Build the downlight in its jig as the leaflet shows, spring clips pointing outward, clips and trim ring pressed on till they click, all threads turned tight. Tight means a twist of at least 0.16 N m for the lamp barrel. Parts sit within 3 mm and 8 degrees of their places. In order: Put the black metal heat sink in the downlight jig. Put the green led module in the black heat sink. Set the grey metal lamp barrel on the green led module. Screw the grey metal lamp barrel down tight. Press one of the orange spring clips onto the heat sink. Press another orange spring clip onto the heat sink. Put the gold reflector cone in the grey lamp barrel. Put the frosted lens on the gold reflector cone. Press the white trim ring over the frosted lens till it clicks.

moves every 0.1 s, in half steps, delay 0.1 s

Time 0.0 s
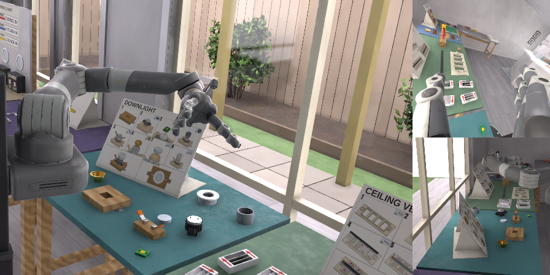C518 R512609588526525407413465466152t500408676i530590678m500590678r470590678e396600663

hold
B495500500
B482500500
B471500500
B469500500
B478500500
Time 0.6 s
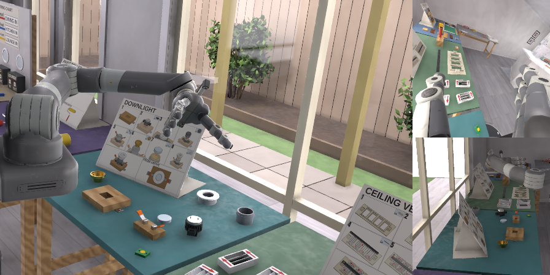C518 R502608582526525407413465466152t500408676i530590678m500590678r470590678e387600658

hold
hold
hold
hold
hold
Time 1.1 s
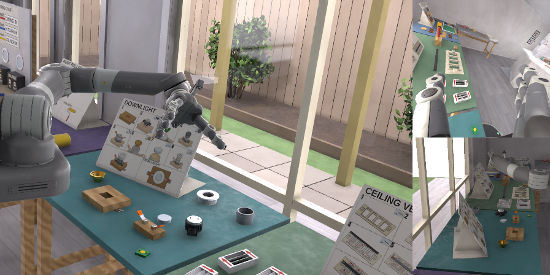C518 R501608581526525407413465466152t500408676i530590678m500590678r470590678e385600657

hold
hold
Ri500505498r500505498
Ri500516492r500516492
Ri500522488r500522488
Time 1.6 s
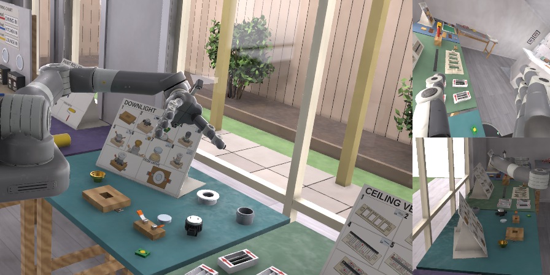C518 R501608581526525407413465466152t500408676i530593677m500590678r470593677e385600657

Ri500522486r500522486
Ri500516489r500516489
Ri500512491r500512491
Ri500508494r500508494
Ri500505496r500505496
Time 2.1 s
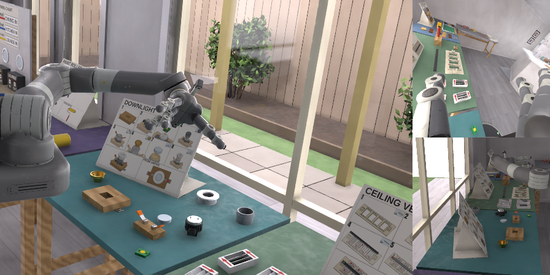C518 R501608581526525407413465466152t500407676i530623659m500590678r470623659e385600657

R500502500t500503500m500497500
R501524503507496511500t500512500m500489500
R502550505515490523500m500489500
R504558508524482532500t500510499m500490499
R504550512530476541500t500508499m500490499
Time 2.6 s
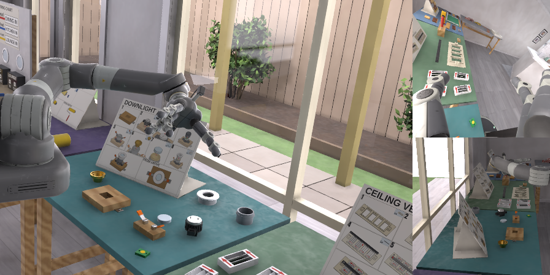C518 R502618583528539412422456456135t500419676i530625657m500578678r470624657e384590656

R504546517531470543500t500507500m500489500
R508544518531466542500t500507500m500488500
R508542520533462538500t500507500m500488500
R508540520532460533500t500507500m500488500
R508540520531458531500t500508500m500488500e524392441
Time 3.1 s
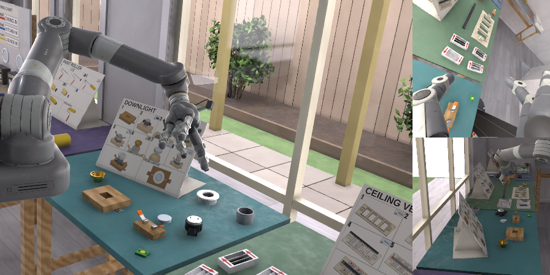C518 R504631589532572439462450422106t500430676i530625657m500559678r470625657e387555645

R509542521530458528500t500508499m500488500e528416447
R509542521530454524500t500509500m500495500e533426446
R508544518531450520500t500509500m500495500e540426438
R507542515533450514500t500510500e549426431
R509542516532452512500t500510500m500497500e557428421
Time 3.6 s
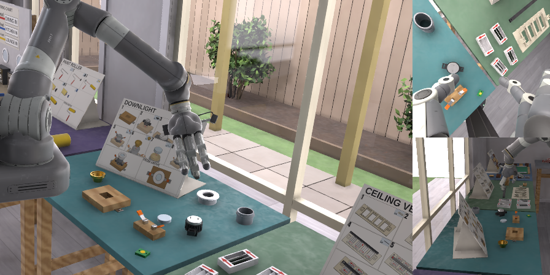C518 R506643595532591473507469405085t500440676i530625657m500549678r470625657e395538633

R508540514528454506500t500509500e563436417
R507536511525460503500t500504500i500498502m500489499r500498502e561448422
R505532510523464500500t500502500i500500499m500499500r500500499e561458427
R504530508522466498500t500505499i500499500m500494499r500499500e559472434
R504528506520468497500t500503500i500501499m500505501r500501499e556484448
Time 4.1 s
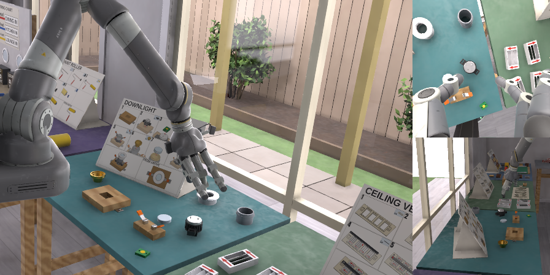C518 R508653599532594508546492412070t500449676i530623659m500543678r470623659e412524613

R502530505518470496500i500503497r500503497e557492455
R504530506519470494500i500503497r500503497e560498458
R502532505520470492500i500505496m500502500r500505496e564508466
R501534503521470491500e567518476
R501534503521470489500i500505496r500505496e572528484
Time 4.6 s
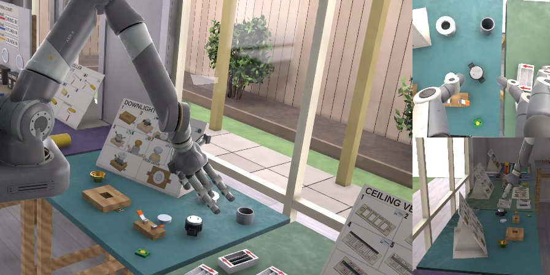C518 R509662602531588536572503431072t500451676i530622659m500547678r470622659e431523600

R504538501522468487500e581538483
R504544501523466483500e593550479
R503548499524468481500e598558472
R501552496521476484500e592558466
R499552497514484490500e575556470
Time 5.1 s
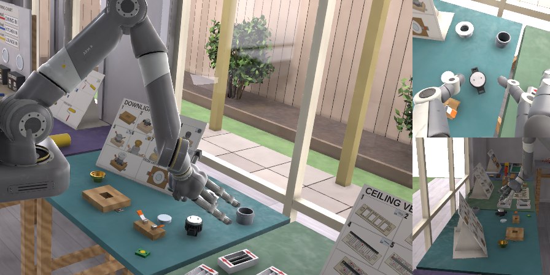C518 R510674603529574561590500456072t500451676i530625657m500547678r470625657e454536593

R499534497508492495500
R498512499
hold
hold
R499516515501498503500
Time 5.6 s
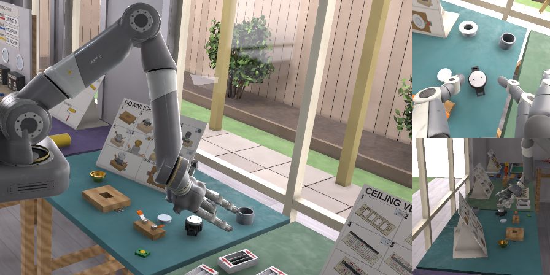C518 R510678603529571564591500459072t500451676i530625657m500547678r470625657e460540591

R497532526501494503500
R499536521
R499534508
R497530501
R500526500
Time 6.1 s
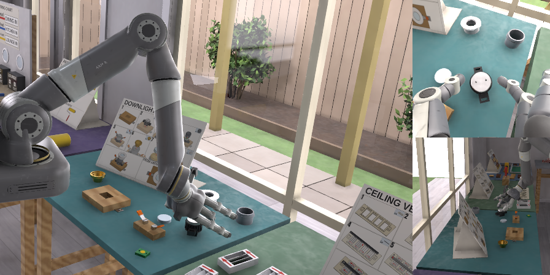C518 R509686607526571566592501462072t500451676i530625657m500547678r470625657e464547594

R500524500
R498520499
R500512500
R500504500
hold
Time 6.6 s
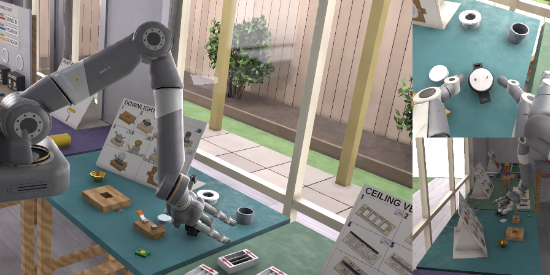C518 R509691607526571565592501462072t500451676i530625657m500547678r470625657e467552594

hold
Rt500504500m500496500
Rt500505500m500495500
Rt500505500m500495500
Rt500505500m500495500
Rt500505500m500495500
Rt500505500m500494500
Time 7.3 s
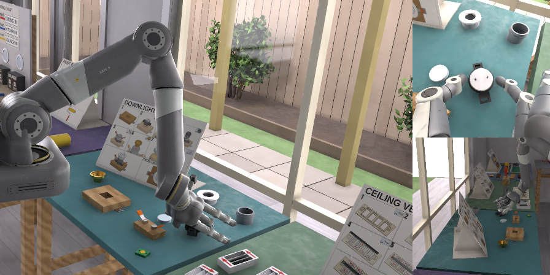C518 R509691607526571565592501462062t500456676i530625657m500542678r470625657e467552595

Rt500505500m500494500
Rt500506500m500494500
Rt500501499m500498499
Rt500506498i500498502m500490497r500498502
Rt500511497i500494505m500481495r500494505
Rt500516496i500493506m500476493r500493506
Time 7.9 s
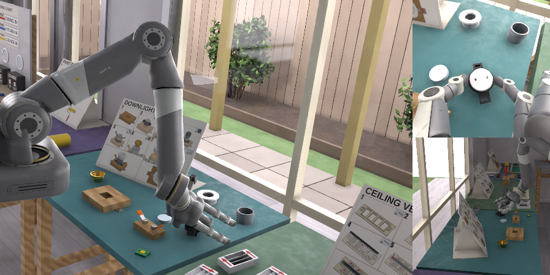C518 R509691607526571565592501462051t500461676i530624658m500536678r470624658e467552595

Ri500493506m500477494r500493506
Ri500492506r500492506
Ri500492506r500492506
Ri500492506r500492506
Ri500492505r500492505
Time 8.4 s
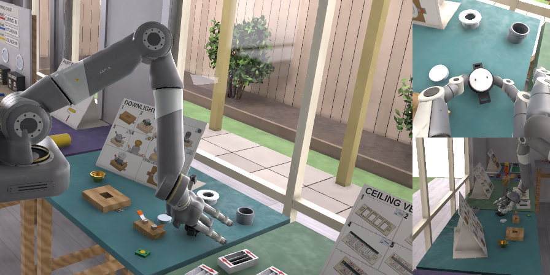C518 R509691607526571565592501462050t500462675i530611668m500535678r470611668e467552595

R500494500
R498476499500498500500i500498501r500498501
R492456504498496499500i500496502r500496502
R468444518496490499500
R441442533496482500500i500495502r500495502
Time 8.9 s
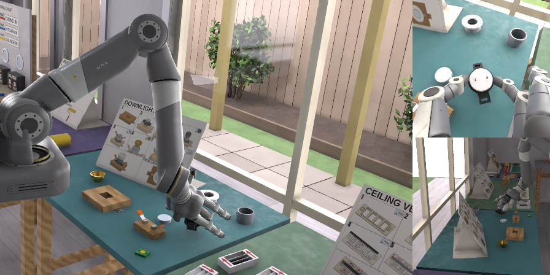C518 R506683609524572565594500465050t500462675i530603673m500535678r470603673e461544594

R422454543493474502500i500496502r500496502
R413470549493468502500i500495502r500495502
R408482551495464502500i500495502r500495502
R408488551495464502500
R408492551497466503500
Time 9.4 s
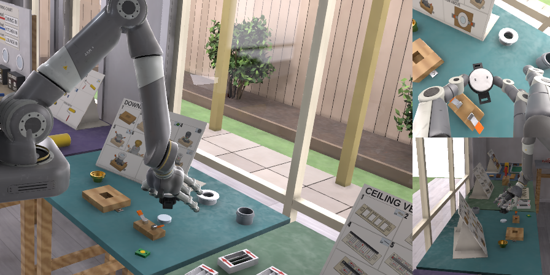C518 R484675621507575565600500490050t500462675i530596675m500535678r470596676e448533597

R406496550499466502500e467488520
R406498550501464503500e473494522
R408500551503466503500
R406504550505466504500
R406506550506466502500
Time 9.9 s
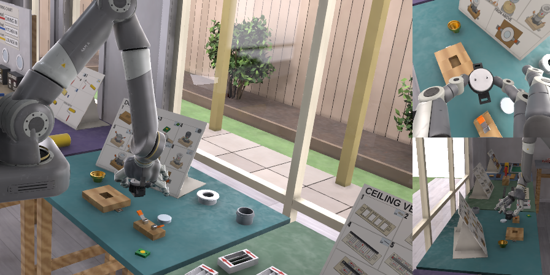C518 R458675635484575564597501523050t500462675i530595676m500535678r470595676e439529602

R409510549507468503500
R412518546507470503500
R431526536506480502500
R457532524503490503500
R479520511
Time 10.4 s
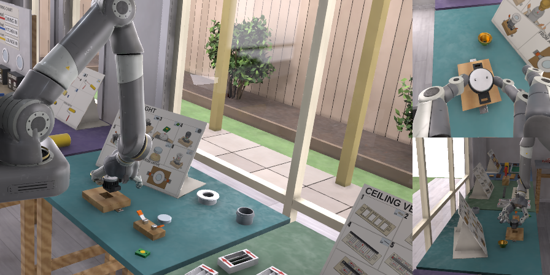C518 R434681648466571561588501547049t500462675i530595676m500535678r470595676e438535612

hold
hold
R501500498
R500502500
R498512499503500499500
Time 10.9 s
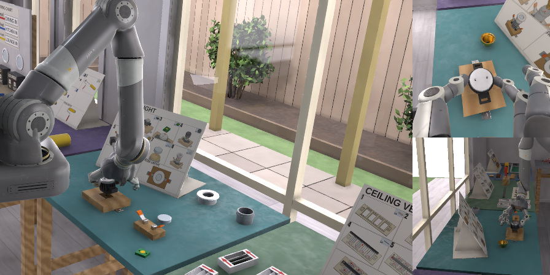C518 R433682648466571562588501548049t500462675i530595676m500535678r470595676e439536613

R496524499
R498526499
R502520501
R501516498
R501516498e505518515
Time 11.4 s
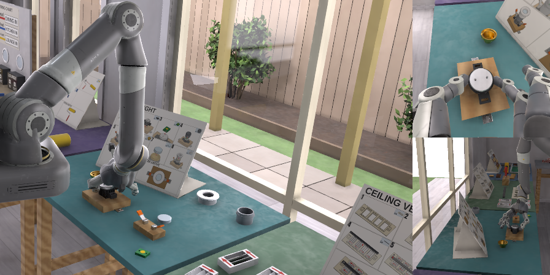C518 R433688648466570562588500548049t500462675i530595676m500535678r470595676e443542616

R500510500
hold
hold
R500502500t500515497m500479494
Rt500505502i500504498m500488499r500504498
Rt500483507i500514493m500510505r500514493
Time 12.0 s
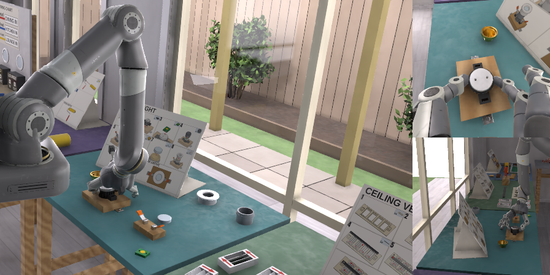C518 R433689648466570562588500548050t500462675i530596676m500535678r470596676e443543617

Rt500460505i500517491m500536505r500517491
Rt500450498i500520487m500545501r500520487
Rt500461494i500515489m500543495r500515489
Rt500480495i500512490r500512490
Rt500491497
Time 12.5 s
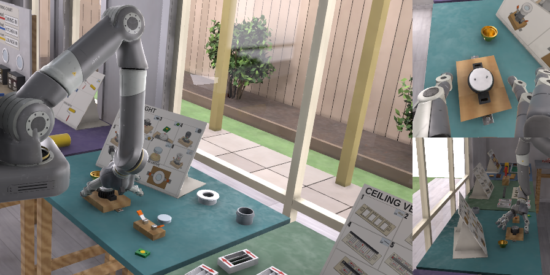C518 R433689648466570562588500548139t500417679i530618662m500579682r470618662e443544618

Rt500495498i500503497r500503497
R500496500t500501499m500497500
R504480500t500510499m500489500
R513466500499502502500t500510499m500489499
R539464499496508505500t500510499m500490499
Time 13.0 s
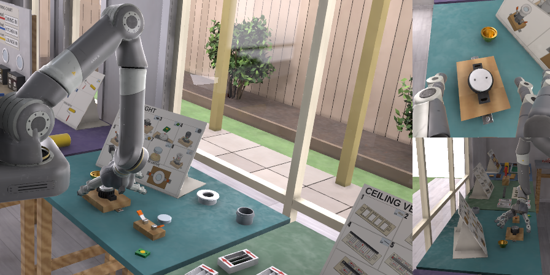C518 R433688649466570562588500548148t500413677i530624657m500585679r470624657e442542616

R566470499493518508500t500508499m500490499
R579478493489532511500t500507500m500488500
R580486485489544513500t500507500m500488500
R577488477491550512500t500507500m500487500
R574490472494554511500t500507500m500488500
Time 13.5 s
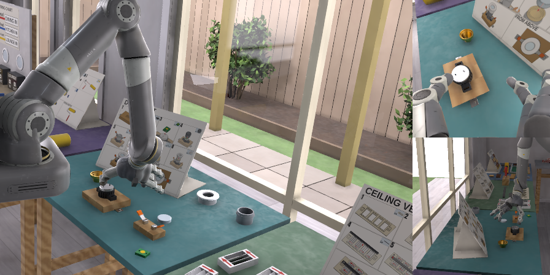C518 R453680646477573565597513520114t500427676i530625657m500564678r470625657e441535609

R571494465495554509500t500508500m500488500
R567494459495552509500t500508500m500488499
R560494454491550512500t500509499m500488494
R557496451486548516500t500510500m500488489
R549498448485548518500t500510500m500487484
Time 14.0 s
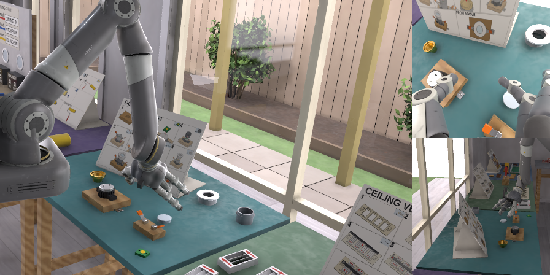C518 R472678635502577564592524469082t500438676i530625657m500544674r470625657e441532605

R544498444483548517500t500510500m500489488e480486497
R538498439483548517500t500510499m500490494e479486499
R531500435484548515500t500511492m500497498e482488496
R523500432486548514500t500512487m500496499e485488494
R520502430486550514500t500512484
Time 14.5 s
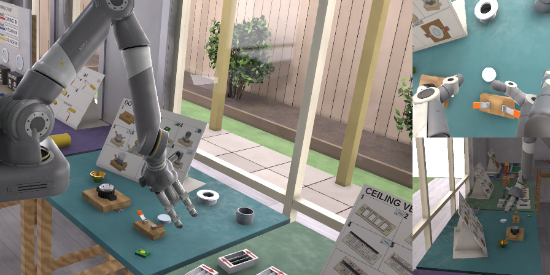C518 R483678617514586549563530428052t500454672i530625657m500529660r470625657e437528603

R513504430484550515500t500512488m500498500
R506504432483548517500t500509494
R501504434482544519500t500504500
R496506437481544523500t500495505i500498502m500495499r500498502
R491506437480544525500t500494503i500500501m500499500r500500501
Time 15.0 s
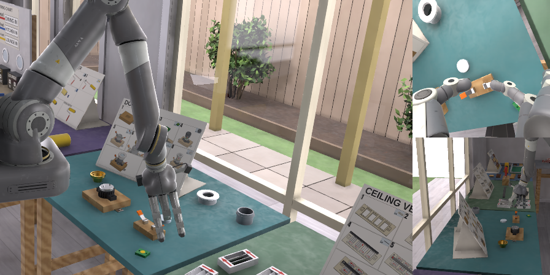C518 R485679598517595528518525405035t500468658i530625657m500527660r470625657e434526603

R486508439481544523500t500504498
R482510440480544520500t500506497m500502501
R477512440480544520500
R470518438483542517500i500501499r500501499
R464524437485536511500
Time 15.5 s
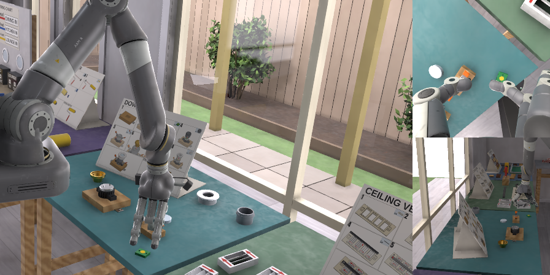C518 R481681582505600508475509404033t500470658i530623658m500526660r470623658e434530609

R467528451489524507500i500502498r500502498
R477526470495510502500
R489516485
hold
hold
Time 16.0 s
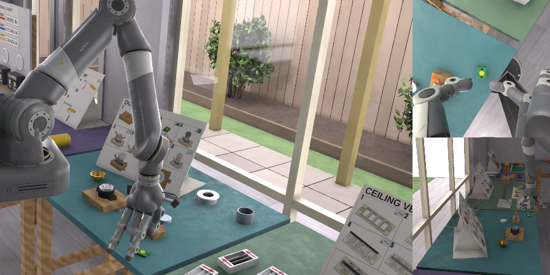C518 R474688570500600501457501410033t500471658i530623659m500527660r470623659e439536613

hold
R500520500499502502500e513522516
R500538500
R502538501
R500530500
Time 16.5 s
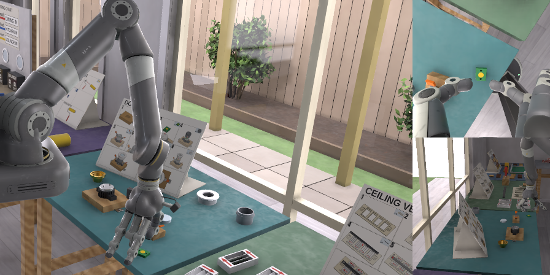C518 R474693571499600500456500410033t500471658i530623659m500527660r470623659e444542615

R498524499
R500520500498500499500
R502518501
R500516500
hold
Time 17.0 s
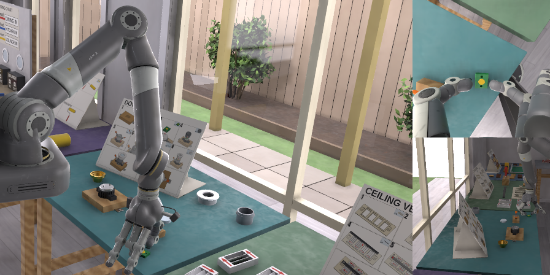C518 R474699571499600499456499410033t500471658i530623659m500527660r470623659e448547617

R500502500
hold
hold
Rt500504500i500502498m500495500r500502498
Rt500505500
Rm500495500
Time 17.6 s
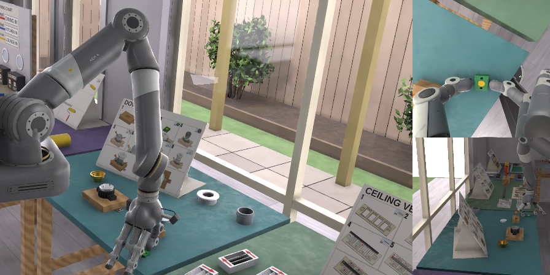C518 R474700571500600499456499410029t500472658i530622659m500524660r470622659e448547617

Rt500504500m500495500
Rm500495500
Rt500499499m500499499
Rt500500498i500501499m500496497r500501499
Rt500501498i500496503m500495497r500496503
Rt500503499i500494505m500495498r500494505
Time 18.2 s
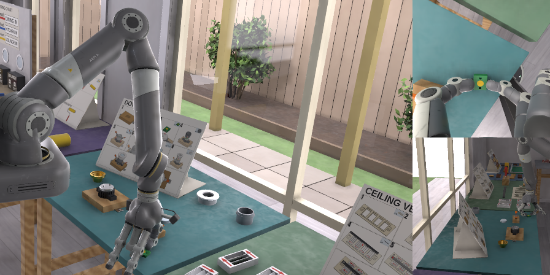C518 R474700571500600499456499410021t500475657i530619662m500519659r470619662e448547617

Ri500494505r500494505
Ri500497502r500497502
Ri500497502m500496499r500497502
hold
R500500500i500496502r500496502
R500492500
R500480500i500495503r500495503
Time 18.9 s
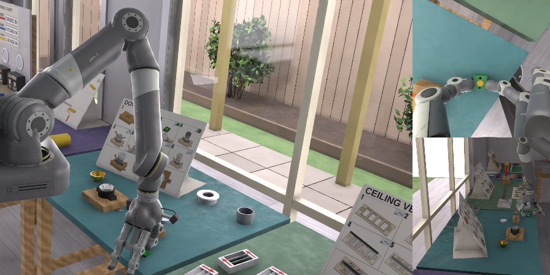C518 R474699571500600499456499410020t500475658i530608669m500519660r470608669e447546617

R500462504500498500500t500504499i500494503r500494503
R501446513500492500500
R504434542500480500500i500495503m500495499r500495503
R502430573500468500500
R494440596499460502500
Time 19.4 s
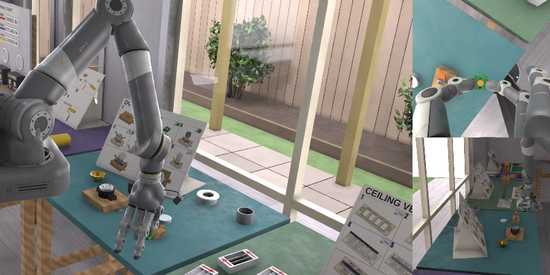C518 R475686577500600500466500406020t500476658i530602673m500519661r470602673e437536615

R485456608499456502500
R475470612500456500500
R464478615502456501500
R454486611501456503500
R449490607499456502500e434496512
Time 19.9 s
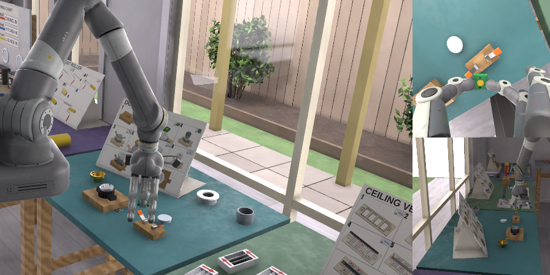C518 R468676607500600500507500400020t500476658i530601674m500519661r470601674e412528618

R442494604500454500500e434498510
R435498600502456501500
R429502593502456501500
R424506589502456501500
R417512580501460503500
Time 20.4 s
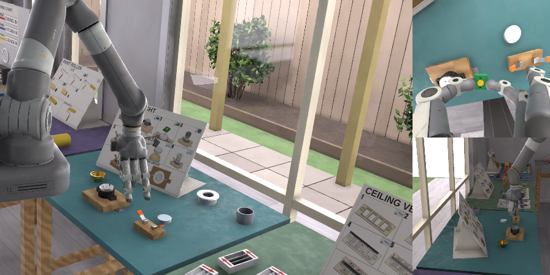C518 R450675635500600499549499413020t500476658i530601674m500519661r470601674e394527621

R414518570501464503500
R431524547502476501500
R455528524502488501500
R479518509
R495506502
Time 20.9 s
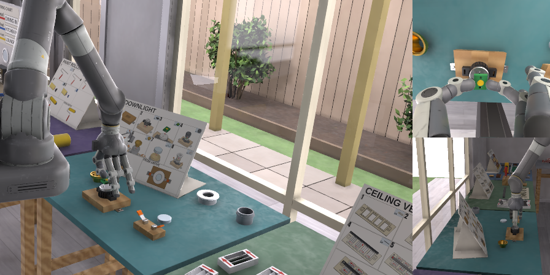C518 R432681649500600499568499427020t500476658i530601674m500519661r470601674e384530624

hold
hold
R502506501497502497500
R503512503494502493500
R500516504
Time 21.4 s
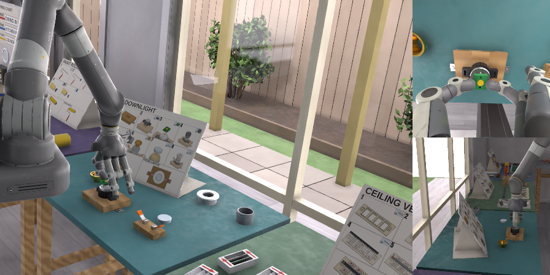C518 R432682649501600498567498426020t500476658i530601674m500519661r470601674e383530624

R499516502
R501512498
R501504498500500500500
hold
hold
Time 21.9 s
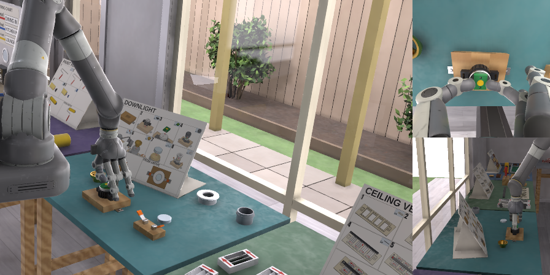C518 R432685650503600497567496426020t500476658i530601674m500519661r470601674e382533627

R500500500t500501499m500497498
R500498500t500501500m500499500
Rt500498500m500502500
R500494500t500497500m500503500
R501480498t500495500i500503498m500507500r500503498
R501468498t500495500i500513492m500508500r500513492
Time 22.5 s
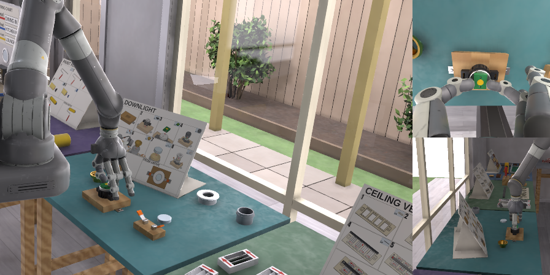C518 R432683650502600497567496426026t500473658i530601674m500522661r470601674e382532626

R500466500t500497500i500516490r500516490
R498474499i500516489r500516489
R500486500i500511491m500501499r500511491
Ri500507494r500507494
Ri500505496r500505496
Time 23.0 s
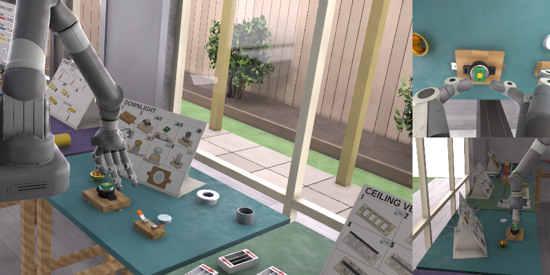C518 R432677650502600497567496426035t500470658i530622660m500528660r470622660e380529622

hold
hold
Rt500493508i500496504m500506507r500496504
Rt500477517i500486510m500526517r500486510
Rt500456519i500475516m500548518r500475516
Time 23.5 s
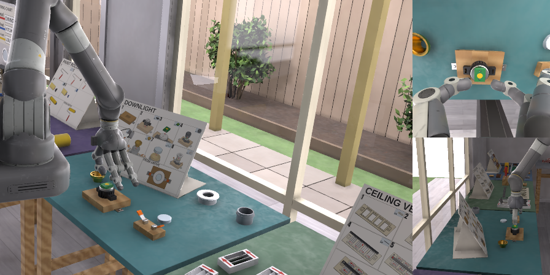C518 R432677650502600497567496426043t500466663i530621660m500532665r470621660e380529622

Rt500448510i500477514m500552509r500477514
Rt500464503i500481510r500481510
Rt500482498
Rt500491497m500505499
Rt500494498
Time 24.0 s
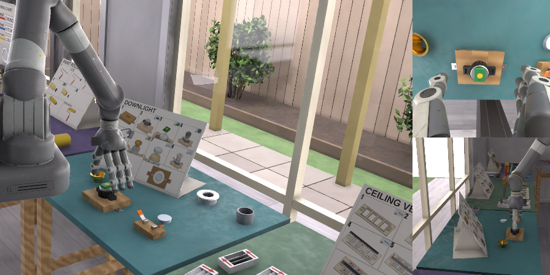C518 R432677650502600497567496426152t500413678i530592678m500589678r470592678e380529622

R504496501t500501499i500495500m500495500r500495500
R526482512503500499500t500511499i500487500m500487500r500487500
R552470521508502496500t500511500m500488500
R569474521519502490500t500509499i500489499m500489499r500489499e529484485
R578484519530502483500t500507500i500489500m500489500r500489500e551474472
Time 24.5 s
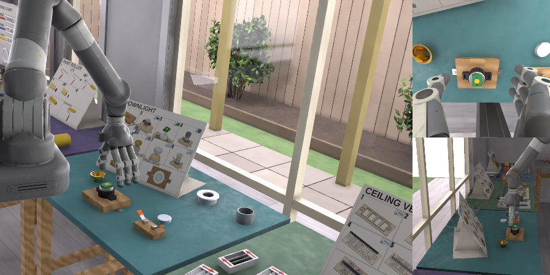C518 R442673654506600504567499425132t500420676i530577678m500576678r470577678e384527620

R569490511530504481500t500506500i500488500m500488500r500488500e565470464
R545494504520504486500t500506500i500488500m500488500r500488500e552476470
R523498500512502490500t500507500i500488500m500488500r500488500e534484477
R515500501509500493500t500508499i500488500m500488500r500488500e531488480
R515498501509500493500t500509499i500488500m500488500r500488500e536488479
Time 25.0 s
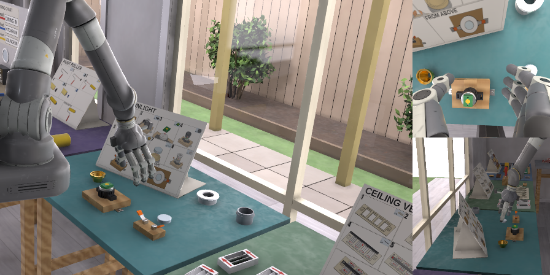C518 R454671656517596520565504424107t500429676i530560678m500559678r470560678e395522614

R517498500509502493500t500509499i500489500m500495500r500489500e539488476
R515500495507502494500t500510500i500495500m500495500r500495500e525494486
R510502495506502496500t500511500i500497500m500496500r500497500e495504507
R513500500508502495500t500512500e473512522
R519496505509500493500t500501500i500498500m500499500r500498500e465516525
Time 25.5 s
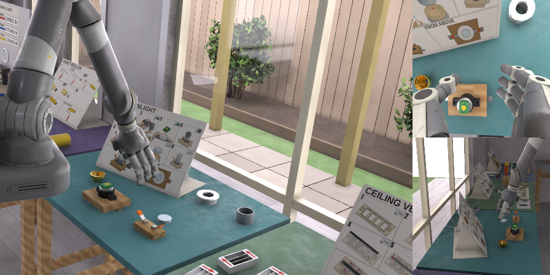C518 R458671655523594527564506424082t500443676i530549678m500549678r470549678e400521611

R520496503509500493500t500503500i500496500m500497500r500496500e469516525
R518498503509502493500t500501500i500499500m500499500r500499500e475514523
R527500502512502490500t500504500i500499500m500499500r500499500e468526535
R549500501520504482500t500504500i500501500m500501500r500501500e453552564
R568498500527504474500t500503500i500499500m500499500r500499500e449576586
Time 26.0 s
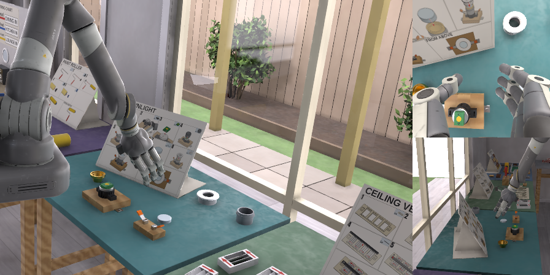C518 R467671656533587538564509424075t500448676i530546678m500547678r470546678e390529623

R585496500523506472500t500502500i500501500m500501500r500501500
R603498498511508481500
R615500494502508490500
R621502490498510493500
R618502486495510496500
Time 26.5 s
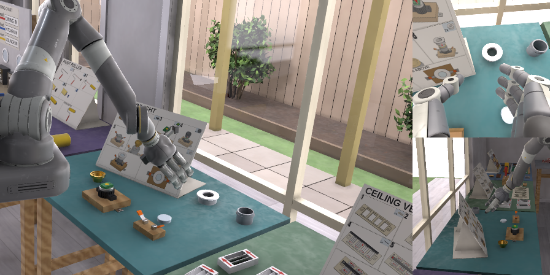C518 R496670655548577542560506420074t500450676i530547678m500547678r470547678e397544637

R617502484492510499500
R604504483490508505500
R571502486489506511500
R544498491489504513500
R533498493489502513500
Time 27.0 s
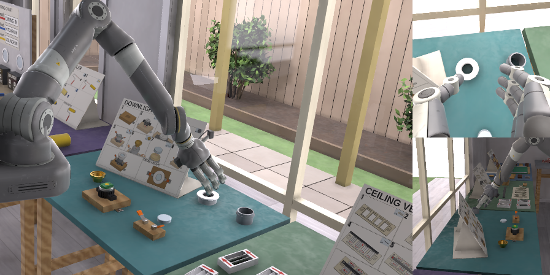C518 R519671651546582533555503416074t500450676i530547678m500547678r470547678e416544634

R536498494489502513500
R539500493488504515500
R539502493487504517500e519538522
R547504490485502522500e521566540
R557506485481502527500e545580534
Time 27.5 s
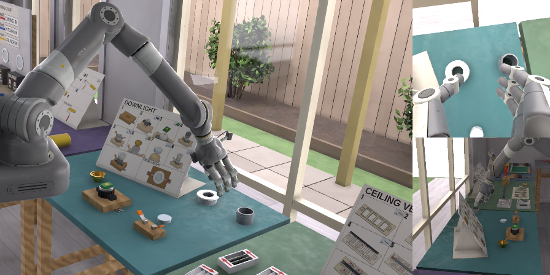C518 R530672649532592521552501415074t500450676i530547678m500547678r470547678e428551634

R563506479478504530500
R562510476480504531500
R559514473484504526500
R559518473487502523500
R557520474490502520500
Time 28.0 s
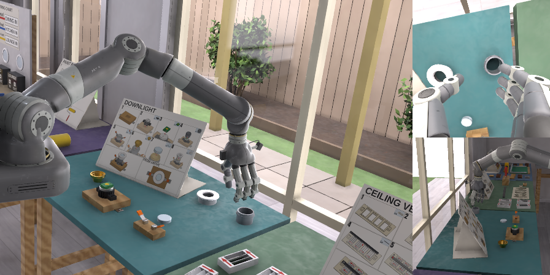C518 R547675642506600503549499413074t500450676i530547678m500547678r470547678e450572632

R544530474495502513500
R529536479498500506500
R514522490
R505506498
hold
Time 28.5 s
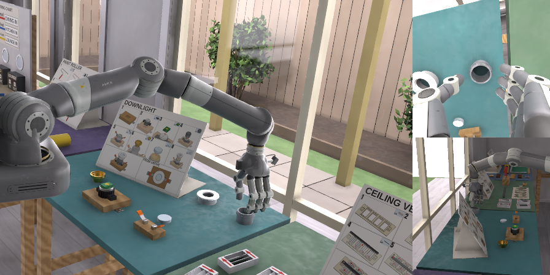C518 R554682637500600499548500412074t500450676i530547678m500547678r470547678e461582626

hold
R497522501
R497544501
R498546499
R500536500
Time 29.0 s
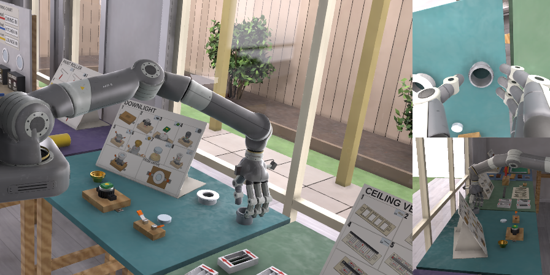C518 R554689637500600499548500412074t500450676i530547678m500547678r470547678e461586626

R498530499
R498526499
R501516498
hold
hold
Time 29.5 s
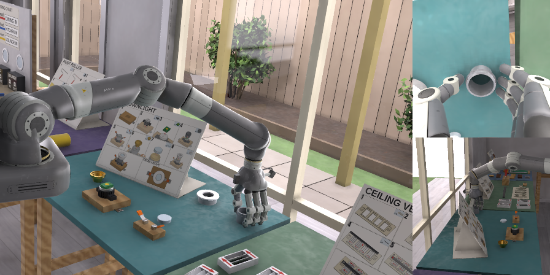C518 R554694637500600500548500412074t500450676i530547678m500547678r470547678e462589626

hold
Rt500505500i500495500m500495500r500495500
hold
Rt500505500i500495500m500495500r500495500
Rt500505500i500495500m500495500r500495500
Rt500505500i500495500m500495500r500495500
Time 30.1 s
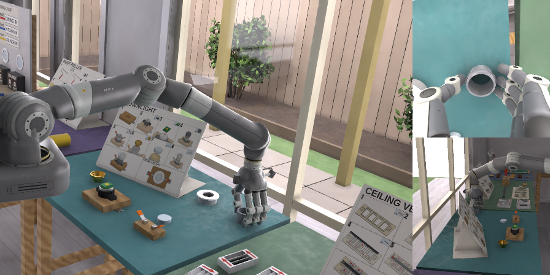C518 R553694637500600500548500412065t500454676i530542678m500543678r470542678e462589626

Rt500505500i500495500m500495500r500495500
Rt500505500i500495500m500495500r500495500
Rt500505500i500495500m500495500r500495500
Rt500500499i500495500m500499500r500495500
Rt500499500i500495500r500495500
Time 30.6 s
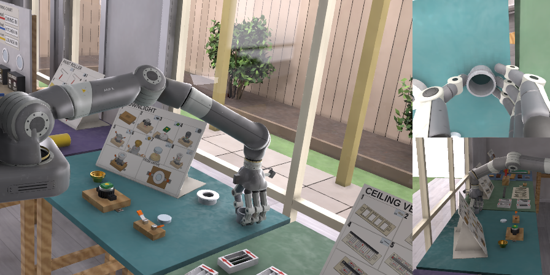C518 R553694637500600500548500412055t500459676i530536678m500538678r470536678e462589626

Ri500495500r500495500
Ri500495500r500495500
Ri500495500r500495500
Ri500495500r500495500
Ri500495500r500495500
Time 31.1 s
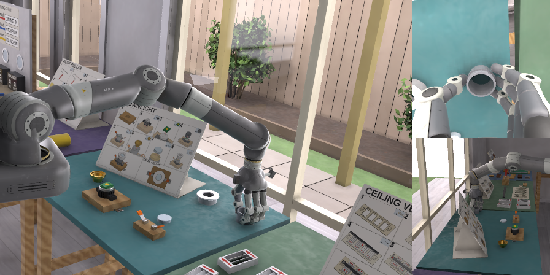C518 R553694637500600500548500412057t500458676i530528678m500538678r470528678e462589626

Ri500495500r500495500
Ri500495500r500495500
Ri500495500r500495500
Ri500499500r500499500
Rt500506499i500498499m500497499r500498499
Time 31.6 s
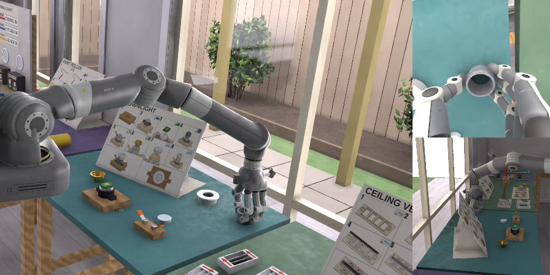C518 R553694637500600500548500412057t500457676i530521679m500537678r470522679e462589626

Rt500511498i500497498m500495499r500496498
Rt500513497i500494498m500494499r500494498
Rm500494499
Rt500511498i500493498m500493499r500493498
hold
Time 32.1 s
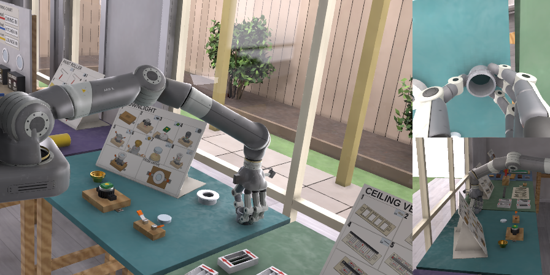C518 R553694637500600500548500412052t500461675i530521678m500536678r470521678e462589626

hold
R500478500
R496454500502494501500e487474506
R478430502502472501500e472444511
R456422505500448500500e459416512
R440434507498426499500
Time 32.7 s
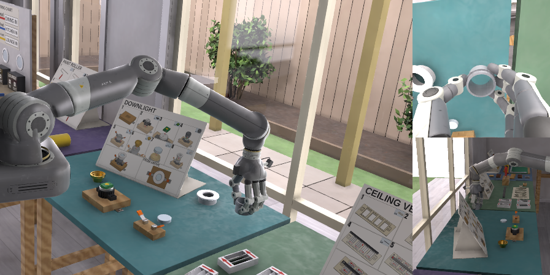C518 R549681638501600501566500425052t500460675i530521678m500536678r470521678e456576628

R429452508497410501500
R423468507499406502500
R420474509499404502500
R418480508497404501500
R417484510497404501500
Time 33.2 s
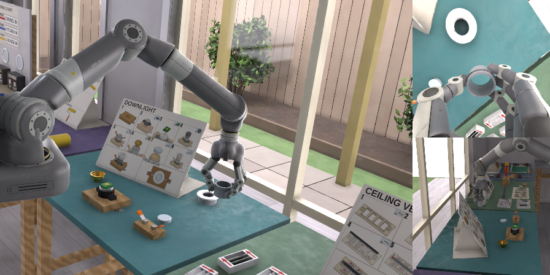C518 R527672640501600501600499504052t500460675i530521678m500536678r470521678e443552625

R418486508499404502500e462438477
R418488508499406502500e463444473
R416490509497406501500
R418492508497406501500
R418492508499406502500
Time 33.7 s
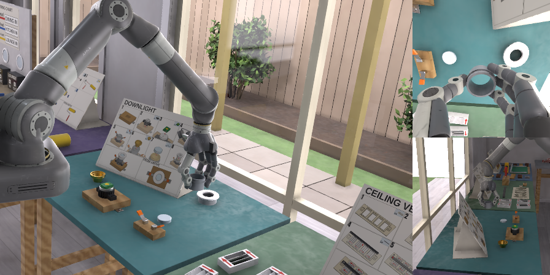C518 R504669643501600500556499583052t500460675i530521678m500536678r470521678e433535617

R418494508499406502500
R418494508499406502500
R418496508499406502500e476468472
R418498508500406500500
R418498508500406500500
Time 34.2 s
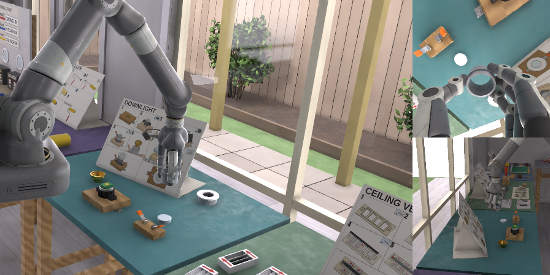C518 R483668645500600501476500597052t500460675i530521678m500536678r470521678e428527609

R418498508499406502500
R420500509499406502500
R418502508500406500500
R418502508500406500500
R418504508499406502500e482488491
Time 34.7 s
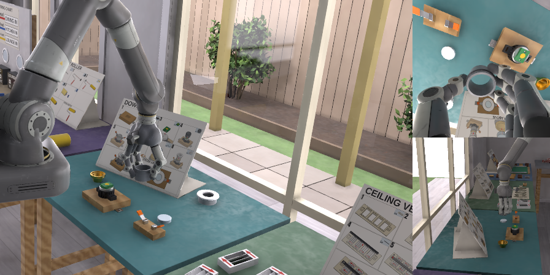C518 R458668647500600501405500530052t500460675i530521678m500536678r470521678e422519600

R417506510499408502500e481490495
R410510511500412500500
R410514507500420500500
R425522506500446500500
R449528505499474502500
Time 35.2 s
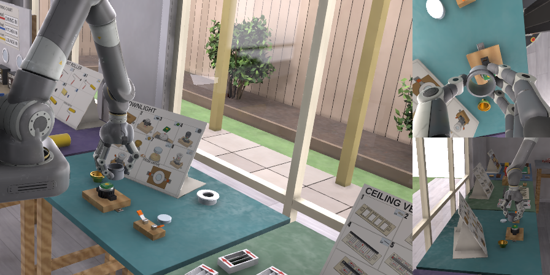C518 R435672650501600500410501456052t500460675i530521678m500536678r470521678e417518601

R475520504
hold
R501498498502500501500
hold
hold
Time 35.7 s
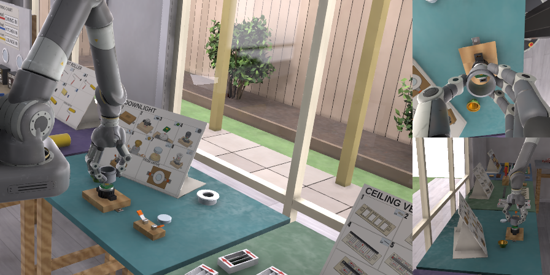C518 R432674650500600500412500452052t500460675i530521678m500536678r470521678e417519603

R501512498
R500524496
R499524497
R498520499
R500516500
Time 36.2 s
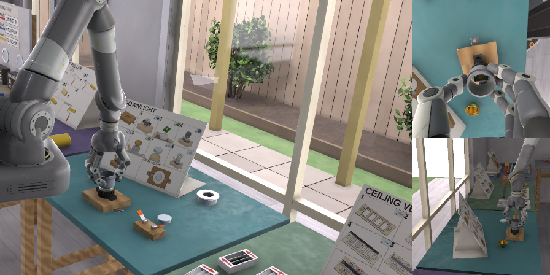C518 R431679650500600500412500452052t500460675i530521678m500536678r470521678e419522606

R501514498
R500508500
R500502500
hold
hold
R500502500501516498500t500513498m500492498r500493498
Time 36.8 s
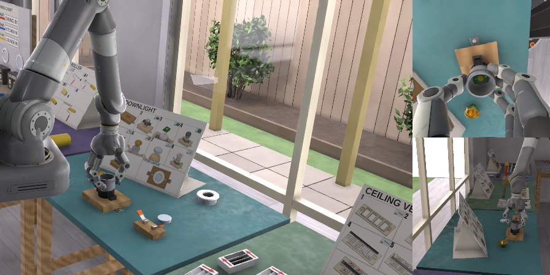C518 R431681650499600500412500452052t500460675i530521678m500536678r470521678e420523608

R500502500501536498500i500493498
R500500500500564500500
R500502500500590500500
R500502500500602500500
R500500500500604500500e459500519
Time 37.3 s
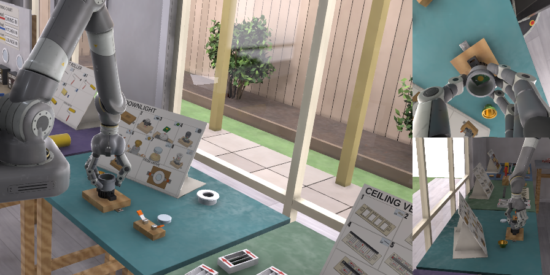C518 R431681650499600500400499497052t500460676i530520678m500536677r470521678e416523609

R500502500498604499500
R500502500498602499500
R501502498498602499500
R499502497498602499500
R499502497498602499500
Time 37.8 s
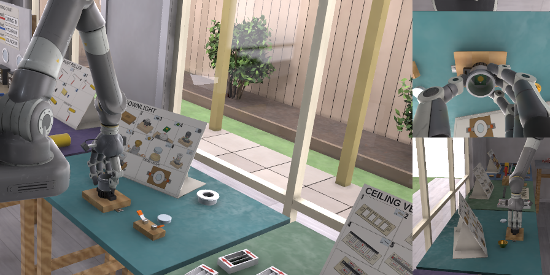C518 R432681650499600501453499588052t500460676i530520678m500536677r470521678e405523615

R499502497498602499500
R497502497500602500500e455510517
R497502497500602500500
R497502497497602501500
R497502497497602501500
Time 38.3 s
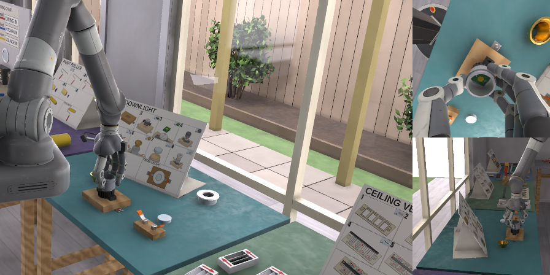C518 R432681650500600501548499588052t500460676i530521678m500536677r470521678e394526619

R497502497497602501500
R496502499499602502500
R496502499499602502500e449522522
R496502499499600502500
R496502499499600502500
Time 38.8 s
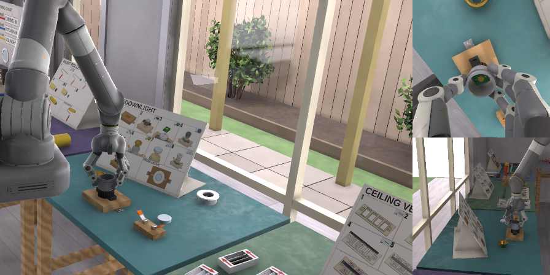C518 R432681650500600501600500507052t500460676i530521678m500536677r470521678e381531624

R496502499499602502500
R498502499499602502500
R497502501499602502500e447538523
R497500501499602502500
R497502501501602503500
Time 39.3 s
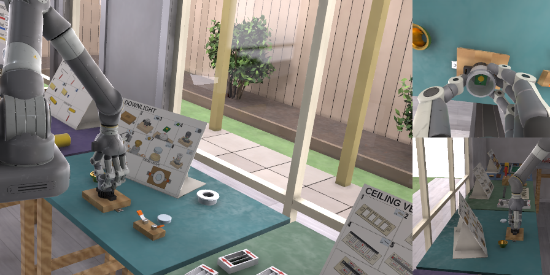C518 R432681650501600500560500420052t500460676i530521678m500536677r470521678e367540630

R497502501502602501500
R499500502502594501500
R499502502502558501500
hold
hold
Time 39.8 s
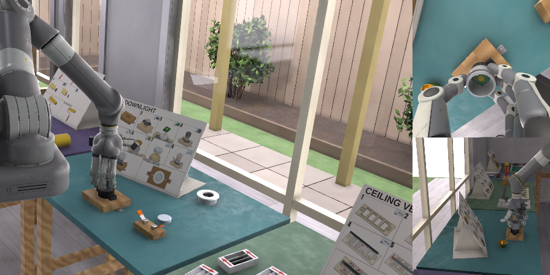C518 R432681650501600500488500401052t500461676i530521678m500536677r470521678e359547632

hold
R498500499500496500500t500507499i500497499m500496500r500496499
R500500500500494500500t500499500i500499500m500499500r500500501
R500502500502492501500t500499500i500501500m500501500r500502500
R500502500502492501500t500497500i500503500m500503500r500503500
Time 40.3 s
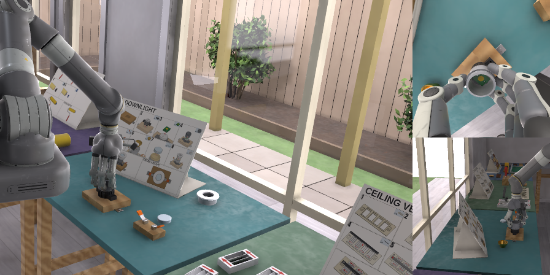C518 R432681650501600500491500400053t500460676i530521678m500537678r470521678e359547632

R500502500500490500500t500497500i500504500m500504500r500504500e502500501
R498500499500484500500t500492500i500513500m500508500r500513500e500500500
R498500499500468500500t500490500i500523500m500510501r500522500
R500500500500450500500t500494500i500518500m500506501r500518500
R503500499500428500500t500499500m500501500
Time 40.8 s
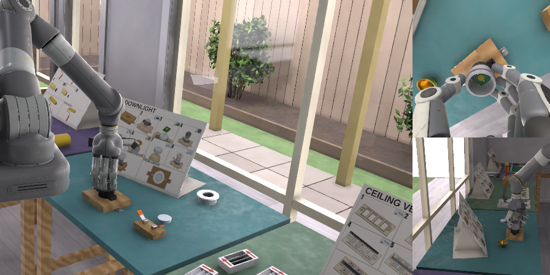C518 R431681650500600500513500401072t500451676i530539678m500546678r470539679e362544632

R501498498500408500500t500503500m500498500
R498498499500398500500
R500500500500398500500m500499500
R500500500500398500500e549470484
R500500500500398500500
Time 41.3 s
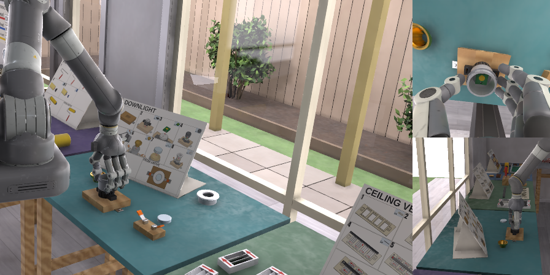C518 R432682650500600500586500449070t500452676i530545678m500545678r470545678e376534627

R500498500500398500500
R501498498499398502500
R501500498499400502500e544482484
R500500500500400500500
R500500500500398500500
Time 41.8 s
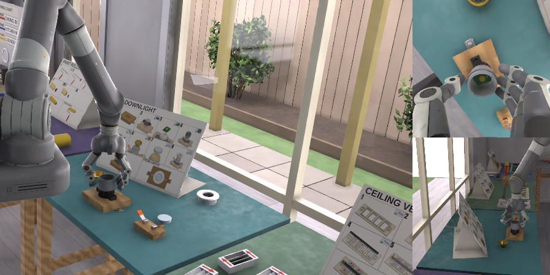C518 R432682650500600500589500545069t500453676i530545678m500545678r470545678e389528621

R501500498500398500500
R502500501500398500500
R500498500500400500500
R500498500500400500500e533492485
R501500498500398500500
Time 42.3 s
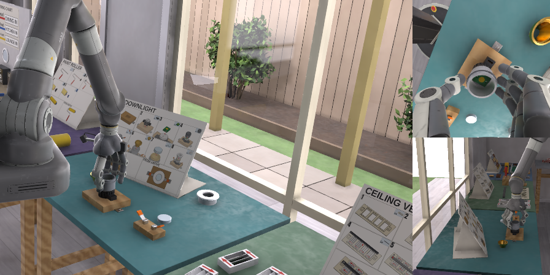C518 R432681650500600500520500598069t500453676i530545678m500545678r470545678e399525617

R500500500500398500500
R500500500500398500500
R500500500500398500500
R500500500500400500500e528498489
R500500500500400500500
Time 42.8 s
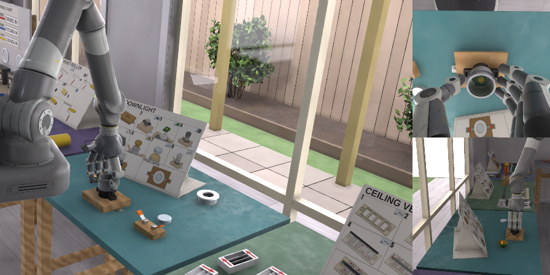C518 R432681650500600500422500562069t500453676i530545678m500545678r470545678e410523613

R500500500500398500500
R501500498500398500500
R501500498500400500500
R500500500500400500500e528502489
R500500500500406500500
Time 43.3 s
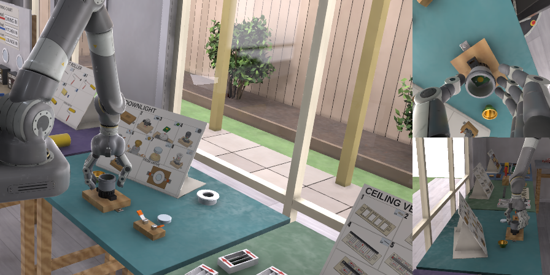C518 R432681650500600500405500468069t500453676i530545678m500545678r470545678e419523609

R500500500500444500500
R500500500500482500500
hold
hold
R500498500499504502500t500504500i500496500m500496500r500495500
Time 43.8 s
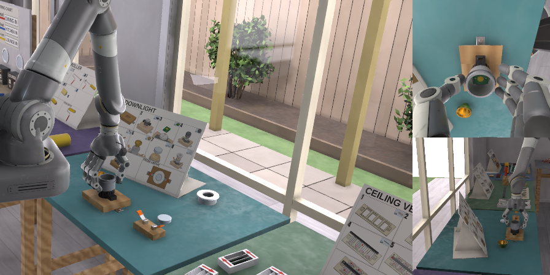C518 R432681650500600500422500437069t500453676i530545678m500545678r470545678e421523608

R500498500499506502500t500505500i500495500m500495500
R500498500500508500500t500505500i500495500m500495500r500495500
R500498500500508500500t500505500i500495500m500495500r500494500
R501498498500506500500t500505500i500495500m500495500r500494500
R503498499500506500500t500500499i500495500m500494500r500494500
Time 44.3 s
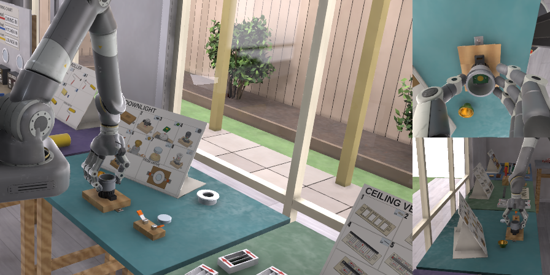C518 R431681650499600500419500441059t500457676i530540678m500540678r470539679e421523608

R500498500500506500500i500495500m500494500r500494500
R500500500500508500500t500499500i500495500m500499500r500494500
R500500500500508500500i500495500r500494500
R500500500500506500500i500495500r500494499
R500500500500506500500i500495500r500494500
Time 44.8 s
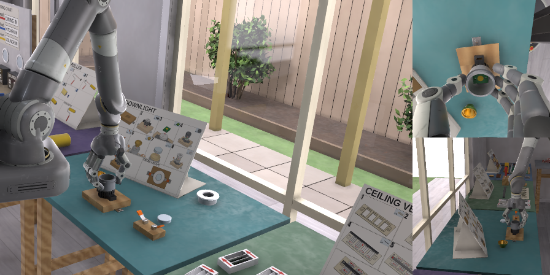C518 R432681650499600500415499447057t500457676i530531678m500537679r470529679e420523608

R500500500500506500500i500495500r500494500
R500498500500508500500i500495500r500495500
R500498500500510500500i500495500r500494500
R500500500500526500500i500495500r500494500
R501500498498550499500i500495500r500495500
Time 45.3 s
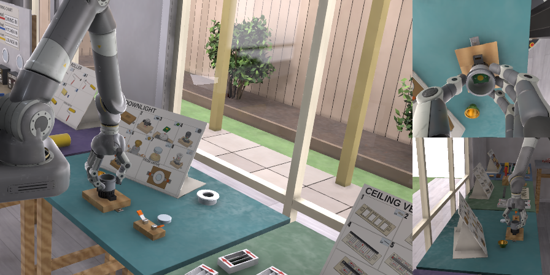C518 R432681650499600500412499453057t500457676i530525678m500537679r470521678e420523608

R500500500498574499500t500503499i500499499m500497499r500498499
R502500501500594500500t500509498i500498499m500495499r500496498e467500515
R503500499501602498500t500514497i500496498m500493498r500494497
R500500500499604497500t500515497i500495498m500492498r500492497
R500500500498604499500i500494498m500491498r500491497
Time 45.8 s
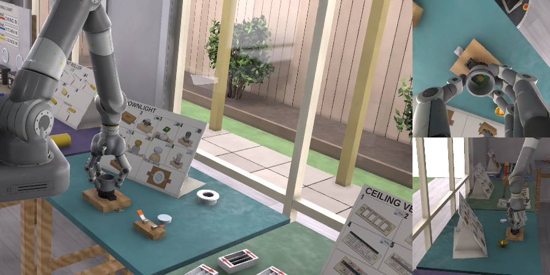C518 R432681650499600500406499535053t500459675i530522678m500536678r470520678e411523612

R501500498498604499500
R501500498498602499500
R499498497498602499500
R499498497498602499500e458506516
R499500497498602499500
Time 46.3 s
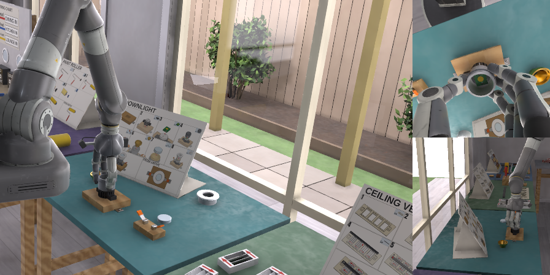C518 R432681650499600500480500598053t500460675i530521677m500536678r470520678e402524616

R499500497498604499500
R499500497498604499500
R499500497498602499500e452514520
R497500497498602499500
R496500499498602499500
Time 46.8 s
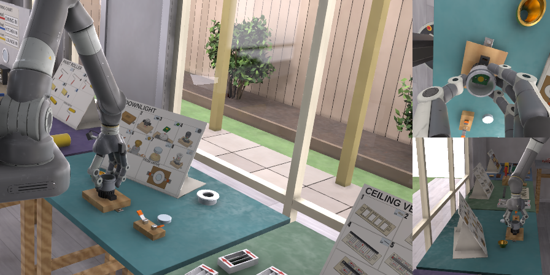C518 R432681650500600500573500569053t500460675i530521677m500536678r470520678e390527621

R496500499499602502500
R496500499499604502500e452522520
R497500497497604501500
R496500499498602499500
R496500499500602500500
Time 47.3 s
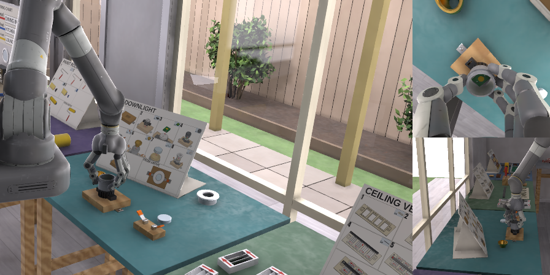C518 R432681650500600500597500475053t500460675i530521677m500536678r470520678e377533626

R496500499499602502500e448534519
R497500501499604502500
R497500501500604500500
R497500501500596500500
R499498502500558500500
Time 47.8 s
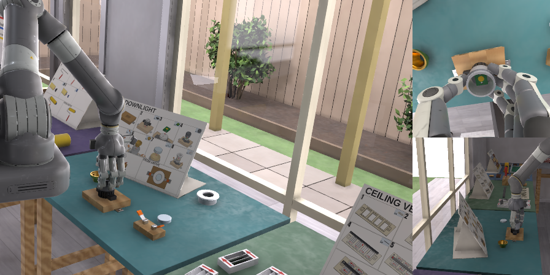C518 R432681650500600499531499405053t500460675i530521677m500536678r470520678e363544631

R499498502502518501500
hold
hold
R499500502500496500500t500509498i500496499m500493499r500493498
R499500502500492500500t500503500i500499500m500498500r500498500
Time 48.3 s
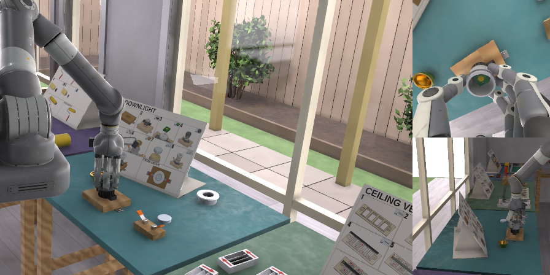C518 R432681650500600500514500401053t500460675i530521677m500536678r470520678e362545632

R498500499501490503500t500499500i500501500m500501500r500501500
R500500500501490503500t500498500i500502500m500502500r500502500
R500500500500488500500t500497500i500503500m500503500r500503500
R498500499500484500500t500496500i500504500m500504500r500504500
R498500499500470500500t500488500i500517500m500510500r500520499
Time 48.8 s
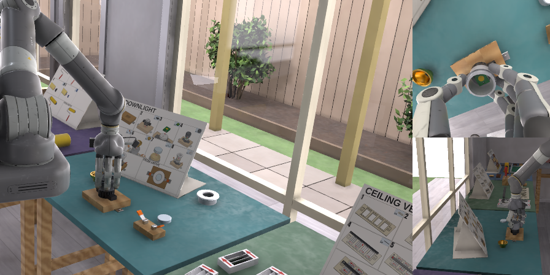C518 R432681650500600499523499403059t500457676i530525678m500539678r470523679e364543631

R501500498500450500500t500491500i500521500m500508500r500522499e520482492
R501498498502426501500t500496500i500518500m500503500
R501500498502406501500t500503500i500508500m500499500r500508500
R503500499500400500500e546468485
R500498500500398500500
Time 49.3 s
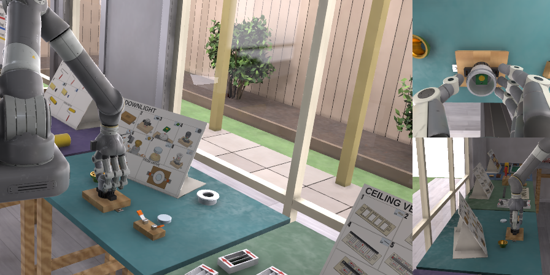C518 R432681650500600500578500438072t500450676i530545678m500546678r470545678e374535628

R497498501500398500500
R501500498499398502500
R503500499499398502500e547480483
R502500501502398501500
R498498499502400501500
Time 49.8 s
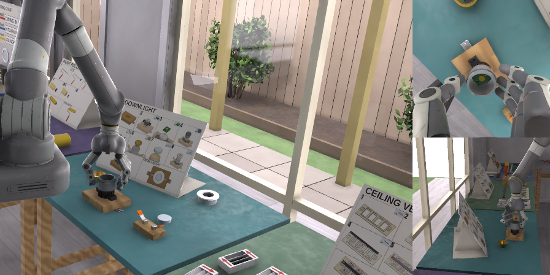C518 R432681650500600500594500533070t500452676i530545678m500546678r470545678e388528622

R500498500500400500500
R500500500500398500500e536490488
R500500500499398502500
R501500498499398502500
R501500498502400501500
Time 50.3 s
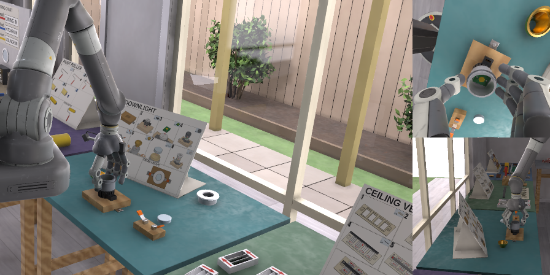C518 R432681650499600499524501597070t500452676i530545678m500546678r470545678e399525618

R500500500502400501500
R500498500500398500500e528496487
R500498500500398500500
R500500500500400500500
R501500498500400500500
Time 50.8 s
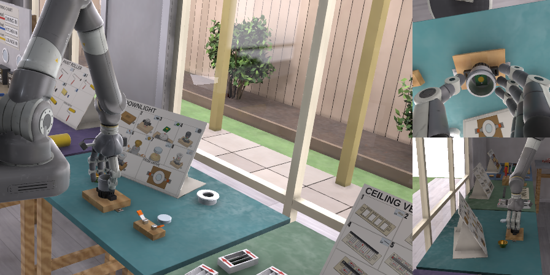C518 R431681650500600500439500579070t500452676i530545678m500546678r470545678e407523614

R500500500499398502500
R500500500499398502500
R502500501502400501500e528500487
R500500500502400501500
R498500499500398500500
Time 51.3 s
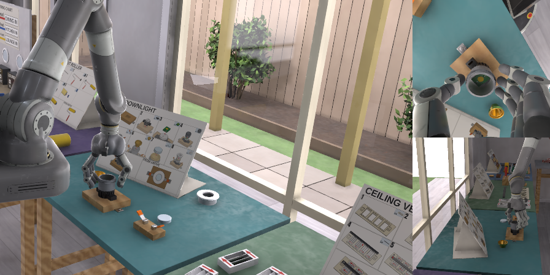C518 R432681650500600500402500482070t500452676i530545678m500546678r470545678e417523609

R500500500500398500500
R502500501501406503500
R501500498501444503500
R501500498500482500500
hold
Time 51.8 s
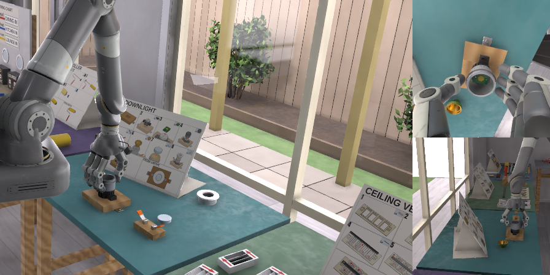C518 R432681650499600500440499420070t500452676i530545678m500546678r470545678e424524606

hold
R500500500500506500500t500504500i500496500m500496500r500496500
R500500500500508500500t500505500i500495500m500495500r500495500
R500500500500506500500t500505500i500495500m500495500r500495500
R503500499500506500500t500505500i500495500m500495500r500495500
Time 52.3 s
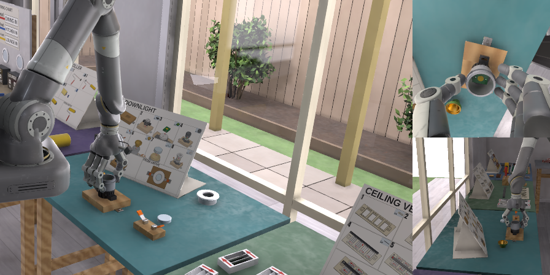C518 R432681650500600500438499421063t500456676i530542678m500542678r470542678e424524607

R503500499500508500500t500505500i500495500m500495500r500495500
R500500500500508500500t500505500i500495500m500495500r500495500
R498500499500506500500t500501500i500495500m500494500r500495500
R498500499500506500500t500499500i500495500m500499500r500495500
R500498500500506500500i500495500r500495500
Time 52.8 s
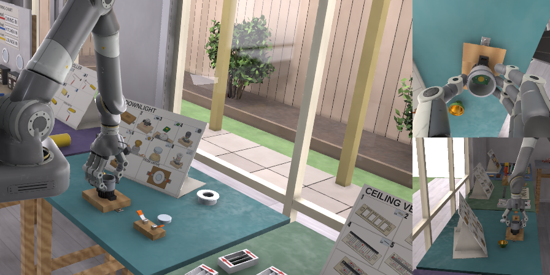C518 R432681650499600500433499425055t500459676i530535678m500537679r470535678e423524607

R500500500500506500500i500495500r500495500
R500500500500508500500i500495500r500495500
R500500500500508500500i500495500r500495500
R500500500500506500500i500495500r500495500
R500500500500510500500i500495500r500495500
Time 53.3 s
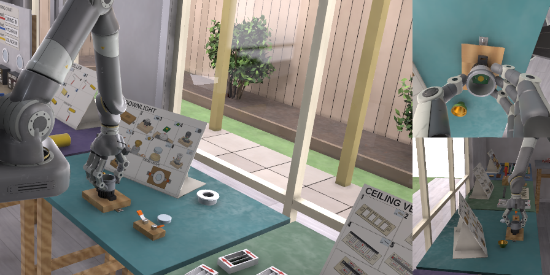C518 R432681650499600500429499430056t500458676i530528678m500538679r470528678e423524607

R500500500500528500500i500495500r500495500
R500498500501548498500i500495500r500495500
R500498500501574498500i500495500r500495500
R500500500500594500500t500502500i500500499r500499500
R502500501500602500500t500507499i500499499m500496499r500498499
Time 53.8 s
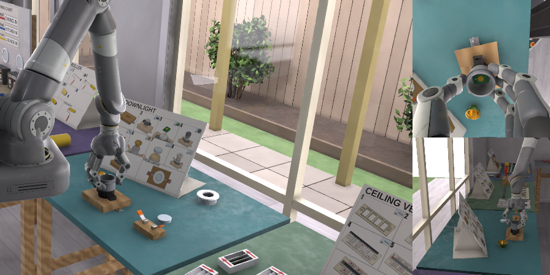C518 R432681650500600500404500471057t500458676i530522678m500538679r470521679e418523609

R503500499500604500500t500513497i500496498m500493498r500496498
R501500498500604500500t500515496i500493498m500491498r500493497
R500498500498604499500t500513497
R500498500498604499500t500513497i500492498m500490498r500493498
R500498500498602499500e460502515
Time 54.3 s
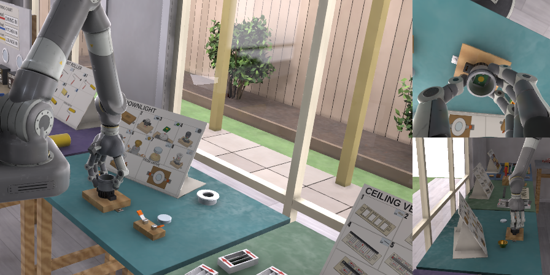C518 R432681650499600500424500565053t500461675i530522678m500537678r470521678e411523613

R501500498500602500500
R499500497501604498500
R499500497498604499500
R499500497498602499500e456508520
R499498497498602499500
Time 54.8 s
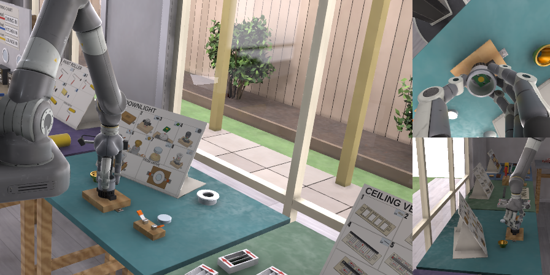C518 R432681650499600500505500600053t500461675i530522678m500537678r470520678e403524616

R499498497498602499500
R499500497498604499500
R498500499500604500500
R498500499499602502500e452518520
R499500497497602501500
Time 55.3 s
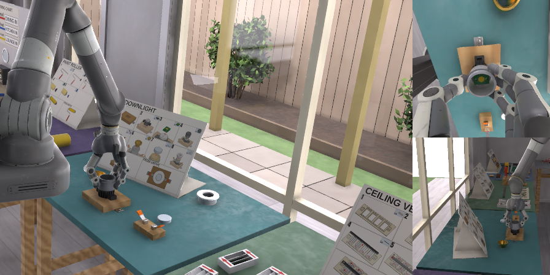C518 R432681650500600500592500540053t500461675i530522678m500537678r470520678e388528622

R498500499498602499500
R498500499500602500500
R498498499500604500500
R498498499500604500500
R497500501500602500500e447534521
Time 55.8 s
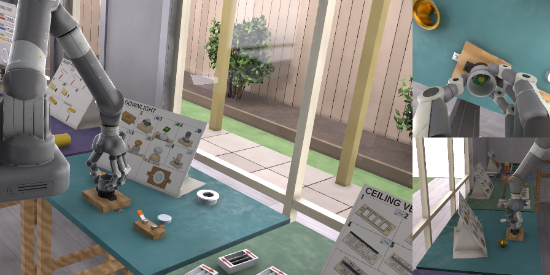C518 R432681650500600500582500443053t500461675i530522678m500537678r470520678e375535627

R500500500500594500500
R499500502500558500500
R499498502500520500500
hold
hold
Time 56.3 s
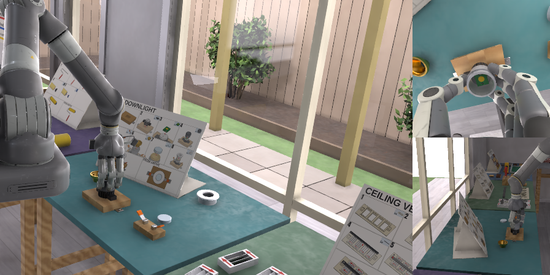C518 R432682650500600499539499408053t500461675i530522678m500537678r470520678e367540630

R500500500502496501500t500509498i500494498m500493499r500496499
R500500500502492501500t500503500i500498500m500497500r500499500
R500498500501492503500t500499500i500501500m500501500r500501500
R498498499499492502500t500498500i500502500m500502500r500502500
R500500500500490500500t500497500i500503500m500503500r500503500
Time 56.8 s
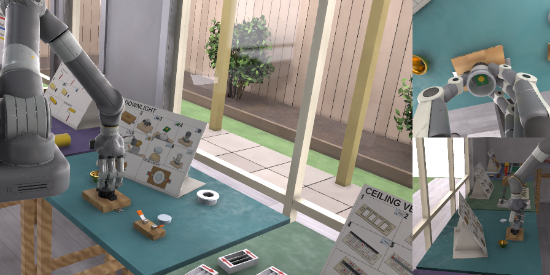C518 R432682650500600500543500410055t500460676i530523678m500538679r470521678e369539630

R500500500502484501500t500496500i500504500m500504500r500504500
R501498498502470501500t500489500i500516500m500510500r500521500
R503498499500450500500t500492500i500520499m500507499r500525499
R500500500500424500500t500496500i500517499m500502499r500518499
R500500500500404500500t500501500i500508500m500498500r500507500e542474484
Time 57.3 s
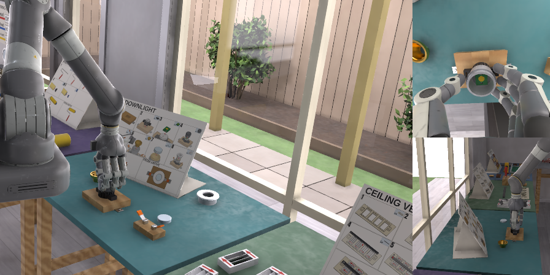C518 R432681650500600500565500424072t500451676i530537678m500547678r470539678e373536628

R501500498500394500500t500502500r500500501
R498500499500392500500r500499500
R500498500500394500500r500499500
R500498500499394502500
R500500500499394502500e544484484
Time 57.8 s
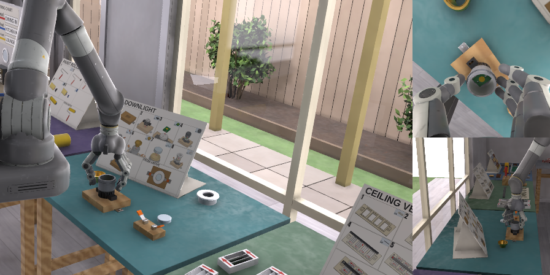C518 R432681650500600500597500524069t500452676i530545678m500545678r470545678e389528622

R501500498502394501500
R500500500502394501500
R501500498500394500500
R500500500500394500500e533494487
R500500500499394502500
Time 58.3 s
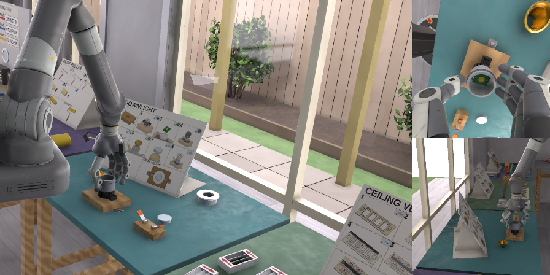C518 R432682650500600500538500592069t500452676i530545678m500545678r470545678e399525618

R500498500499394502500
R503498499500394500500
R501500498500394500500
R498500499500394500500
R500500500500394500500
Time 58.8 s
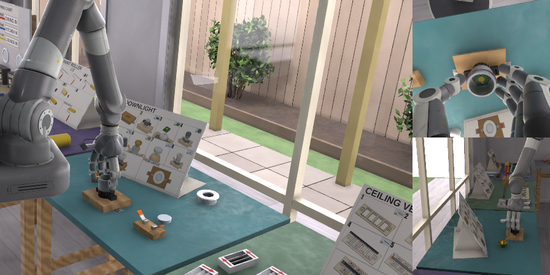C518 R432681650500600500431500573069t500452676i530545678m500545678r470545678e411523613

R500500500499396502500e530500488
R500500500501396503500
R500500500502394501500
R500500500500394500500
R500500500500394500500
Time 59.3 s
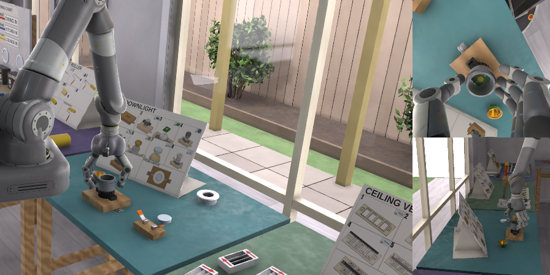C518 R432681650500600500403500477069t500452676i530545678m500545678r470545678e420523608

R500500500502394501500e528502487
R501500498500402500500
R500500500500440500500
hold
hold
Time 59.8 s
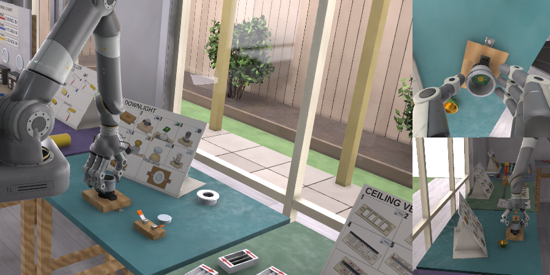C518 R432682650500600500448500415069t500452676i530545678m500545678r470545678e426524606

hold
R501500498500504500500t500505500i500495500m500495500r500495500
R501500498500506500500
R501498498500506500500t500505500i500495500m500495500r500495500e508502495
R501498498500506500500t500505500i500495500m500495500r500495500e514502492
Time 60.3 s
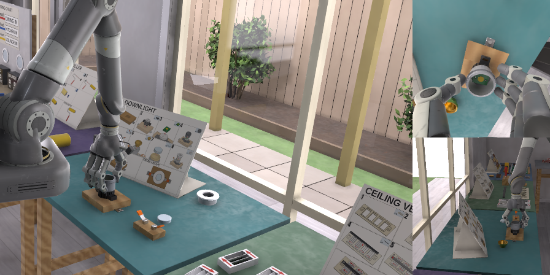C518 R432682650500600500446500416063t500455676i530542678m500542678r470542678e425524606

R501500498500508500500t500505500i500495500m500495500r500495500e505502498
R500500500500508500500t500501500i500495500m500495500r500495500e499500502
R500500500500506500500t500499500i500495500m500499500r500495500e497500501
R500500500500506500500i500495500r500495500
R500500500500506500500i500495500r500495500
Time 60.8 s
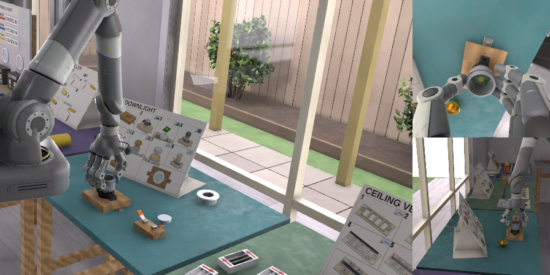C518 R432681650500600500440500420056t500458676i530534678m500537679r470534678e427524605

R500500500500508500500i500495500r500495500
R500500500500508500500i500495500r500495500
R500500500500506500500i500495500r500495500
R500498500500506500500i500495500r500495500
R500498500500510500500i500495500r500495500
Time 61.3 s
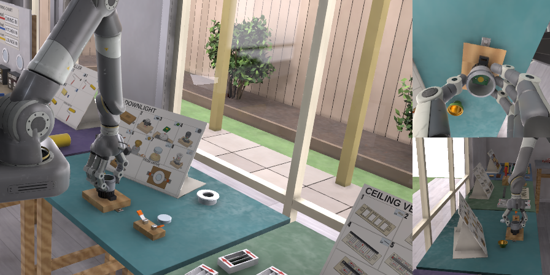C518 R432681650500600500435500424057t500457676i530527678m500538679r470527678e426524605

R500500500500526500500i500495500r500495500
R500500500500548500500i500495500r500495500
R500500500500572500500i500495500r500500499
R500500500500590500500i500495500r500501500
R500500500500598500500t500505499i500499499m500497499r500497499
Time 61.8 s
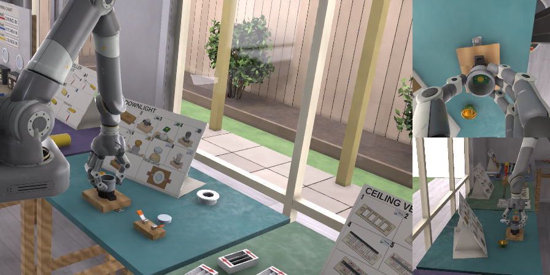C518 R432681650499600500412499453057t500457676i530521678m500538679r470523678e423524607

R500500500500598500500t500513498i500497499m500493499r500491498
R500500500498598499500t500520495i500494497m500489497r500487496e463498518
R502500501498598499500t500520495i500492497m500488497r500487496
R502500501499598497500t500520495i500490497m500486497r500485496
R501498498499598497500i500491497
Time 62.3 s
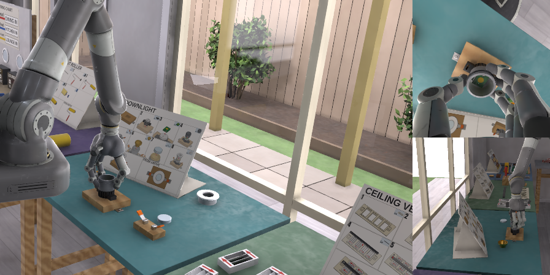C518 R432682650499600500416499554052t500461675i530518677m500537678r470522678e413523612

R501500498500598500500
R501500496498598499500
R501500496498598499500e457504518
R499500497498598499500
R500500496498598499500
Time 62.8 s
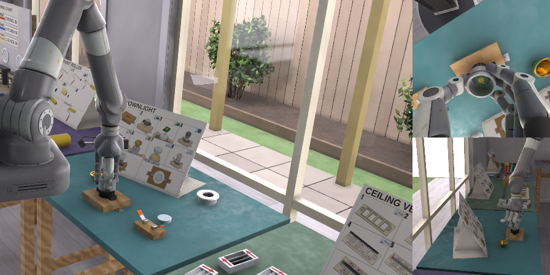C518 R432682650499600501496499600052t500461675i530518677m500537678r470522679e404524615

R500500496498596499500
R500500496498596499500
R499500497497598501500
R497500497497598501500
R497500497498598499500e453514519
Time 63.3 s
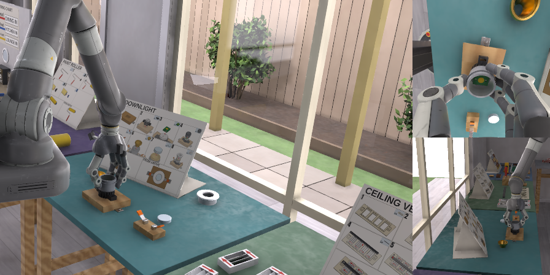C518 R432682650499600500579500561052t500461675i530518677m500536678r470522679e395526620

R498500495498598499500
R498500495497598501500
R497500497499598502500i500494498e453522519
R498500495499598502500i500500501r500481493
R496500492499590502500i500507502m500486497r500478492
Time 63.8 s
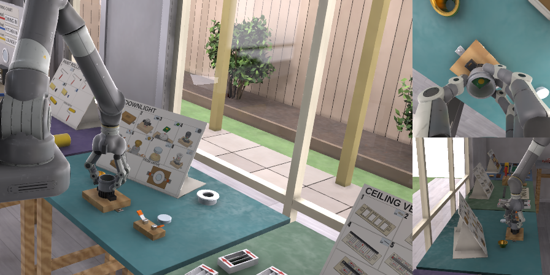C518 R432682651500600500596500473051t500462675i530508674m500537678r470526680e382531625

R496500492499580502500
R496500494499570502500
R495500496500560500500i500502502r500480493
R495500496500552500500
R494500498499542502500
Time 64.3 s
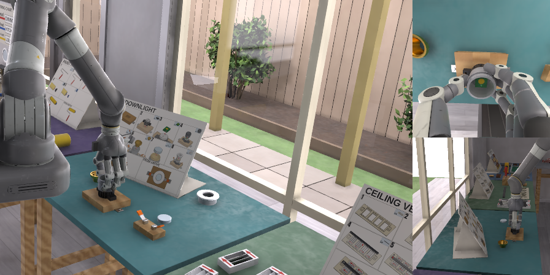C518 R433682650501600500560500420051t500462675i530511676m500536678r470526679e374536628

R494500498499526502500i500505502r500477492
R494500498
hold
hold
Rt500513498i500506502m500488498r500494498
Rt500499504i500537508m500504503r500509503
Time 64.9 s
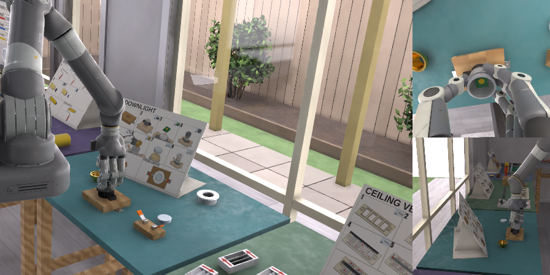C518 R433682650501600500549500413051t500462675i530511676m500537678r470526679e373537628

Rt500472507i500570504m500523505r500549504
Rt500453503i500592486m500545501r500578490
Rt500452497i500574476m500546497r500580476
Rt500468494i500536483m500530495
Ri500516489r500523485
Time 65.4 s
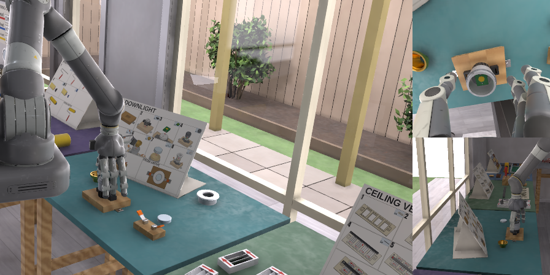C518 R432682650500600500547500412142t500418680i530612667m500584681r470609669e372537628

Rt500493497i500510491r500510492
hold
R500492500t500506499m500492500
R500478500t500511499m500489499
R501464498t500510499m500490499
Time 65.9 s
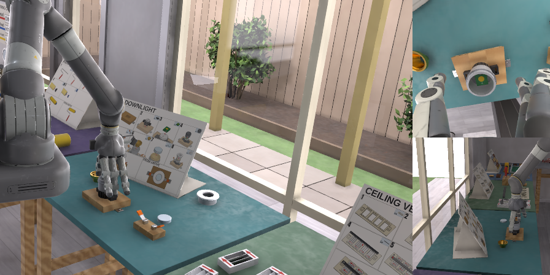C518 R432680650500600500547500412148t500413677i530620661m500584679r470624657e372535627

R504454495t500509499m500490499e486478474
R511456487499506502500t500507500m500489500
R525466473499514502500t500507500m500488500
R534476466500520500500t500507500m500488500
R535486464500522500500t500507500m500488500
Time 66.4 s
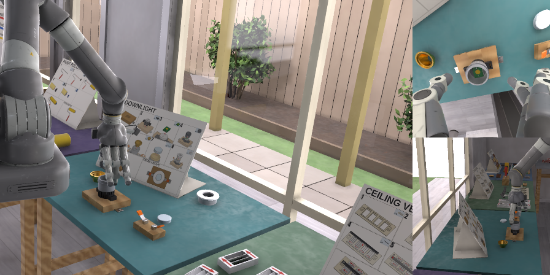C518 R436670645499600500540501408117t500426676i530619662m500567678r470624657e372529621

R532492465501524503500t500507500m500488500
R534494466501526503500t500508499m500488500
R534494466499526502500t500509499m500488498
R532496465500526500500t500509500m500488493
R532498465500526500500t500509500m500488487
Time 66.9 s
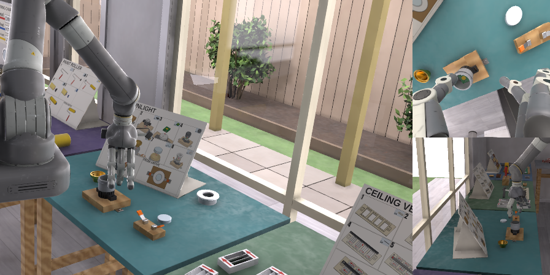C518 R445667636498600501517502401087t500437676i530619662m500548677r470624657e378529621

R533500463499524502500t500510500m500488485
R534500466499524502500t500510500m500489489
R534500466499526502500t500510497m500490495
R532500465501526503500t500512490m500491498
R532502465502526501500t500512486m500495500
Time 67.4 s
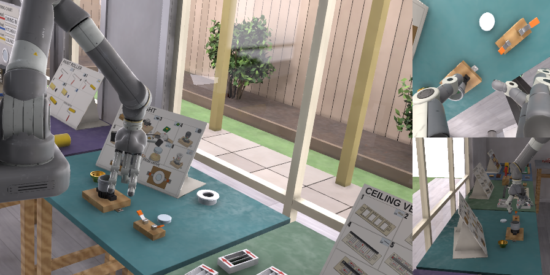C518 R454667626496600502492502400054t500451674i530619662m500529660r470624657e386530624

R532502465500524500500t500513485m500495500
R532502465499524502500t500510490
R532504467499526502500t500508495
R534506466499526502500t500506499
R532506465499524502500t500505501
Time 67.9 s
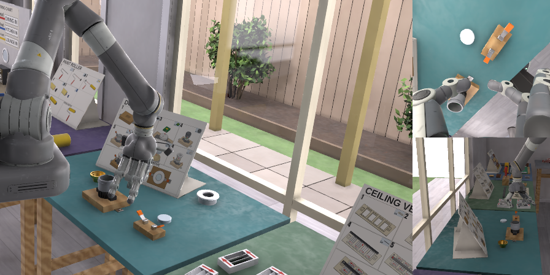C518 R463668616496600504467502405031t500469657i530619662m500523660r470624657e396533627

R532508465499524502500
R532510465499526502500t500504500i500504496m500496499r500498501e538524518
R532512467499526502500t500503500i500505495m500500499r500500499
R531516469499524502500t500501499i500505496m500498499r500501500
R529518468501524503500t500501500i500508493m500502501r500502499
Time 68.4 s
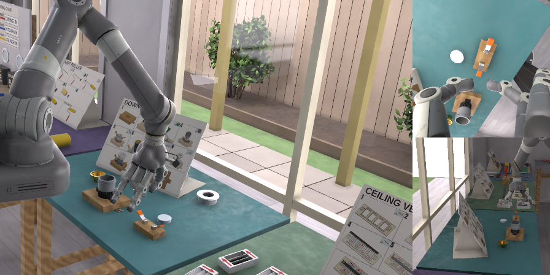C518 R472671607494600505445501416024t500474658i530619662m500521659r470623658e407539631

R529526468499524502500t500501500i500505496
R525536473499524502500i500503497
R518540481500518500500
R511534487500510500500
R505524493
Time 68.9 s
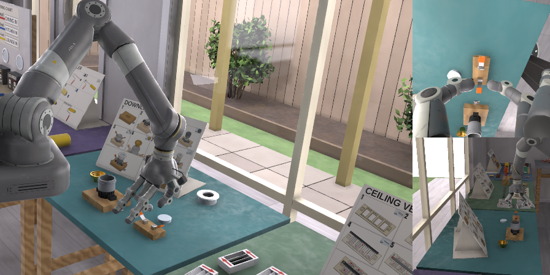C518 R479680600493600506430499429024t500475658i530624657m500522660r470625657e420547635

hold
hold
hold
R500500500
R499512502500502500500
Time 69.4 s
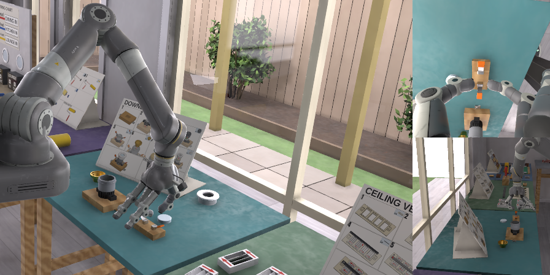C518 R479682599493600506429499429024t500475658i530625657m500522660r470625657e421548635

R497530501
R497538501501502498500
R497534501
R498526499
R500520500
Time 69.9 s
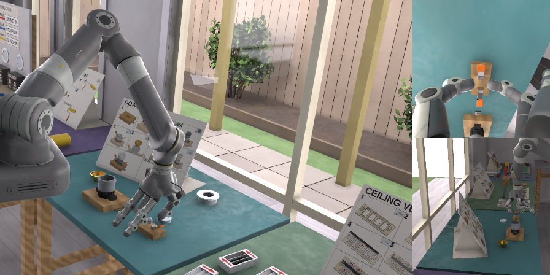C518 R478690600494600506428500431024t500475658i530625657m500522660r470625657e424553637

R500520500
R500518500
R500512500
R500506500
hold
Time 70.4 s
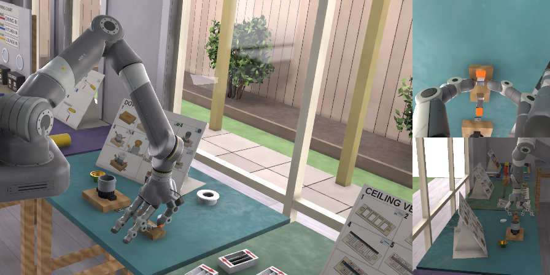C518 R478695600494600506428500431024t500475658i530625657m500522660r470625657e427557638

hold
Rt500504500m500495500
Rt500505500
Rt500505500m500495500
Rt500504500m500495500
Rt500498500m500499499
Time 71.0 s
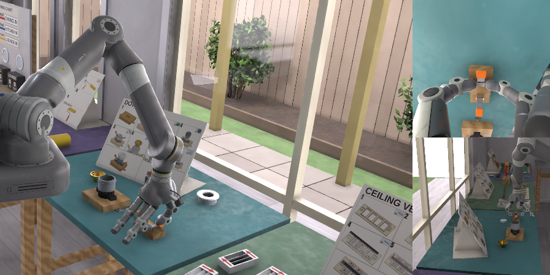C518 R478695600494600506428500431016t500479658i530625657m500518660r470625657e426557638

Rt500501499i500497502m500495497r500499501
Rt500505497i500493506m500490494r500495504
Rt500508495i500493506m500487493r500491507
Ri500492506r500492506
Rt500509496i500492506m500487494r500492506
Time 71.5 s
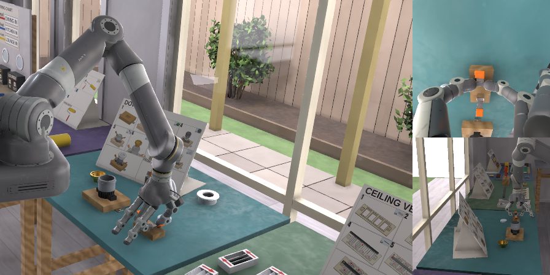C518 R478695600494600506428500431012t500479657i530618662m500515659r470618663e426557638

Ri500492506r500492505
Ri500492505r500492505
Ri500492505r500492505
R500498500t500510495i500492505m500484491r500492505
R500492500t500514492i500492505m500477486r500492505
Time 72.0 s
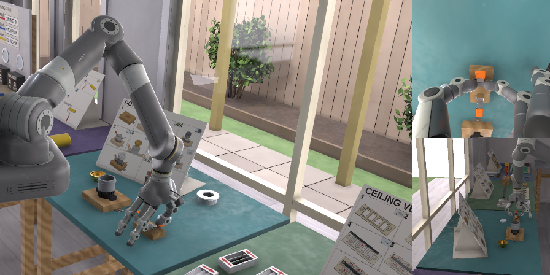C518 R478695600494600506428500431012t500480657i530607670m500515660r470607670e426557638

R500482500t500515491i500493504m500476485r500492504
R500470500t500516492m500475485
R497462503r500496502
R482450519498502499500i500498501r500497501
R464442538496502499500e412462501
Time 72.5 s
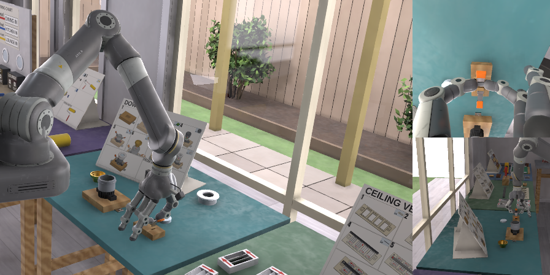C518 R478689600494600507428500431011t500481657i530598675m500515660r470597675e423552637

R445452556496500499500e393470507
R434470569496502499500
R430484574497502497500
R427492575497502497500
R427498575497502497500
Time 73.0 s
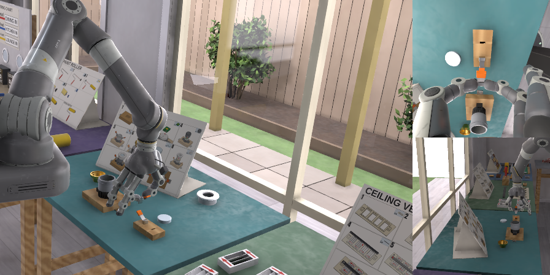C518 R461678618497600503427500432011t500481657i530597676m500515660r470595676e388545638

R430504574
R430510574498502499500
R433518571496502499500
R449530551
R469536531
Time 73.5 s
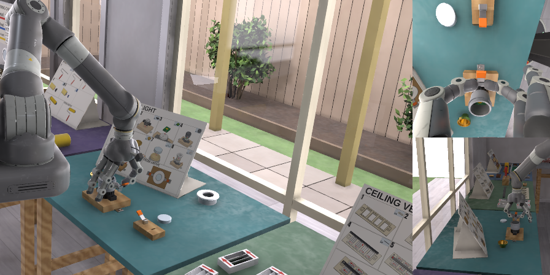C518 R444680637500600500425500434011t500481657i530597676m500515660r470595676e367549637

R489522513
Ri500499500m500474483
hold
R500500500501500498500
Ri500498500
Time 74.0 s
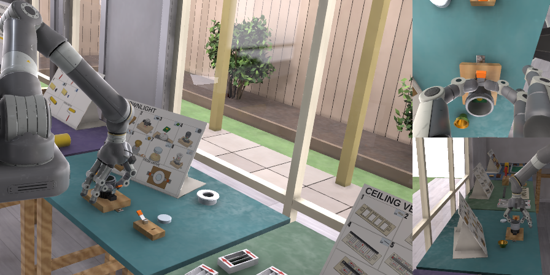C518 R439684641500600500425500434011t500481657i530596676m500515660r470595676e363553638

hold
R500502500
R497508503499498502500
R493516506
R496518505
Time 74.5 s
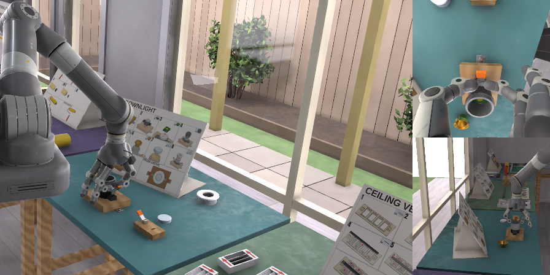C518 R439685641500600500426500433011t500481657i530594676m500515660r470595676e363553638

R499516502
R500514500
R501514498
hold
hold
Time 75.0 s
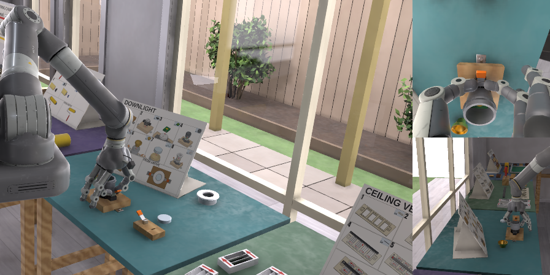C518 R439690642500600500426500433011t500481657i530594676m500516660r470595676e364557641

hold
hold
R500506500
R500510500
R498512499
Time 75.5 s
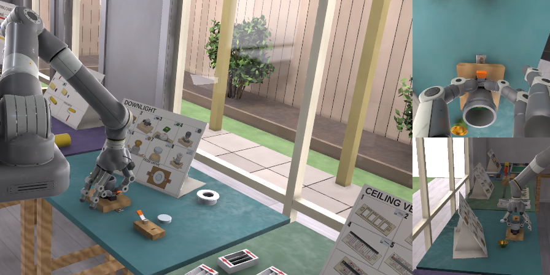C518 R439690642500600500426500433011t500481657i530594676m500516660r470595676e364557641

R498518499
R500520500
R500522500
hold
R499520497
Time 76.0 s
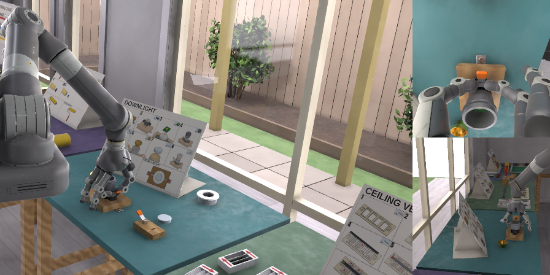C518 R439691642500600500426500433012t500481656i530594676m500516658r470595676e364558641

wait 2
R498512499
R498504499
R500498500e494504500
R500494500
R501494498
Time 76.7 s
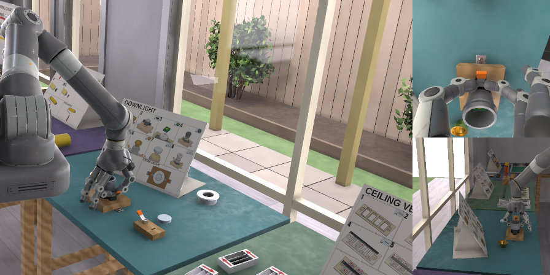C518 R439691642500600500426500433011t500481657i530594676m500515660r470595676e363558641

R501496498
hold
hold
R501496498
R501494498
hold
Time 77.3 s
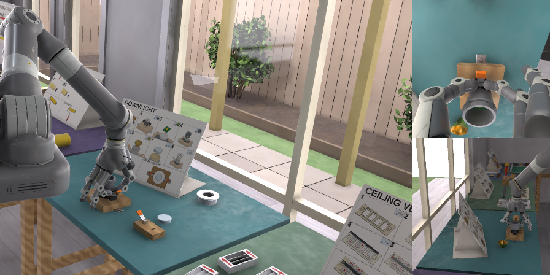C518 R439690642500600500426500433011t500481658i530594676m500515660r470595676e363557641

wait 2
R501498498t500508496m500486493
R501500498t500499500m500499500
Rt500498500m500501500
R501502498t500497499m500502499
R500500500t500497499m500503499
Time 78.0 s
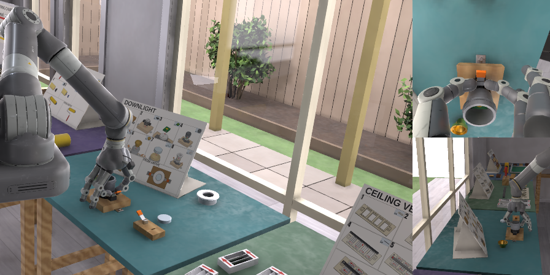C518 R439690642500600500426500433015t500479658i530594676m500517661r470595676e363557641

R500494500t500495500i500509496m500507499r500509496
R503478499t500496500i500519490m500505499r500519490
R506460496t500499501i500518490m500503500r500520488
R516446497501500498500i500516490r500516489
R530444500504498495500i500512491r500512491
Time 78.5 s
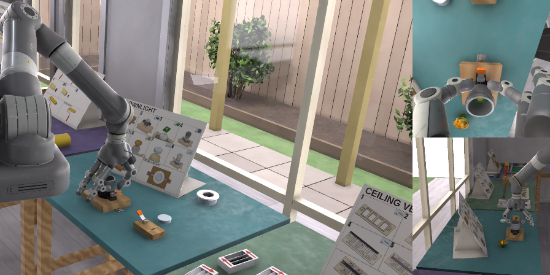C518 R440682641500600500426501433024t500475658i530614665m500522660r470615664e363551637

R548456499512498490500i500510492r500509493
R566472490520498482500
R575484477519498477500i500504497r500502498
R575490464515500478500e534492506
R573496448504500482500
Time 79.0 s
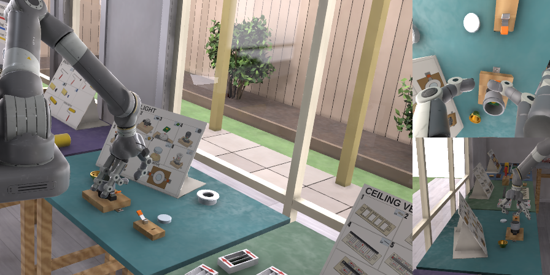C518 R458674637516598515429522433024t500475658i530625657m500523660r470624658e371545635

R568500433496500488500
R555506427488500498500
R539510423480500508500
R524516426477500517500
R508522433477500521500
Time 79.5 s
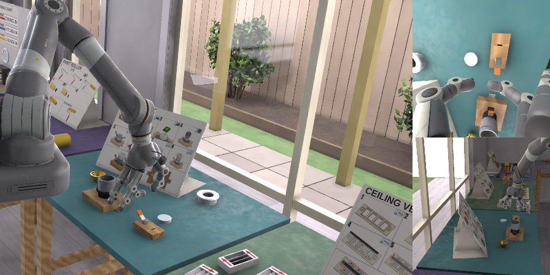C518 R471676617514599502429511430024t500475658i530625657m500523660r470624657e388547640

R501530447484500515500
R494534464490500509500
R494522483
R498508495
hold
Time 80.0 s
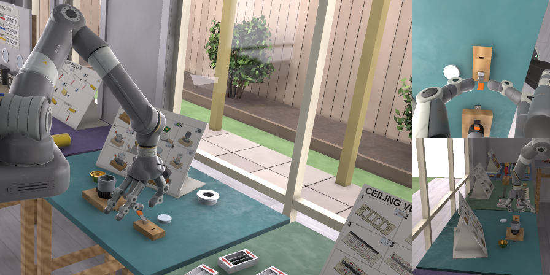C518 R470682608505600494429499430024t500475658i530625657m500523660r470624657e396552643

hold
R503518499
R503536499499502497500
R503538499
R500528500
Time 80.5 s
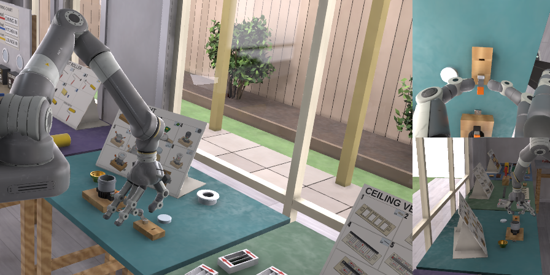C518 R471689608506600493428500430024t500475658i530625657m500523660r470624657e398557645

R499522497
R501520498
R500520500
R500516500
R500508500
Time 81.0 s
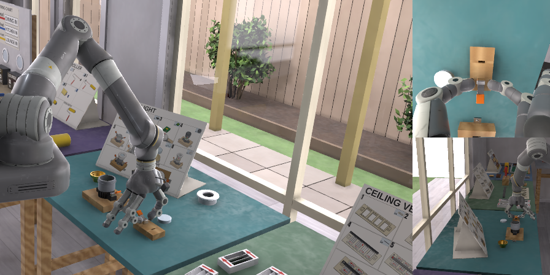C518 R471694608506600493428500430024t500475658i530625657m500523660r470624657e400561647

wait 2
R500500500
Rt500504500m500496500
Rt500505500m500495500
Rm500495500
Rt500504500m500495500
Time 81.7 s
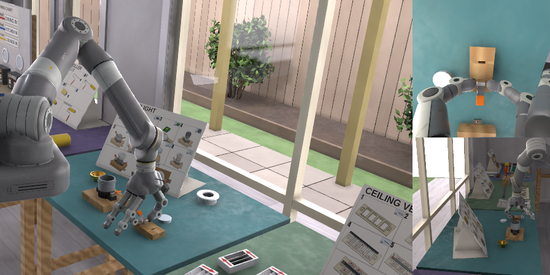C518 R471695608506600493428500430018t500478658i530625657m500520660r470624657e400561647

Rt500499500m500499500
Rt500501498i500499501m500495497r500498502
Rt500505496i500495504m500490494r500493506
Rt500508495i500491508m500486492r500493506
Rm500488494r500492506
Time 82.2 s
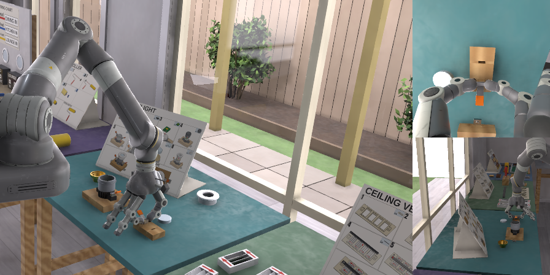C518 R471695608506600493428500430013t500480658i530623659m500516659r470622659e400561647

Rt500509496i500492506m500487494r500492506
Ri500492506r500492506
Ri500492505r500492505
Ri500493505r500492505
Rt500510495m500484492r500492505
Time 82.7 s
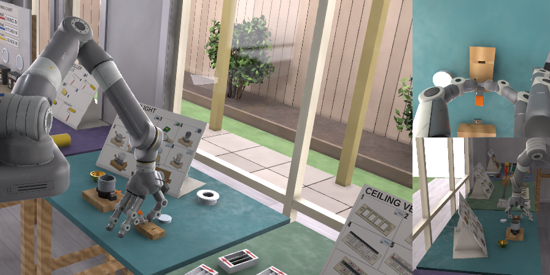C518 R471695608506600493428500430012t500481657i530610669m500516659r470610669e400561647

R500492500t500514492i500497502m500477486r500492504
R500482500t500515491i500501499m500476485
R500472500t500516491m500475484r500496502e488484493
R500462500i500499500r500495502e483476489
R494442500i500496502e470458478
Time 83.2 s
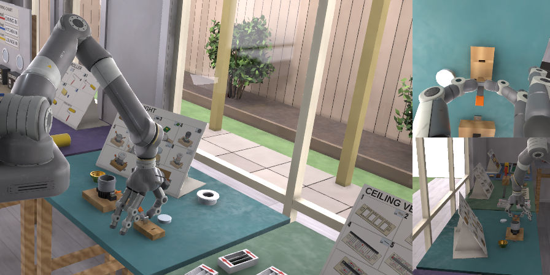C518 R471690608506600493428500430011t500481657i530607671m500516660r470599675e397557646

R485424499501500503500e459444468
R470416501i500495503e443440459
R453416506501502503500e423442454
R439426516501502503500e409452451
R429440525501500503500e400466452
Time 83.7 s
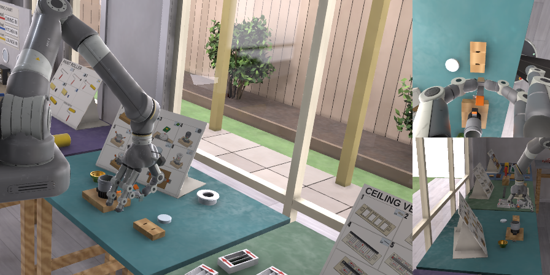C518 R462668609505600495428500431011t500482657i530600674m500516660r470595676e379541634

R422454537502500505500e399482456
R420464549e399494456
R423478559501500503500e405504458
R426488566501500503500
R432498573502502505500
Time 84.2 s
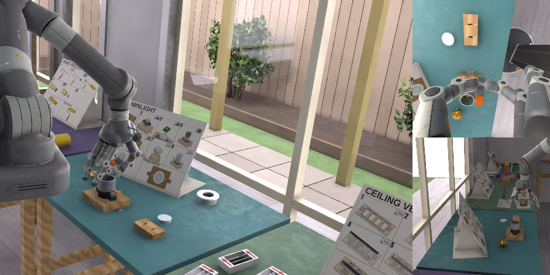C518 R441658622504600497428501431011t500482657i530600675m500516660r470595676e351540622

R439506578
R446518582503500503500
R453528585503500503500
R464542585505500504500
R477556579505500504500
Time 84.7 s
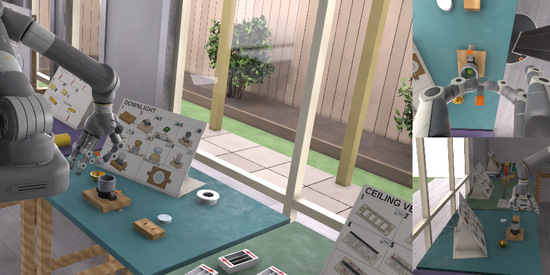C518 R426662644501600499427500432011t500482657i530600675m500516660r470595676e340550623

R488570566
R496580550503500503500
R500574530
R502558511
R501532503
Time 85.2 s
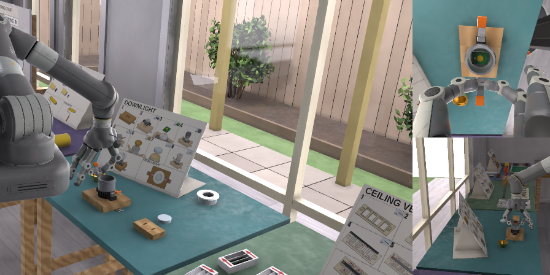C518 R424681658499600500427499432011t500482657i530600675m500516660r470595676e343564634

hold
R500500500
hold
R501502498
R505510493502500501500
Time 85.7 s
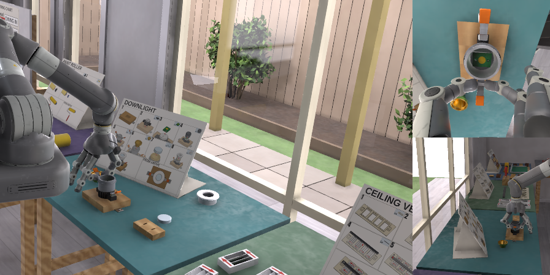C518 R424684658499600501427499432011t500482657i530600675m500516660r470595676e343564635

R508516490
R507518494
R501518498501502498500
R500516500
R500514500500500500500
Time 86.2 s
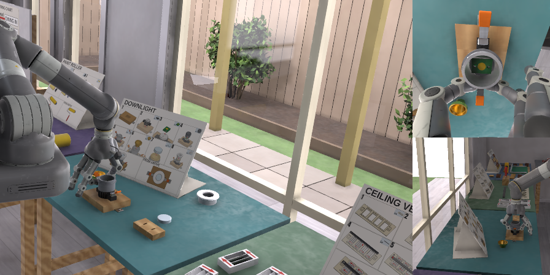C518 R425689657499600502426500433011t500482657i530600675m500516660r470595676e344567637

R500508500
hold
hold
hold
R501506498
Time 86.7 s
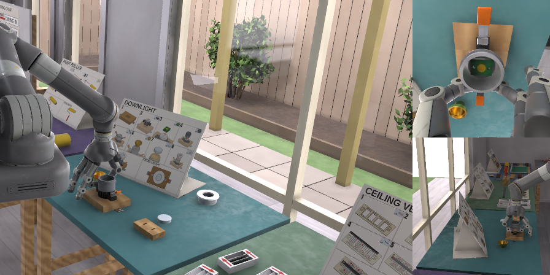C518 R425690657499600502426500432011t500482657i530600675m500516660r470595676e344568637

R501510498
R501512498
R501516498
R501520498t500515493m500474484
R501522498
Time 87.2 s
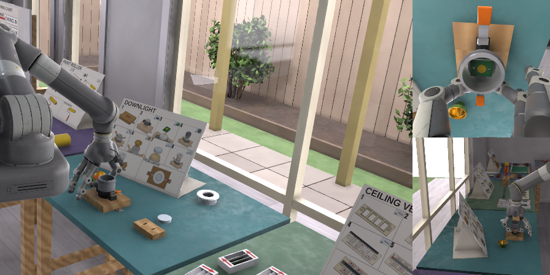C518 R425691657499600502426501432011t500482657i530600675m500516659r470595676e344568638

hold
R501520498
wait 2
R499512497
R499504497
R501498498
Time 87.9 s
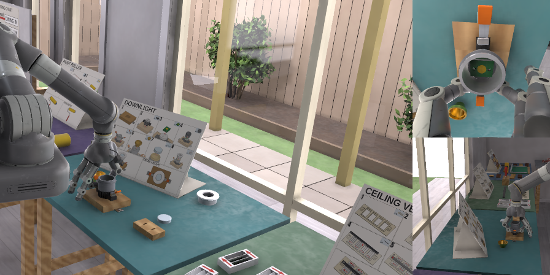C518 R425691657499600502426500432011t500482657i530600675m500516659r470595676e344568637

R501494498
R501494498t500515491
hold
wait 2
Rt500508496m500486493
R500500500t500500501m500499500
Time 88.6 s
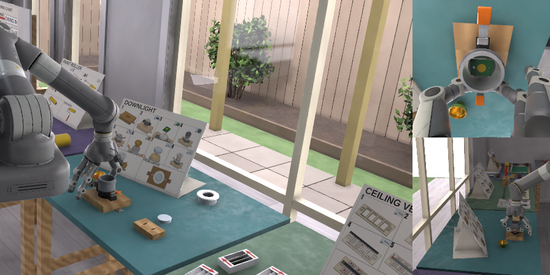C518 R425690657499600502426500432011t500482658i530600675m500516660r470595676e345568637

R500502500t500498500m500501500
Rt500497499m500502499
Rt500496499m500503499
R500496500t500495500i500507496m500505499r500509496
R497474501i500514491m500505500r500519490
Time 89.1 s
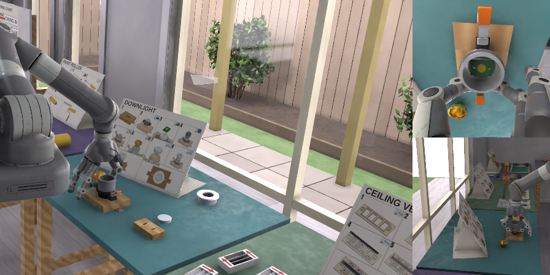C518 R425690657499600502426500432018t500478657i530600675m500519660r470595676e345567637

R497454503t500498500i500518488m500503500r500520488
R497448503i500516488r500516489
R497454503i500511491r500512491
R497474501r500508493
Ri500505496r500505496
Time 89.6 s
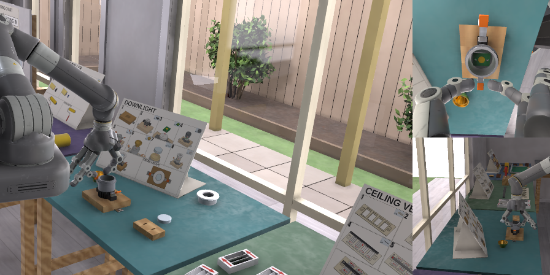C518 R424679658499600502426500432024t500475657i530619662m500523660r470622660e343559632

Rr500502498
Ri500504496r500504496
Rt500500501r500503497
Rt500493508m500508507r500504497
Rt500475518m500529518
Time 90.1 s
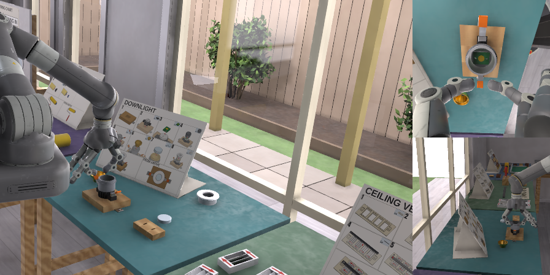C518 R424678657499600502426500432025t500474658i530624657m500523660r470622660e343559632

Rt500451520m500546519r500502498
Rt500445511m500551510
hold
Rm500522497
Rt500489497
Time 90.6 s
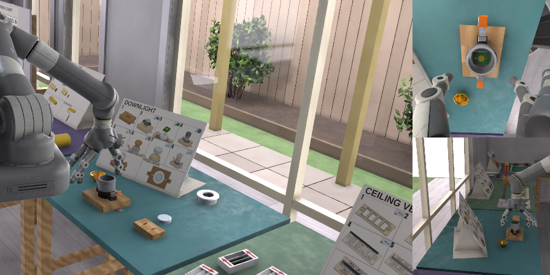C518 R424679657499600502426500432144t500415678i530624657m500582680r470625657e343559632

hold
R500496500500498500500t500500498m500497499
R500472500504484500500t500510499m500488500
R499448502510468502500t500510499m500488500
R500444500515454501500t500510500m500489500
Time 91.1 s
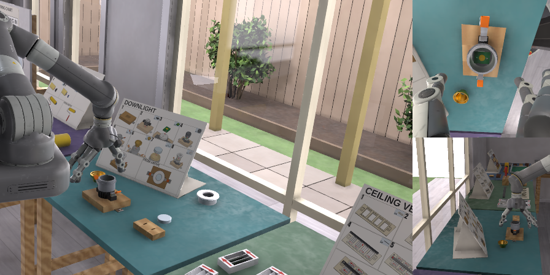C518 R424676658499600503430501429147t500413676i530624657m500584678r470625657e343557630

R501450503518444498500t500508500m500489500e528428459
R497454507518440496500t500507500m500489500e531430456
R496454511518440496500t500506500m500489500e538432455
R496458518519440494500t500507500m500489500
R495462524522440491500t500507500m500489500
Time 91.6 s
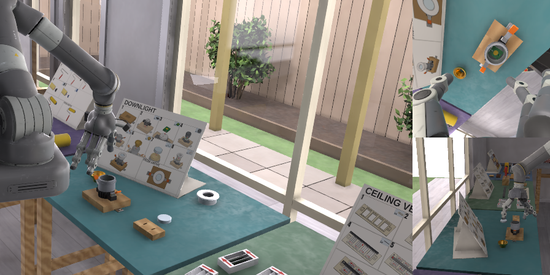C518 R423662660495598518476516404116t500426676i530624657m500566678r470625657e352536618

R493468530523442489500t500508500m500489500
R494474534522442487500t500509500m500489500
R492484540521444484500t500509500m500495500
R490494543523444483500t500509500m500495500
R490506543524444481500t500509499e533492504
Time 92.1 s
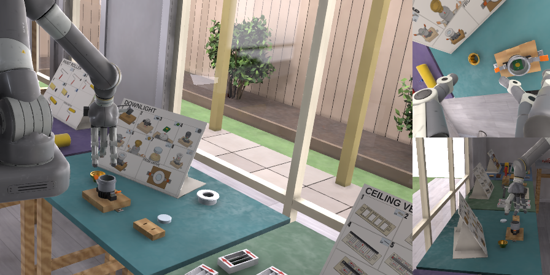C518 R421654670491593536539536415088t500438677i530624657m500550678r470625657e366522608

R492514540525446479500t500509499e529500515
R492524533525450479500t500509500m500498500e534502519
R494528528523452479500t500504500i500498502m500489499r500498502e528510528
R496532522524456477500t500503500i500501500m500499500r500500499e514520537
R496536518524458477500t500503500m500502500r500500499e505530544
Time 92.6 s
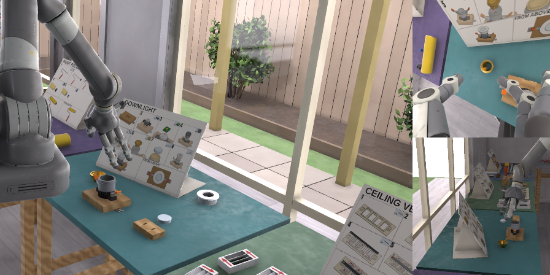C518 R419659681487586550581538455070t500449676i530624658m500542678r470624658e373525615

R495538513522458476500r500501499e493544553
R498540510522458474500e474560563
R498542506525460473500e478566564
R499546504526460471500e492566561
R501548503524460470500
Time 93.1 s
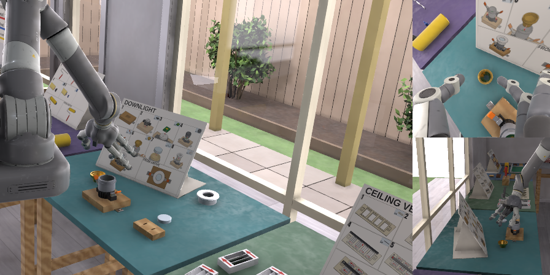C518 R418668684485578561597522495072t500451676i530623658m500546678r470625657e370536627

R502550501520468475500
R500552500515478482500
R501536498511488489500
hold
hold
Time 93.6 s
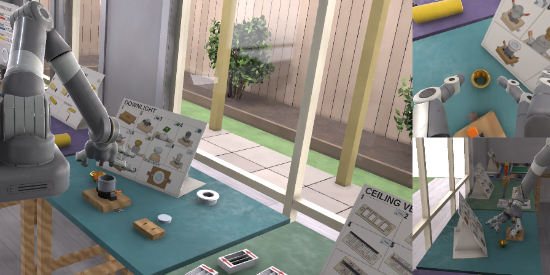C518 R418681685483570569597500524072t500451676i530623658m500546678r470625657e371553641

R499500497
R497502501
R495516513497500501500
R493534525
R493542523
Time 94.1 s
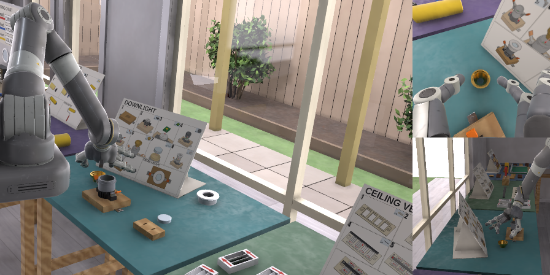C518 R417683687483571569597501524072t500451676i530623658m500546678r470625657e370556642

R498542512
R499536502
R500528500e497530514
R500518500e493520508
hold
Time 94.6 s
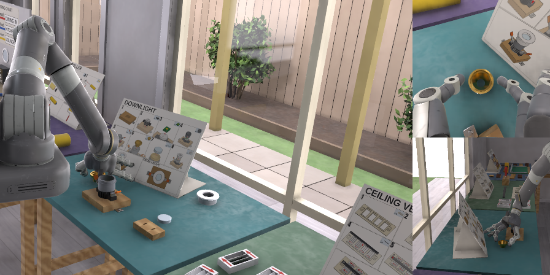C518 R417693689483571568597501524072t500451676i530623658m500546678r470625657e370564646

R501500498
R501498498
Rt500503500m500497500
Rt500505500m500495500
Rt500505500m500495500
Rt500505500m500495500
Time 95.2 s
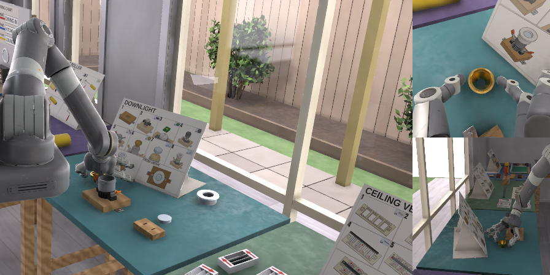C518 R417694689483571569597501524068t500453676i530623658m500544678r470625657e370565647

Rt500505500m500495500
Rt500505500m500495500
Rt500506500m500495500
Rt500506500m500495500
Rt500502499i500501499m500498499
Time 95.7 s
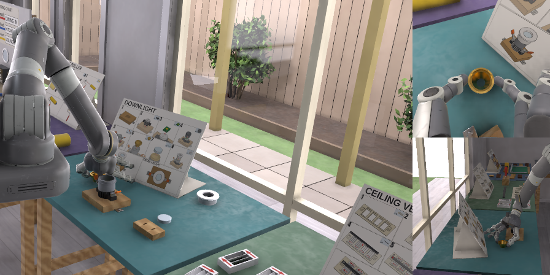C518 R417694689483571569597501524054t500460676i530623658m500537678r470625657e370565647

Rt500503499i500499500m500493498r500497503
Rt500505498i500495504m500489497r500493506
Ri500492506m500490498r500493506
Rt500506499i500493505r500492506
Ri500496503r500492506
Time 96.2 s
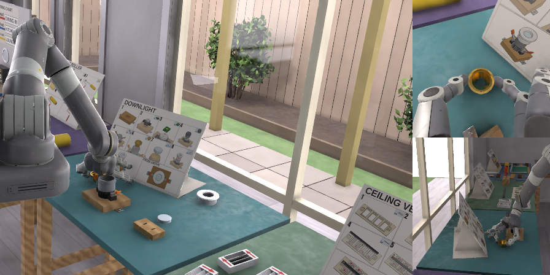C518 R417694689483571569597501524052t500461676i530614666m500536678r470619662e370565647

Ri500499501r500492506
R500498500r500492505
R500484500i500501499r500492505
R500462500r500492505
R502436494498492499500r500492505
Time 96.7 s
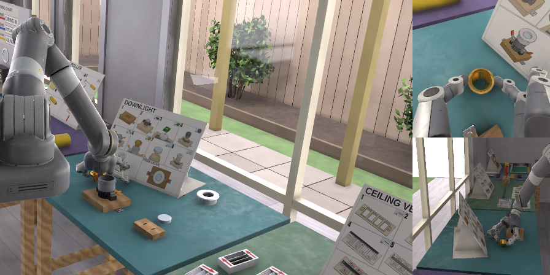C518 R417692689483571569597500524052t500461676i530608670m500536678r470607670e370564646

R504416489496482499500i500497502
R512410474496478499500i500495503
R521412456496474499500e541420453
R528428438497472501500e555434461
R535446423497472501500
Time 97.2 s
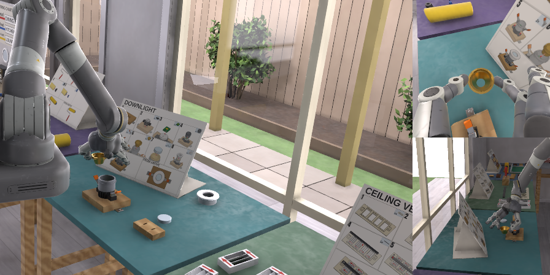C518 R420668682473573563591499541052t500461676i530604673m500536678r470599675e379539633

R538464414499470502500i500498501
R539478408499470502500
R541496407501472503500e592496494
R540510410500472504500i500498501e595512503
R528528429500478504500e581522513
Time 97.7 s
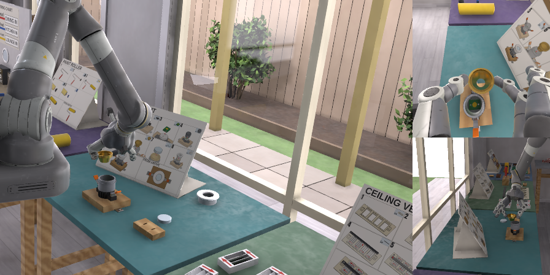C518 R430662657457572554578499563052t500461676i530602674m500536678r470599675e403534628

R519536456501488503500
R508528478
hold
Ri500498501
hold
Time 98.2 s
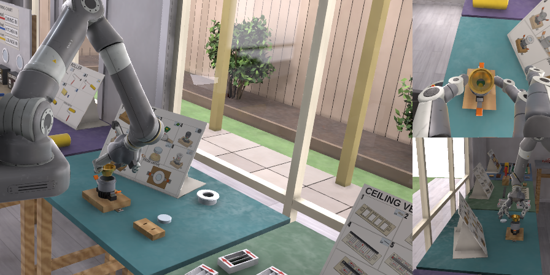C518 R433668648452571551573500569052t500461676i530601674m500536678r470599675e411539630

R500502500
R502514501
R503528499
R502530501
R500526500
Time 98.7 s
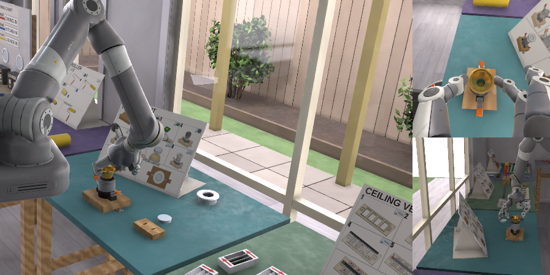C518 R433672648452571551573500569052t500461676i530599675m500536678r470599675e414542633

R498522499
R501520498498500499500
R503512499
hold
hold
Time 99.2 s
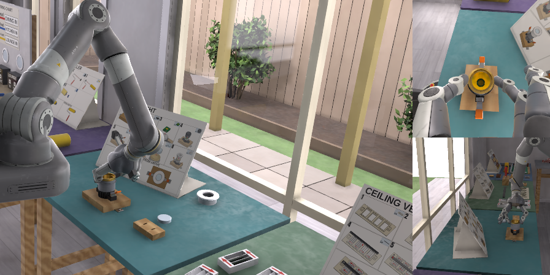C518 R433677648451572550572501569052t500461676i530599675m500536678r470599675e415546635

R500504500500500500500i500499500r500500499
Rt500500502i500502498m500497501r500503498
Rt500482506i500511493m500516505r500511493
Rt500462504i500516490m500538504r500516490
Rt500455500i500516490m500544500r500518488
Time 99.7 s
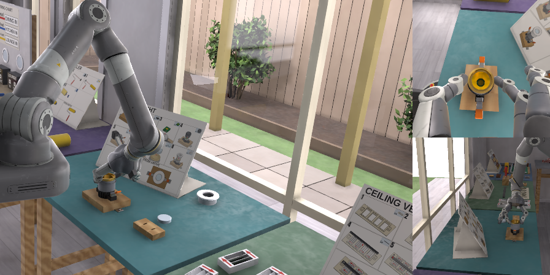C518 R433677648451572550572501569059t500457678i530602673m500539680r470603673e416546635

Rt500465496i500514490m500532497r500515488
Ri500511491m500521495r500510492
Rt500489496i500508494m500511497
Rt500493497
R501498498t500498498m500499499
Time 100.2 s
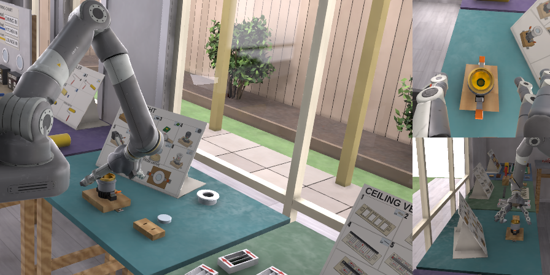C518 R433677648452572550572501569152t500411678i530623658m500589679r470625657e415546635

R503480499t500509499m500489500e489486494
R506458496501498498500t500511500m500488500e480468480
R521456489505494487500t500511500m500489500e483460470
R539464482508492478500t500509499m500489499e492462469
R546476481510490472500t500507499m500489499e497470473
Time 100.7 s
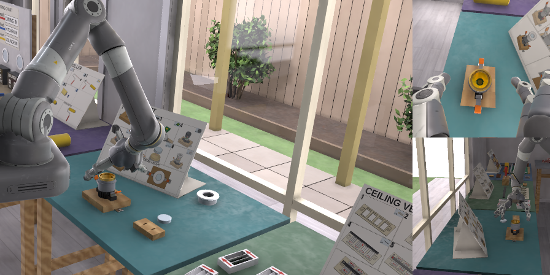C518 R437669647455574551570494571131t500421677i530625657m500575678r470625657e412538630

R541488481512490468500t500506500m500489500e498478478
R537494482513490466500t500506500m500487500e496482482
R537496482510492467500t500507500m500487501e493484485
R539496481508492467500t500509499m500488500e492486486
R537498482504490465500t500509499m500488499
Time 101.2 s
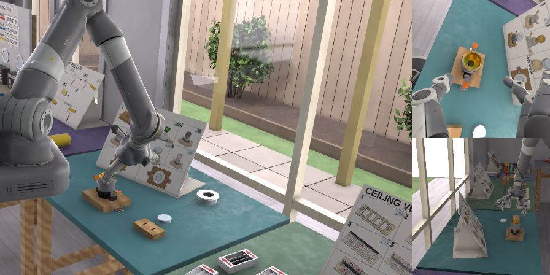C518 R449666641474579556557466575102t500431676i530625657m500556678r470625657e411533624

R539500481497488467500t500509500m500488494
R543500482492484469500t500509500m500488488
R545500483490482471500t500510500m500488484
R546502481485482471500t500510500m500496493
R544506480485482473500t500510499m500497494e475508516
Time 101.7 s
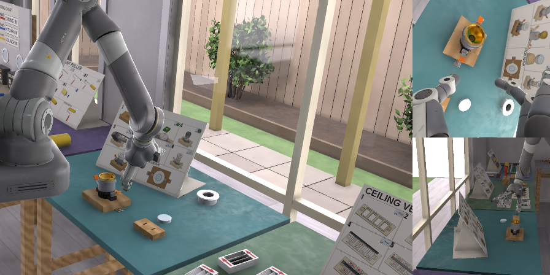C518 R459666636489585551536456582072t500442676i530625657m500537666r470625657e408531623

R545508483485482473500t500512492
R545510483482482474500t500512487
R545512483481480478500t500512484
R543514482476480485500t500507496i500499501m500497499r500499501
R542518484473480492500t500497503i500499500m500500499r500500499
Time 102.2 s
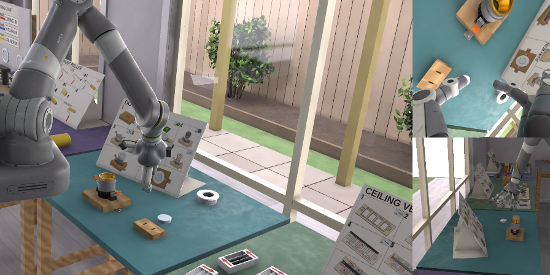C518 R473669630503594534507466594048t500462662i530625657m500534660r470625657e404536630

R538522489472478496500t500499500i500500499m500501500
R535528487471476498500t500501497i500501499m500500501r500501499e505552543
R529536490472476500500t500501499i500498502m500496499r500501499e510558542
R526544493474478501500t500500499i500501500m500501500r500504496e513560539
R519548494481482499500t500501497m500501500r500505496e511554534
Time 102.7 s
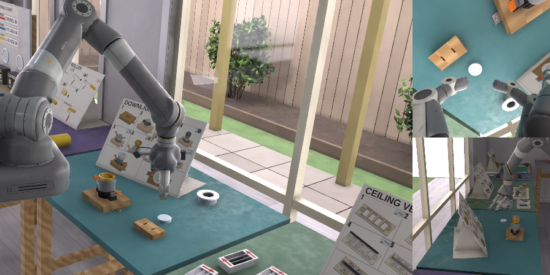C518 R483678626500600508484492598046t500462662i530623658m500532660r470621661e407551640

R510550497487488500500t500501497i500501499e511546528
R503534497494494498500r500504496e507530515
R501514498t500500499r500501499
hold
hold
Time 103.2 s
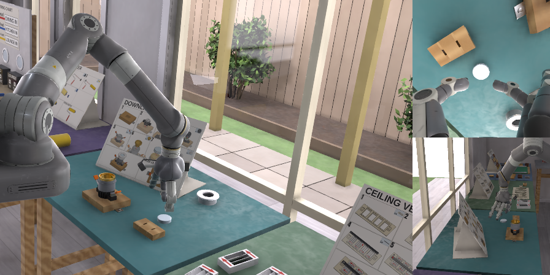C518 R485687625500600500476500597047t500464659i530624657m500533660r470625657e409557644

R499518502500498500500
R499536502
R500538500502500501500
R501532498
R498524499
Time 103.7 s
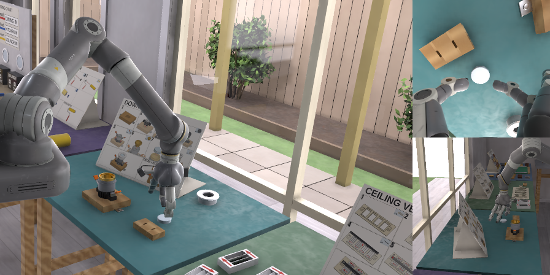C518 R485694625500600500476500597047t500464658i530625657m500533660r470625657e413562646

R500520500500500500500e504518508
R500518500
R500516500
R500508500
hold
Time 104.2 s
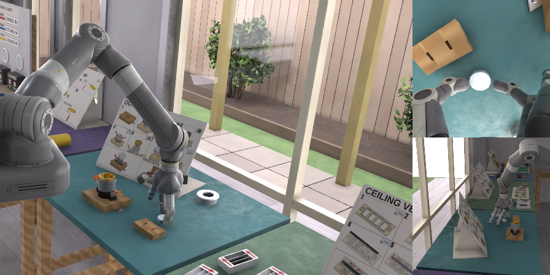C518 R485699626500600500476500597047t500464658i530625657m500533660r470625657e414565647

hold
Rt500504499m500495500
hold
Rt500504500m500495500
Rt500506500m500495500
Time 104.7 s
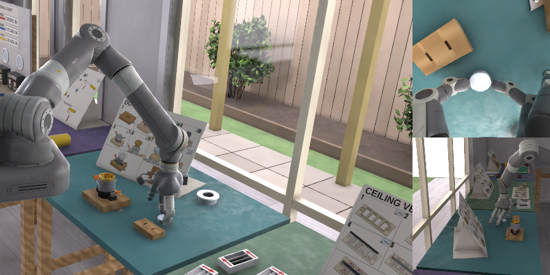C518 R485699626500600500476500597040t500466658i530625657m500529660r470625657e414565647

Rm500495500
Rt500501500m500499500
Rt500502498i500496503m500496498r500496503
Ri500493506m500495497r500493506
Rt500504498i500492506m500494498r500493506
Ri500492506r500492506
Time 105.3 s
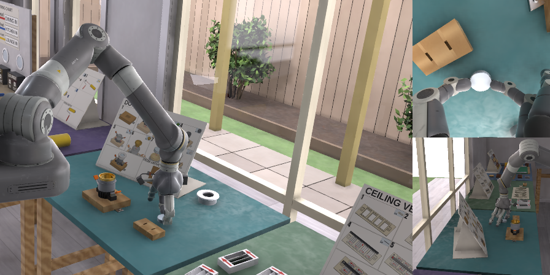C518 R485699626500600500476500597037t500468658i530621660m500528660r470621660e414565647

Ri500492506m500494498r500492506
Ri500492505r500492506
Ri500492505r500492505
R500496500i500492505r500492505
R500488500i500492505r500492505
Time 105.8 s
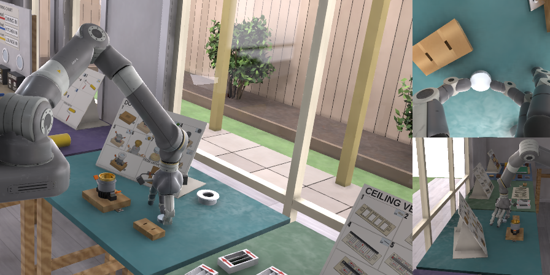C518 R485699626500600500476500597037t500468658i530608669m500528660r470608670e414565647

R500472500i500492504r500492505
R500456500i500492504r500494503
R493438502500496500500i500493503r500497501e471460485
R483418506500492500500e456446479
R467412515499490502500r500497501e441438474
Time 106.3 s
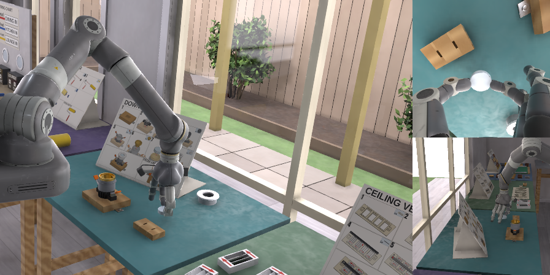C518 R485689626500600500474500597037t500468658i530597675m500528660r470599675e410558644

R451420522499490502500e429442472
R436434529499490502500r500496502
R423450535497490501500
R413464538497490501500e410470473
R410476541499490502500e411478471
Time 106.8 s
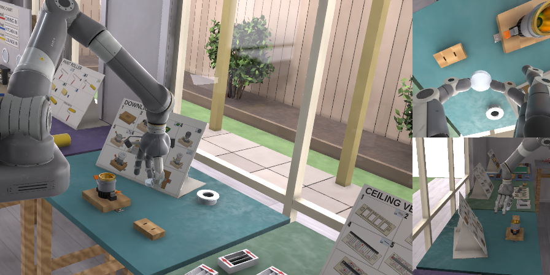C518 R467668634500600500464500593036t500468658i530595676m500528660r470595676e384541634

R408486540499488502500e417484471
R408494540499488502500e421490471
R409502543500490500500e427496473
R410512541500490500500e432504477
R425520534499492502500e449510487
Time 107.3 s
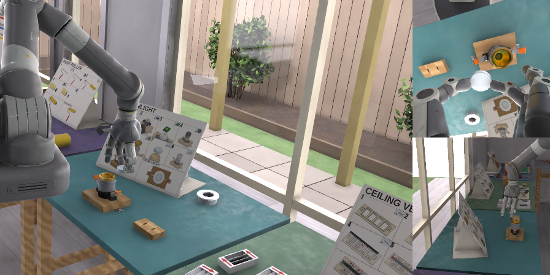C518 R442665645500600500455500589036t500468658i530595676m500528660r470594677e362539626

R449532522e471516502
R474530512501498503500e488514508
R490514503
hold
hold
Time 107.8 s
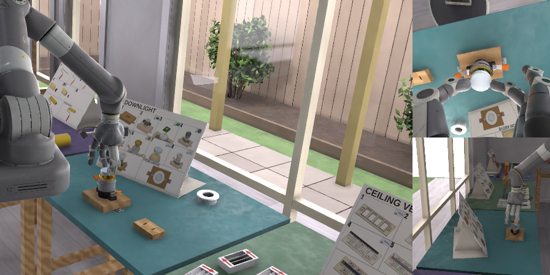C518 R432671650499600500452500588036t500468658i530595676m500528660r470594677e358542627

hold
R500508500506500500500
R500514500510500502500
R501518498507500503500
R502518501
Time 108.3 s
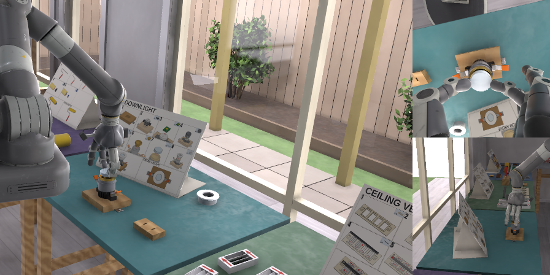C518 R432673650498600504452496588036t500468658i530595676m500528660r470594677e359541627

R500510500
hold
hold
hold
Rt500503499m500495499
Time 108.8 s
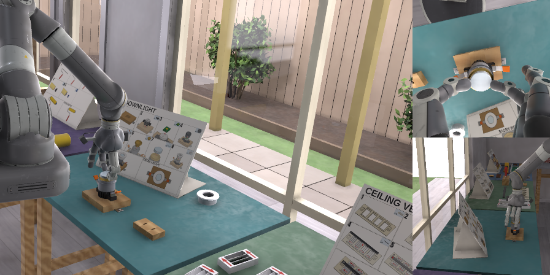C518 R432675650498600505452494588037t500468658i530595676m500528660r470594677e361541628

R500498500t500501500m500498500
Rt500499500m500501500
R500494500t500498500m500503500
R500482500t500496500m500504500
R500470500i500513493m500505500r500515492
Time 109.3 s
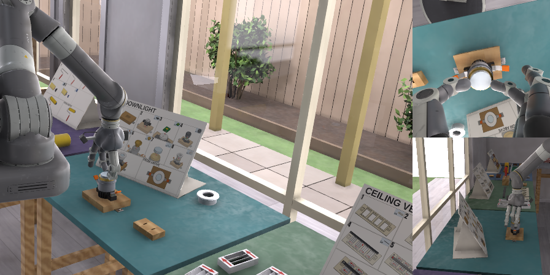C518 R432673650498600505452494588040t500466658i530595676m500530660r470594677e361540627

R498468499i500520489r500522487
R501474498r500522486
R501488498i500516489r500515489
R500496500i500511492r500510492
Ri500509493e490506503
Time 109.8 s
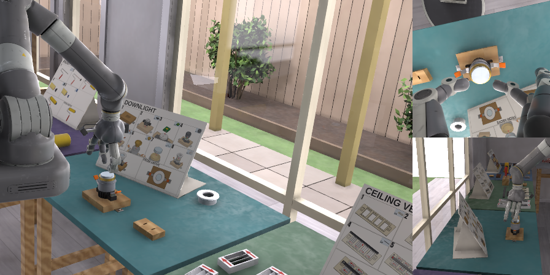C518 R432668650498600505452494588046t500464658i530620661m500534660r470621660e360536623

R500500500
Rr500502498
Rr500501499
Rt500494507m500507506
Rt500476518m500524516
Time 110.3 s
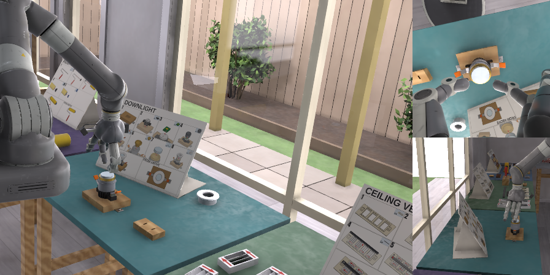C518 R432668650498600505452494588046t500464658i530624658m500534661r470624657e359537624

Rt500458519m500544518
Rt500453510i500501499m500546510
hold
Rt500483498m500513499
Rt500493498m500504499
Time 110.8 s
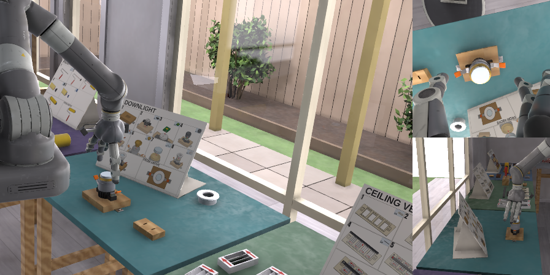C518 R432668650498600505452494588152t500412677i530625657m500588679r470624657e359537624

hold
R504496500501502498500t500503500m500496500
R524482505505508498500t500511500m500488500
R547468507511518498500t500511500m500489500
R563472509521534495500t500510499m500490499
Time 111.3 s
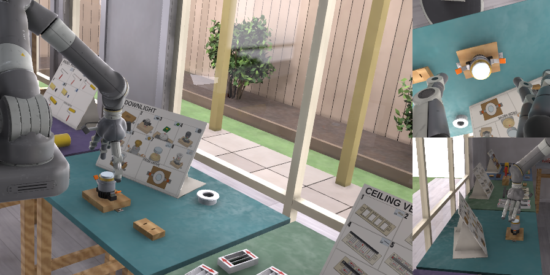C518 R437664651500600510458491591139t500418677i530625657m500580679r470624657e362535623

R567484508533546493500t500508499m500490499e523492500
R566492507539550493500t500507500m500489500
R566496507541550492500t500506500m500488500
R567498508543550495500t500507500m500488500e530506518
R566498507541550498500t500507500m500495500e531520531
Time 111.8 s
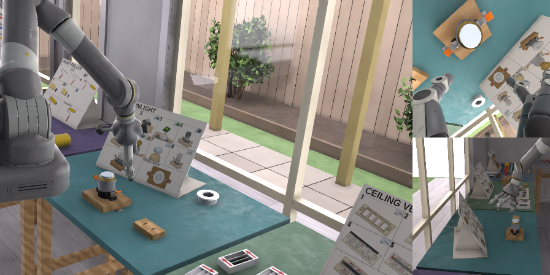C518 R456661654516590540501459591111t500428676i530625657m500563678r470624657e370534625

R569500509539550504500t500508499m500496500
R575502511539550510500t500508499
R581504513536550518500t500498500i500499501m500496500
R581504513534548523500t500501501i500495504m500491500r500496504
R581508513533548525500t500504500i500500501m500499500r500501500
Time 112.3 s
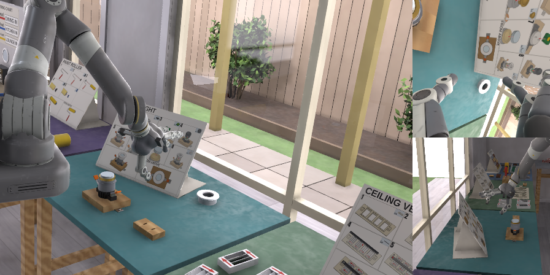C518 R475662657529577556543437565101t500434676i530624657m500558678r470624657e383539633

R581508513534546528500t500503500i500501499m500502500
R581510513533544532500t500504499
R581512513529544536500
R578516514521542542500t500502500
R574518515515538546500m500501500
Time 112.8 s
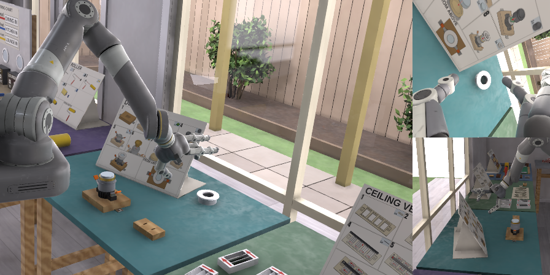C518 R500665661532570564584448515096t500439676i530624657m500558678r470624658e411546637

R572522512512536549500
R571530509509536550500e576534496
R564542511507538550500e571550503
R553556511509536546500e569558504
R537560505506526530500
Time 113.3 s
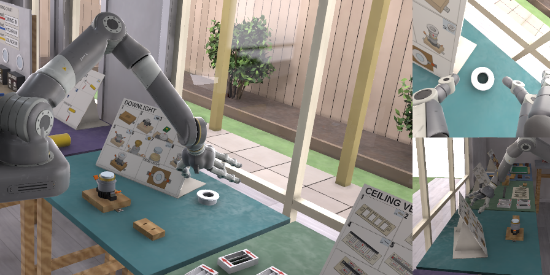C518 R516674664520576562598489482096t500439676i530624657m500558678r470624658e428554636

R519554501503514514500
R504530501503506503500
hold
hold
hold
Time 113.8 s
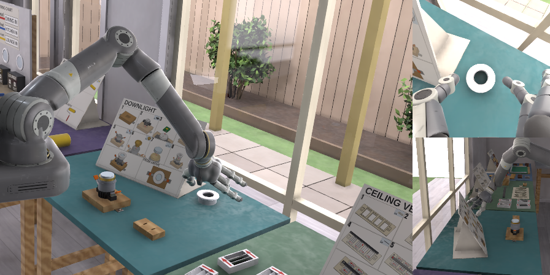C518 R520683665518576562596500472096t500439676i530624657m500558678r470624658e437563637

R504520512
R508540524
R506544517498500499500
R502536505
R500530500
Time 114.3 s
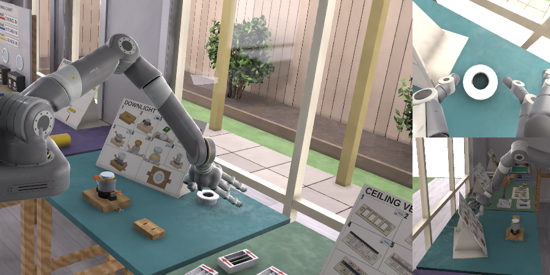C518 R521692668518577561596500472096t500439676i530624657m500558678r470624658e439570639

R501528498
R500516500
hold
hold
hold
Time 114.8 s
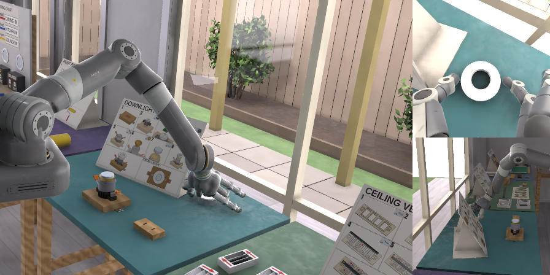C518 R521696668518577561596500472096t500439676i530624657m500558678r470624658e440573639

Rt500504500m500496500
Rt500505500m500495500
Rm500495500
Rm500495500
Rt500502500m500495500
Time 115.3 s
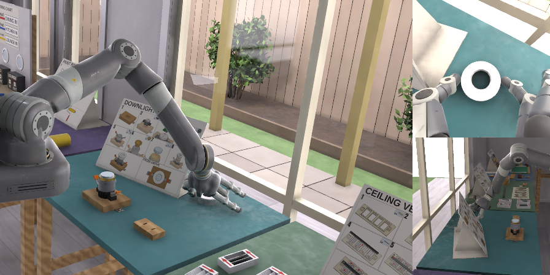C518 R521696668518577561596500472086t500443676i530624657m500553678r470624658e440573639

Rt500502500m500495500
Rt500504500m500495500
Rt500505500m500495500
Rt500505500m500495500
Rt500505500m500495500
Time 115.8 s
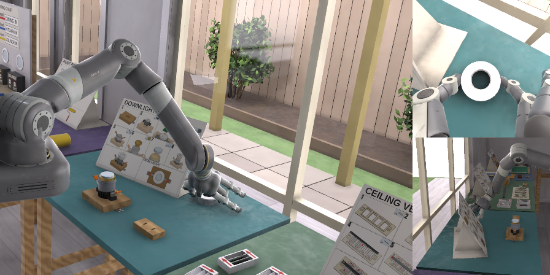C518 R521696668518577561596500472076t500447676i530624657m500546678r470624658e440573639

Rt500501500m500499500
Rt500506500i500497502m500491499r500499501
Rt500511499i500493506m500483497r500495504
Rt500515498i500492506m500478495r500492507
Ri500492506m500480496r500492507
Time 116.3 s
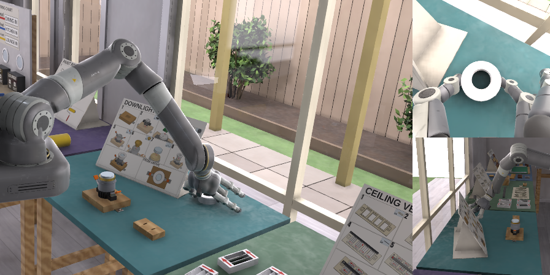C518 R521696668518577561596500472068t500451676i530620661m500542678r470621660e440573639

Rt500517497i500492506m500477495r500492506
Rt500516498i500492505m500478496r500490507
Ri500492505r500492506
Ri500492505m500477495
R497502501t500518497i500493504m500472493
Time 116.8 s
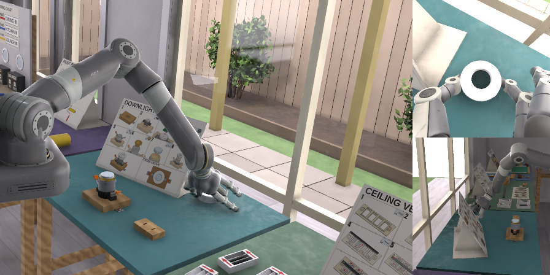C518 R521695668519577561596498472063t500454675i530606670m500540678r470612667e439573639

R498484499t500526494i500493504m500460487e499492497
R497460497t500527494i500493504m500458486e491474495
R493432489499492502500t500528494i500494503m500457486e491450484
R484414479497484501500i500495503r500499501e490434475
R468416467495476502500
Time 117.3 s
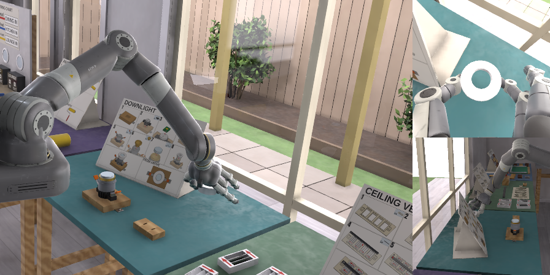C518 R519682666515577561597499477061t500455675i530597675m500540678r470609670e436562637

R450426456495470502500
R437440451496466500500
R425452450497466501500
R416464456499466504500e484446464
R410472460499466504500e482454468
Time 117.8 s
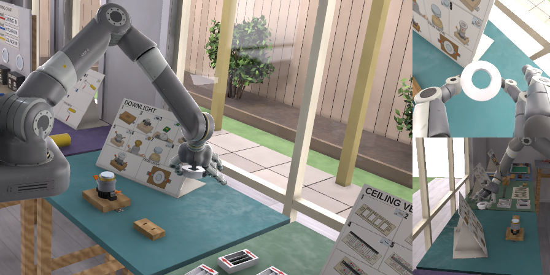C518 R503667654500579561600498504061t500455675i530595676m500540678r470608670e433546628

R406480465499466504500e484456468
R405484469501466503500e484460468
R403488474503464503500e485466471
R399492479505464504500e486470474
R399496484505466504500e485474477
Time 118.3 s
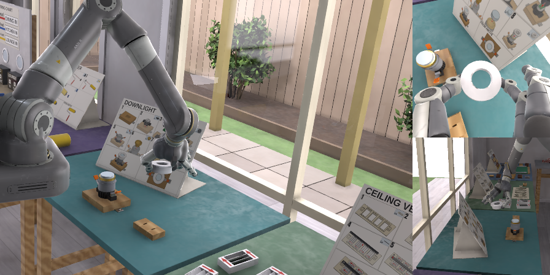C518 R473662645478578558593498538061t500455675i530595677m500540678r470608670e426532618

R397500489507468505500e485478482
R396502498509468503500e488484487
R399506503509468503500e488490493
R400512512509470503500e489498502
R406518518509474503500e491504512
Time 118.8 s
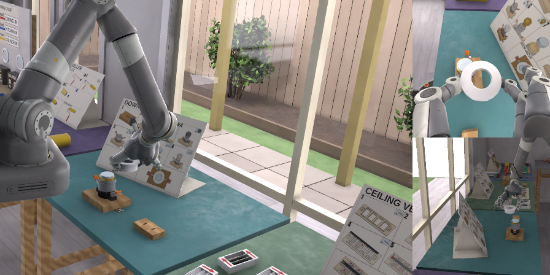C518 R448663645461574556580496560061t500455675i530595677m500540678r470608670e422528615

R428526520506482502500e494514521
R453530517503492503500
R478518509501498503500
hold
hold
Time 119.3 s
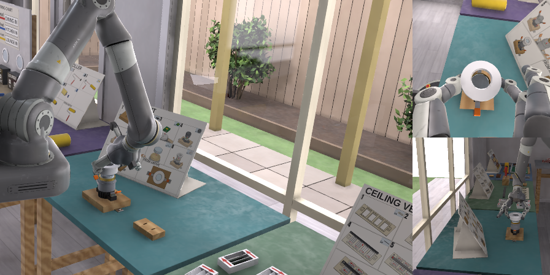C518 R433668649454571554573495569061t500455675i530595677m500540678r470608670e421531619

R500500500
R499502502
R500514500503500499500
R500526500504500500500
R502528501
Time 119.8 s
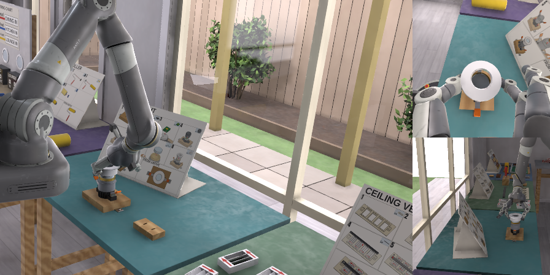C518 R433671649454570555573493568061t500455675i530595677m500540678r470608670e423534621

R502524501
R498520499
R498518499
R501512498
hold
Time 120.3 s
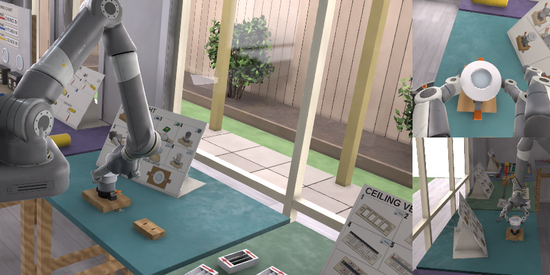C518 R433677649454570555573493568061t500455675i530595677m500540678r470608670e427538624

R500500500501500498500
hold
hold
R500508500
R500514500
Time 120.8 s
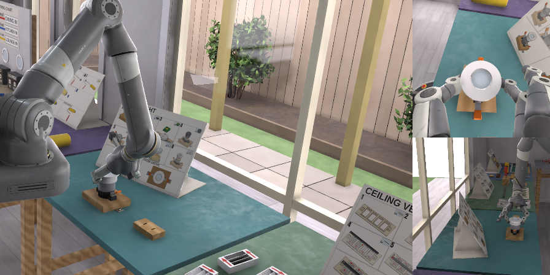C518 R433677649454569556573493568061t500455675i530595677m500540678r470608670e427538624

R500520500
R500526500
hold
hold
hold
R502514501
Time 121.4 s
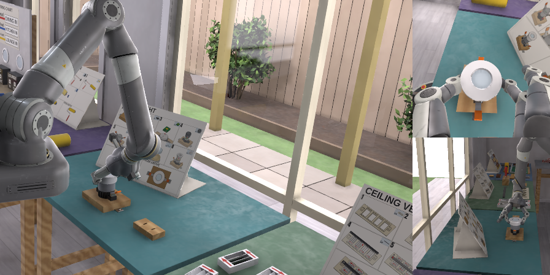C518 R433677649454569556573493568061t500456675i530595677m500540677r470608670e428539624

R502506501
R500500500e490500505
R500494500
R500494500
hold
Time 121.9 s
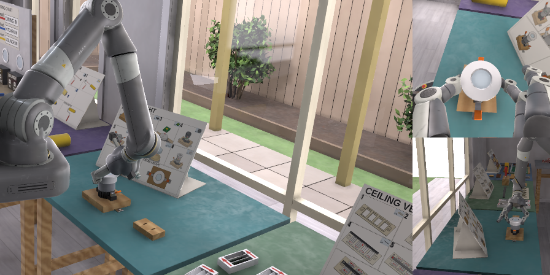C518 R433677649454570555573493568061t500455675i530595677m500540678r470608670e426538624

hold
hold
Rt500514498m500478495
R500500500t500501500m500499500
R500502500t500499500m500501500
Rt500497500m500502500
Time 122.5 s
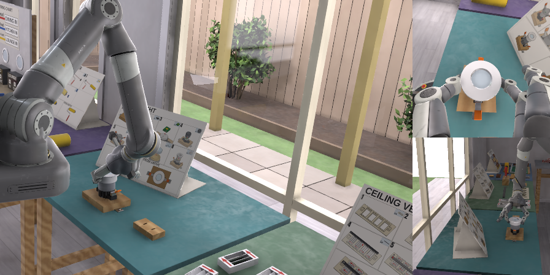C518 R433677649455570556573493568064t500454676i530595677m500541678r470608670e426539624

Rt500497500m500503500
Rt500492500i500508496m500509500r500505497
R500498500t500483500i500517491m500519500r500509493
R500494500t500480500i500517490m500526499r500511491
R501484498t500486500i500515490m500516499r500509493
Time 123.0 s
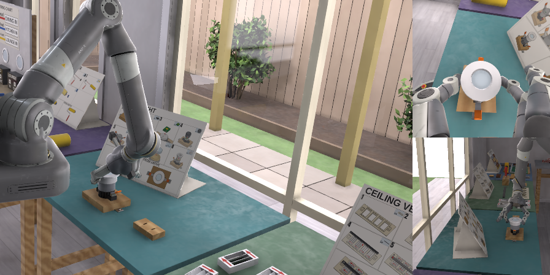C518 R433676649455570556573493568082t500446676i530603673m500551678r470612668e426538624

R501472498t500493500i500511492m500506500
R500464500t500498500i500511491m500499500r500505496
R500458500r500505495
R500454500i500504496r500505495
R498448499i500504496
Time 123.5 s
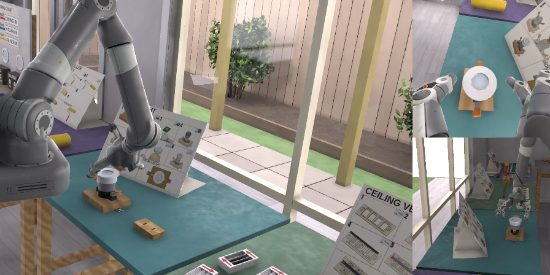C518 R433668649455570556573492568110t500433676i530621660m500566678r470620661e422531619

R498442499i500505496r500503497
R500438500i500503497e466460453
R500440500i500503497r500503497
R500450500r500506494
R500472500r500507494
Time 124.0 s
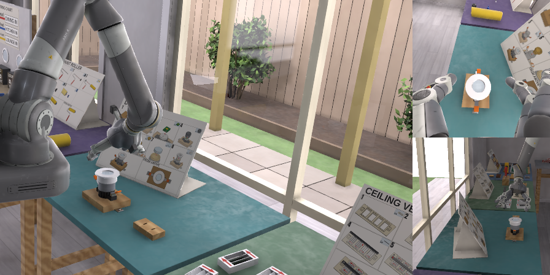C518 R433651649455570556573492568110t500433676i530624657m500566678r470618663e412518603

hold
Rr500504497
Rr500503497
hold
hold
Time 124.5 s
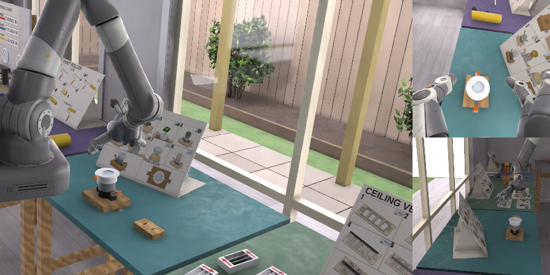C518 R433649649455570555573493568110t500433676i530625657m500566678r470623659e411517602

hold
hold
hold
hold
hold
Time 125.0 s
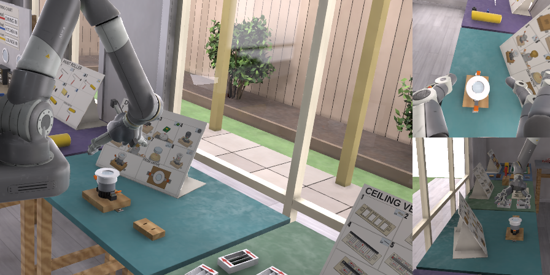C518 R433649649455570556573493568110t500433676i530625657m500566678r470625657e411518602

hold
hold
hold
hold
hold
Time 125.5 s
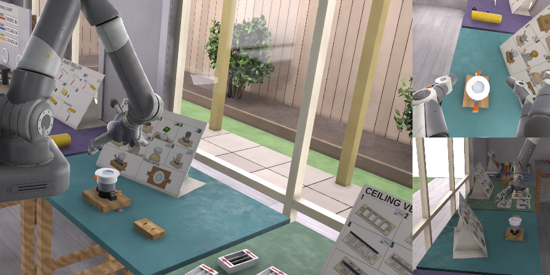C518 R433649649455570556573493568110t500433676i530625657m500566678r470625657e412518602

done
